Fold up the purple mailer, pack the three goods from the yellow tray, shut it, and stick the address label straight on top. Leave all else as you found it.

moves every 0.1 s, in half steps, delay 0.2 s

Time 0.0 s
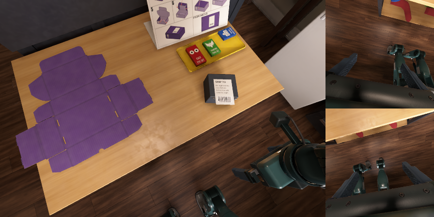C571 R568607248501600500589499545110e642563253 L453600155500600500590500545110e455559081

hold
B503502500
B511507500
B521514500
B531521500
B540526500
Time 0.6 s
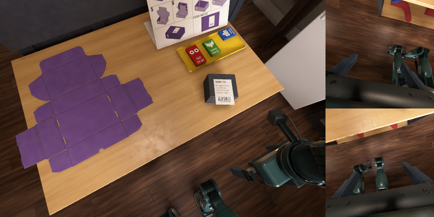C571 R564607250500600500589499545110e637563255 L449600157500600500590500545110e450559083

B547530499
B550532499
B551534499
B551533500
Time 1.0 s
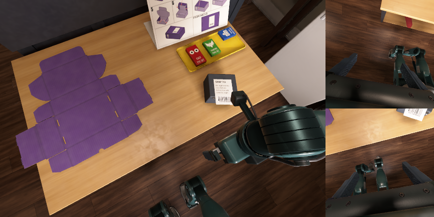C571 R544607262501600500589499545110e617563267 L428600169500600500590500544110e430559095

B548531500
B542527500
B534523500
B525517500
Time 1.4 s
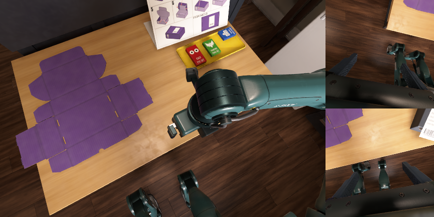C571 R522607275501600500589499545110e596563279 L407600182500600500590500544110e408559107

B515510500
hold
hold
hold
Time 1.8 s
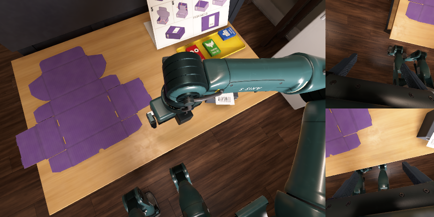C571 R514607279501600500589499545110e588563284 L399600186501600500590500544110e401559112

hold
hold
hold
hold
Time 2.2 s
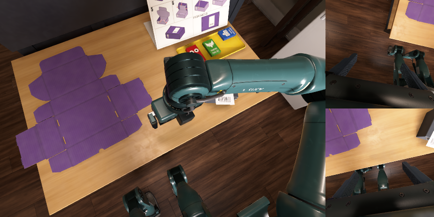C571 R515607279501600500589499545110e588563283 L399600186500600500590500544110e401559112

R477508494500516500496 L504510544502502501496
R453516488499530502492 L505520587502506501493
R445518489499534502500 L503528605502506501500
R446516489501534503497 L504526601502504501496e439616642
R448516486501536503500 L509524601502506501500e464574625
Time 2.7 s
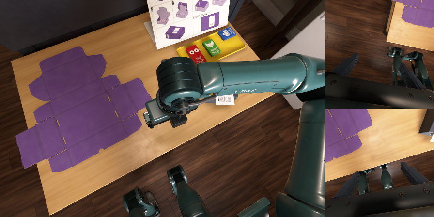C571 R509609277500600500595500532102e581563286 L400603198500600501591500542103e388574130

R448518486499536502496 L508524603504506501496e480536610
R445520487499536502500 L507524605504506501500e489512598
R447518488501536503496 L507524605504506501497e494498589
R448516486501536503500 L507524605504506501500e498488582
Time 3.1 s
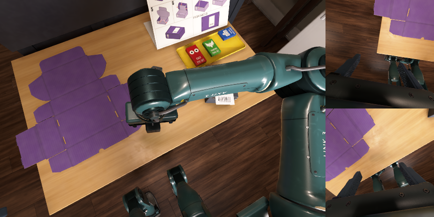C571 R497613275499600501600501506095e569563288 L402608220499600502592500539095e383585155

R446518485501536503496 L505526604504506501496e502482577
R445518487501534503500 L505526604506506502500e507474577
R445518487499534502496 L505526604506506500497e512482579
R447518488499536504500 L505524604504506499500
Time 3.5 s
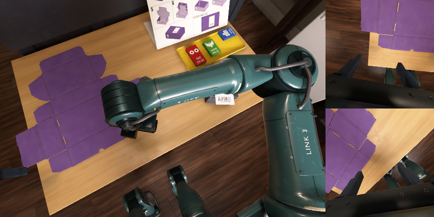C571 R485617272498600502598502479087e557563288 L404614242498600504594500534088e384581174

R447518488501536504496 L505524604504506501496
R448522486501536503500 L505526604506506502500
R450524486501536503497 L504528603506506500496
R452528487501536503500 L504536601504506499500
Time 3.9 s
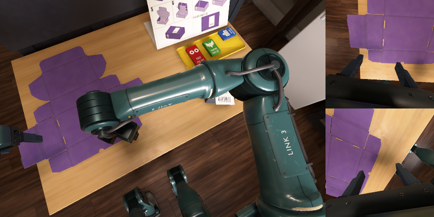C571 R473621269497600503588504453079e546565287 L406619265498600506595500530081e390581193

R453532488499534502496 L506546598504506501497
R457538489499534502500 L503564586506506502500
R461542490501536503496 L500578570506506502496
R467546492501536503500 L500592549
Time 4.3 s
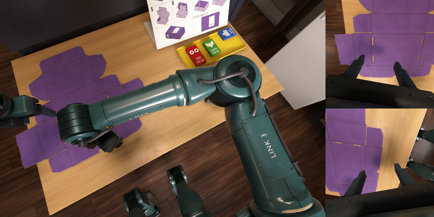C571 R463627267497600504573505431072e535568284 L408627286497600508597500526074e400584209

R473552492501534503494 L500596530
R479566495501526503500 L497570514
R484576497499516502500
R492552497
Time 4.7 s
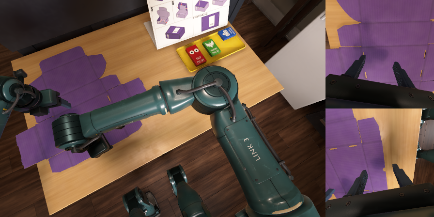C571 R456638265497600506552507415062e529574281 L409646295497600509597501524070e407590215

R498520499
R500502500502500501500
hold
R500498500
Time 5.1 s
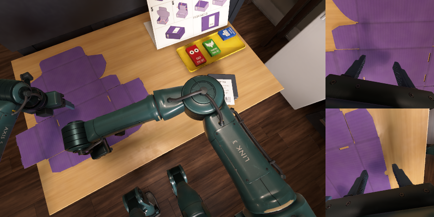C571 R455647265497600506548507413062e527578281 L409647296497599510597500524070e407590215

hold
hold
R485538507 L492544493
R472574513500498500500 L484582486
R478570509 L484574490
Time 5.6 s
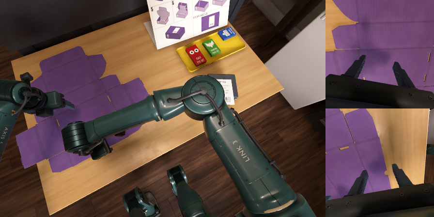C571 R454648265496600507548508413062e526580280 L408648296497599510597500524070e407592214

R490542503 L494540498
R500518500 L502524501
R500506500 L503522499
L503524499
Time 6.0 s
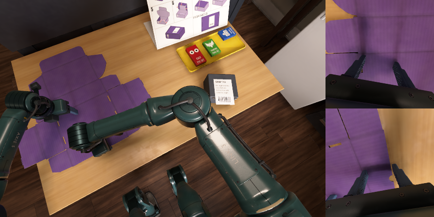C571 R451660267497600506549507413062e523586278 L406661294497599510597500524070e408596213

L503526499
hold
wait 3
R499502504
hold
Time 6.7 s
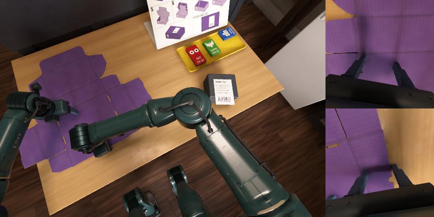C571 R451660267497600507549508413062e523586278 L406661294497599510597500524070e408596214

R497502503
hold
hold
R499506502
R499508502
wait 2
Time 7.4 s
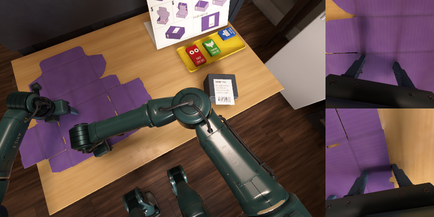C571 R451661267497600507549507413062e523586278 L406661294497599511597500524070e408596214

R495506507
R492504510
R491504514
R492504510 L503526497
R492504510
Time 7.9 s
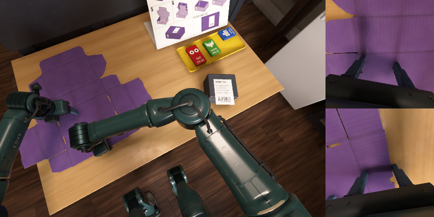C571 R450661268497600506549507413063e522586277 L406661294497599511597500524070e408597214

R492502510
R492498510
R492494510
R492488510
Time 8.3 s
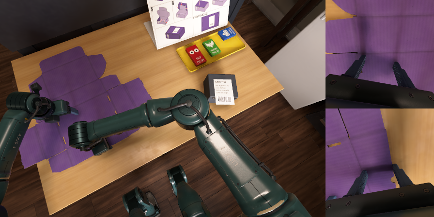C571 R450661268498600505550506413064e522587277 L406661294497599511597500524070e408597213

R492482512
R491478514
R491474514503500503500
R490472516506502506500
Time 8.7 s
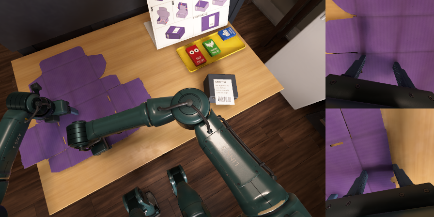C571 R450658268498600506550506413064e522585277 L406661294497599511597500524070e408597213

R491474514507502505500
R492476512507500505500
R492480510509500505500
R505498493516500510500 L503526497
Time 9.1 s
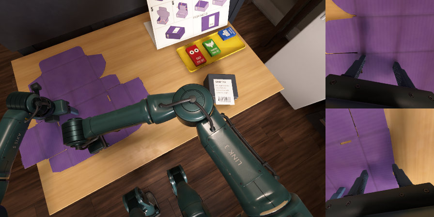C571 R448652270495599510549511413062e523581278 L406661294497599511597500524070e408597213

R515520476523500512500 L503526499
R514538478523500512500e502498501
R507544487519500511500
R501532496510500508500
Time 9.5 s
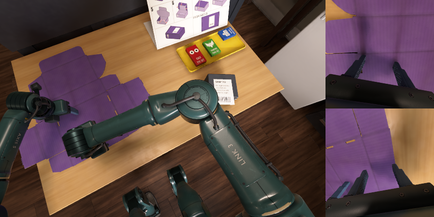C571 R450653268487596523548526416062e524579279 L406661294497599511597500524070e408596214

hold
R499502504500500500500
hold
R499504502499500497500
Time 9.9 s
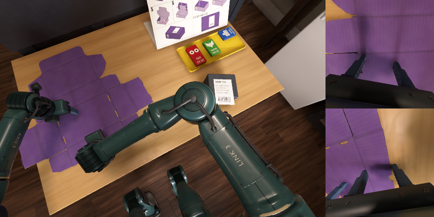C571 R451658267483594530546534418062e524581279 L406661294497599511597500524070e408596214

R499508504486500491500
R497512503474500484500
R497514503468500482500
R497514503470500483500
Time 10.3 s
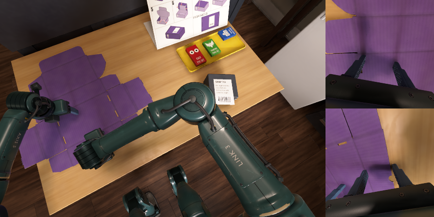C571 R451659267489597521548524415062e524582279 L406661294497599511597500524070e408596214

R495512507481500489500
R492508510
R492504510
R494504511 L503526497
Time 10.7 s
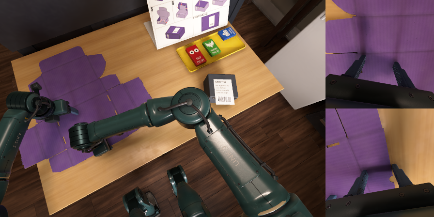C571 R450661268497600506549507413062e522585277 L406661294497599511597500524070e408596214

hold
R495502509
R495498509
R495494509
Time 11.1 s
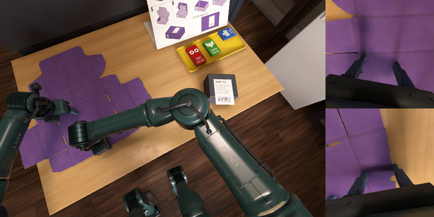C571 R450661268497600505550506413063e522585277 L406661294497599511597500524070e408596213

R494488511
R494482511
R493478513
R493476513503502503500
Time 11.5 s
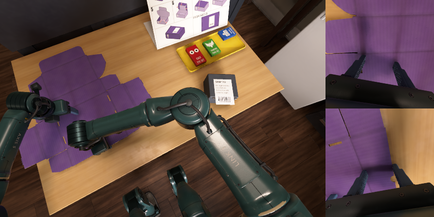C571 R450658268497600505550506413063e522584277 L406661294497599511597500524070e408596213

R491474514507502505500
R492474512507500505500
R492474512507500505500
R494480511509500505500
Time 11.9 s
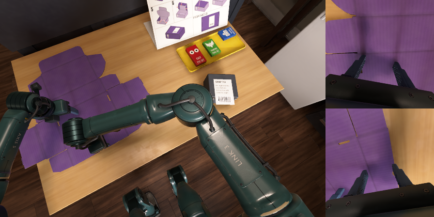C571 R448653270495599509549510413062e523581278 L406661294497599511597500524070e408596213

R505500491516500508500
R515522476523500512500 L503526499
R514538478524500515500
R506544489519500511500
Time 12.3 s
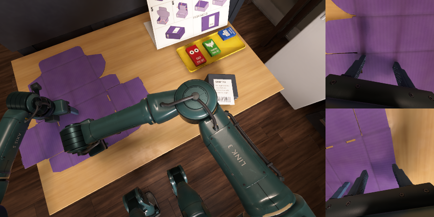C571 R450652268489597521548524416062e524578279 L406661294497599511597500524070e408596214

R501532496511500506500
hold
hold
hold
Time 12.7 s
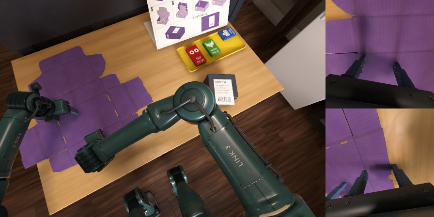C571 R451658266483594530546535418062e524580279 L406661294497599511597500524070e408596214

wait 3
R499504502
hold
hold
R499510504486500491500
R498514506474500484500
R498516506468500482500
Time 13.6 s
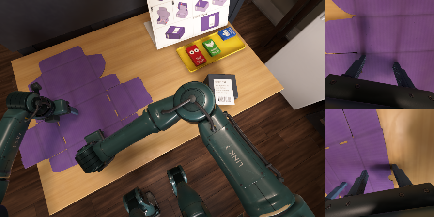C571 R451658267485595526547530417062e524581279 L406661294497599511597500524070e408596214

R496516505470500483500
R494512506481500489500
R493508508
R492506512 L503526497
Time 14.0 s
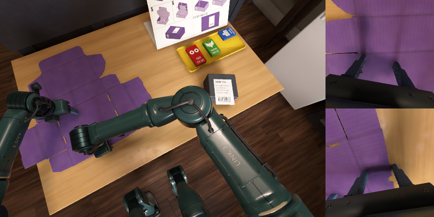C571 R451661267497600506549507413062e522585277 L406661294497599511597500524070e408596214

R492506512
R492504510 L504526495
hold
R495500509
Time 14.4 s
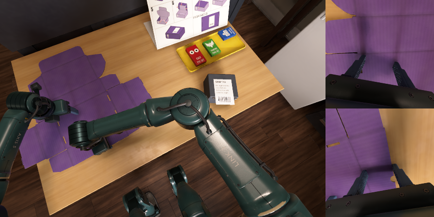C571 R450661268498600505549506413063e522585277 L406661294497599511597500524070e408596213

R495496509
R495488509
R495482509
R494478511
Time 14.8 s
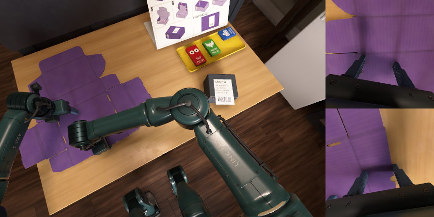C571 R450660268497600505549506413063e522584277 L406661294497599511597500524070e408596213

R492476512503500503500
R491472514507500505500
R491472514507502505500
R492474510507500505500
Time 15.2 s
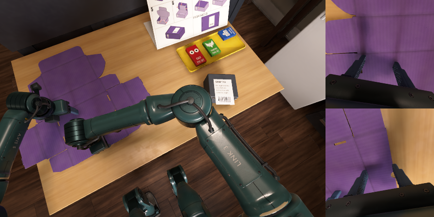C571 R449655270496600508549509413062e522581278 L406661294497599511597500525070e408596213

R495480509509500505500
R505498493516500510500 L503526497
R513520475523500512500 L503526499
R512538477523500512500
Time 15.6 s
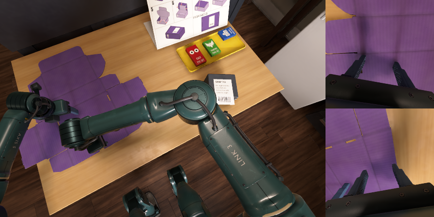C571 R449651270491598516548518414062e524578279 L406661294497599511597500525070e408596213

R507544487519500511500
R501532496510500508500
R500514500503500503500
hold
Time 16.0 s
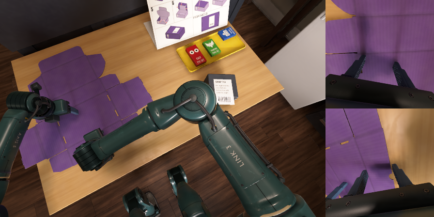C571 R451658266483594530546534418062e524580279 L406661294497599511597500525070e408596214

R499504504
R499506504497500497500
R499510504486500491500
R498514506476500485500
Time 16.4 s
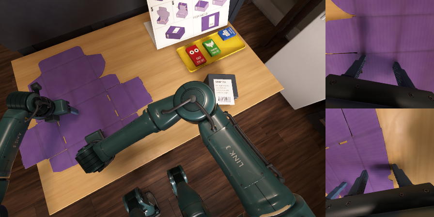C571 R451658266483594529546534418062e524580279 L406661294497599511597500525070e408596214

R498516506469500480500
R496516505470500483500
R495512507481500489500
R492508510
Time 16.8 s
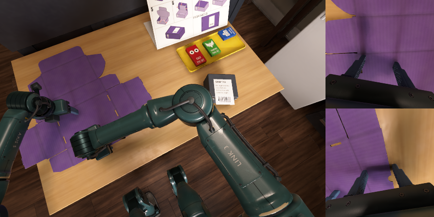C571 R451660267495599509549511413062e523584278 L406661294497599510597500525070e408596214

R492506512 L503526497
R492506512501500503500
R493504513 L504526495
hold
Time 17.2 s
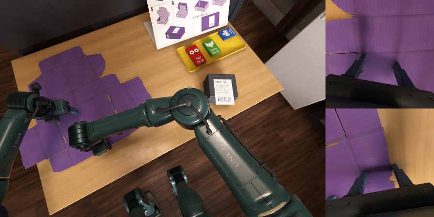C571 R450661268497600506549506413063e522585277 L406661294497599511597500525070e408596214

R497500508
R497496508
R495488509
R495482509
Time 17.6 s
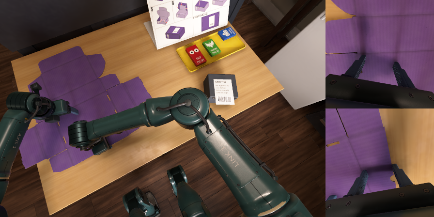C571 R450660268497600506549506413063e522585277 L406661294497599511597500525070e408596213

R494478511
R493476513503500503500
R493472514505500504500
R493472514507502505500
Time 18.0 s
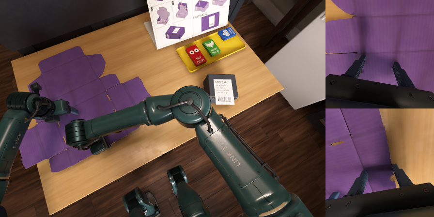C571 R449656269496600506550507413062e522582278 L406661294497599511597500525070e408596213

R492474510507500505500
R493480508509500505500
R505498491516500508500e505476504 L503526497
R515522476523500512500e505482504
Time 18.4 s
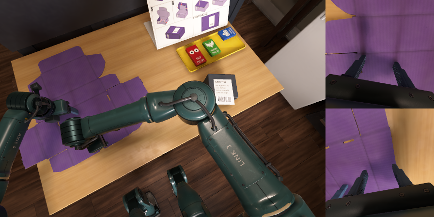C571 R448650271493599512549514414062e523578278 L406661294497599511597500525070e408596213

R514538478523500512500e502502501 L501526498e504514501
R507544487519500511500e495514496 Le506512500
R501530496510500508500
hold
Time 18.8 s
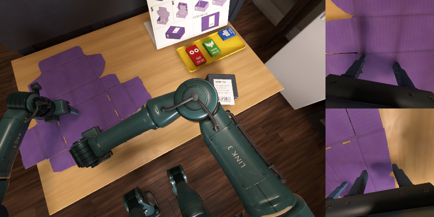C571 R451656267484594529547533418062e523577279 L406661294497599511597500525070e408597214

R499504504
R499504504501500498500
hold
L501522498
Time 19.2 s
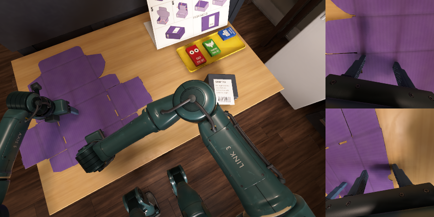C571 R451658266483594530546534418062e523578279 L406661294497599511597500525070e408597214

L501508498
L503494499498500499510
L503490499500498500500
R499504504498500499500 L502492501500496500517
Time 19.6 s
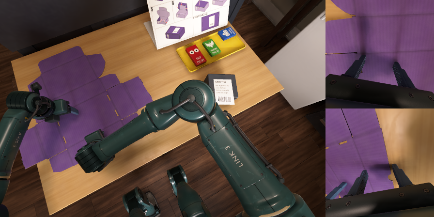C571 R451658266483594529547534418062e523578279 L406661294497600510597500525071e408596214

R500508506487500493500 L502498501500496500500
R499512508476498485500 L503500503500494500510
R501512509471496481500 L501500503500494500500
R502512507472496484500 L501500503500496500500
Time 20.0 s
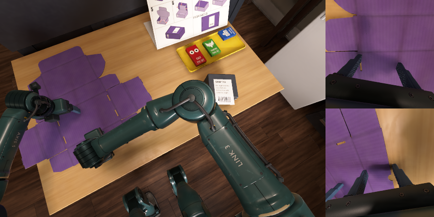C571 R451659267489597520548523416062e523579279 L407659294497599510596500528097e408596214

R501512504482498491500 L502498501500496500500
R499512502 L502500501
R498510499500500500500 L500512500
L498524499
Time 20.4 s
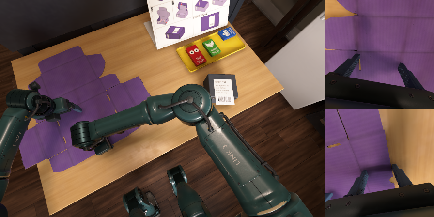C571 R451661268497600506551507414062e523583278 L407659294497599510595500531098e408596214

L498528499
L498530499
L498532499
hold
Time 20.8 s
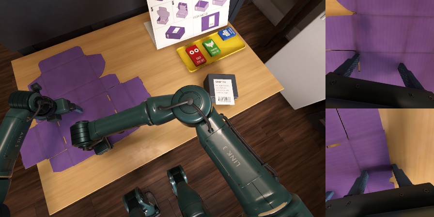C571 R451661268497600506551507414061e523583278 L407661294497599510595500531098e409597214

hold
R496508505
R495506509
R492506512 L499532497500502500500
R491506514 L499532497500504500500
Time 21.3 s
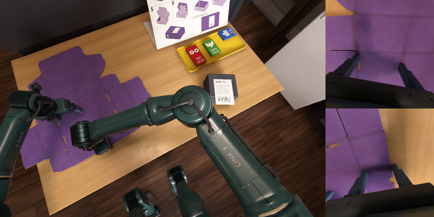C571 R451661268497600506551507414062e522583278 L407661294497599510595500531098e409597214

hold
R494504511
R494500511 L501532496
R494496511
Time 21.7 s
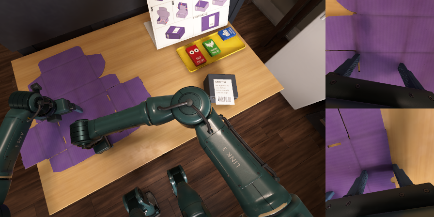C571 R451661269497600505551506414064e522583277 L407661294496599511595500531098e409597214

R494488511
R492482512
R491478514
R490476516
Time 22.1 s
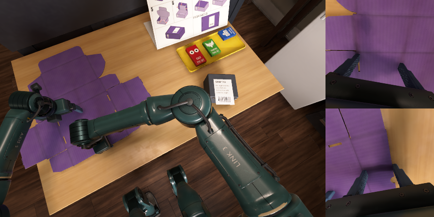C571 R451659269497600505551506414064e522582278 L407661294496599511595500531098e408597214

R490474517507502505500
R488472517510502508500
R487470519510500508500
R492478512507500505500
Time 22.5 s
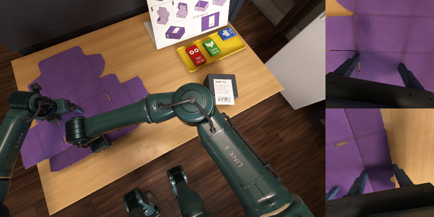C571 R450654271496600508551509414062e523579278 L407661294496599511595500531098e408597214

R495488509
hold
R497502503
hold
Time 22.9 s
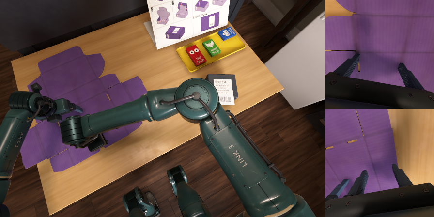C571 R448650273493599512550514415062e523576279 L407661294496599511595500531098e408597214

R500508500
R509542486493498495500
R518572474488498492500
R513560481489500494500
R503532497
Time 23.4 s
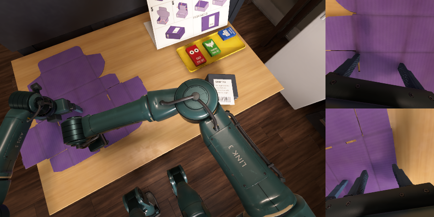C571 R450655271495599509551510415062e523581278 L407661294496599511595500531098e408597214

R499512504
hold
hold
R496508505
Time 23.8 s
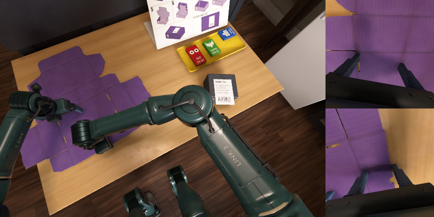C571 R451661269496600505551507414062e523583278 L407661294496599511595500531098e409597214

R495506509
R492506510
R492506512
hold
hold
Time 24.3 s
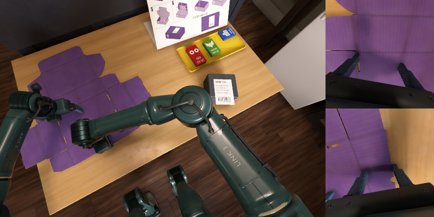C571 R451661269497600505551506414063e523584278 L407661294496599511595500531098e408597214

hold
R492504510
R492502510
R492500510
R492498510
R494496511
R494494511
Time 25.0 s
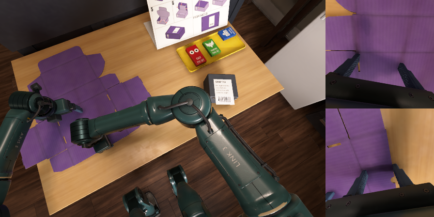C571 R451661269497600505552505414064e522584278 L407661294496599511595500531098e408597214

R492492510
R492492510
R492490510
hold
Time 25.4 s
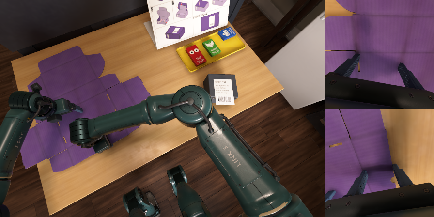C571 R451659269497600505552506414064e523583278 L407661294496599511595500531098e408597214

hold
hold
R492494510
R492492512
R492488512
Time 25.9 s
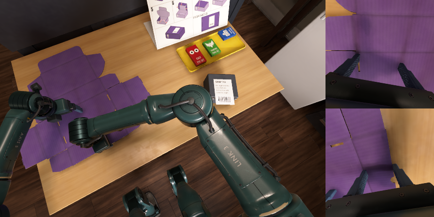C571 R451659270497600505552506414064e523582278 L407661294496599511595500530098e408597214

R492486512
R491484514505500504500
R491484514507500505500
R490482516
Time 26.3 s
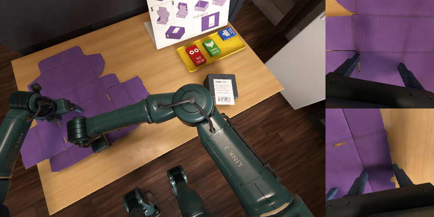C571 R450656270497600505552506415064e523581278 L407661294496599511595500531098e408597214

R491482514505502504500
R493486508505500504500
R495486509505500504500 L499532496
R494486511504500501500
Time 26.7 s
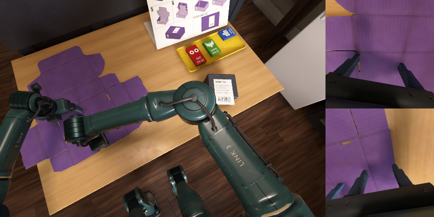C571 R449652272494599509551511415062e523578279 L407661294496599511595500530098e408597214

R495490507506500502500
R506508489513500507500 L499532497498502499500
R516526472521500514500 L499532497498500499500
R515540476522500514500 L498532499
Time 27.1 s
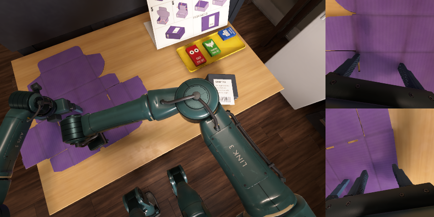C571 R449650273492599514551516415062e524576279 L407661294496599511595500530098e409597214

R507546487519500511500
R499532496511500506500
R498514499
R499504504
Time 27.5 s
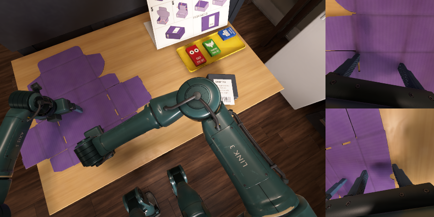C571 R452658268483594529549534419062e524578279 L407661294497599510595500530098e409597214

hold
R499502504 L498530499
R499494502 L498524499
R503486499500500500503 L501516498
R511488493 L508516494
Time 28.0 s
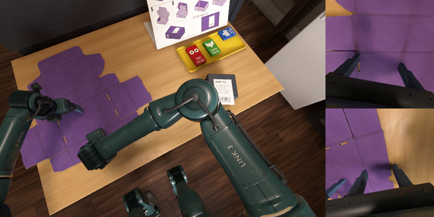C571 R452657268483594529549534420062e525577279 L407661294497599510595500530098e409597214

R521496488500502500507 L521514488
R536498483502502501500 L544516477498502499500
R549498477502502501507 L559516470498504499500
R557498471502502501500e524484511 L567516467e490512486
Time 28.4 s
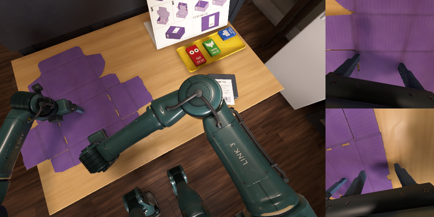C571 R456655265482594530548535419072e527575281 L411661293497599511595500530098e407597212

R559498472502502501507 L568516465498504499500e492520482
R556498473502504501500 L568516465498504499500e494520487
R558498474502504501504 L568516465496504499500
R557496471 L570518465496504499500
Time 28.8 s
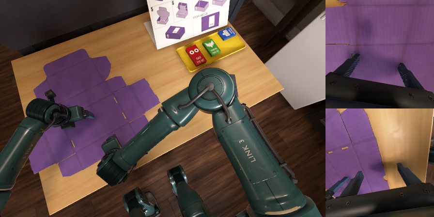C571 R469654259482593532546537419086e533573283 L424661286497599512596500529098e404599208

R558498470500502500500 L570518465496504499500
R559502470501504498500 L568518463496504499500
R557502471 L568518463496504501500
R549502475500502500500 L560518468
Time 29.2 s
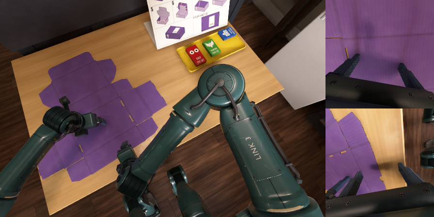C571 R481654252482593533544538418090e537573285 L437660280497599511596500527098e404601207

R538502482e508496503 L547518474498504499500
R520502490e500494500 L529518483
Re498498499
R500500500499502497500
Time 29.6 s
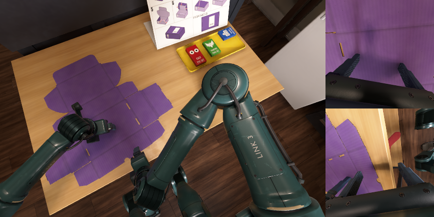C571 R489654248482592534543538418090e539573285 L446660275497599512597500525098e404602207

hold
R498500499500500500500
hold
R500502500
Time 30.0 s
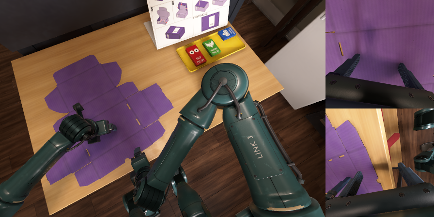C571 R489654248483593534543538418090e538573285 L446660275497599512597500525097e404602207

L506516494
L503504497
L497492503496500499493
L472488524494490498500
L452492545492480497485
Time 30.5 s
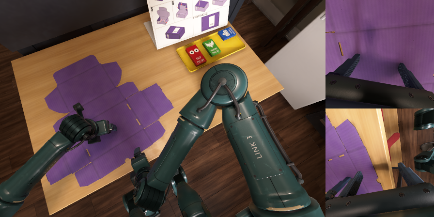C571 R489654248483593533543538418090e538573285 L446660275497599511597500525098e404602207

L443498554491474497500
L443500554491474497493
L443498554493474495500
L446502551495476496500
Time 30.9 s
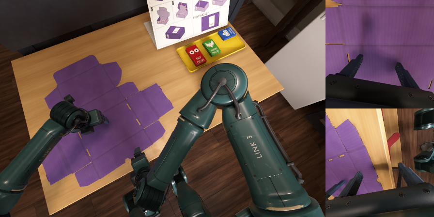C571 R489654248483593533543538418090e538573285 L436659285498600504592500539079e409599214

L465516532496484499500
L490528509
L503524492
L508518484500502500500
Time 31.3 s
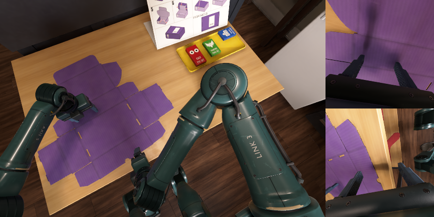C571 R489654248483593533543538418090e538573285 L427661293500600499585500552076e416598220

L516518467498506499500
L522520455498506499500
L526520450498506499500
L524520449498506499500
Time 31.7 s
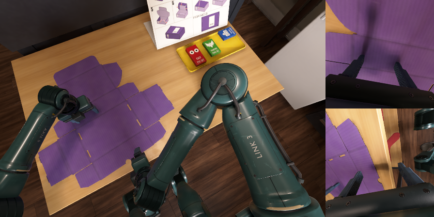C571 R489654248483593533543538418090e538573285 L429661290500600501587500550076e411599216

L524520449496506499500
L525520447496506499500e482522468
L527520448496506499500
L527520448496506499500
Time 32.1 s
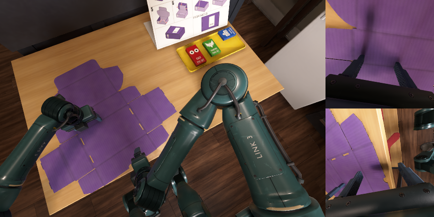C571 R489654248483593533543538418090e538573285 L433661281499600502588500547076e406601209

L523520453496506499500
L519520460
L512520472494504498500
hold
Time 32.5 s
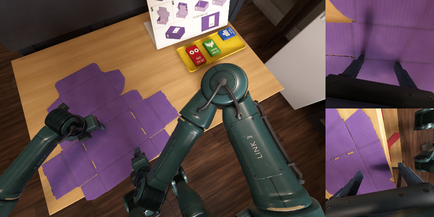C571 R489654248483593533543538418090e538573285 L437661273499600502590500543076e403602205

hold
hold
R480506497505486504500 L502504494
R463512495509472505500 L501490496498502499497
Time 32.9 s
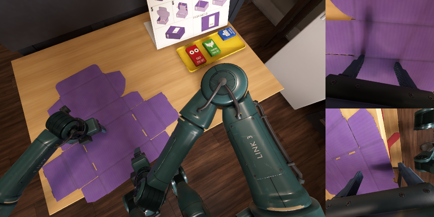C571 R489654248483593533543538418090e538573285 L438661272500600501590500543076e403602205

R468522499507478505500 L502486488500514500500
R485528507 L506490470500528500496
R495520507500500500500 L509498463500534500500
L509504463498532499500
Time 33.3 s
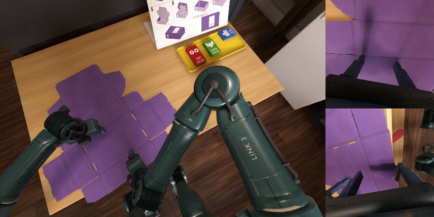C571 R484657247475591535552543426090e535575284 L439659270500600500593500536070e401601203

L506512477498520499500
L503520492
L500526500
R499502502 L500528500
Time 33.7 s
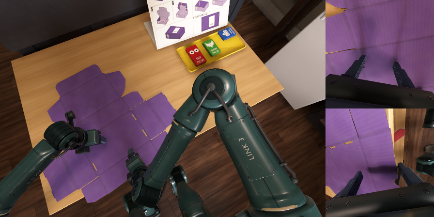C571 R483659248476591535552542426090e535576284 L440660263500600500598500518070e399601200

R493508508 L500530500
R488508515
R488494515
R491476514500500500496
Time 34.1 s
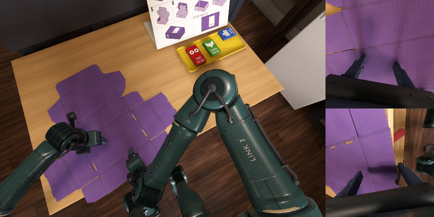C571 R483660249476590535552543426090e535576284 L440661263500600500598500518070e399602200

R491466514
R488464517499500502486
R486464516498500499500
R483464517498502499483
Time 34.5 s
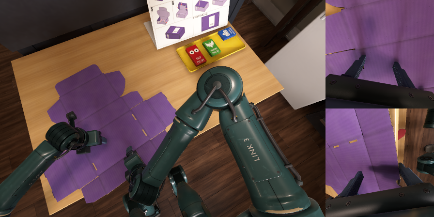C571 R482655250477591534553541426084e537572285 L440661264500600501598500518069e399602200

R483466519496502499500
R484470520496502499500
R489480513496500499500
hold
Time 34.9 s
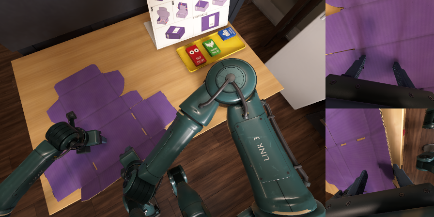C571 R480648253478592532553538425063e540567285 L440661264500600501598500519069e399602200

R496498505
hold
R496498505502500501487
R497496509
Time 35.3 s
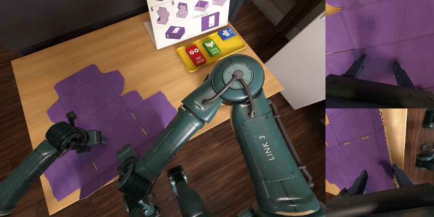C571 R479646253479593530554537424063e540566285 L440661264500600501598500519069e399602200

R494492517502498501480
R485488531503498503500e509484499
R473486539507498505493
R465494549510500508500
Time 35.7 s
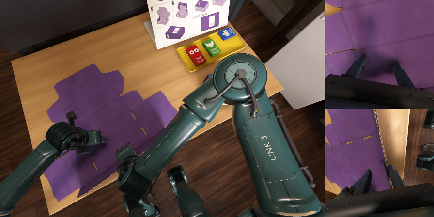C571 R478644256477592531554539425040e541564285 L440661264500600501598500519069e399602200

R459504555513500511500
R459522555515500512500
R463532550516500510500
R478526532511500506500
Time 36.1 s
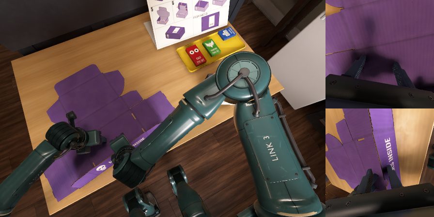C571 R471645266471588539552548429036e541565285 L440661264500600501598500519069e399602200

hold
R495504509
hold
hold
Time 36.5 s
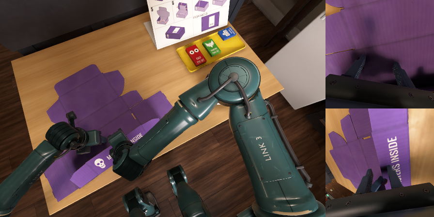C571 R469648269469585542551552432036e540568285 L440661264500600501598500518069e399602200

hold
hold
R515488482491500495500
R534474457483500488508e513470500
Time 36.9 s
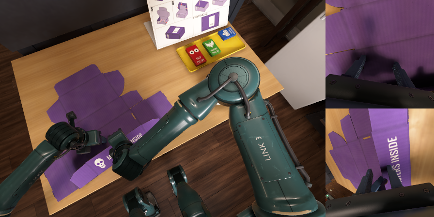C571 R469648269469585542551552432036e540568285 L440661264500600501598500519069e399602200

R544480443481500487500
R543498445485500488494
R531516462488500492500
R516530478494500494483 L499524496
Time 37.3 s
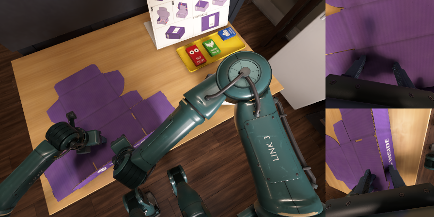C571 R477644259476592532554540426039e542564286 L440661264500600501598500518069e399602200

R509536486495500496500 L499498496
R508534490495500496476 L500470500
R506520494 L495464515
L491478526
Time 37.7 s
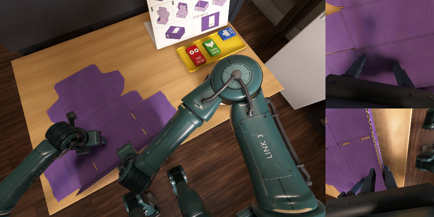C571 R479651255480594528555535424014e541568286 L440659264500600499598500518070e399601200

L493496521
hold
L499500502
hold
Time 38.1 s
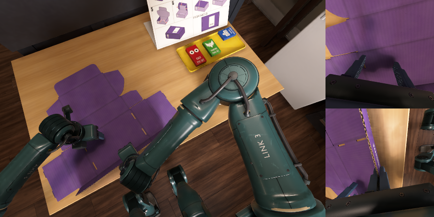C571 R480651255480594528556534424003e541569286 L439656267500600499598500518070e400599203

hold
hold
R499500497
R499498496
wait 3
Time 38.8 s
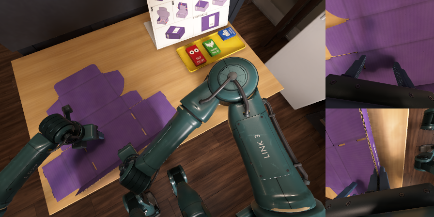C571 R480651254480594528556534424003e540569286 L438656268500600500598500518070e400599203

R497500520500506500500 L500500530500490500500
R495500538500512500500 L499500561500480500500
R494502547500514500500 L501500575500476500500
R494502547500514500500e510496501 L500500572502476501500
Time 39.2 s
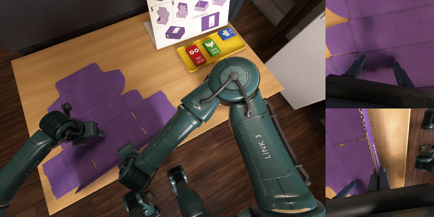C571 R479651258481594528552534422003e542569286 L438656274500600499597500525070e403599207

R493500544500514500500e508494501 L502498573502474501500
R493500542500514500500 L501500568500476500500
R497500527 L502514543500486500500
L501528515
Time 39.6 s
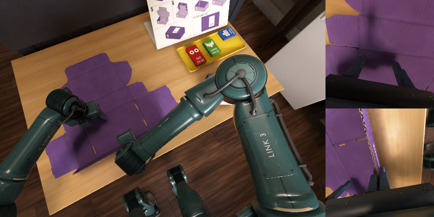C571 R478651268484594530544534417003e544568287 L439656289500600499590500543070e414597218

L499538502
R498500499500500500510 L500540500
R500500500 L500526500
R500500500500500500500
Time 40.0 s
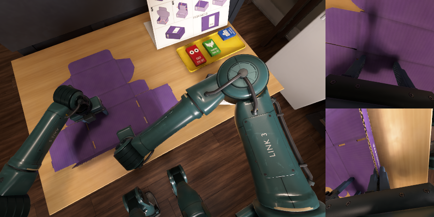C571 R478651269484594530543534417004e545568287 L439661291500600500590500544070e417599220

hold
R499502504500500500513 L500524500500500500500
hold
hold
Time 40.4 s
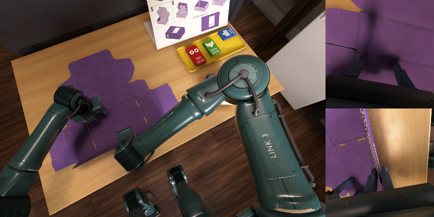C571 R478651268484594531543535417021e545568287 L439661291500600500590500544070e417599220

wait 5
R499502504
hold
hold
hold
R506460489
R514424478498496499500
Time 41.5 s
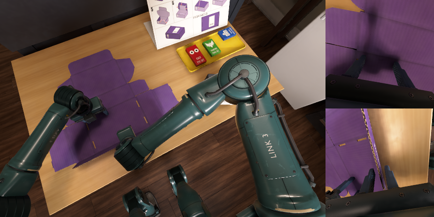C571 R478651269484594531543535417026e545568287 L439661291500600500590500544070e417599220

R517434481499484496500
R516466491499470491500
R518484498497464490500
R522490499497462490497
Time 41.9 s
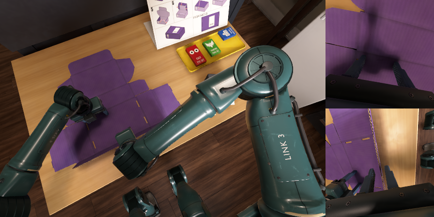C571 R481638265483594528554533422026e549560286 L439661291500600500590500544070e417599220

R524494504497462490500e535484502
R527498508497464490497e536484500
R528500510497464490500
R526502511497462490497
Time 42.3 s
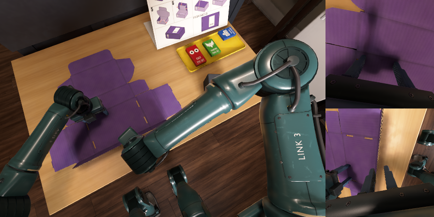C571 R487636264483596522575527440020e557557287 L439661291500600500590500544070e417599220

R526504511496462492500
R526504511497464490497
R526504511497464490500
R525504513497464490497
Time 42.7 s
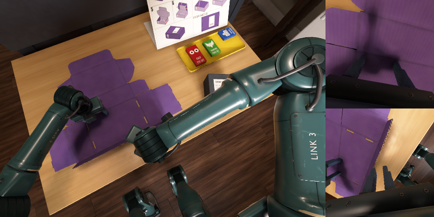C571 R493637266484598515591520463014e565557287 L439661291500600500590500544070e417599220

R525506513497462490500
R525506513497462490500
R526506511497462490500
R526504511497464490497e520496497
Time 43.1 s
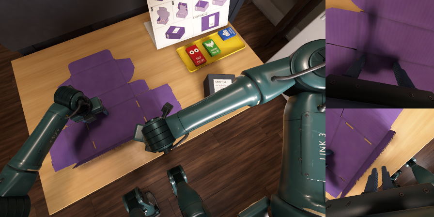C571 R498637268488599509599513489011e572558286 L439661291500600500590500544070e417599220

R526504511497464490500e520494497
R525504513497462490500
R525506513497462490500
R525506513497462490493
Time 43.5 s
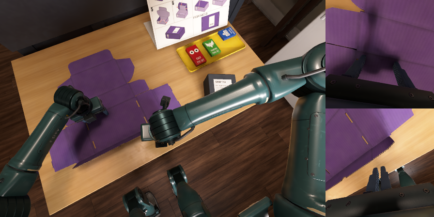C571 R504638270493600504598507517007e576557286 L439661291500600500590500544070e417599220

R528506512497464490500
R524506511497466490500
R514504507498478495500
hold
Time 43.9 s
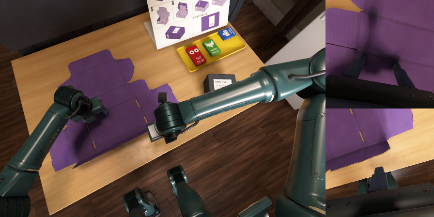C571 R510639272499600500590501543000e580558285 L439661291500600500590500544070e417599220

hold
hold
R504544514501500498500
R508584526501498498500e490534509
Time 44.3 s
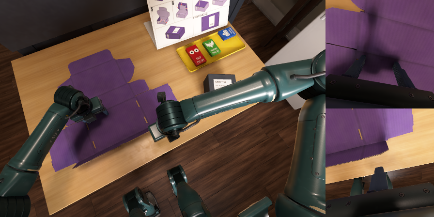C571 R511639272499600500589501546000e580559285 L439661291500600500590500544070e417599220

R504596536e488540511
R493582544e480540510
R470552559e471528509
R447520572e457514508
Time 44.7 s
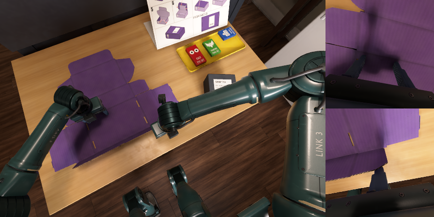C571 R512657279500600500588500547000e577567287 L439661291500600500590500544070e417599220

R426504569e438512508
R414502552e426514505
R407502516e417508500
R410500479499500502500
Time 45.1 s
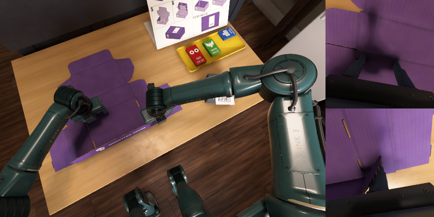C571 R498659292501600500588500547000e564571289 L439661291500600500590500545070e417599220

R429500443
R452502426
R476502447
R489502488500500500510
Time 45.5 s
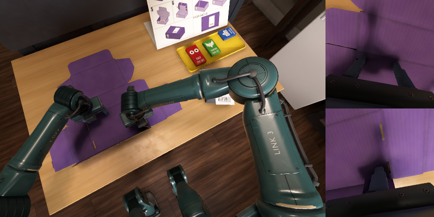C571 R483659282500600500588500547000e549571288 L439661291500600500590500545070e417599220

R482500534500500500507
R466500564500500500516
R466500579
R474500578497500501521
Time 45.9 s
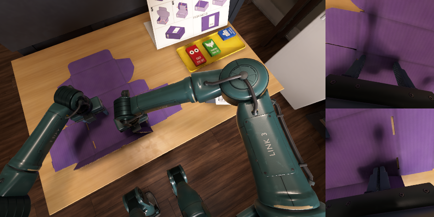C571 R478659287500600501588500547006e546573287 L439661291500600500590500545070e417599220

R491500578497500503500
R508500579499500504515
R519500579499500504500
R524500576499500504515
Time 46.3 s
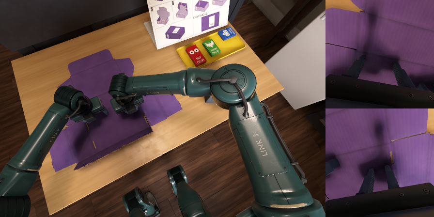C571 R476658303498600499588502547036e544576287 L439661291500600500590500545070e417599220

R528502576499500504500
R528502576499500504514
R526500577499500504500
R524502570499500504500
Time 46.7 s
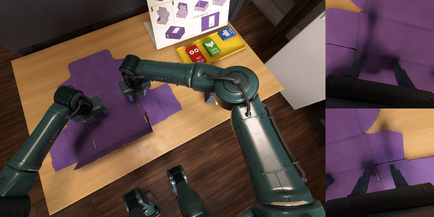C571 R482658319495600498588505547060e547579287 L439661291500600500590500545070e417599220

R511510542
R497518514
R490522499
R491520497
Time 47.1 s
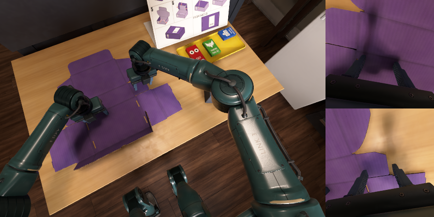C571 R485659329494600497588507547062e545583287 L439661291500600500590500545070e417599220

R494514498
hold
hold
R494508500
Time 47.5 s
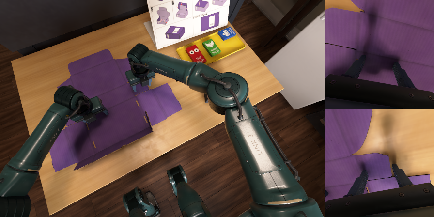C571 R484660328494600498588506547062e544583286 L439661291500600500590500545070e417599220

R489506500
R487504500
R488504498
R492504497
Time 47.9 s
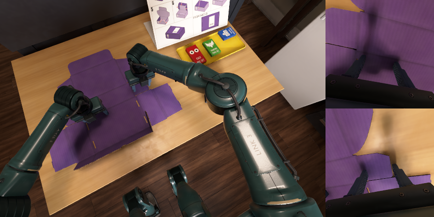C571 R483660328495600497588506547062e543584286 L439661292500600500590500545070e417599220

hold
R492502497
R492500497
R492498497
R492496497
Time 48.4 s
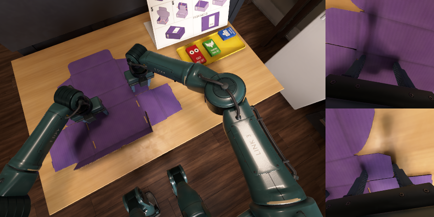C571 R483660328495600498588506547063e543584286 L439661292500600500590500545070e417599220

R492494497
R492492497
R491490497
R491486497
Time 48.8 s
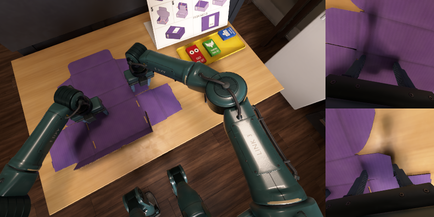C571 R483659328495600498588506547063e543583286 L439661292500600500590500545070e417599220

R489482496497500503500
R487482495496500505500
R487480495495500507500
R486480493495500509500
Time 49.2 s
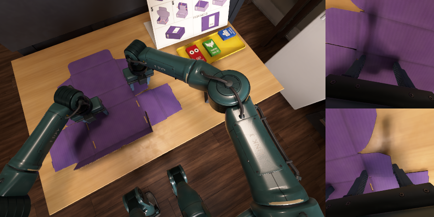C571 R483655328494600497588507546063e544581287 L439661292500600500590500545070e417599220

R484480492495498509500e506482502
R484482492495498507500e504488501
R486490493e500492500
R489500496497500503500
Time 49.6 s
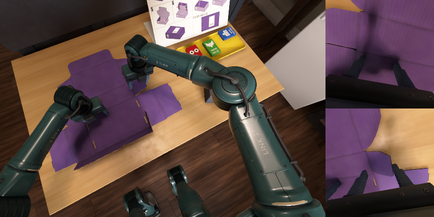C571 R481650327489599495588512546063e545578287 L439661292500600500590500545070e417599220

hold
hold
R508514507493500514500
R522524514487500525500
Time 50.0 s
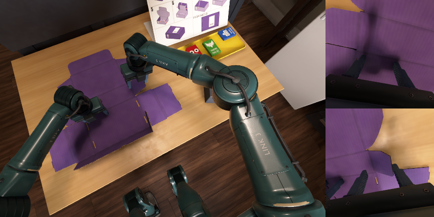C571 R480650327488599494588513546063e545577287 L439661292500600500590500545070e417599220

R524538515484500526500
R513542511488500521500
R504532506493500513500
hold
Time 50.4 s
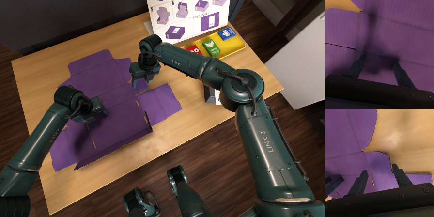C571 R485656329472595485584532544062e553585288 L439661292500600500590500545070e417599220

hold
hold
R494502500497500503500
R488500498495500507500
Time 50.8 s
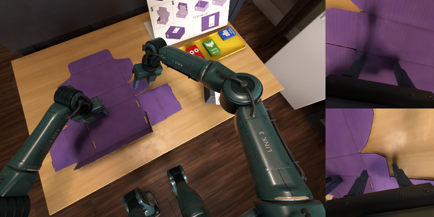C571 R485658329470594484583534544062e553586288 L439661292500600500590500545070e417599220

R489490496
R491478497499500502497
R483462494
R472452488498500499488
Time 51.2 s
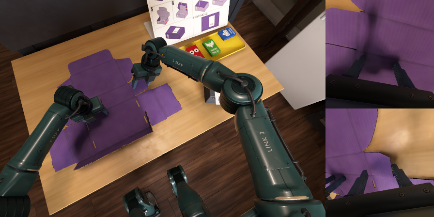C571 R483655328467593483582537543059e554585288 L439661292500600500590500545070e417599220

R464458481
R457470478500500500486
R457482478
R457490478
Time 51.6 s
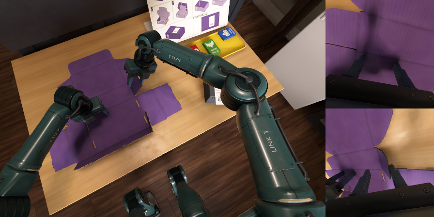C571 R476646324467593483582537543039e552581288 L439661292500600500590500545070e417599220

R451502476
R444514472
R448530473
R455542478498500499500
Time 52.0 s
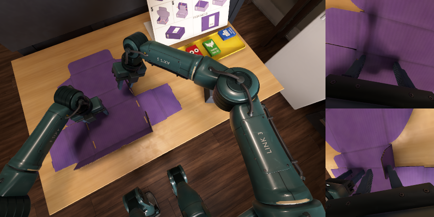C571 R465645318467593483582537543037e545580287 L439661292500600500590500545070e417599220

R463552485
R472556488
R485538495
R494510498
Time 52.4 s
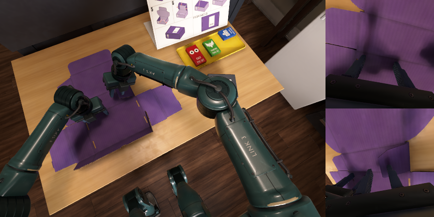C571 R457655314467593483582537543036e536586284 L439661292500600500590500545070e417599220

R503462499
R515426495
R540428489501500498500e565444525
R567452484502500494500e585448524
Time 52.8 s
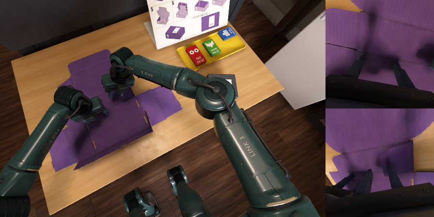C571 R458648313467593483582537543037e539582285 L439661292500600500590500545070e417599220

R586476484503500491500
R595494489504498489508
R599506501505498487500
R600512512505500485515
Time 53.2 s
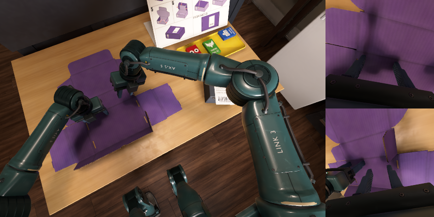C571 R475641309472595486584531545037e558573289 L439661292500600500590500545070e417599220

R598516522507500486500
R596520528507500487507e561490494
R595520532505500487500e556492492
R594520529505500485503e550492490
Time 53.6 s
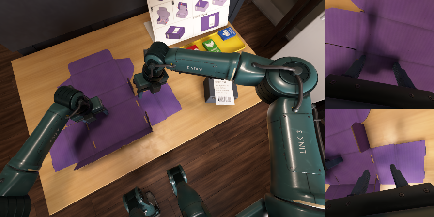C571 R497643312481598491587521546059e573571288 L439661292500600500590500545070e417599220

R594524529507500486500
R586528526507500487500
R552552510503500491500
R512572491502500494500
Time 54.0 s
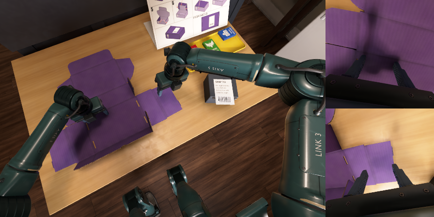C571 R517648318491599496588510546062e584570285 L439661292500600500590500545070e417599220

R491560490501500496500
R489534494
R491522497
R490520499
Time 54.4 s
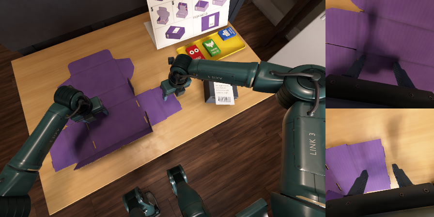C571 R518659316494600497588507547062e583575286 L439661292500600500590500545070e417599220

R494514500
hold
hold
R491506495
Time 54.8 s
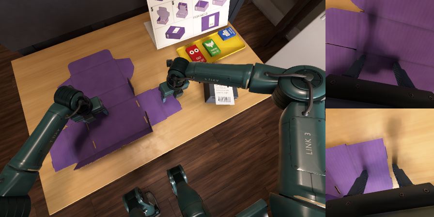C571 R517661315494600498588506546062e581576287 L439661292500600500590500545070e417599220

R485506488
R483504488
R486504493
hold
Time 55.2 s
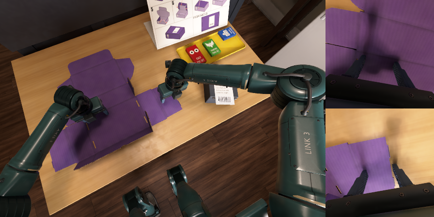C571 R516661314495600498588506547063e580576287 L439661292500600500590500545070e417599220

hold
R492502497
R492500497
R492498497
R492496497
R492492497
R492490497
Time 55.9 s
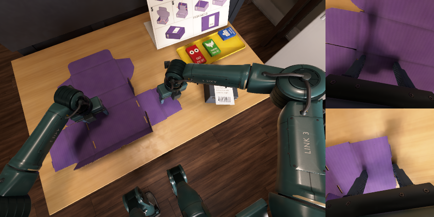C571 R515660314495600498588506546064e580575287 L439661292500600500590500544070e417599220

R491490497
R491488497
R489484496
R489482496497500503500
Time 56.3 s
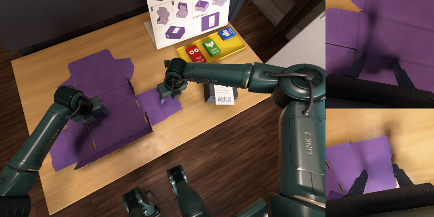C571 R515658314495600498588506546064e581574287 L439661292500600500590500544070e417599220

R487482495495500507500
R485480495495500509500
R484478492495498509500e507488498
R484480492495498507500 Le505510498
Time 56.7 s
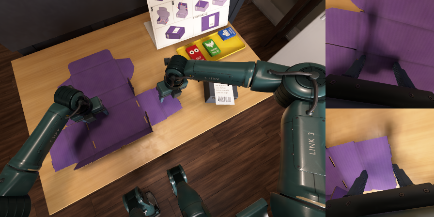C571 R515654313493600497588508546064e582573286 L439661292500600500590500544070e417599220

R482482491495500507500
R482484491495500507500
R478482490
R478486490
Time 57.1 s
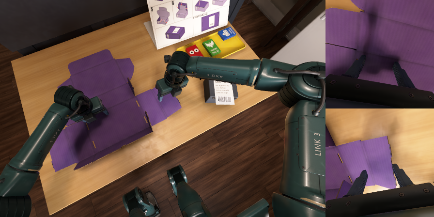C571 R513650312489599495588512546064e583571286 L439661292500600500590500544070e417599220

R484492492
R491504497
R503522503
R514536509496500505500
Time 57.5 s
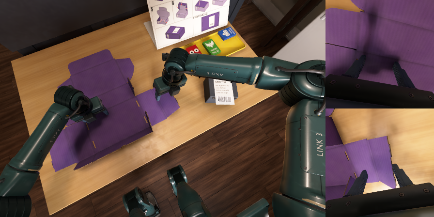C571 R511646311489599495588512546064e582571286 L439661292500600500590500544070e417599220

R515538512494500511500
R513534511490500516500
R511534510485500524500e529526491
R513532511484500528500
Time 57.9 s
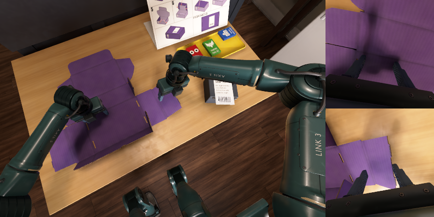C571 R514653313485599493587517546063e586575285 L439661292500600500590500544070e417599220

R509522510491500520500
R504510506
hold
R499502502498500499500
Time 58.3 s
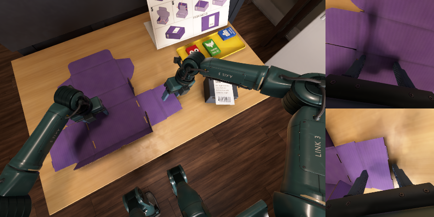C571 R517658314469594485583534544062e591579283 L439661292500600500590500544070e417599220

hold
hold
R494502500499500504500
R489498496495500507500
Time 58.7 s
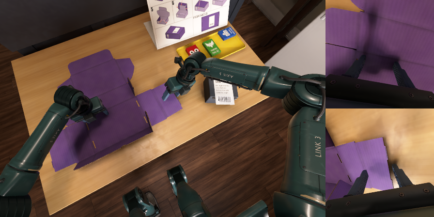C571 R517658314469594484583534544062e591579283 L439661292500600500590500544070e417599220

R491488497490500516500
R492476499488500523500
R492460499488500521500
R487448495490500516500
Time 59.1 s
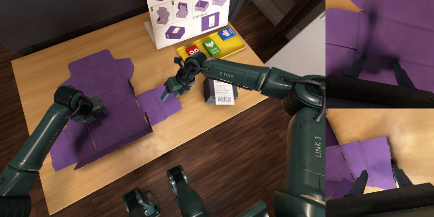C571 R515656314461590480580544542062e593581282 L439661292500600500590500544070e417599220

R482444491
R478446490
R472448488
R467448484e492474506
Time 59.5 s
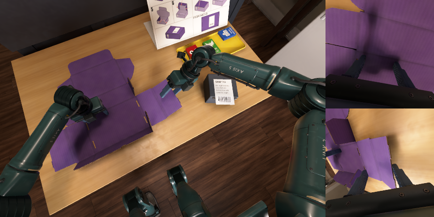C571 R512644312453585476575553539062e595578281 L439661292500600500590500544070e417599220

R460446481e485470505
R453446477
R446452472501500496500
R441458470503500492500
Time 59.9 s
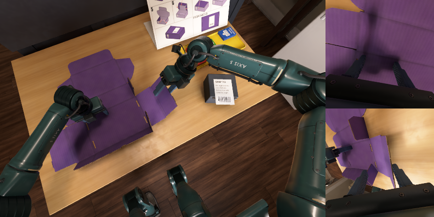C571 R505632308453585476575553539062e592573283 L439661292500600500590500544070e417600220

R437468467506498489500
R436476466507498487500
R432484465507500486500
R435490468507500486500e426466510
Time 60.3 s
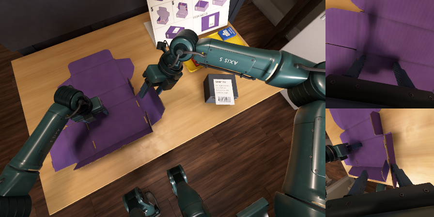C571 R492623301459589479578546542062e582567286 L439661292500600500590500544070e417600220

R458482481505500491500
R485472495
R499466502
R499468504498500499500
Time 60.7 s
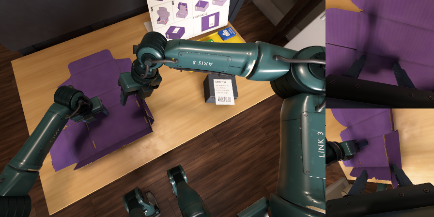C571 R481619296467593483582537543062e572561287 L439661292500600500590500544070e417599220

R499482504
hold
hold
R499502504
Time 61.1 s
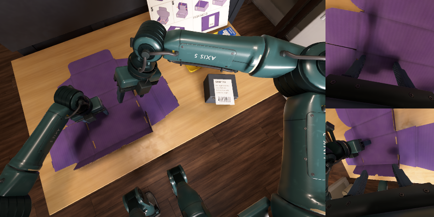C571 R482613296467593483582537543062e572559287 L439661292500600500590500544070e417599220

R495506502501500498509 L499518497
R477530498507500487500 L492482493
R457556495512500477516 L486442486498500499491
R451568489514500471500 L485408482
R457572489516500472510 L489406473500500500478
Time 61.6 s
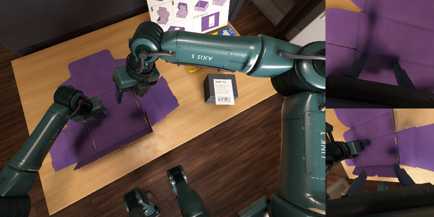C571 R479618296473595485584531544075e563559287 L438658291500600500590500544070e414597219

R467578492516500472500 L493426453
R474582495516500474510e414516484 L499448432500500500482
R485586495510500482500e438526489 L502472416
R492588497505500493500 L508490407498500499483
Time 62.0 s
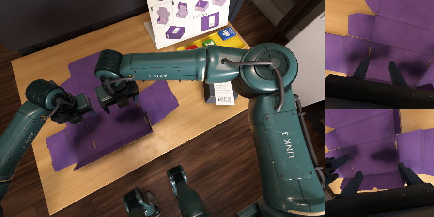C571 R470634294494600496588507546094e543562285 L436640283500600500590500544043e404591212

R496592499 L512498407498500499500
R496590499 L513500405498500499484
R497566497 L511500404
R498542499 L510502406498500499487
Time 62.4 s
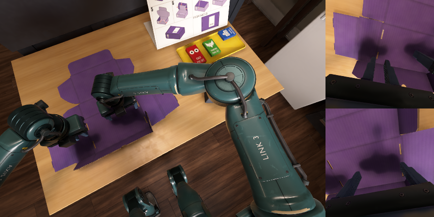C571 R468653294500600499588500547099e537572285 L437637263500600501590500544018e395592198

R500530500 L504510406
R500526500 L495526411
R500526500 L485556435
L478582467
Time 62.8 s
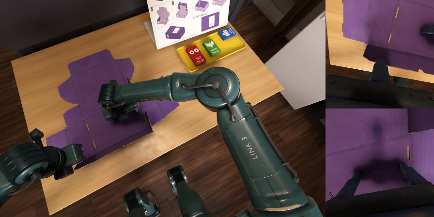C571 R468660293500600500588500547099e535575284 L438638242500600501590500544000e388593184

L477592500
L477584528
L475552559
L472520585
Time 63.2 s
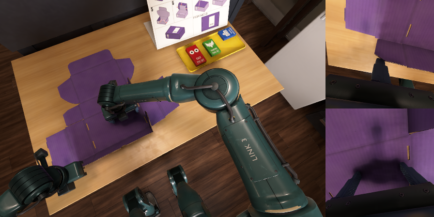C571 R468661293501600501588499547099e535575284 L434655237500600500590500544000e388599178

L483502600
L505500599
L537500586
L566500564
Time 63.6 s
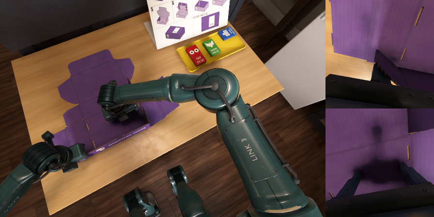C571 R468661293501600501588499547099e535575284 L430659255500600500590500544000e394601192

L585502528
L588502497
L555504490
L515502501500500500510
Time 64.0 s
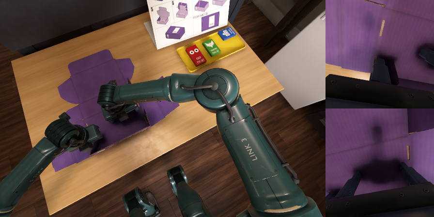C571 R468661293501600501588499547099e535575284 L445659265500600500590500544000e402603204

L477500528500500500508
L453498553500500500516e507492515
L442498560501500498500e509494516
L441498553501500498520
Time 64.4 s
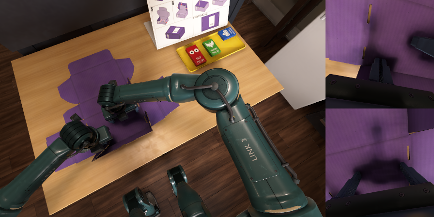C571 R468661293501600501588499547099e535575284 L447659267499600500590500544006e404603206

L435498545501500496500
L432500537501500496515
L430500530501500496500
L430500528503500497514
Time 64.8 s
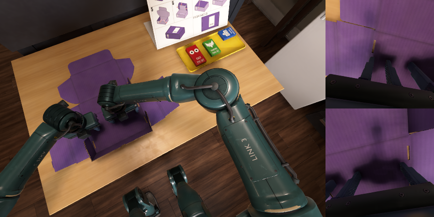C571 R468661293501600501588499547099e535575284 L434658278502600500590498544032e405600208

L429500528503500497500
L429500528501500496514
L428500530501500496500
L435502528503500497500
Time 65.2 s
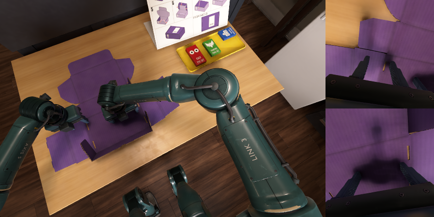C571 R468661293501600501588499547099e535575284 L419658284504600502590495544055e405598209

L464510519
L492518512
L506522506
L506520506
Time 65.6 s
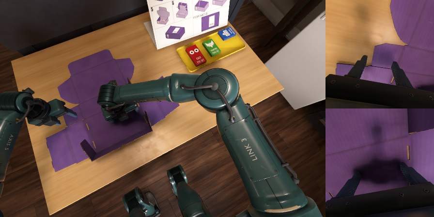C571 R468661293501600501588499547099e535575284 L408659289507600503589493544062e407597213

L504514506
hold
L501506503
hold
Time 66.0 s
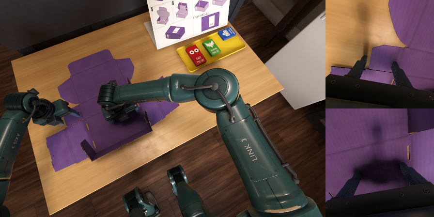C571 R468661293501600501588499547099e535575284 L410661289506600503589494544063e408598213

hold
L507504505
L512504508499498497500
L514504509
L510502508
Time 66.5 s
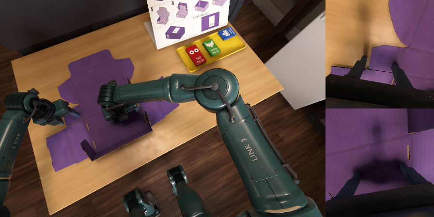C571 R468661293501600501588499547099e535575284 L410661290505600503589494544063e409598214

hold
hold
L507500505
L507498505
L505496504
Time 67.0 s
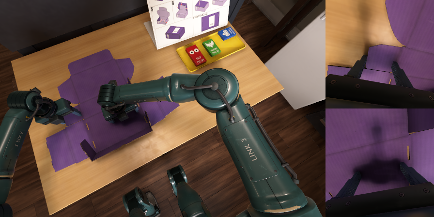C571 R468661294501600501588499547099e535575284 L411661290506600503589494545063e409598214

L505496504
L506494506
L506492506
L507488505
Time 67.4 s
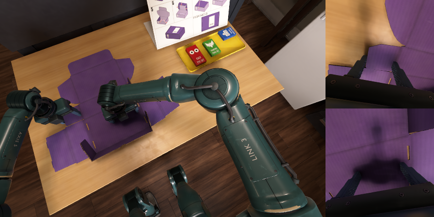C571 R468661294501600501588499547099e535575284 L411660290505600503589494545063e409597214

L509486505
L508484507501500496500
L510482508502500494500
L512480508505502493500
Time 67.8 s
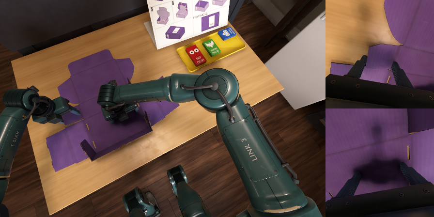C571 R468661294501600501588499547099e535575284 L412657290505600503589494545064e408596214

L514480509505502493500
L516480510503500491500
L512484508504500489500
L496500499509500482500
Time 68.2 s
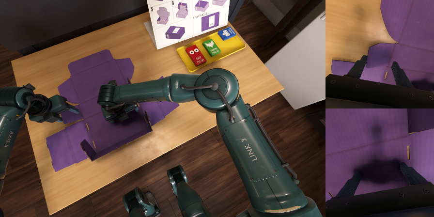C571 R468661294501600501588499547099e535575284 L413652291509599505589490545064e407594214

L478520490513500475500
L476538491514500473500
L483544494512500479500
L492530499507500487500
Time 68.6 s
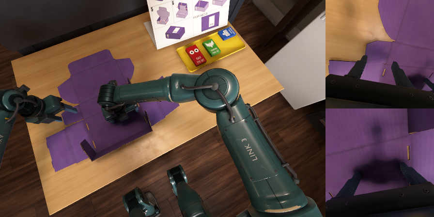C571 R468661294501600501588499547099e535575284 L411653290523597511586475544062e404598208

L496512501
hold
hold
hold
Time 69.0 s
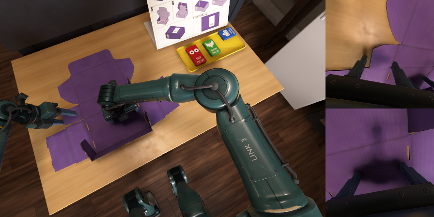C571 R468661294501600501588499547099e535575284 L410658289530594516584466542062e403600207

hold
L499504504
L500506506
hold
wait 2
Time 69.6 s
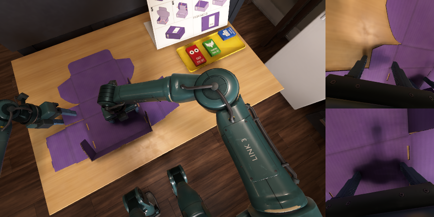C571 R468661294501600501588499547099e535575284 L410658290530594515584466542062e404600207

L504502506501500496500
L508500507503500492500
L508490507
L508478507501500498497
L515462512
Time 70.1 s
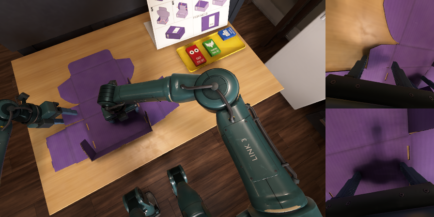C571 R468661294501600501588499547099e535575284 L411657290533593517583463542062e404600207

L526454516501502498488
L537458522
L543470524500500500486
L543482524
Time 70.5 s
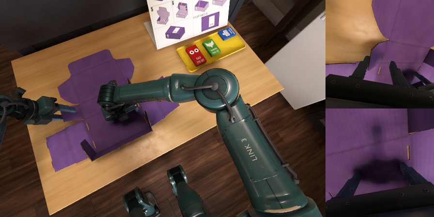C571 R468661294501600501588499547099e535575284 L416648293533593517583463541048e404597209

L540490525498500499496
L547502529
L553514531
L551530529
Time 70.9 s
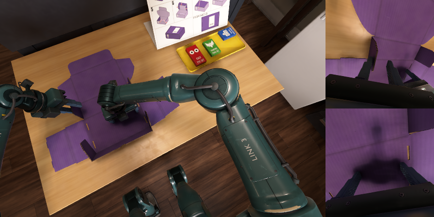C571 R468661294501600501588499547099e535575284 L426645298533593517583463542036e408595214

L544542526
L535554521
L524558517
L511540510
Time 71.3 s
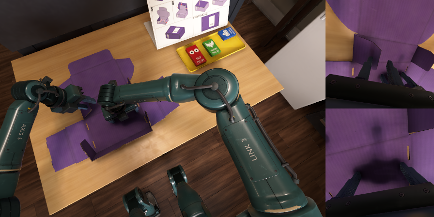C571 R468661294501600501588499547099e535575284 L436652303533593516583463542036e415598219

L503508503
L501464496
L498428487
L486428461499500502500e450488463
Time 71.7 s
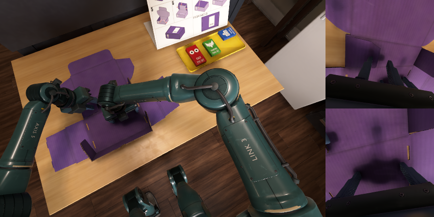C571 R468661294501600501588499547099e535575284 L438654303533593516583463542036e416599219

L477450434497500503500
L466476418494500506500
L457494412492500510509
L445508417492500512500
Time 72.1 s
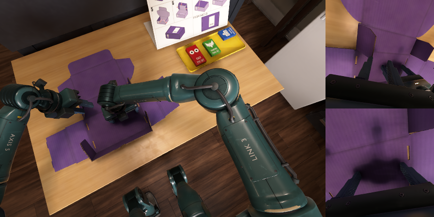C571 R468661294501600501588499547099e535575284 L433641291530594516584466542036e404597209

L436514424492500512516
L427518430491500514500
L424520435491500514507
L423520436492500512500
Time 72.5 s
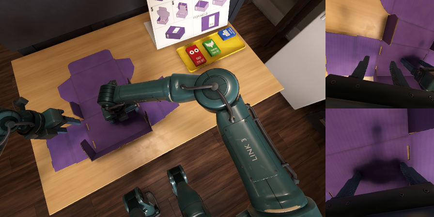C571 R468661294501600501588499547099e535575284 L420643274520597511587477544052e394597194

L423520436492500512503
L425522437492502512500
L433528444492500512500
L464552464495500509500
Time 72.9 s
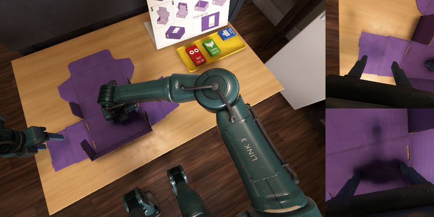C571 R468661294501600501588499547099e535575284 L403647260511599506589488544062e388595182

L498572487496500505500
L513560500
L511536506
L506522506
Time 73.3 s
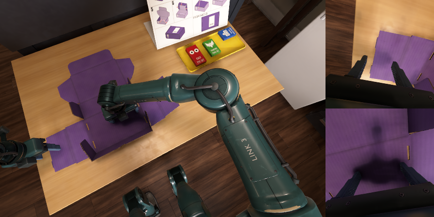C571 R468661294501600501588499547099e535575284 L400658255506600503589493545062e388598178

L506518506
L504512506
L502510505
hold
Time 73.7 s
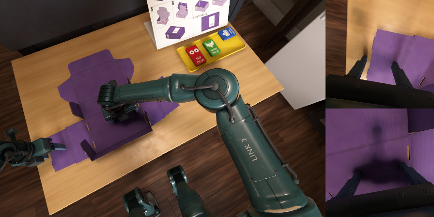C571 R468661294501600501588499547099e535575284 L401661255506600503589494545063e389599179

hold
L510508508
L515506512
L517506512
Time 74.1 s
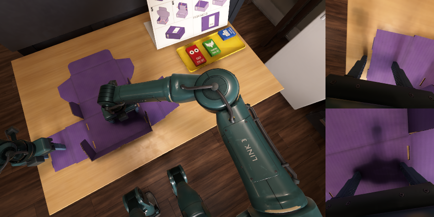C571 R468661294501600501588499547099e535575284 L402661255505600502589495545063e389599180

L514506509
hold
L506504506
L506502506
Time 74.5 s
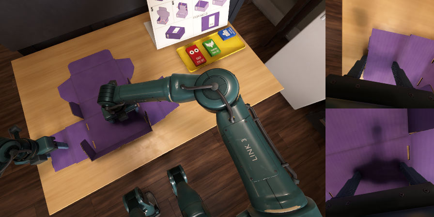C571 R468661294501600501588499547099e535575284 L403661256505600502589495545063e389600181

hold
L507498505
L507496505
L506494506
L506492506
L508490507
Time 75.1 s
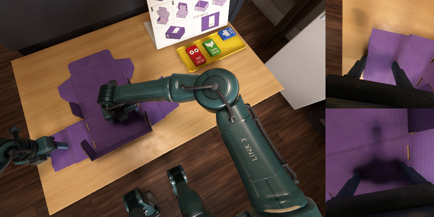C571 R468661294501600501588499547099e535575284 L403660256505600503589494545064e389599181

L508488507
L510486508
L510484508501502496500
L512482508502502494500
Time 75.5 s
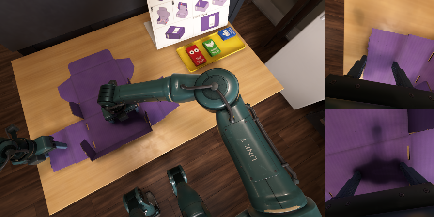C571 R468661294501600501588499547099e535575284 L404658257505600503589494545064e389598181

L514480509505502493500
L516478510505500491500
L517480510503500491500
L517482510503500491500
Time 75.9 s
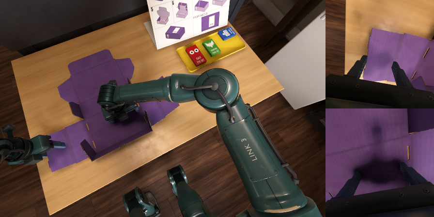C571 R468661294501600501588499547099e535575284 L405654257507600504589492544064e388597181

L519484511
L521486512502502494500
L521486512
L517494510
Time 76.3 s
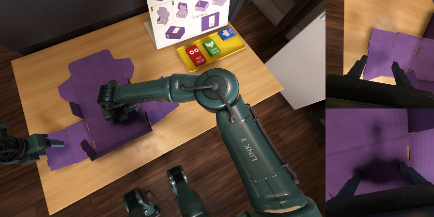C571 R468661294501600501588499547099e535575284 L406649258510599506589489545064e388596181

L511504506
L497522501
L485538495502500494500
L483540494504500489500
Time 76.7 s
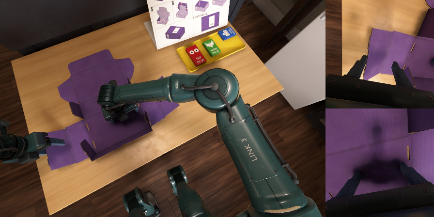C571 R468661294501600501588499547099e535575284 L408647259510599506589488544064e388596181

L487534495509500482500
L487532495514500473500
L485534495515500469500
L488524498509500480500
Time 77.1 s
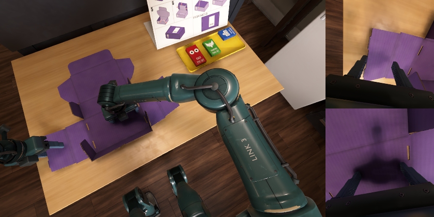C571 R468661294501600501588499547099e535575284 L404655257519598510587479544063e387599175

hold
hold
L499504502500500500500
hold
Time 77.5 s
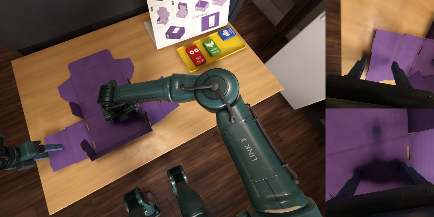C571 R468661294501600501588499547099e535575284 L402658256530594515584466542062e387600173

L504502506501500496500
L510500508505500491500
L510490508509500482500
L508476507511500474500
L506458506512500479500
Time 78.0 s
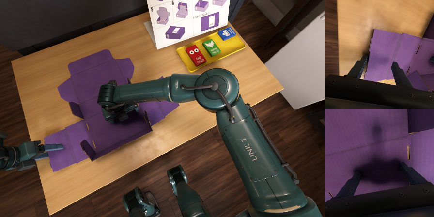C571 R468661294501600501588499547099e535575284 L404657256537591518582459541062e387601172

L512448508509502486500
L517446512505502493500
L521446514501500496500
L526448516
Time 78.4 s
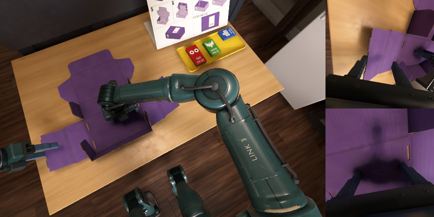C571 R468661294501600501588499547099e535575284 L406646258547585524576448537062e387599170

L529448519
L536446524
L546446527498500499500
L553452530497500503500
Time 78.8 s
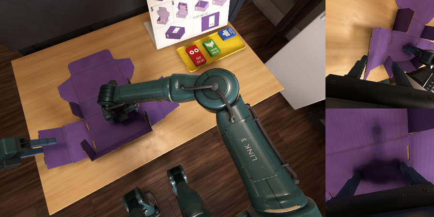C571 R468661294501600501588499547099e535575284 L413634261547585524576447538062e386596173

L558460533495500507500
L561468537494500511500
L563476537493500514500
L565484538491500514500
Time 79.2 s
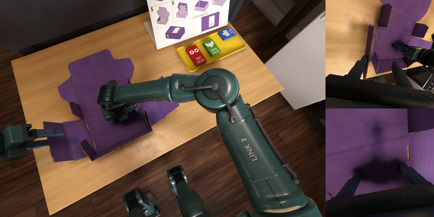C571 R468661294501600501588499547099e535575284 L425625267542588521579453539062e388593183

L561490537491500514500
L538484524495500509500
L513472511499498502500
L499464502500486500500
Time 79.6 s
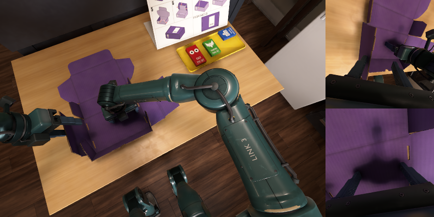C571 R468661294501600501588499547099e535575284 L438621273533593517583463542062e393590197

L497468503500472500504
L485490507496464501500
L474510514491464501506
L469520516489466502500
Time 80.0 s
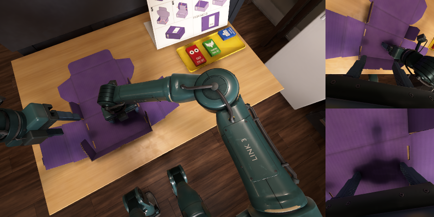C571 R468661294501600501588499547099e535575284 L437614274529593521574464556066e392587196

L471522517489468502504
L472524518490468503500
L474526518490466503505
L477528522490466503500
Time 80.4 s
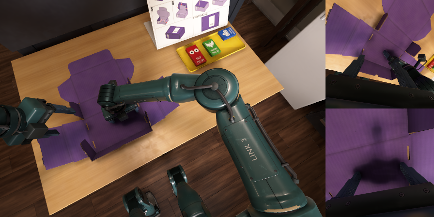C571 R468661294501600501588499547099e535575284 L431619277522595520558470575076e393587198

L479528522488466504505
L482528521488466504500
L484528522490466503505
L485530524490466503500
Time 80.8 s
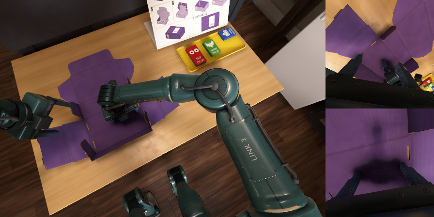C571 R468661294501600501588499547099e535575284 L427624281514597517538479590086e396587202

L488532523489468502504
L488530523490468503500
L486530522490466505505
L487530525490466505500
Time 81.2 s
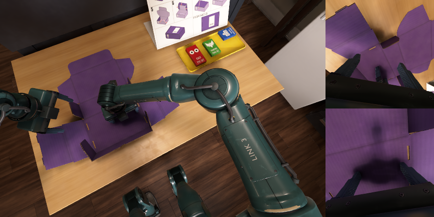C571 R468661294501600501588499547099e535575284 L424630286508599513514486598095e399588207

L489530526490466503505
L488530523490466503500
L488530523489468502505
L488530523489468502500
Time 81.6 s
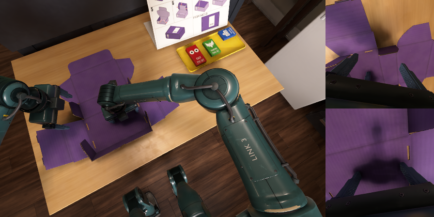C571 R468661294501600501588499547099e535575284 L422636290503600506489494599105e405588213

L489536524490466503500
L493560514495464502500
L498580506497466501500
L499558502500480500500
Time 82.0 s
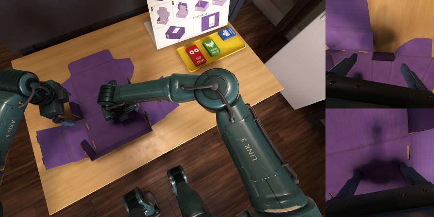C571 R468661294501600501588499547099e535575284 L420645294500600500464500593110e412590219

hold
L499504502
L497504501500500500500
hold
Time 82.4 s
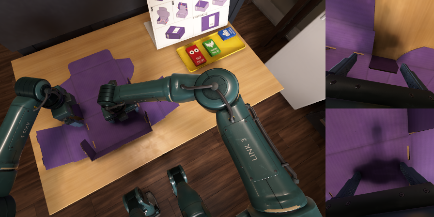C571 R468661294501600501588499547099e535575284 L420652294500600500456500590110e413593219

L502502494
L505500485498502499500
L509484476492502497500
L513466471487500493500
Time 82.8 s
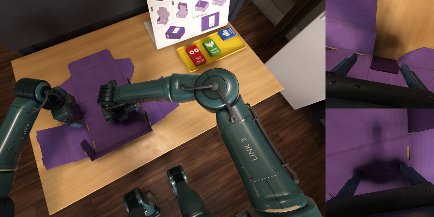C571 R468661294501600501588499547099e535575284 L421652292500600500456500590110e412594218

L521460465484500492500
L523466459484500492500
L525474454484502490500
L526480450484502490500
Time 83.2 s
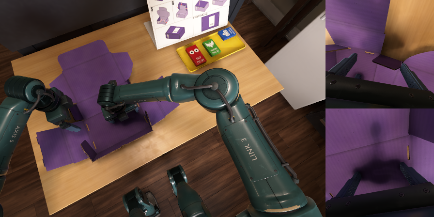C571 R468660293501600501588499547099e535575284 L424643286503600492456508589110e408591216

L528492446486500493500
L529504442487500495500e477504475
L531520443e476502472
L528532446489500494500e480508474
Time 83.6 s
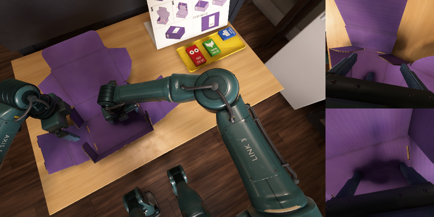C571 R468661293501600501588499547099e535575284 L429638275506599488456514589110e403590211

L517534464
L507532481
hold
hold
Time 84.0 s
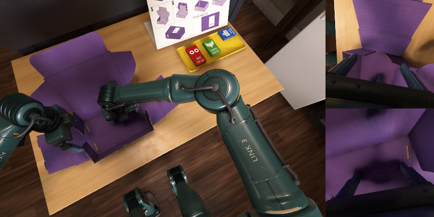C571 R468661293501600501588499547099e535576284 L432638269507599488456513589109e399590206

L498530495496498499500
L495530496507496505500
L494528498510494508500
L496524499510494508488
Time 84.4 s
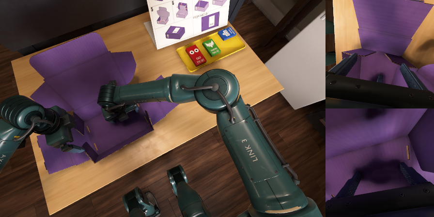C571 R468661293501600501588499547099e535576284 L432639268504600494455507589110e398590204

L496520499503496503500
L498520499498498499479
L500520500
L502520501496500499486
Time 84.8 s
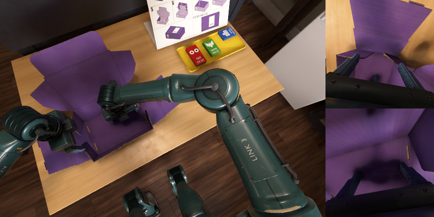C571 R468661293501600501588499547099e535575284 L431640269499600502452498588090e396591201

L501520503
L503520503498500499487
L503522503500500500500
L501520503
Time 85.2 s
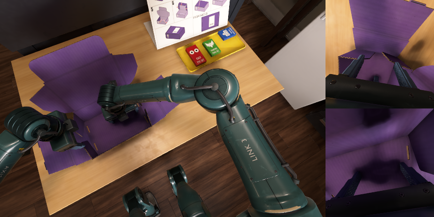C571 R468661293501600501588499547099e535575284 L431641269499600502451497587067e396591202

hold
L502520501
hold
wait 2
R504482499 L504520499491500495488
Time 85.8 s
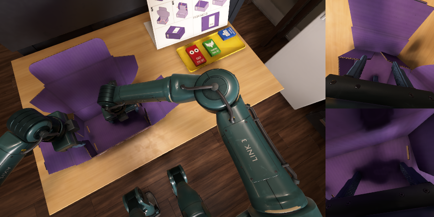C571 R468661293501600501588499547099e535575284 L432641269498600504451496587064e396592201

R506440500 L508522496488498492500
R504404501e526438505 L506522496489498494500
R504398499500500500492e517434500
R506400502
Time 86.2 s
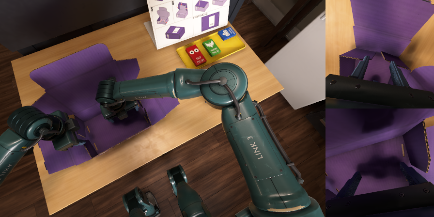C571 R469649293500600500588500547099e538568285 L433642269500600500450501587051e397592202

R509404503498500499490
R528416516497500501500
R549436528497500503494
R571462540495500507500
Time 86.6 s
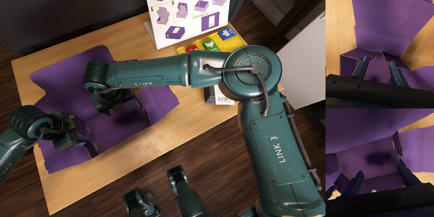C571 R472628294499600500588501547084e545557285 L433642269501600499450501587051e397592202

R581484548494498511493
R584496551493498513500e600508506
R584498551492498512494e594510499
R584498551492498512500e589516495
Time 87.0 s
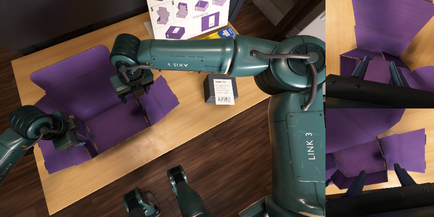C571 R489622303492600496588509547071e565556287 L433642269500600499450501587051e397592202

R584500549492498512495e584520492
R584506549492498512500e574520488
R584510551493498513500
R582518550493498513500
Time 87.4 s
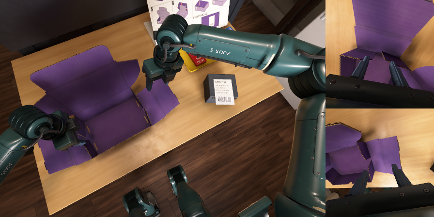C571 R508622313482598490585521548060e583560284 L433642269501600499450501587051e397592202

R579530547492498512500
R562552539492498512500
R543576528493498513500
R521592514495498509500
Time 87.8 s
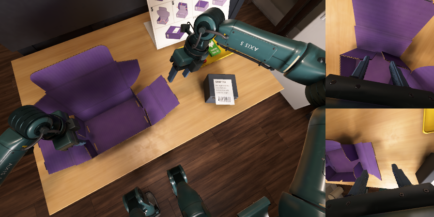C571 R524629322473595484582532548060e594567281 L433642269501600499450501587051e397592203

R503592503496500505500e492534506
R494558500499500504500
hold
R499502502
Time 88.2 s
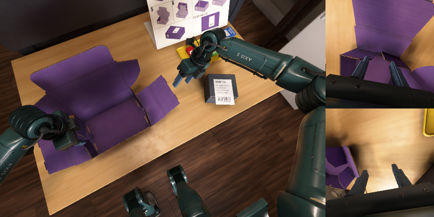C571 R527646323468593481580538547060e594574282 L433642269501600499450501587051e397592203

hold
R498504499
R492514493
R485518484498502499511
R470496477497502503500
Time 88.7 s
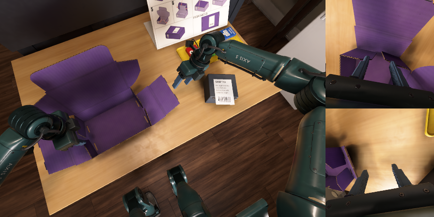C571 R527646323467593481579538547060e594575282 L433642269501600499450501587051e397592203

R457466472495500507521
R448454469494500511500
R442460467492500512510
R436472465491500514500
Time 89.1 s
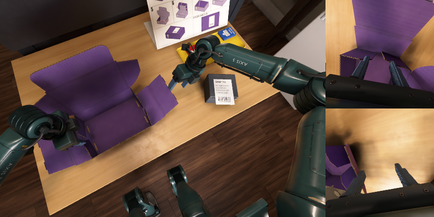C571 R520643318464591479579541546082e594574282 L433642269501600499450501587051e397592203

R433482461491500514500e480498508 L500518500497500497495
R432492459492500512503e478500509 L499518502498502499500
R431500461494500511500e473504510 L497518503500502500495
R433510461496498511497e473510510 L499518502500500500500
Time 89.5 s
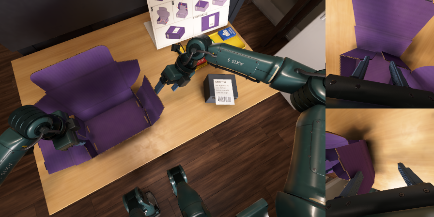C571 R506637310455586474574552543092e590574284 L433642269501600499450502587045e397592202

R437518463498498512488e474514508 L499518502500500500495
R441526464507500517500 L499520502
R446530468519500519485 L499518502500500500496
R454526473528502512500 L502520501
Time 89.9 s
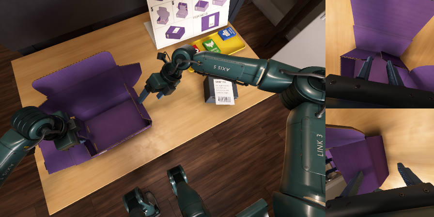C571 R491639302448581472568559543080e585576285 L433643269500600501450499587034e397592202

R464524476531502503495 L500520500498500499495
R476524485532504492500 L500522500498502499500
R487528493531508484496 L501522498
R494530498531510479500 L501522498498500499500
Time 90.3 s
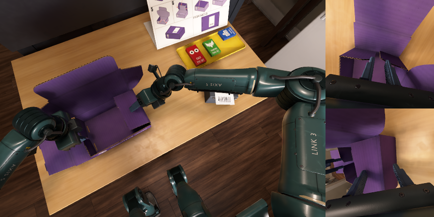C571 R482644296442581489565554553066e582574286 L433644270499600502450498587024e397593202

R500530500530510477492
R503530503528512474500
R503532503526514475490
R506534506526516475489
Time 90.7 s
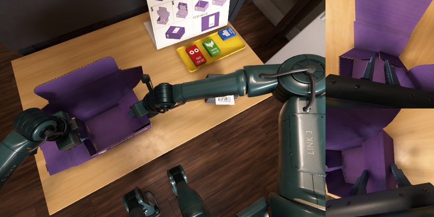C571 R482649296455589513576530558054e571567288 L433644270498600503450497587024e397593202

R504532506523514476490
R506526506515510482490
R507518505505504491490
R507516505502502494490
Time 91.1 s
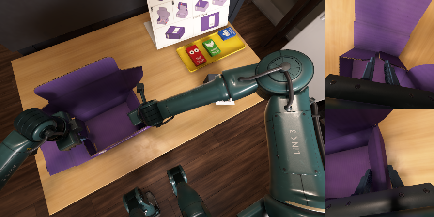C571 R483654297474590534585505552035e560567288 L433644270498600503450497587023e397593202

R505512504502502494490
R508514507499502496490
R512514508499500497490
R514512509499500496490
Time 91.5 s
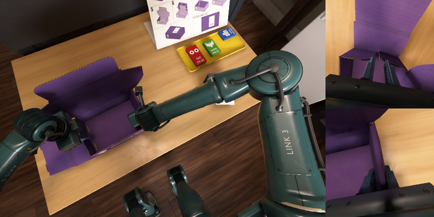C571 R484655297477590537586501551026e560567288 L433644270498600503450496587023e397593202

R514510509500500494490
R512504508500502494490
R510500508499502496490
R508496507499500496491
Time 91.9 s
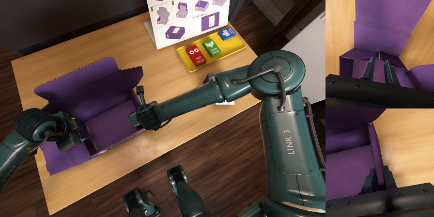C571 R485655298477590536586502551019e561567288 L433644270499600503450497587024e397593202

R505492504501500496493
R503494503501500498494
R503496503501500498495
R501498503500498500495
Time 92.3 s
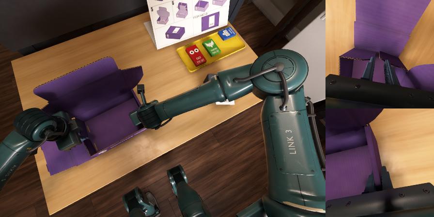C571 R486655298479591537587500550010e561566288 L433644270499600503450497587024e397593202

R501498503
hold
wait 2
R501512503
R499524502e497510501
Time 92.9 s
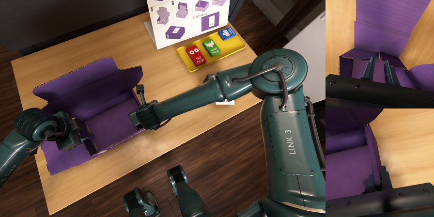C571 R486654298479591537587499550010e561566288 L433644270499600503450497587024e397593202

R499530502
R499538502
R500542500
R500542500
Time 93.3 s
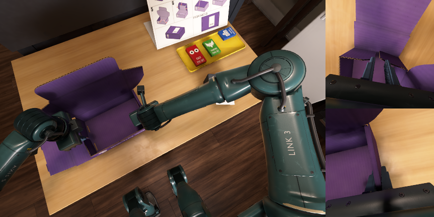C571 R487657299479590538587499550009e560567288 L433644270499600503450497587024e397593202

hold
R500534500498498499510
R503534503499500497500
R506532506502502494504
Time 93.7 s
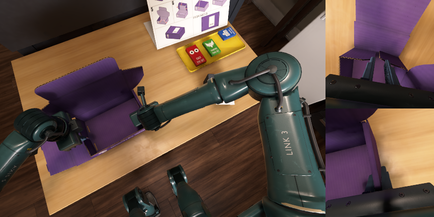C571 R486658298479591537587499550014e559568289 L433644270499600503450496587024e397593202

R509530510507504492500
R511532512510506491505
R511532512512508491500
R509534512512508491500
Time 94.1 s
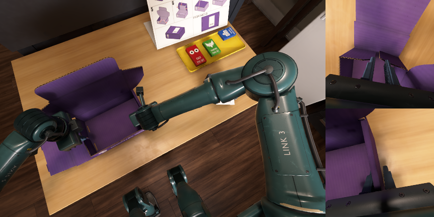C571 R488659299485591538587494548020e557567288 L433644270499600503450496587023e397593202

R507536509509506493500
R504538508
hold
hold
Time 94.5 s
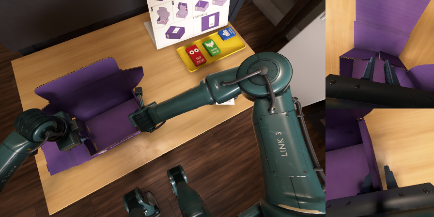C571 R488659299489591540588490547024e555567288 L433644270498600503450496587023e397593202

R504538508
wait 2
R500520506
R499502504506502500488 L499514497
R491496501500496511500 L503478492
R485496499495492520477 L505438487496502499505
R492496499497494516500 L504420489503514499500
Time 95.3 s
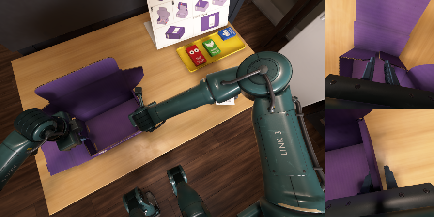C571 R488658299488591539588491548018e557567288 L433644269499600502450497587024e397592202

L498436487507528498508
L483456483508534496500
L471468479508534496505
R500506500 L466480475510534497500
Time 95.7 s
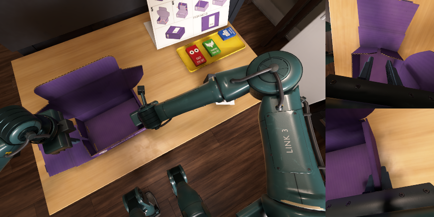C571 R486658299479591536586500551009e560567289 L433629266500600505463495593033e393586199

R500510500 L460492475510536497504
L456498474507536498500
L456500474507536498504
L456500476510536497500
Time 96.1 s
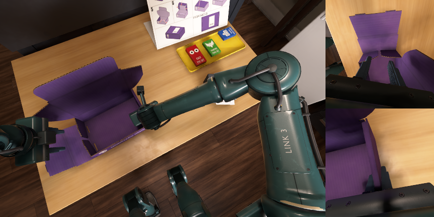C571 R486658299479591536586499551009e560568289 L425625261505599511488489599042e388585188

L454500475510534497505
L454502475509534499500
L456502476509536499504
L456504476510536497500
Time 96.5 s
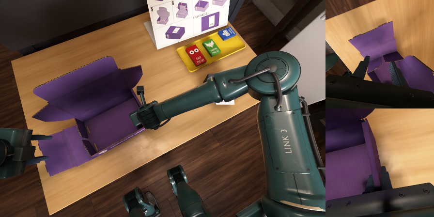C571 R486658299479591536586499551009e560568289 L415625256510598516514483597051e384585176

L453504477508536496505
L452506479507536498500
L455510478509536499500
L457514478509534499500
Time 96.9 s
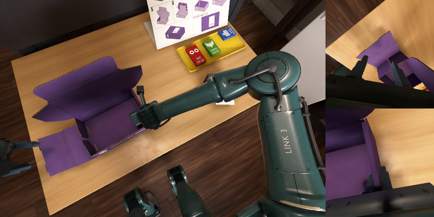C571 R486658299479591536586499551009e560568289 L405625251517597519539476589060e383585166

L458518481509534499500
L465530485510536497500
L472540488510536497500
L485548495509536499500
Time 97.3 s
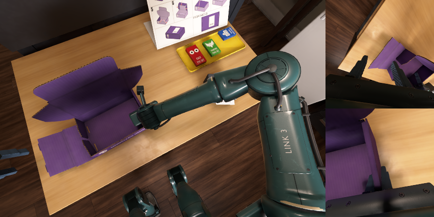C571 R486658299479591536586499551009e560568289 L395629247523595520560470574060e383586160

L494552498509534499500
L501560503507530498500
L503562503504524499500
L503540503502514501500
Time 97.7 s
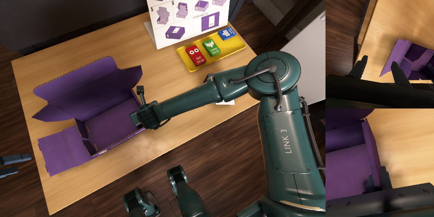C571 R486658299479591536586499551009e560568289 L393639245531593519576464553060e383590160

L501514503502504501500
hold
hold
L500500500
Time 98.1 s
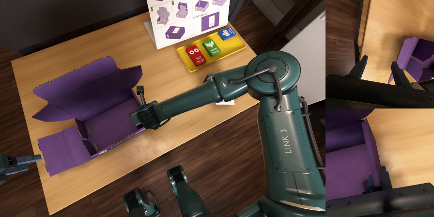C571 R486658299479591536586499551009e560568289 L393646246533593518581463546060e384592161

hold
L501498498
hold
hold
L500500500
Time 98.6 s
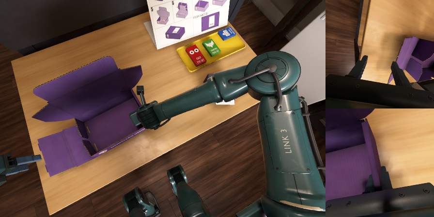C571 R486658299479591536586499551009e560568289 L394646245533593518581463546060e384591160

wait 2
L501530498
L505552498500500500507
L521516507501500498500
L539462520504500495518
L551438531505500491500
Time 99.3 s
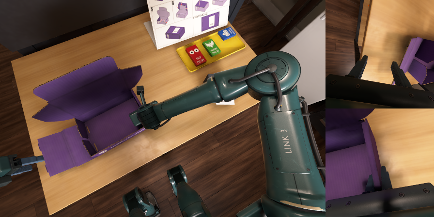C571 R486658299479591536586499551009e560568289 L394652245533593518581462546060e384593161

R502508501501500503500 L557444535506500489528
L563458537507500487500e500496523
L568470541507500486514e501500526
L572482543507500486500
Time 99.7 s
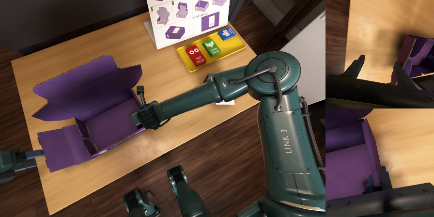C571 R486658299479591536586500551009e560568289 L406641251539590522578456544082e384592164

L575492546509500486500
L575506546508500488500
L571518544510500491488
L566528541518502498500
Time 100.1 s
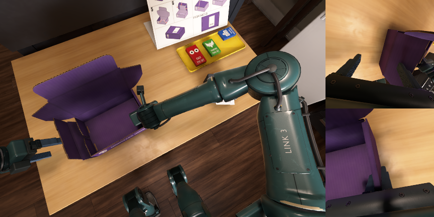C571 R486658299479591536586500551009e560568289 L422637261548583527573445541092e386595172

L557530535527500508477
L548528526525500519500
L538526520518498528493
L525526513507496534500
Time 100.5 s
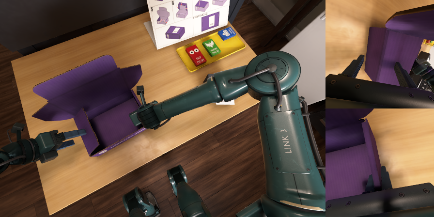C571 R486658299479591536586499551009e560568289 L435642269547579540573440533068e388600175

L513528507500492536496
L503528503497490537500
L499530502495488538492
L496528501493488538500
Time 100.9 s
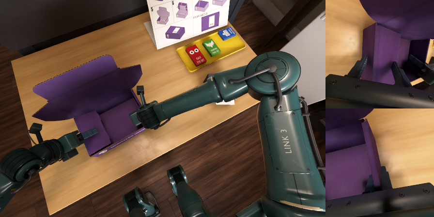C571 R486658299479591536586500551009e560568289 L440647271525585546584457533061e390601181

L498530499490486535490
L492532497490486533490
L495532496491486531490
L493526495493490521489
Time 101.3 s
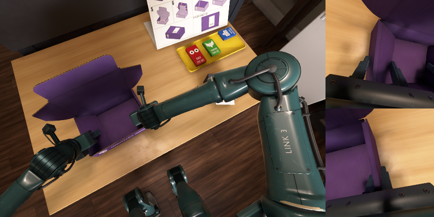C571 R486658299479591536586500550009e560568289 L439652270496590542589484543045e393602190

L493518495495496509486
L493516495494498504500
L495514496495498502490
L489514494495498502490
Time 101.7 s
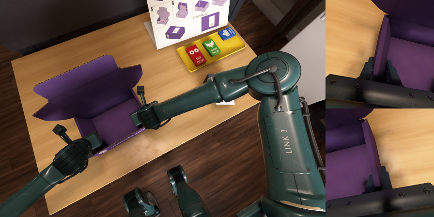C571 R487658299479591536586500550009e560568289 L437655269481590539587498549028e396603194

L486514491496498501490
L484514490
L484512490494500504490
L484508490494500504490
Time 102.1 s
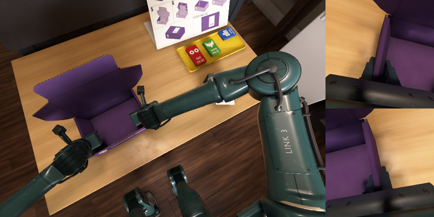C571 R487658299479591536586500550009e560568289 L437655269481590539587497549026e395603193

L486502493494498504490
L489498496494498504490
L491494497496500505490
L492496497497500503491
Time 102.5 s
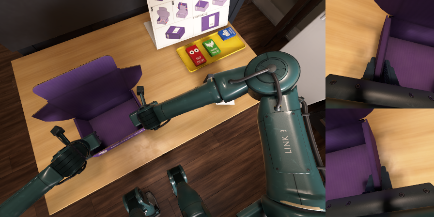C571 R486658298479591536586500551009e560568289 L436655268481590538587498550020e395602192

L494500498497500503492
L496500499497500503492
L496500501497500501493
L499500502500500500495
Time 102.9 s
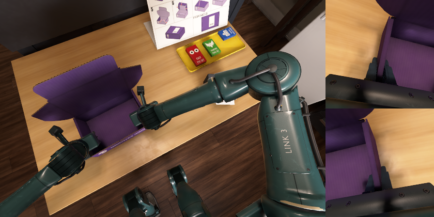C571 R486658298479591536586500551009e560568289 L435654268479591537587499550012e395602193

L499500502500500500495
L500502500500500500495
L500514500
L500528500
L500534500
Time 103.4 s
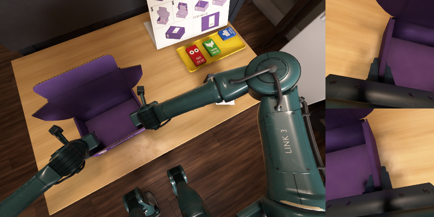C571 R486658298479591536586500551009e560568289 L435654268479591537587500550009e395602193

L500542500
L498548499
L499546497496500499490
hold
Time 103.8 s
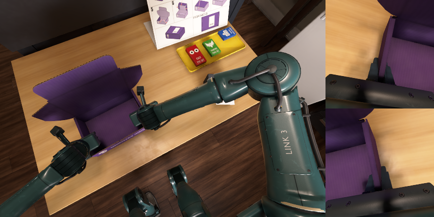C571 R486658298479591536586499550009e560568289 L435657268478590538587500550009e395603192

L499536497498500499510
L495536496497498503500
L491534495494496506507
L489532494495494509500
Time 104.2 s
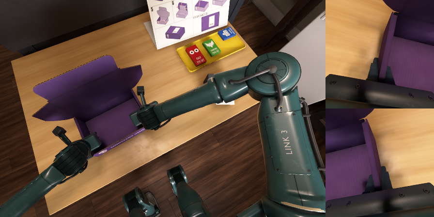C571 R486658298479591536586499550009e560568289 L435658268479591537587500549015e395603193

L487532495495492513506
L487532495495492515500
L489534496497492514500
L490536499499494510500
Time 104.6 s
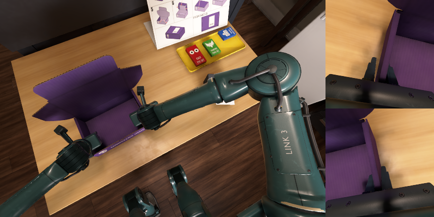C571 R486658298479591537586499550009e560568289 L434659267473591531585507552024e397603196

L492538499
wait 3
L494518500
L497502501499496508487
L504498506507502498500
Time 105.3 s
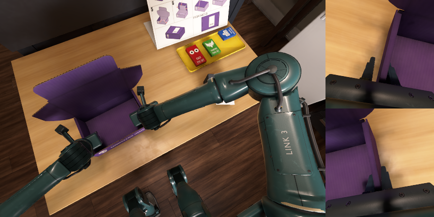C571 R486658298479591537586499550009e560568289 L433659267472591530585509552025e397603196

L506496508515506488479
L502498505512504489500
hold
L499498504501500503500
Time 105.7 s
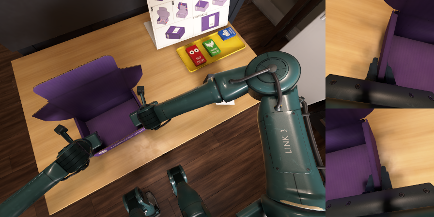C571 R486658298479591536586500551009e560568289 L435658268480591536587500550009e395603192

R501506503
R501496503 L497492501
R496486499 L492484499
R473482482500506500500 L464482494502506501500
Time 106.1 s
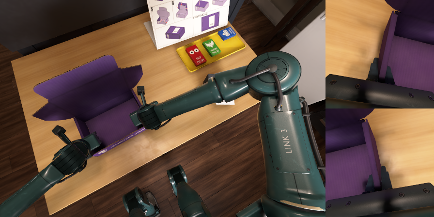C571 R486658298479591536586500550009e561568289 L435658268480591536587500549009e395602193

R451486465498512499500 L437488486502510501500
R461494473 L451494489
L482498498502502501500
hold
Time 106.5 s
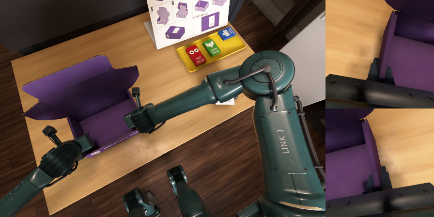C571 R479655294480590538589500546009e553567288 L426654266481591537589500545009e390599186

hold
hold
L498500499 B499498501
B499494502
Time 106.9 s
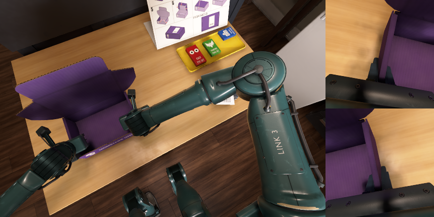C571 R479655294480590538589500545009e553567288 L426654266481591537590500544009e390599186

B499490503
B499486504
B499483505
B498480506
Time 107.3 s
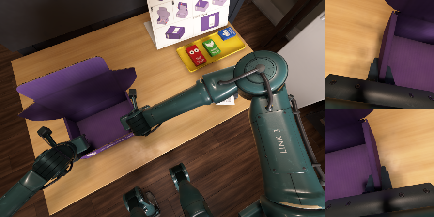C571 R481655295480590538589500546009e555567290 L428654267481591537589500545009e394599186

B498476507
B498473509
B498470510
B497468510
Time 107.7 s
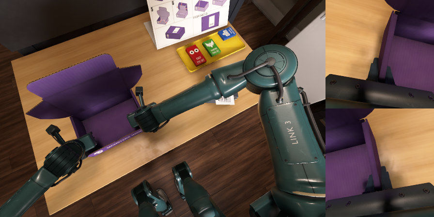C571 R487655298479590537588500548009e562567294 L435654269480591537588500547009e403599187

B497466510
B497464511
B497463511
B497462512
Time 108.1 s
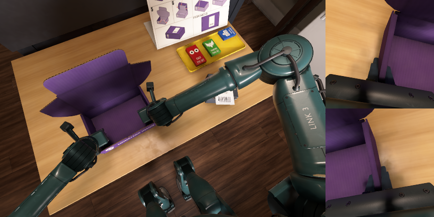C571 R497655302478590537586500551009e572567301 L445654271479591536587500550009e416599189

B497462512
B497461512
B497462512
B497462512
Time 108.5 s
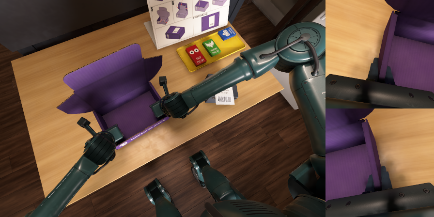C571 R507655308477590536584500554009e583567310 L457654275478591535585500553009e431599192

B497464511
B497466510
B497468510
B497469510
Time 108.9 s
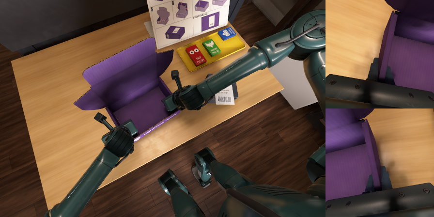C571 R518655314476590535582500557009e593567318 L469654279477591535583500556009e446599195

B498472509
B498475508
B498479507
B498482505
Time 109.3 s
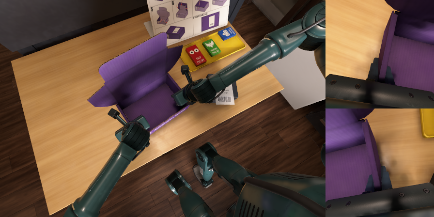C571 R526655318474590534581500559009e600567325 L478654283475591534582500558009e456599198

B499485504
B499489503
B499493502
hold
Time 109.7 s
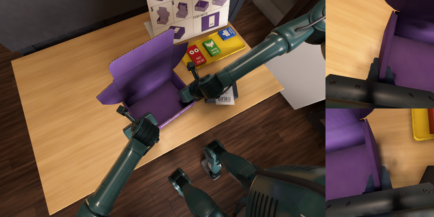C571 R531655321474590534580500560009e605567328 L483654285475591534581500559009e462599200

hold
hold
R500512500500500500500 L500512500500500500500
R500520500 L500520500
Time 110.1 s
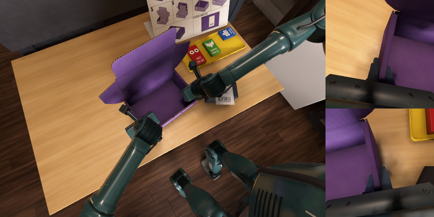C571 R531655322474590534580500560009e605567329 L484654285475591534581500559009e463599200

R500518500 L500520500
R500510500500500500510 L500510500500500500510
L501504498
R502504501500500500510 L502502501500500500509
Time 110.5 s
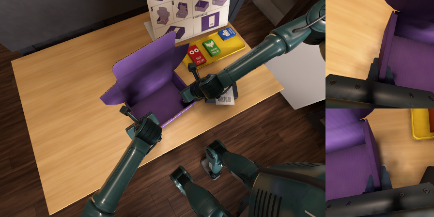C571 R531658322474590534580500560009e604569329 L484657285475591534581500559009e463600200

hold
R500500500500500500508 L500498500500500500508
R501488498 L500488500
R502468497 L498472499
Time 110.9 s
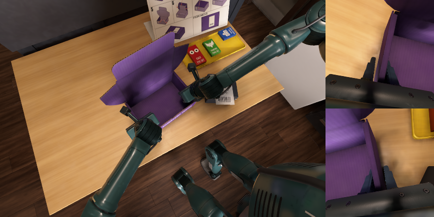C571 R531658322475591534580500560026e604569329 L484658285475591533581500559026e464600200

R501438498 L498438499
R502414501500500500507 L500410500501496498500
R512408507498502499500 L500420500500486491500
R528418516496504495509 L501448498498474483500
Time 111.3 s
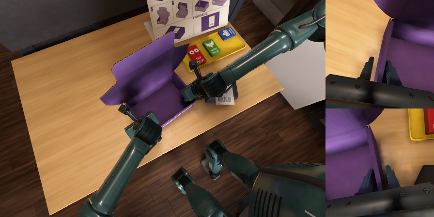C571 R531648321474591534580500560034e607562329 L484648285475591534580500559030e462595200

R550446533494506494500 L500464500497470480500
R567476547493508496509e578482508 L498464499497468480500
R569492565493508496500 L496464495496468479500
R556496575495508497509 L492466493496468479500
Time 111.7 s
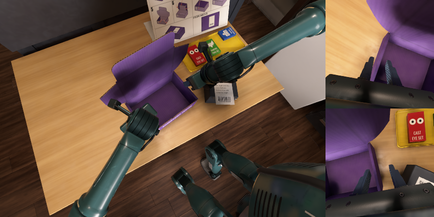C571 R540634326478592531582500557051e621555329 L483637285480594528567492573030e462592202

R537500585494508494500 L487468490497468480500
R519502591494508494509 L485470487498468478500
R505504597494508494500 L482474483498468478500
R496506597495508497504 L479476481497468480500
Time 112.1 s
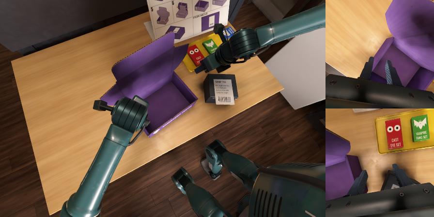C571 R551633343482594528585501552068e631557330 L481629283489597522546485588030e461590201

R492512595495508497500 L479478481496468479500
R492524587495506497500 L479478481496468479500
R493552565497504498500 L480478479497468480500
R496570539499504497500e469538503 L480478479498468478500
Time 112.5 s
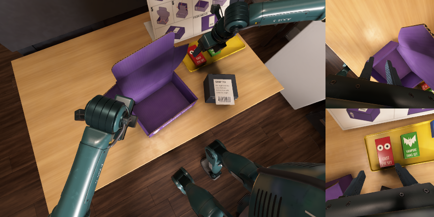C571 R550635363487596524588500547076e626562331 L477624279500598518520483596030e460588198

R499552518e479518500 L477478480498466478500
Re491502500 L479478481497468480500
L480476479497468480500
L480478479497468480500
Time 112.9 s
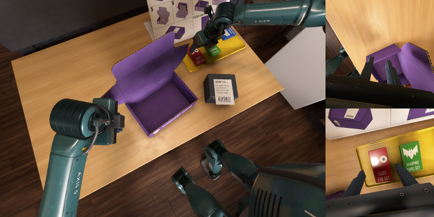C571 R550646371489597523589500546076e621567332 L472619275511598517493483598030e459587193

L477478480497468480500
L479478481497468480500
L479478481497468480500
L477478480497468477500
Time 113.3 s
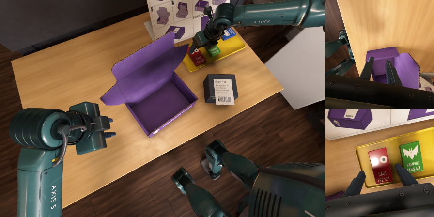C571 R550646371489597523589500545076e621567332 L467614271521596519468489594030e459586189

L479478481497470477500
L480480482497470480500
L488488489499482490500
L496496495499494497500
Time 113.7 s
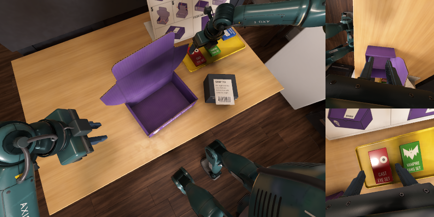C571 R550646371489597523589500545076e621567332 L462609267531592523445498584030e459585184

hold
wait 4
R501498498
hold
R500500500
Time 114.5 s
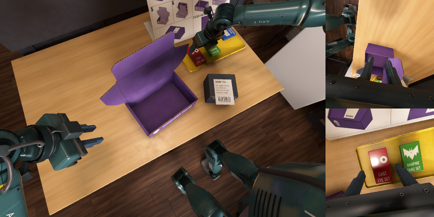C571 R550646371489597523589500545076e621567332 L461608266533591524441500580030e459585184

hold
R500506500
R501532503500498500500
R500560504
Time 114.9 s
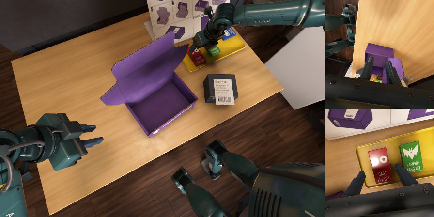C571 R550646371489597523589500545076e621567332 L461608266533591524441500580030e459585184

R501564503500498500500
R500550500
R500526500
R500508500
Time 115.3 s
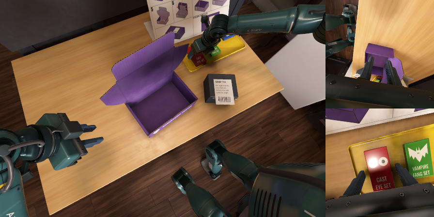C571 R550658371488597523588499547076e619573332 L461608266533591524441500580030e459585184

hold
R500500500500500500473
hold
hold
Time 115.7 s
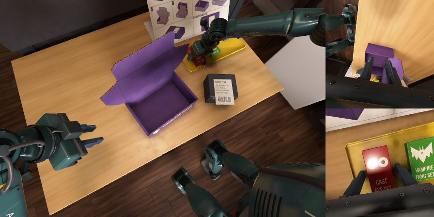C571 R550659371488597523588500547073e619574332 L461608266533591524441500580030e459585184

hold
hold
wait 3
R500456500
R500414500
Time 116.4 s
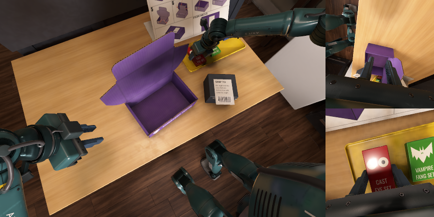C571 R550659371488597523588499547057e619574332 L461608266533591524441500580030e459585184

R500392496499498502500
R502402488500496500500
R503426458500494500500
R506456425498494499500e529458493
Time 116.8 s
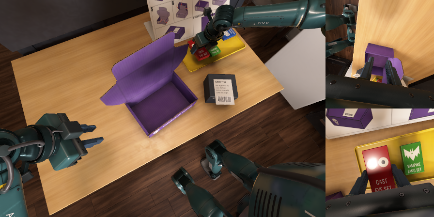C571 R550642371487596523588500548057e624565332 L461608266533591524441500580030e459585184

R508478405498494499500e526468494
R507492398500494500500e516478495
R498498398500494500500
R488500399498494499500
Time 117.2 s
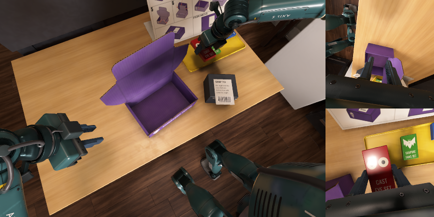C571 R551633354486597522586500552057e630558330 L461608266533591524441500580030e459585184

R470500403498494499500
R452502411498494499500
R436502422500494500500
R423502433500492500500
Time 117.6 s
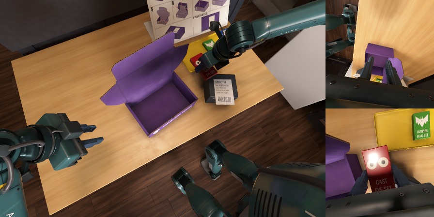C571 R546633333486597522583500555057e623555330 L461608266533591524441500580030e459585184

R416502441500492500500e406500479
R413502443499494502500e409502474
R413502446499496502500e412506469
R418502449
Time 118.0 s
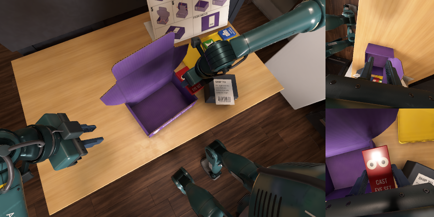C571 R529633319485597521580499560057e603555326 L461608266533591524441500580030e459585184

R449502469
hold
hold
R502498501
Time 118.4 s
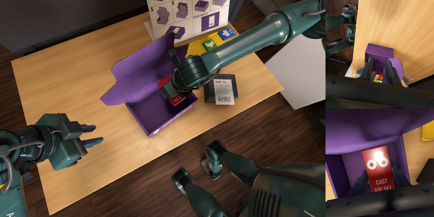C571 R515634311485597521580500560057e592557321 L461608266533591524441500580030e459585184

R500506500
R500544500
R500584500
R500604500
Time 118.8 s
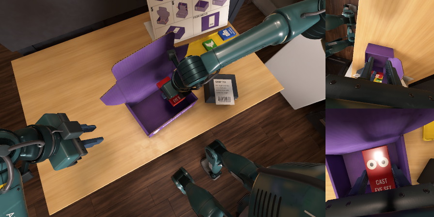C571 R515635311484597521580500560057e591559321 L461608266533591524441500580030e459585184

R500598500
R500572500
R500540500500500500513
R500516500
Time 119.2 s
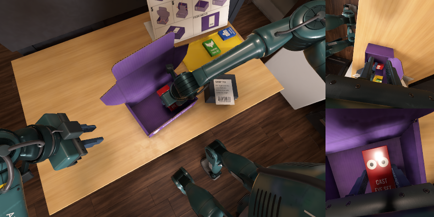C571 R516656311485597521580500561057e587570321 L461608266533591524441500580030e459585184

hold
hold
R500500500
hold
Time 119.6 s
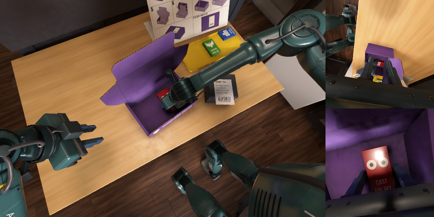C571 R515660311484597521580500561070e587572321 L461608266533591524441500580030e459585184

hold
R500456500
R502410501
R503392502e523432504
R512400507500502500500
R539428524
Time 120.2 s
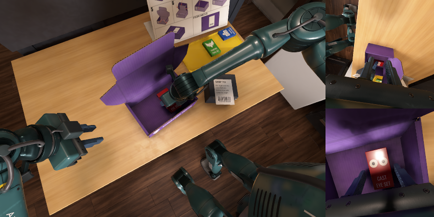C571 R516647312484597521580500560070e590562322 L461608266533591524441500580030e459585184

R569458541500504500500
R585480553
R589492558500504500500
R588498559501506498500
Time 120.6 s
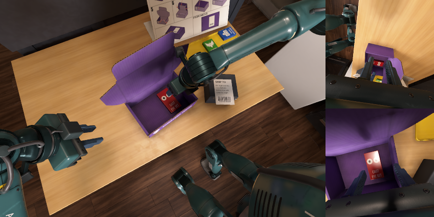C571 R526633318484596521581500559070e605555326 L461608266533591524441500580030e459585184

R585498562499506497503e589496514
R578498569e587498508
R571498577500504500500
R562502586500506500500
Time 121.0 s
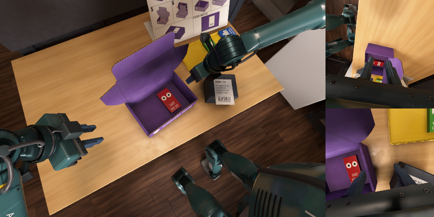C571 R545633330485597521583500556073e625555330 L461608266533591524441500580030e459585184

R551502593501506498500
R541502597501504498500
R538502600500504500500
R537502601500504500500e516510500
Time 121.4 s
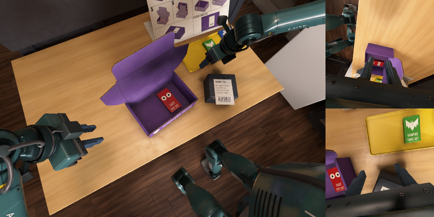C571 R558633349486597522585500553073e638558330 L461608266533591524441500580030e459585184

R535504600502504501500
R532508598502504501500
R533522592501504498500
R524550571503504499500
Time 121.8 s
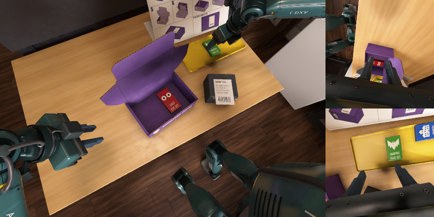C571 R566634371486597522586501551073e640562330 L461608266533591524441500580030e459585184

R516572546
R506554522
R502520505
hold
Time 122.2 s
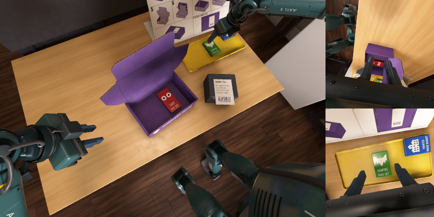C571 R572645384488597522587500549073e637569332 L461608266533591524441500580030e459585184

R501500498500500500500
hold
R500506500
R498532499500502500500
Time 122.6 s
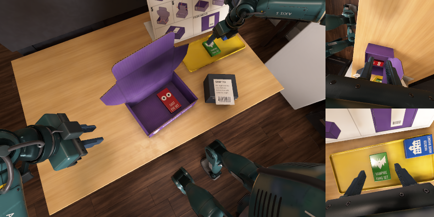C571 R571646384487597523587500549073e637569332 L461608266533591524441500580030e459585184

R497560498500504500500
R497564501500504500500e477522503
R500550500
R500526500
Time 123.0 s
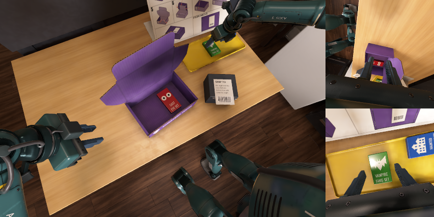C571 R571654384488597523588500548073e634573332 L461608266533591524441500580030e459585184

hold
hold
R498500499500500500474
R500500500
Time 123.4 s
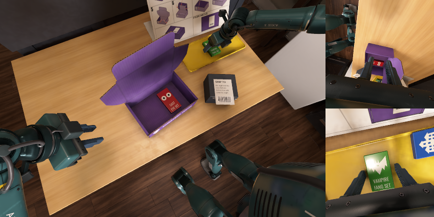C571 R571659384488597523588500547073e633574332 L461608266533591524441500580030e459585184

hold
hold
hold
hold
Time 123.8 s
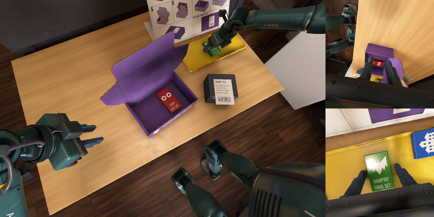C571 R571659384488597523588500547068e633574332 L461608266533591524441500580030e459585184

hold
hold
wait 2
R500454500500500500490
R498408499
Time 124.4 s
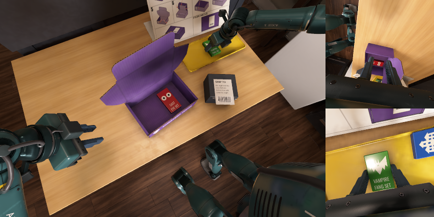C571 R571659384488597523588500547055e633574332 L461608266533591524441500580030e459585184

R497388494
R495398481
R484428452498498499500
R472462420500496500500
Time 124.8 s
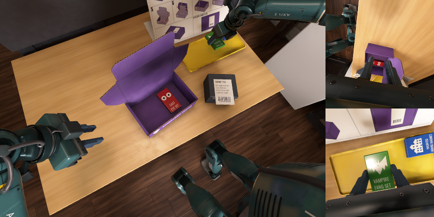C571 R571641383488596523588500547055e638565331 L461608266533591524441500580030e459585184

R467486403500494500500e506472494
R466494398498494499500
R464498397498496499500
R463498399500496500500
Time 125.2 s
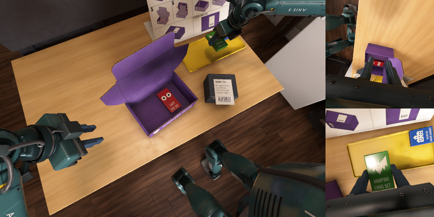C571 R564633366487596523587500550055e639559330 L461608266533591524441500580030e459585184

R461498399500494500500
R455498401498494499500
R445500407497496501500
R436500413497496501500e427484495
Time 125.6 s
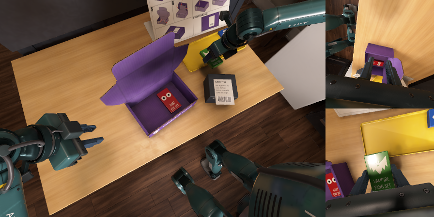C571 R556633344487596523585499553055e633556330 L461608266533591524441500580030e459585184

R427502422500494500500
R418502430500494500500
R412502436
R410502440499496502500
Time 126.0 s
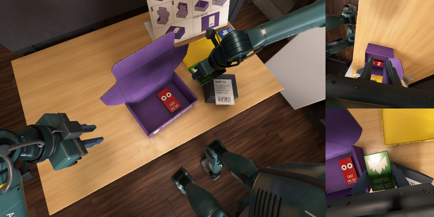C571 R541633326486597522583499556055e615554328 L461608266533591524441500580030e459585184

R409502441499494502500
R410502440500494500500e409506462
R410502440500494500500e410510456
R407500441e416512450
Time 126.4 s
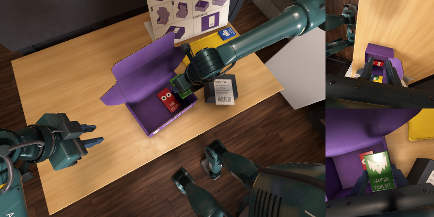C571 R521633314485597521581500558055e594556322 L461608266533591524441500580030e459585184

R409500441
R418502446
R448502466
hold
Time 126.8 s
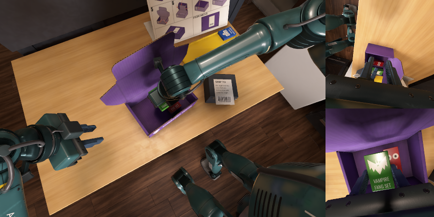C571 R501634301485597521580499560055e576560310 L461608266533591524441500580030e459585184

hold
hold
R500500500
hold
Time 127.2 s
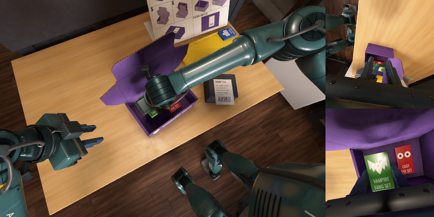C571 R497634299485597521580500560055e574560309 L462608266533591524441500580030e459585184

R500522500
R499564502
R499596502
R500606500
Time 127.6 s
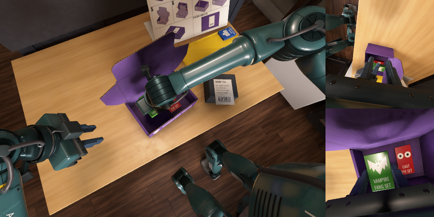C571 R497637299485597521580500560055e573564309 L461608266533591524441500580030e459585184

R501588498
R501556498
R500526500500500500513
R500508500
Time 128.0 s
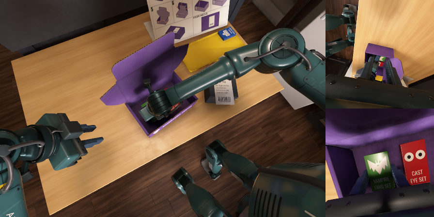C571 R497658299485597521580500560055e570575307 L461608266533591524441500580030e459585184

R500502500
hold
hold
hold
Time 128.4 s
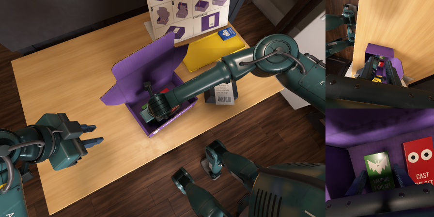C571 R497660299485597521580500560068e570575307 L461608266533591524441500580030e459585184

R500456500
R500412500
R503394502
R512402507
R537426523502500501500
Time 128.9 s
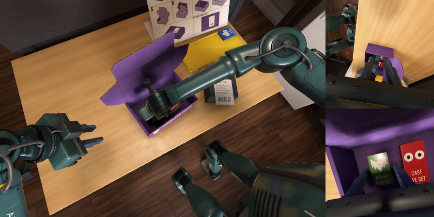C571 R497648299485597521580500560068e573567309 L461608266533591524441500580030e459585184

R563456543502502501505
R580480554502502501500e575464550
R586494556502504501503
R587498557503504502500
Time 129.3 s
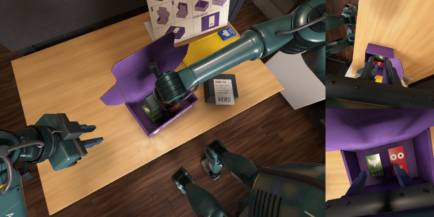C571 R506634305484596522580500560073e585557317 L461608266533591524441500580030e459585184

R587498557503504502503
R589498558503504502500
R587498558
R587500558503504499500e588494520
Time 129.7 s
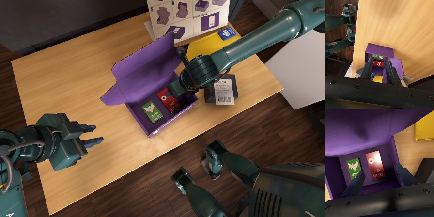C571 R526633316482595524582500558079e605554326 L461608266533591524441500580030e459585184

R583498561504504500505e589492514
R580498566503504502500e589500509
R576500573503504502503
R570502579504504500500
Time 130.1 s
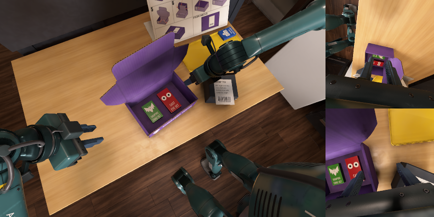C571 R544632329482594527583500556084e625553329 L461608266533591524441500580030e459585184

R561500583504504500503
R556500587503504502500
R553500590503504502503
R550502590503504502500
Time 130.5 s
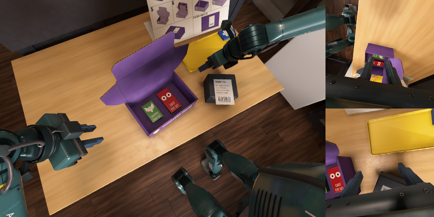C571 R559633346482594530585500553090e642556329 L461608266533591524441500580030e459585184

R549502592503504502503e540524495
R549502592503504502500e535522495
R549500592503504502500e525518496
R549500592503504502500
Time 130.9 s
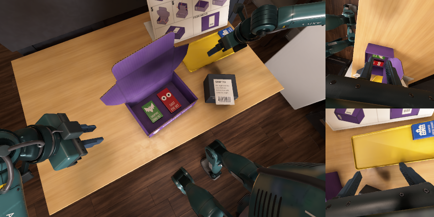C571 R571633366481593532586500551096e651561327 L461608266533591524441500580030e459585184

R549502592503504502500
R549502592505504503500
R550502590505504503503
R548508589503504502500
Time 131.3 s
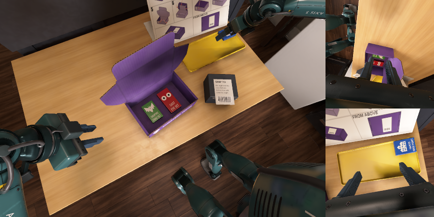C571 R582633385480592535587500549096e654565327 L461608266533591524441500580030e459585184

R544520585
R532550564
R520572541
R510554519
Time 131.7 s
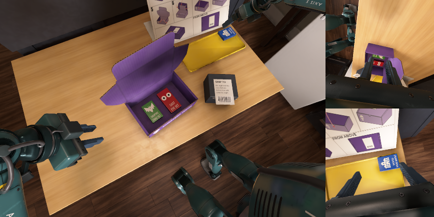C571 R592637404480591537588501547099e650570329 L461608266533591524441500580030e459585184

hold
hold
hold
R495532497
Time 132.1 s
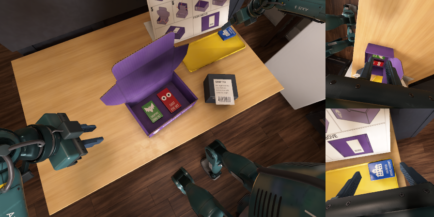C571 R594646407480591537588500547099e648573330 L461608266533591524441500580030e459585184

R491560495e484514505
R494554494e481514505
R497528498e489510503
R501518498e498510499
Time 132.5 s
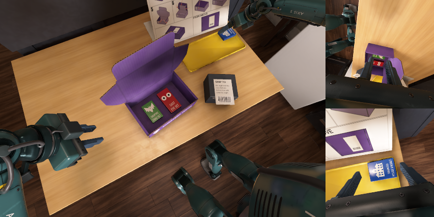C571 R593654407480591537588500547099e645576330 L461608266533591524441500580030e459585184

R498516499
R491510495
R483504490
R476504486500500500500
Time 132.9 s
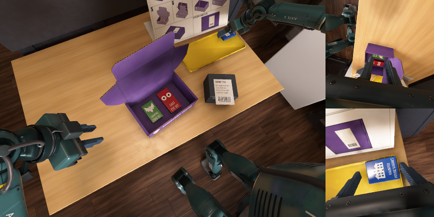C571 R593657407480591537588500547099e644577331 L461608266533591524441500580030e459584184

R474504485
R483504490
hold
hold
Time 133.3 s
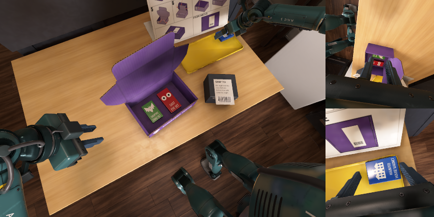C571 R588657404481591538588499547099e642577331 L461608266533591524441500580030e459584184

R508502502
R517502507
R524502514
R523502513
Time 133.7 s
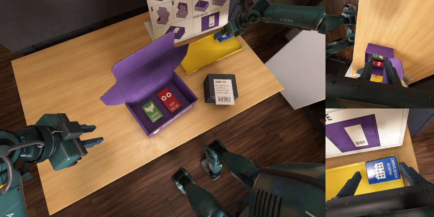C571 R589657405480591538588500547098e643577331 L461608266533591524441500580030e459584184

R514500508
R506496501
hold
R497496501
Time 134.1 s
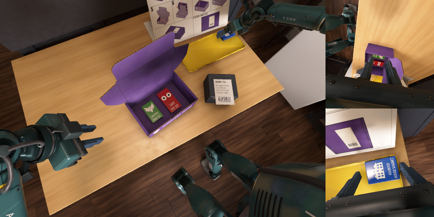C571 R593657406480591537588500547099e644577331 L461608266533591524441500580030e459584184

R490498497
R484500491
R477500487
R476500486
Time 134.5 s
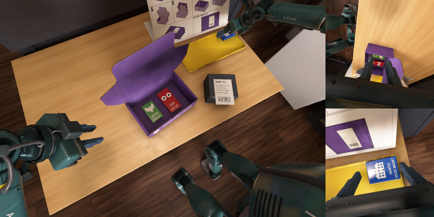C571 R591657406480591537588500547099e644577331 L461608266533591524441500580030e459584184

R483500490
hold
hold
hold
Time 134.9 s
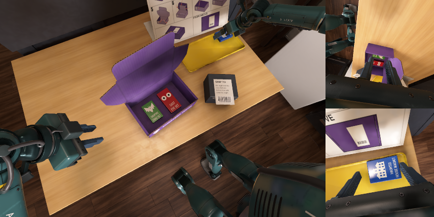C571 R587657404480591537588500547099e643576331 L461608266533591524441500580030e459584184

R501504503
R502508504
R501512503
R502510501
R500506500
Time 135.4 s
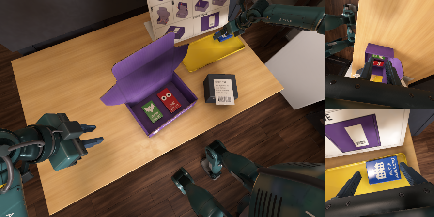C571 R588658404480591537588500547099e642577331 L461608266533591524441500580030e459584184

hold
hold
R500500500500500500472
hold
hold
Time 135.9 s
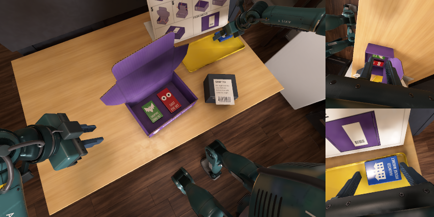C571 R588659404480591537588500547098e642578331 L461608266533591524441500580030e459584184

hold
hold
hold
hold
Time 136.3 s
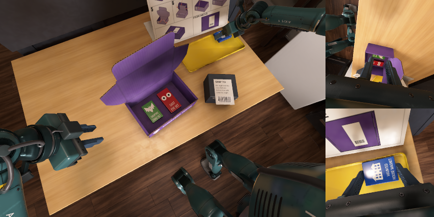C571 R588659404480591537588500547079e642578331 L461608266533591524441500580030e459584184

hold
R501486498
R502466497
R504432498
R502406497
R492400482e527448490
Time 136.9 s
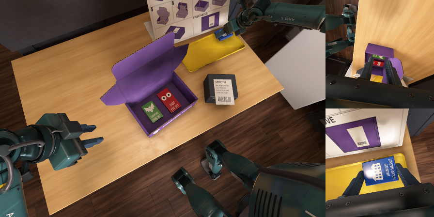C571 R588651404480591537588500547079e645574330 L461608266533591524441500580030e459584184

R483412461
R471444433500498500500
R461476411500496500500
R455494401498496499500
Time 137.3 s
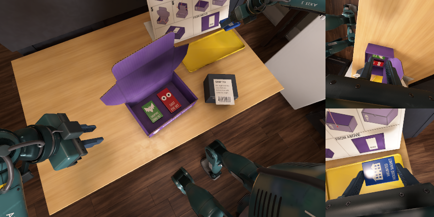C571 R584633396480590538588500547079e651565328 L461608266533591524441500580030e459585184

R454494398498496499500
R456496399498494499500
R456494399e491482500
R454496398500496500500
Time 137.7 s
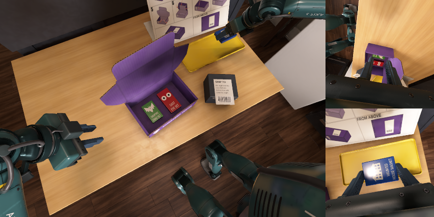C571 R575632374479591537586499550079e653562327 L461608266533591524441500580030e459585184

R454494398500494500500
R456494399
R456494399497496501500
R456496399498494499500e450480506
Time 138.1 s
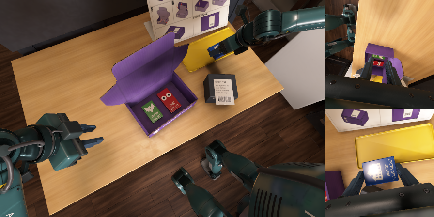C571 R564630352478590536585500553079e648559328 L461608266533591524441500580030e459585184

R456496399e441476506
R456494399500496500500e434480504
R454494398500494500500e426484501
R454496398e416486498
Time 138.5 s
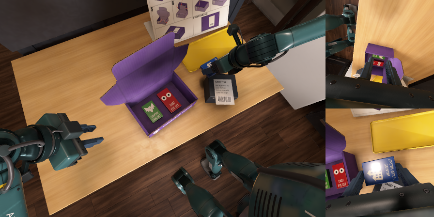C571 R555629331477590536583500555079e636555329 L461608266533591524441500580030e459585184

R450496402498496499500e410484493
R438500414497494501500e402490486
R421506432
R407512466500496500500
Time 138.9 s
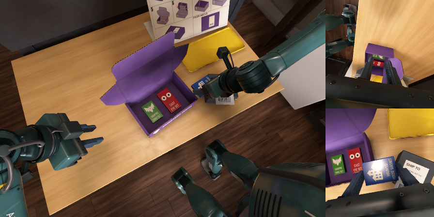C571 R543628310475591535581500559079e616552328 L461608266533591524441500580030e459585184

R398518497500496500500
R396520521
R406520532
R442512525
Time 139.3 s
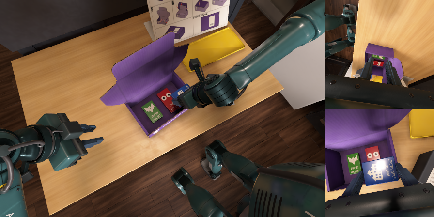C571 R521632308475591534580499560079e596556323 L461608266533591524441500580030e459584184

R480504511
hold
hold
hold
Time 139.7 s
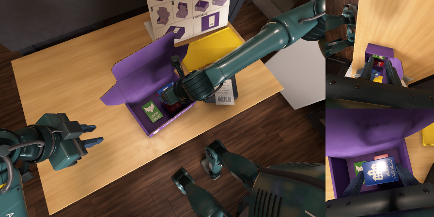C571 R514634311475591534580500560079e592558322 L461608266533591524441500580030e459584184

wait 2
R501498503
hold
R499500502
hold
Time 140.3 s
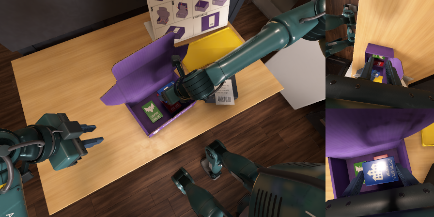C571 R514634311475591534580500560079e592558322 L461608266533591524441500580030e459584184

hold
R501534498
R500568500
R500584500
R500578500
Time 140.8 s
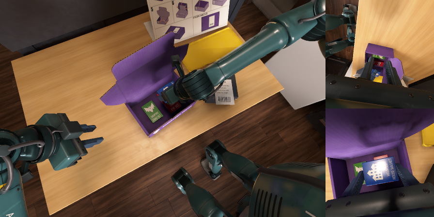C571 R514639311475591534580499560079e591563322 L461608266533591524441500580030e459584184

R501558498
R501536498499500502513
R500518500
hold
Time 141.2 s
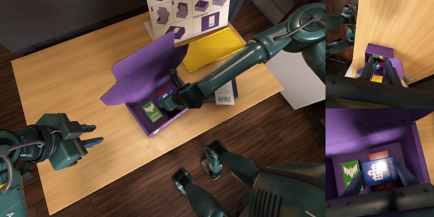C571 R514653311475591534580500560080e588570322 L461608266533591524441500580030e459584184

hold
hold
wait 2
R500454500
R500410500
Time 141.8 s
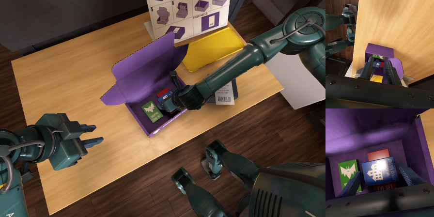C571 R514655311474591534580500560092e588571322 L461608266533591524441500580030e459584184

R502400501498504499500e518438501
R503414502494510499497e517446498
R509434505488518500500e521466503
R516454509483526502495
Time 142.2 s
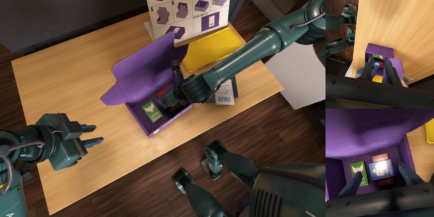C571 R514636312475591533582501557089e592559322 L461608266533591524441500580030e459585184

R522468515480530503500
R528474520480532503494
R532478520478532502500
R534482521478532502495
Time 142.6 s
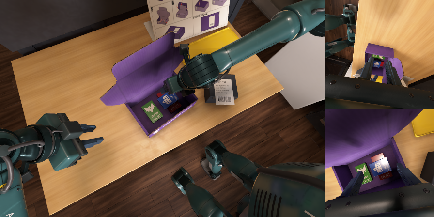C571 R519627314480595525592510538078e599557324 L461608266533591524441500580030e459585184

R531482522480532503500
R534484521480532503495
R534482521480530503500
R534482521480530503494
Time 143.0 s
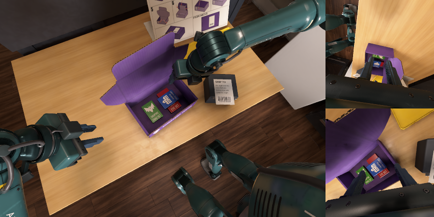C571 R526623319482597514598516513068e608557328 L461608266533591524441500580030e459585184

R534482521480532503500
R534482521478532502495
R534482521478530502500
R534482521481530501495
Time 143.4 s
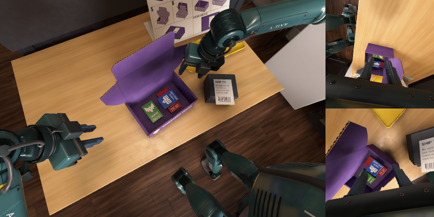C571 R534619323482598503597518487057e618558330 L461608266533591524441500580030e459585184

R534482521481532501500
R533482523480532503494e543496501
R533484523480530503500e543500501
R534482521480530503495e541504500
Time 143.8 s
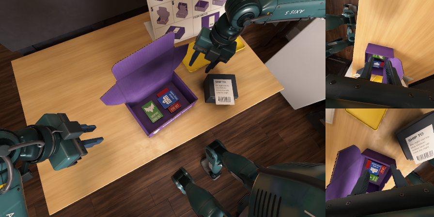C571 R541616328480598493591516462046e627559331 L461608266533591524441500580030e459585184

R534482521478532502500
R534482521480532503494
R534482521480530503500
R534482521480530503495
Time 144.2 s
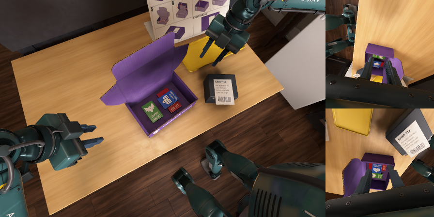C571 R549612332475595484579510439035e637560330 L461608266533591524441500580030e459585184

R534482521478532502500
R530484520481530501500
R518490513488518500500
R507496504
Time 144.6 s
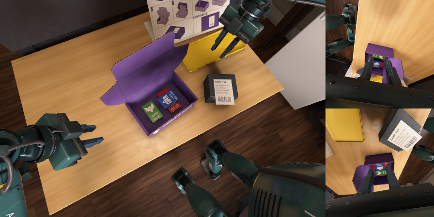C571 R556608337468592476562501422030e645561329 L461608266533591524441500580030e459585184

hold
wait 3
R498502499
hold
hold
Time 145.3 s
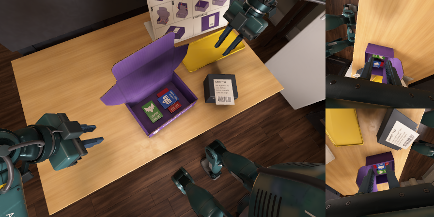C571 R557607337468591475560500420030e646562329 L461608266533591524441500580030e459585184

R501500498
hold
hold
R469498522499500502500 L486498533501500498500
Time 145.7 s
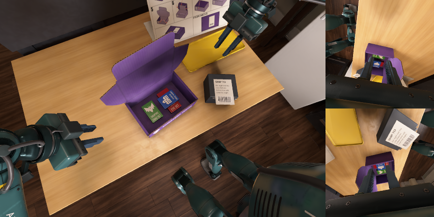C571 R557608337468591475560500420030e646562329 L461608266533591524441500580030e459585184

R439496543497500505500 L472496569503500495500
R424500549495498504500 L469500586503500495500
R424506544497500505500e418502506 L474506582505500496500
R430524527497500505500e427508502 L488522574506500497500
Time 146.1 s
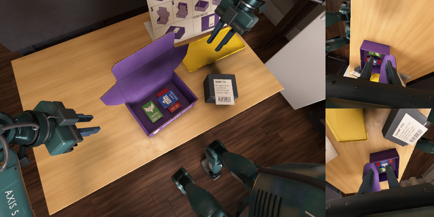C571 R546607344466590473561499421030e635562331 L457608278536590525441501580030e459584196

R436546512497500505500 L502546565504500498500
R447564495497500505500 L517564551504500498500
R461570483497500505490 L526570535504500498490
R476550482 L521552519
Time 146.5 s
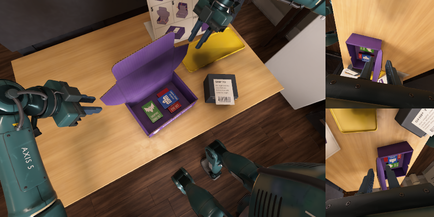C571 R533616348463588471561499421030e621566332 L458617292538588527441501581030e462587208

R488526489 L511526509
R496510495 L505508503
L502502501501500498500
L500500500
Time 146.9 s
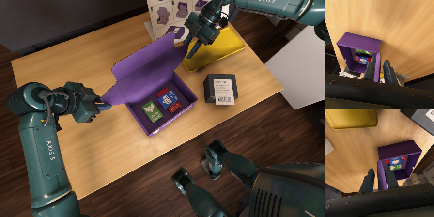C571 R529623345462587470561500421020e619570332 L461624294539588528441500581020e463591209

R500500500500500500480 L500500500500500500480
hold
hold
hold
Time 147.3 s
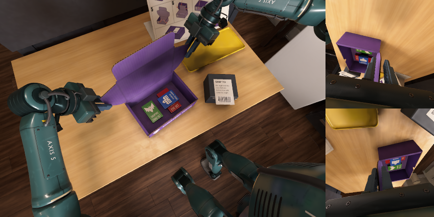C571 R529623345462587470561500421003e619570332 L461624294539587528441500581011e463591209

hold
hold
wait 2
R508500498500516500500 L509500496500484500500
R517500494500532500500 L517500494500468500500
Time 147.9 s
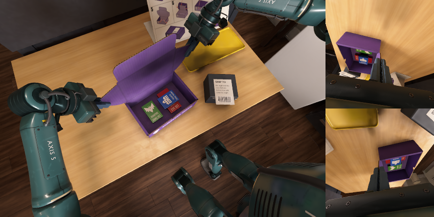C571 R529623345462587470561500421002e619570332 L461624294539587528441500581002e463591209

R521500491500536500500 L525500493500464500500
R519500490500536500500 L524500495500464500500
R517498491500536500500 L524500495500462500500
R516498488498538499500 L525500496498462499500
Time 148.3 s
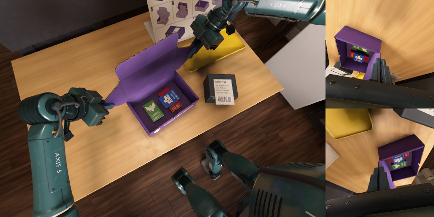C571 R533624343455587481539500408002e629568332 L465624293531587538423500564002e461593200

R515498490498538499500 L526500499498464499500
R513500489500536500500e524476495 L526502499500464500500
R508500486500536500500e515472494 L524502498500462500500
R504498484498538499500 L523500497500462500500
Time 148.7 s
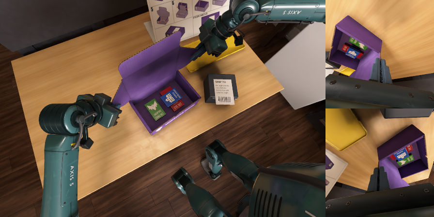C571 R536624341452587494513500401002e636564331 L471624292519587545408500540002e461594194

R501498482498538499500 L520500497498464499500
R499500481498538499500 L520502497498464499500
R496500482500536500500 L519502499500464500500
R495500481500536500500 L519502499500464500500
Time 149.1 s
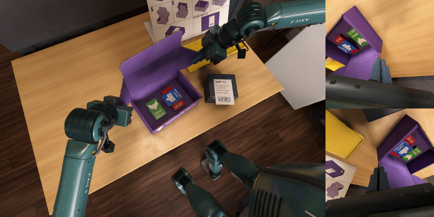C571 R537623337452587508485500401002e636559330 L475624292506587548401500513002e461594193

R495500481498538499500 L518502501500464500500
R493500480498538499500 L518502501498462499500
R492502482498536499500e468480496 L519502504498462499500
R491502483498536499500e462482494 L518502505500464500500
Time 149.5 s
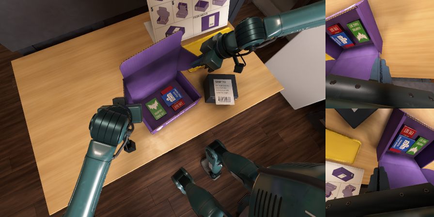C571 R535623333456587521458501409002e631555330 L479624292493587548401500485002e461595195

R491502483499536502500e462486494 L518504505502464501500
R492504482502534504500 L519506504505466503500
R496510479507532508500 L518512501512468507500
R499514477511528513500 L520516497516472512500
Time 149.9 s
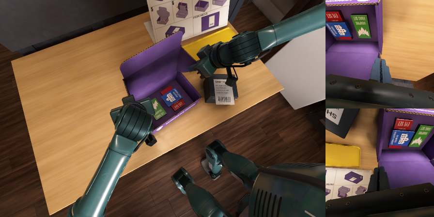C571 R534624330461586534435501424002e623552329 L483624292479586546409500459002e463596201

R499518477514526515500 L518518496519474511500
R498518478515526518500 L518520496521474512500
R501522482516522521500 L516522495523478513500
R502522485516516521500 L515522494523484516500e508524498
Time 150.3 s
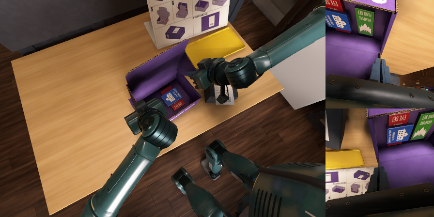C571 R533626325460575553421501439002e615554328 L488627292462576553419500441002e465602203

R504520489512508516500 L508520493518492513500e503508495
R504516493508502509500 L505516496511498509500e497496494
R505514496507500508500 L509512500509500508500e490472506
R505514496507500508500 L516510504509502508500e480420530
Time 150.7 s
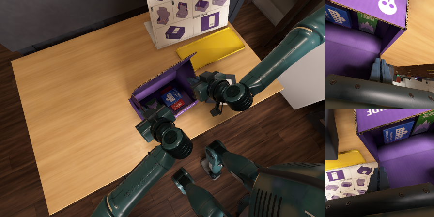C571 R533630323456562564417499444002e609560329 L490630290452562561423503436002e465604202

R503514495507500508500 L509510500508502507500e476376539
R501514494507498508500 L512514500509502505500e493360561
R501514494508498507500 L510516499509502505500e518348582
R501516494509498508500e481512496 L502516497508502507500e543346594
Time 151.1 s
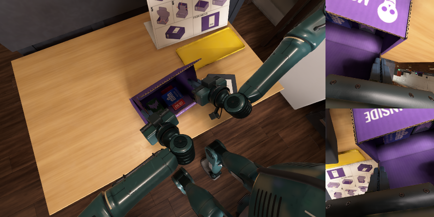C571 R534632322453554570417497445002e607564329 L492633290448554567423505436002e462582210

R501516494508498509500e473500491 L503518495508502507500e567366598
R501514494507498508500e470492488 L496512495507500508500e587390598
R500510496504496505500e482494492 L493504496503500506500e566430563
L492500498e528470523
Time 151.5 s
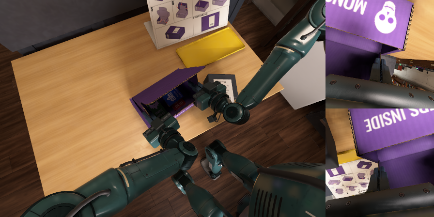C571 R535634321449544574417497445002e600565327 L492636289445544571423505437002e476555231

L496500500500498500500
hold
R499504497497498501512
hold
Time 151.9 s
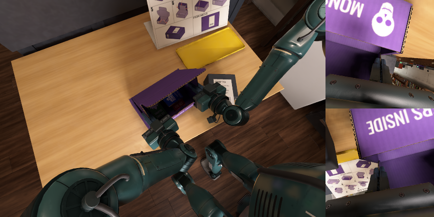C571 R535635321448543574417497444002e599564326 L491636289445544571422504437002e479551234

hold
hold
R500500500498500499500
R509502489489500491500
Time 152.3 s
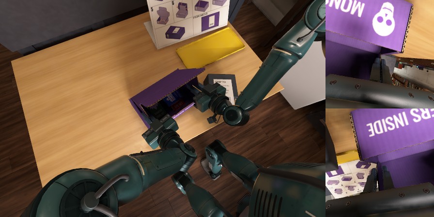C571 R535635321448544573418496444014e600564326 L491636289445544571423504437002e479551234

R517506475477500484503
R521506471470498480500
R521504471469498478504e527470501
R520502472474498481500e521472500
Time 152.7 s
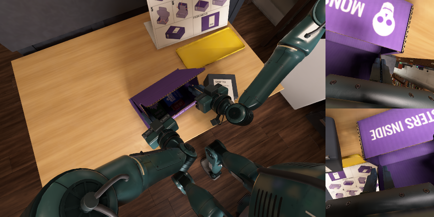C571 R538636316453559566417496444017e604561327 L491636289445544571423504437002e479551234

R521500475479496484500
R532494500487486483500
R548486525494474483503e596476513
R554478538498468483500e626490514
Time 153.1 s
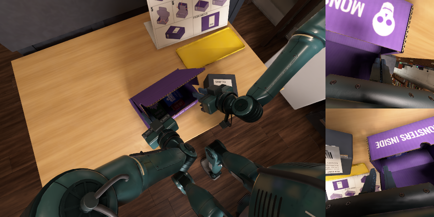C571 R543636313459574553420498440020e611556328 L491636289445544571423504437002e479551234

R553472540498466483505e635504505
R541460537498466483500e623504494
R530448533499466481505e594492484
R512438523499466481500e559472481
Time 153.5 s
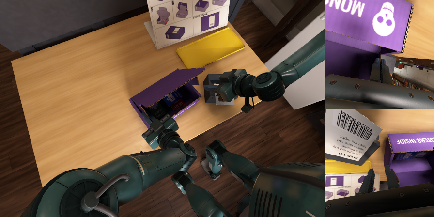C571 R554630320457581541437506423028e639555329 L491636289445544571423504437002e479551233

R498432515499466481505e530460480
R490430513499466481500e513460482
R489430512499464481505e502466485
R490432510499464481500e497470489
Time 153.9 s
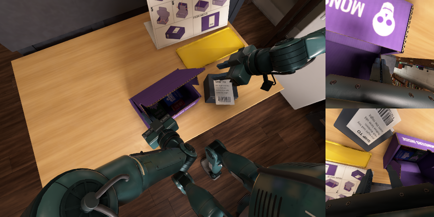C571 R555615324460587529460512409038e647548325 L491636289445544571423504437002e479551233

R488432509499466481505e489472491
R483432506499466481500e476474493
R476434502498466483505e464474495
R465444494498466483500
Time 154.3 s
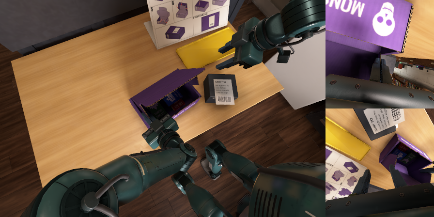C571 R552600326466592519486515402048e645542323 L491636289445544571423504437002e479551233

R454454483499466481504
R446470474497464480500
R440484468498466483505
R438494467498466483500
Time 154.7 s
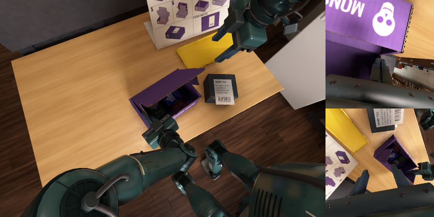C571 R543590323476597509514513402057e631536322 L491636289445544571423504437002e479551234

R437498464498466483504
R437502464498466483500
R437502464498466483500
R437502464501466482500e405502465
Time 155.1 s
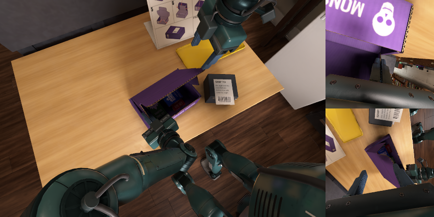C571 R529589316488599502540507409066e611536320 L491636289445544571423504437002e479551234

R439506465500468484500e408506459
R444530466500478488500
R452558468498490495500
R480564470
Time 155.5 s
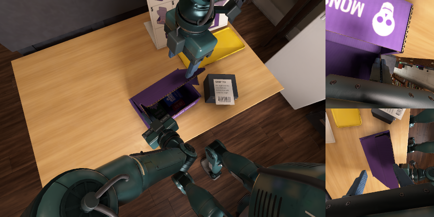C571 R516592309500600500560500420066e591538312 L491636289445544571423504437002e479551234

R509558468
R520562472
R514570483502500501494
R503572499
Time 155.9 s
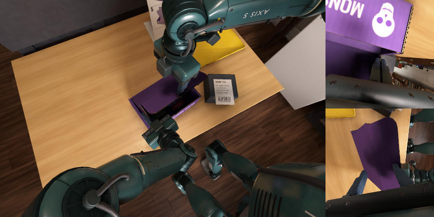C571 R515604302500600500561499421066e588543313 L491636289444543571423504437002e479552234

R492570514502500501489
R485558522502502504500
R484552523505500503486
R488540521508500507500
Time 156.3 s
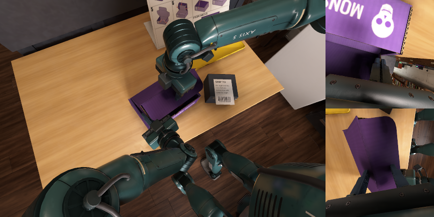C571 R514616303499600501561501421051e587548315 L491637288444544571423504436003e479552234

R494530515511500509500
R497526510509500505497
R498522508503500502500
hold
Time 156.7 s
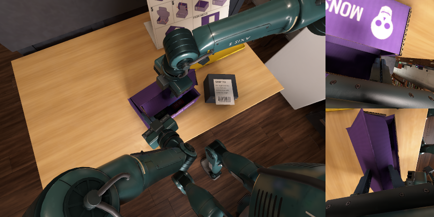C571 R512619306494600507561509421042e587548315 L491637289444544570423504436002e479552234

hold
R499516506 L503492499500500500512
R500510504 L504494498498500499514
R499506502 L511502485487500490500e485492478
L523506476477502480503e472492456
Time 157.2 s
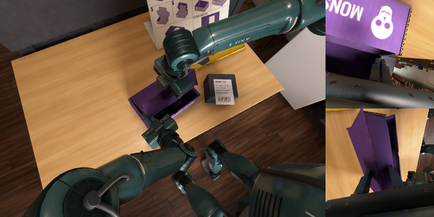C571 R512619306494600508561510421042e587548315 L491636289444544570423504436010e479551234

Re499494497 L524508470473502475500e470492448
L524508470473502475500e471494449
L525506473476502477500e475500456
L518502473479502484500e475508458
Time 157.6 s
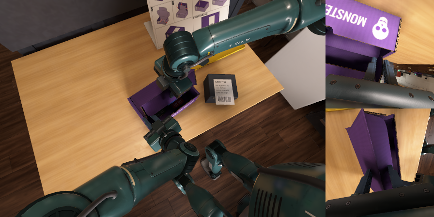C571 R512619306494599508561510421040e587547315 L495637284452562562423504436018e473549224

L484496463480510495500e464508429
L454488451479520504500e456508392
L438480447482524508500e459508369
L436476450482526508500e473512365
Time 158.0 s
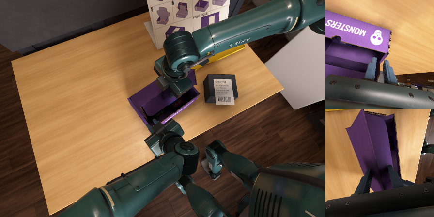C571 R512619306494599508561510421040e587547315 L495636276460575553420500440018e465551208

L434472458479526509500e485514372
L432466466479526509500e496518385
L430460477481526510500e502520403
L431456484481526510500e505522422
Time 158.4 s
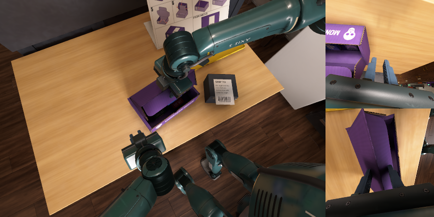C571 R512619306494599508561510421040e587547315 L481630267465580549410487457018e461554181

L432454487481526510500e506522441
L435456489482524508500e505518459
L460472493488516505500e502512480
hold
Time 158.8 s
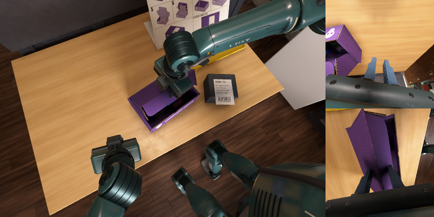C571 R512619306494599508561510421040e587547315 L466620263468584545406476477018e462559167

hold
R500504500500500500496
R500504500500500500509
hold
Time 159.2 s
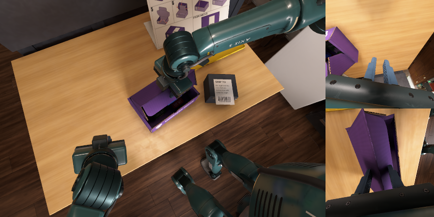C571 R512619306494599508561510421040e587547315 L463618263469585543405474483018e462559166

L497502501
hold
hold
R500500500
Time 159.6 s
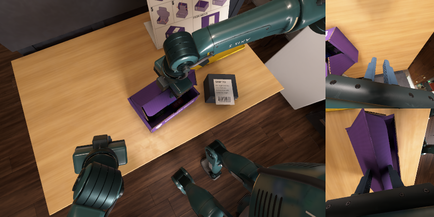C571 R512619306494599508561510421040e586547315 L462618263469585543405474483018e462559167

hold
hold
hold
hold
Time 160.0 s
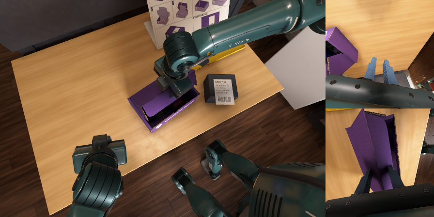C571 R512619306494600508561510421041e587547315 L462618263469585543405474483018e462559167

R507516492513500510500
R513530485526500519500
R515540481530500524500
R514540483530500524500
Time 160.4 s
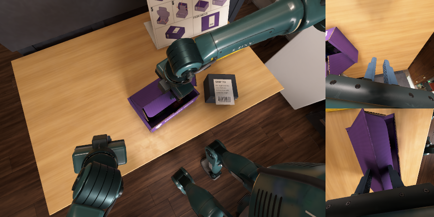C571 R513622304487598518560522423041e588544314 L462618263469585543405474483018e462559167

R513542485529500521500
R512544486529500521500
R510546490529500521500
R508542493525500521500
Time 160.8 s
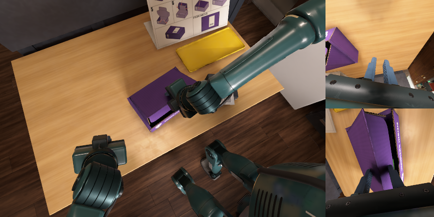C571 R516631301471587539554549431041e585540309 L462618263469585543405474483018e462559167

R500524504507502508500
R494504515490502494509
R498498512479502484500
R504500500472500480521
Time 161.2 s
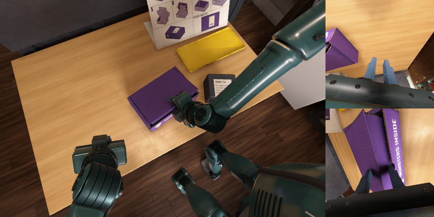C571 R516636301465582546550557435041e582542308 L462618263469585543405474483018e462559167

R507498488469500478500
R511498485470500476516
R512496484472500477500
R512496484471500479513
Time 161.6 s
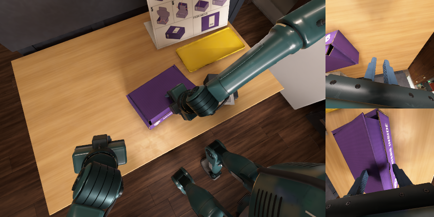C571 R518636300480594527557533425071e586544312 L462618263469585543405474483018e462559167

R512500484474500481500e504522514
R513508482478498483500e498522508
R512514484481498485500
R510518487485500487500
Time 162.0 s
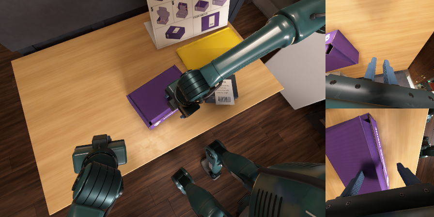C571 R520636296494600508560510421084e587549315 L462618263469585543405474483018e462559167

R510526490491502492500
R509532489
R506528494
R504520498
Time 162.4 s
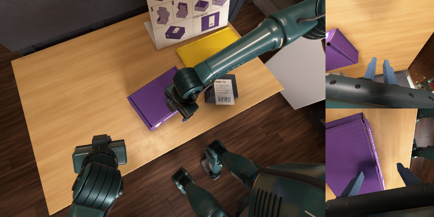C571 R522641294500600500560500420084e586553316 L462618263469585543405474483018e462559167

R503512499
hold
hold
R509480500504504500492
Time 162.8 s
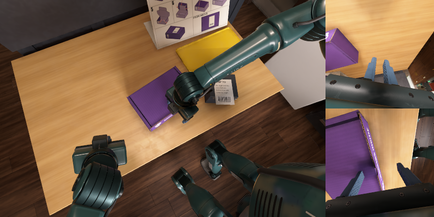C571 R522642293499600501560502420084e585554316 L462618263469585543405474483018e462559167

R519454504512510502487
R522446510522516506500
R527460518526520508496
R529472521529522510500
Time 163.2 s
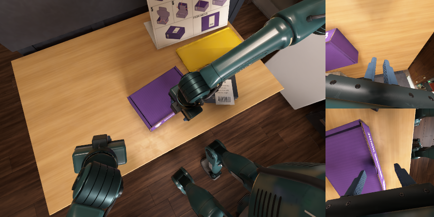C571 R525635294497599511554511417071e588546315 L462618263469585543405474483018e462560167

R532480525530522508495
R534486526530520508500e500452468
R536492530532522509495
R536494530531522511500
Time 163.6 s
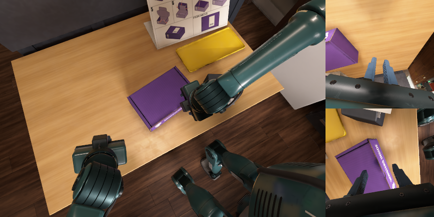C571 R532630299494594533539533414062e590535309 L462618263469585543405474483018e462559167

R536496530529522510496
R536496530530522508500
R536496530530522508495
R536496530532522509500
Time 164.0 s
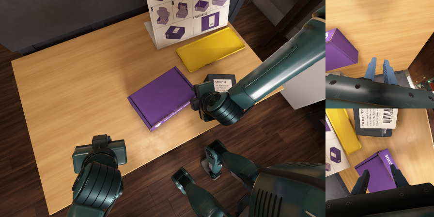C571 R540629306495584555522554419053e587529303 L462618263469585543405474483018e462559167

R536498530532520509495
R534502529529520510500e476518493
R534506529529522510493e476534509
R536524530526518508500e477552524
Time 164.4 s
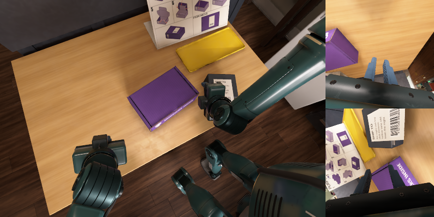C571 R548628312499568573507573432043e582530299 L462618263469585543405474483018e462559167

R533538528519512506500e482564536
R521528516510508503500e491546527
hold
R500500500
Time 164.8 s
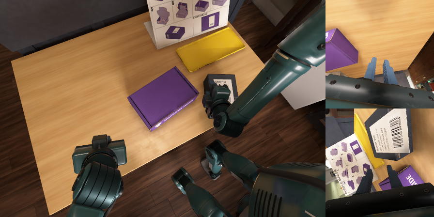C571 R554634317505557582496582443036e579540305 L462618263469585543405474483018e462559167

hold
B499500500
B491499501
B476499504
B461498506
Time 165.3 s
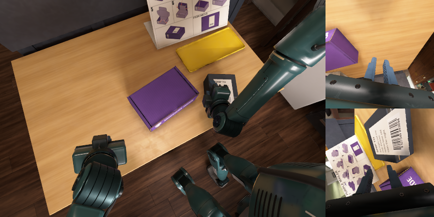C571 R555634317505557582496582443036e580541304 L462618263469585543405474483018e463559165

B451497508
B447497508
B451497507
B463498505
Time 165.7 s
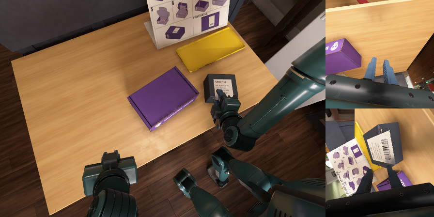C571 R564634303503557582498582443036e590541289 L473618247468585542405474481018e477559148

B479499503
hold
hold
hold
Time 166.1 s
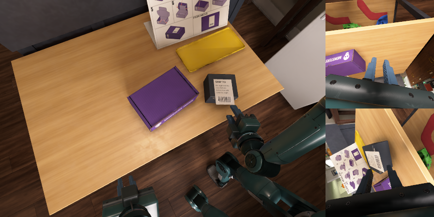C571 R572634291502557582498582443036e597540280 L482618234467585542406474480018e485559138

hold
hold
hold
hold
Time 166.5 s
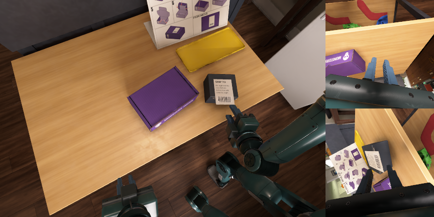C571 R571634292502557582498582443036e596541281 L481618235468585542406474480018e484559139

R501516514e505522519
R501534529500498500500e510542537
R500540538e514550542
R500534538500498500500e522546544
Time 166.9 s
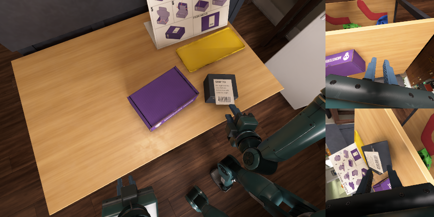C571 R571637295502558582499582442036e597545284 L481618235468585542406474480018e484559139

R500522542e532538543
R501512545e537526539
R500504531e524512522
R498500511500498500488e509504508
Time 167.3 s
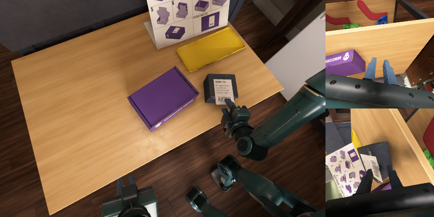C571 R572643304502558582499582442036e604553293 L481618235468585542406474480018e484559139

R499496502e509506508
R500492500500500500476e511506509
R501492503e514506511
R501490503502500501482e513506510
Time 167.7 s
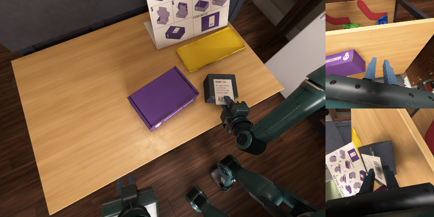C571 R572642306501558582500582442018e606554295 L481618235468585542406474480018e484559139

R500490507e514506511
R499494509e514506511
hold
hold
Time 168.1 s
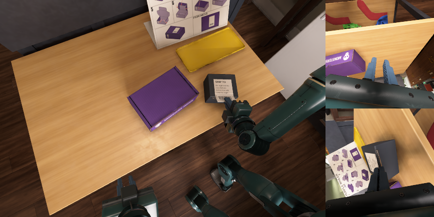C571 R572639306500556583500583444000e609555297 L481618235468585542406474480018e484559139

hold
R501494503
R501478503
R499456502
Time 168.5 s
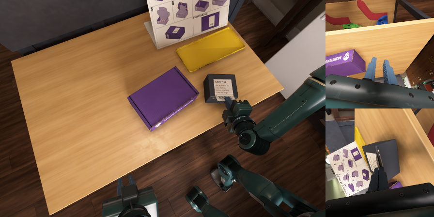C571 R572639306501557583500583443000e610555298 L481618235468585542406474480018e484559139

R500444500
R498430499
R490422501
R468428502500496500500
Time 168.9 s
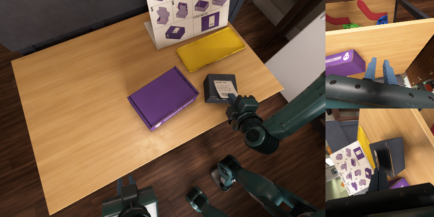C571 R571627306501557582499582443000e615547297 L481618235468585542406474480018e484559139

R443446505500492500500
R424474505500482500500
R414496506500472500500
R411506507500468500500e476506490
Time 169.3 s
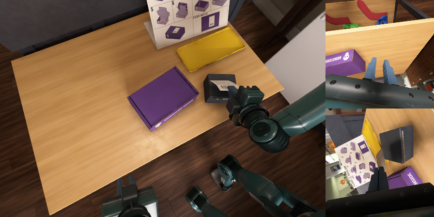C571 R560615307495557582503582443000e615541295 L481618235468585542406474480018e484559139

R410508506500466500500e476508490
R410510506500464500500e478512494
R410510506500466500500
R411510504499466502500
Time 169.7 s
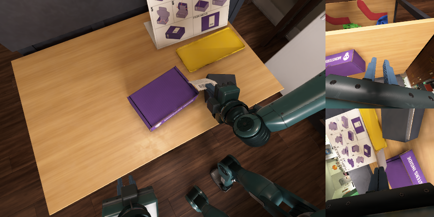C571 R541617309476558578518582445000e610543293 L481618235468585542406474480018e484559139

R411510504501466503500
R410512506502464501500
R417510505500468500500
R450506502499480502500
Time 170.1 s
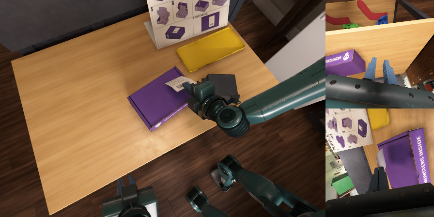C571 R522619311457557570530582451000e606548292 L481618235468585542406474480018e484559139

R481502500
hold
R500502500500498500500
hold
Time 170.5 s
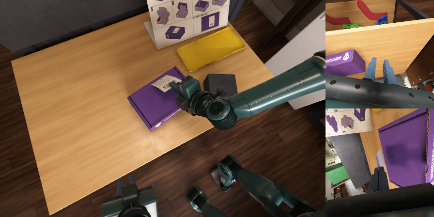C571 R515619311451557566534582454000e604550292 L481618235468585542406474480018e484559139

L500500507501500498482
R503510499 L505502541504504493500
R504520498 L510506579507510485500
R504526498 L513508597509512482500
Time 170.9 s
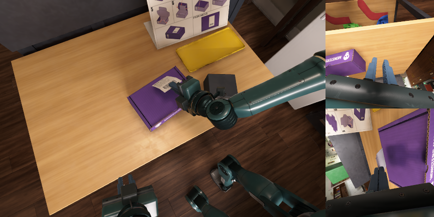C571 R515620311451557565534582454000e604550293 L481618239470585544405476480007e483558142

R502524497 L514506600509512482500
R503522495 L513506597509512482500
R504522493e493506496 L512506599510512483500e497500578
R506522490 L512506599510512483500
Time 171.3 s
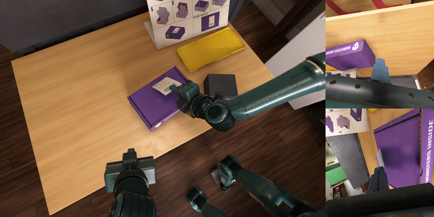C571 R516625310451557565535582454000e603553293 L485620260486586550401491488000e481557159

R507520488 L512506599510512483500
R508520491 L514506600511512481500
R507520493 L512508599510512483500
R507522493 L513510597509514482500
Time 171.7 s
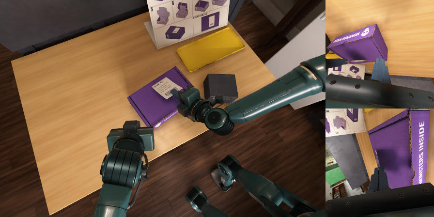C571 R517630308451557565535582454000e602555293 L488622281502583556400505497000e482560176

R505522491 L519512596509512482500
R504522493 L527518594510512483500
R503522495 L535524589510512483500
R503524495 L543532583507508488500
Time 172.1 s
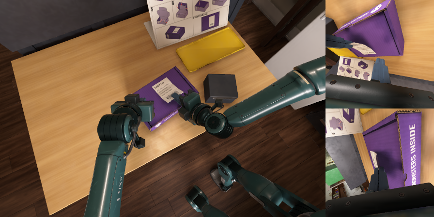C571 R519634307451557565534582454000e601558293 L493625302519578560402518507000e487571194

R504522498 L550538575504504493500
R504514498 L557544568
R501504498 L555546559
L535550535
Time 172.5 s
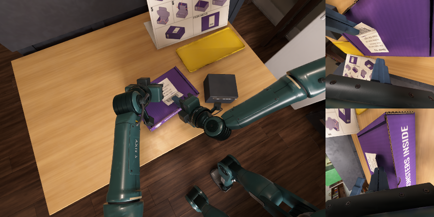C571 R519638306450557566534582455000e600560293 L504633318527574561404525512000e497580210

L512548512
L499530502
R500504500498502499510 L498512499
R500500500
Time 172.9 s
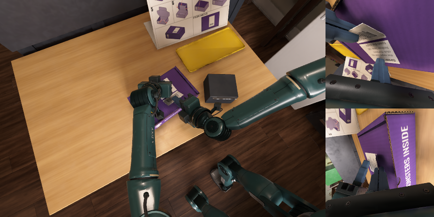C571 R519638306450557566534582455000e600561293 L509640323526574562404524512000e503585215

R501494498498500499507
R511492486
R524490468
R531488460e505480499
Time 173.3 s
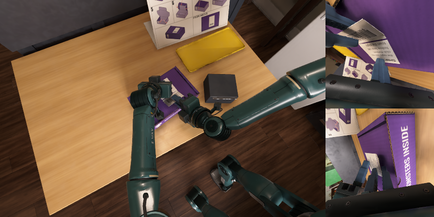C571 R520638304451558565535582454012e600560293 L509640323526574562404524512000e502585215

R532488459e501476494
R521494473e500486496
R507498493
hold
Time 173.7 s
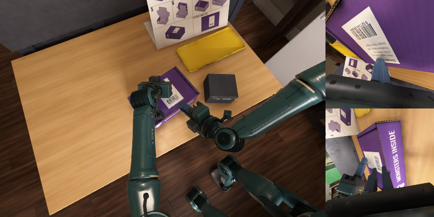C571 R526635296451557565535582454012e601556292 L509640323526573563404524512000e502585215

R499502502
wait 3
R496504502
hold
R499502502
hold
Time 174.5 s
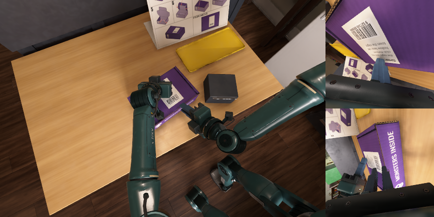C571 R526636296451558565535582454012e601556292 L509640323526574562404524512000e502585215

hold
R529468511492502498500 L501500498
R561438519487504494503 L503488495
R583434525484504492500 L516486477
R593452524484504492500e604446529 L527492463e465468465
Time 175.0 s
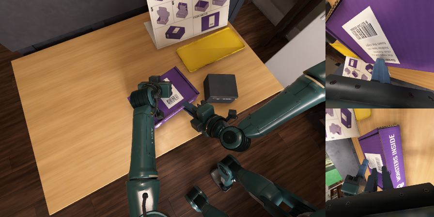C571 R532629298453562563535579449014e609550295 L509639323526574562404524512000e502584215

R598464527483504494500e614460528 L520512470
R602472529483504494500e628490532 L509520489
R605476531482504491500e640518532 L505506496
R606476530482504491503e643526519 L505488491
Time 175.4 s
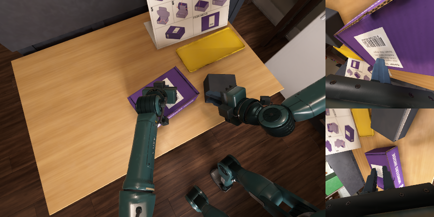C571 R553620304458571556537570439015e634543302 L513640317526574562404524512000e497581210

R604474529484506492500e639522503 L518486478
R604474529484506492500e641534492 L526494465
R606476530484504492500e635542479 L519512472
R598478527484504492500 L508520491
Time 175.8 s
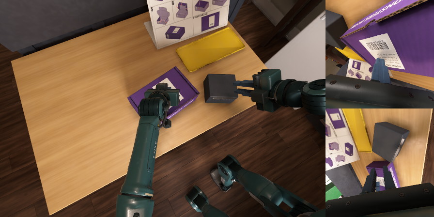C571 R576615309463580547538559429018e665549303 L517638312526574562404524512000e494577206

R561486516 L504506498
R522496506 L507486493
R503502502499500497500 L516486477
L526496465
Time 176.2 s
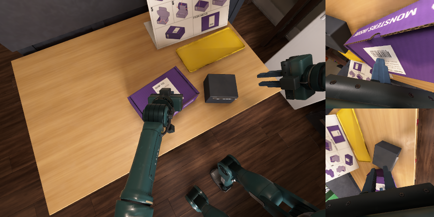C571 R589612313466584542538553424018e681554298 L518639310526574562404524512000e493576205

R500500500 L520510475
L508520491
L502506497
L503484495
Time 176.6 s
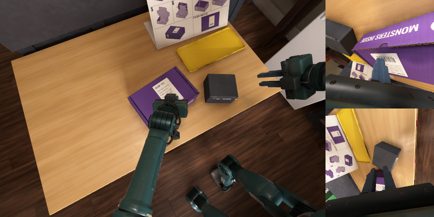C571 R589612313467585541539552424018e681554299 L522641305526574562404524512000e491573202

hold
L501494498
hold
hold
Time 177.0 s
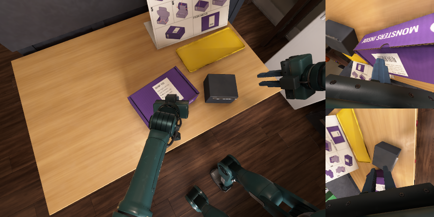C571 R589612313467585541539552424018e681554299 L522638304526574562404524512000e491571201

hold
hold
R501498498
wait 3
L487468478500500500510
L475438457500500500509
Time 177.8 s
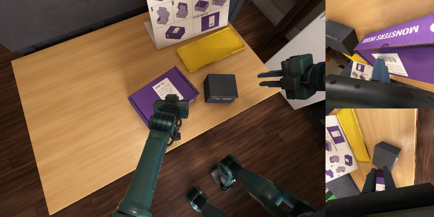C571 R589612312467585541539552424018e681554298 L522638304526574562404524512000e491571201

L468432438
L468450426500500500500
L466466418500500500503
L464476413500500500507
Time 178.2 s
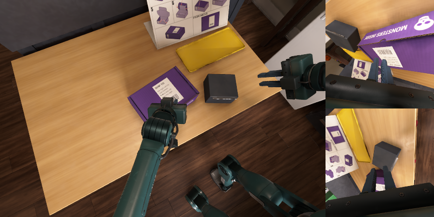C571 R589612312467585541539552424018e681554298 L517627294526574562404524512008e485564187

L465480411
L465480411500500500504
L465480411
L465480411498502499504e501502402
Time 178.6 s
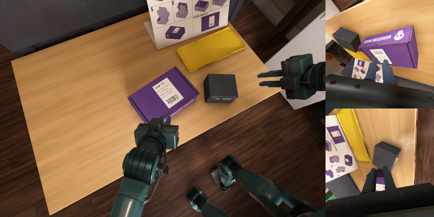C571 R589612312467585541539552424018e681554298 L509622276525574562404524511019e480563166

L465482411
L467482412498502499503
L465482411
L465480411500500500504
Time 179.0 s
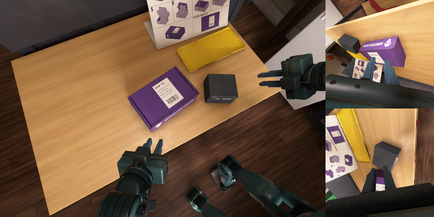C571 R589612312467585541539552424018e681554298 L501617257526574562404524512026e481565145

L465480411
L468482417
L480490448
hold
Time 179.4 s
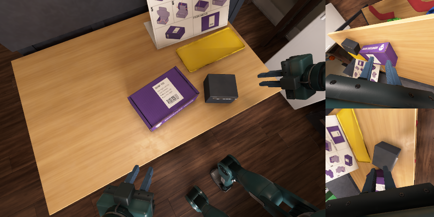C571 R589612312467585541539552424018e681554298 L493613238526574562404524511030e487571127

hold
hold
hold
hold
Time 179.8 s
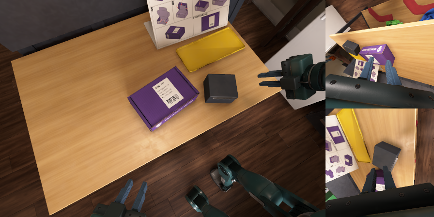C571 R589612312467585541539552424018e681554298 L491612234526574562404524512030e488571125

L498500499
hold
hold
hold
hold
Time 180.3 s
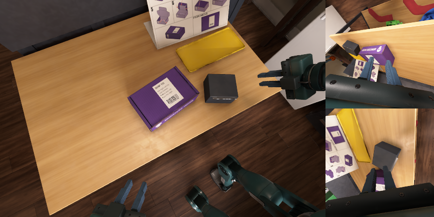C571 R589612312467585541539552424018e681554298 L491612234526574562404524512030e488571125

hold
hold
hold
hold
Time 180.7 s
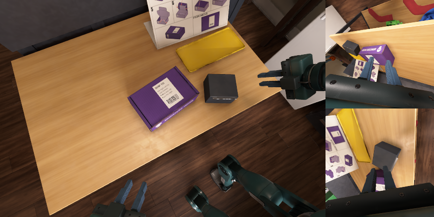C571 R589612312467585541539552424018e681554298 L491612234526574562404524511030e488571125

hold
hold
hold
hold
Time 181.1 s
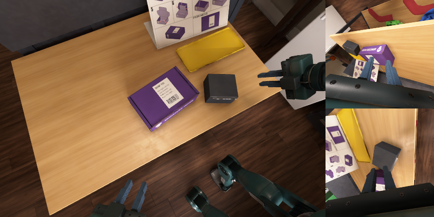C571 R589612312467585541539552424018e681554298 L491612234526574562404524511030e488571125

done
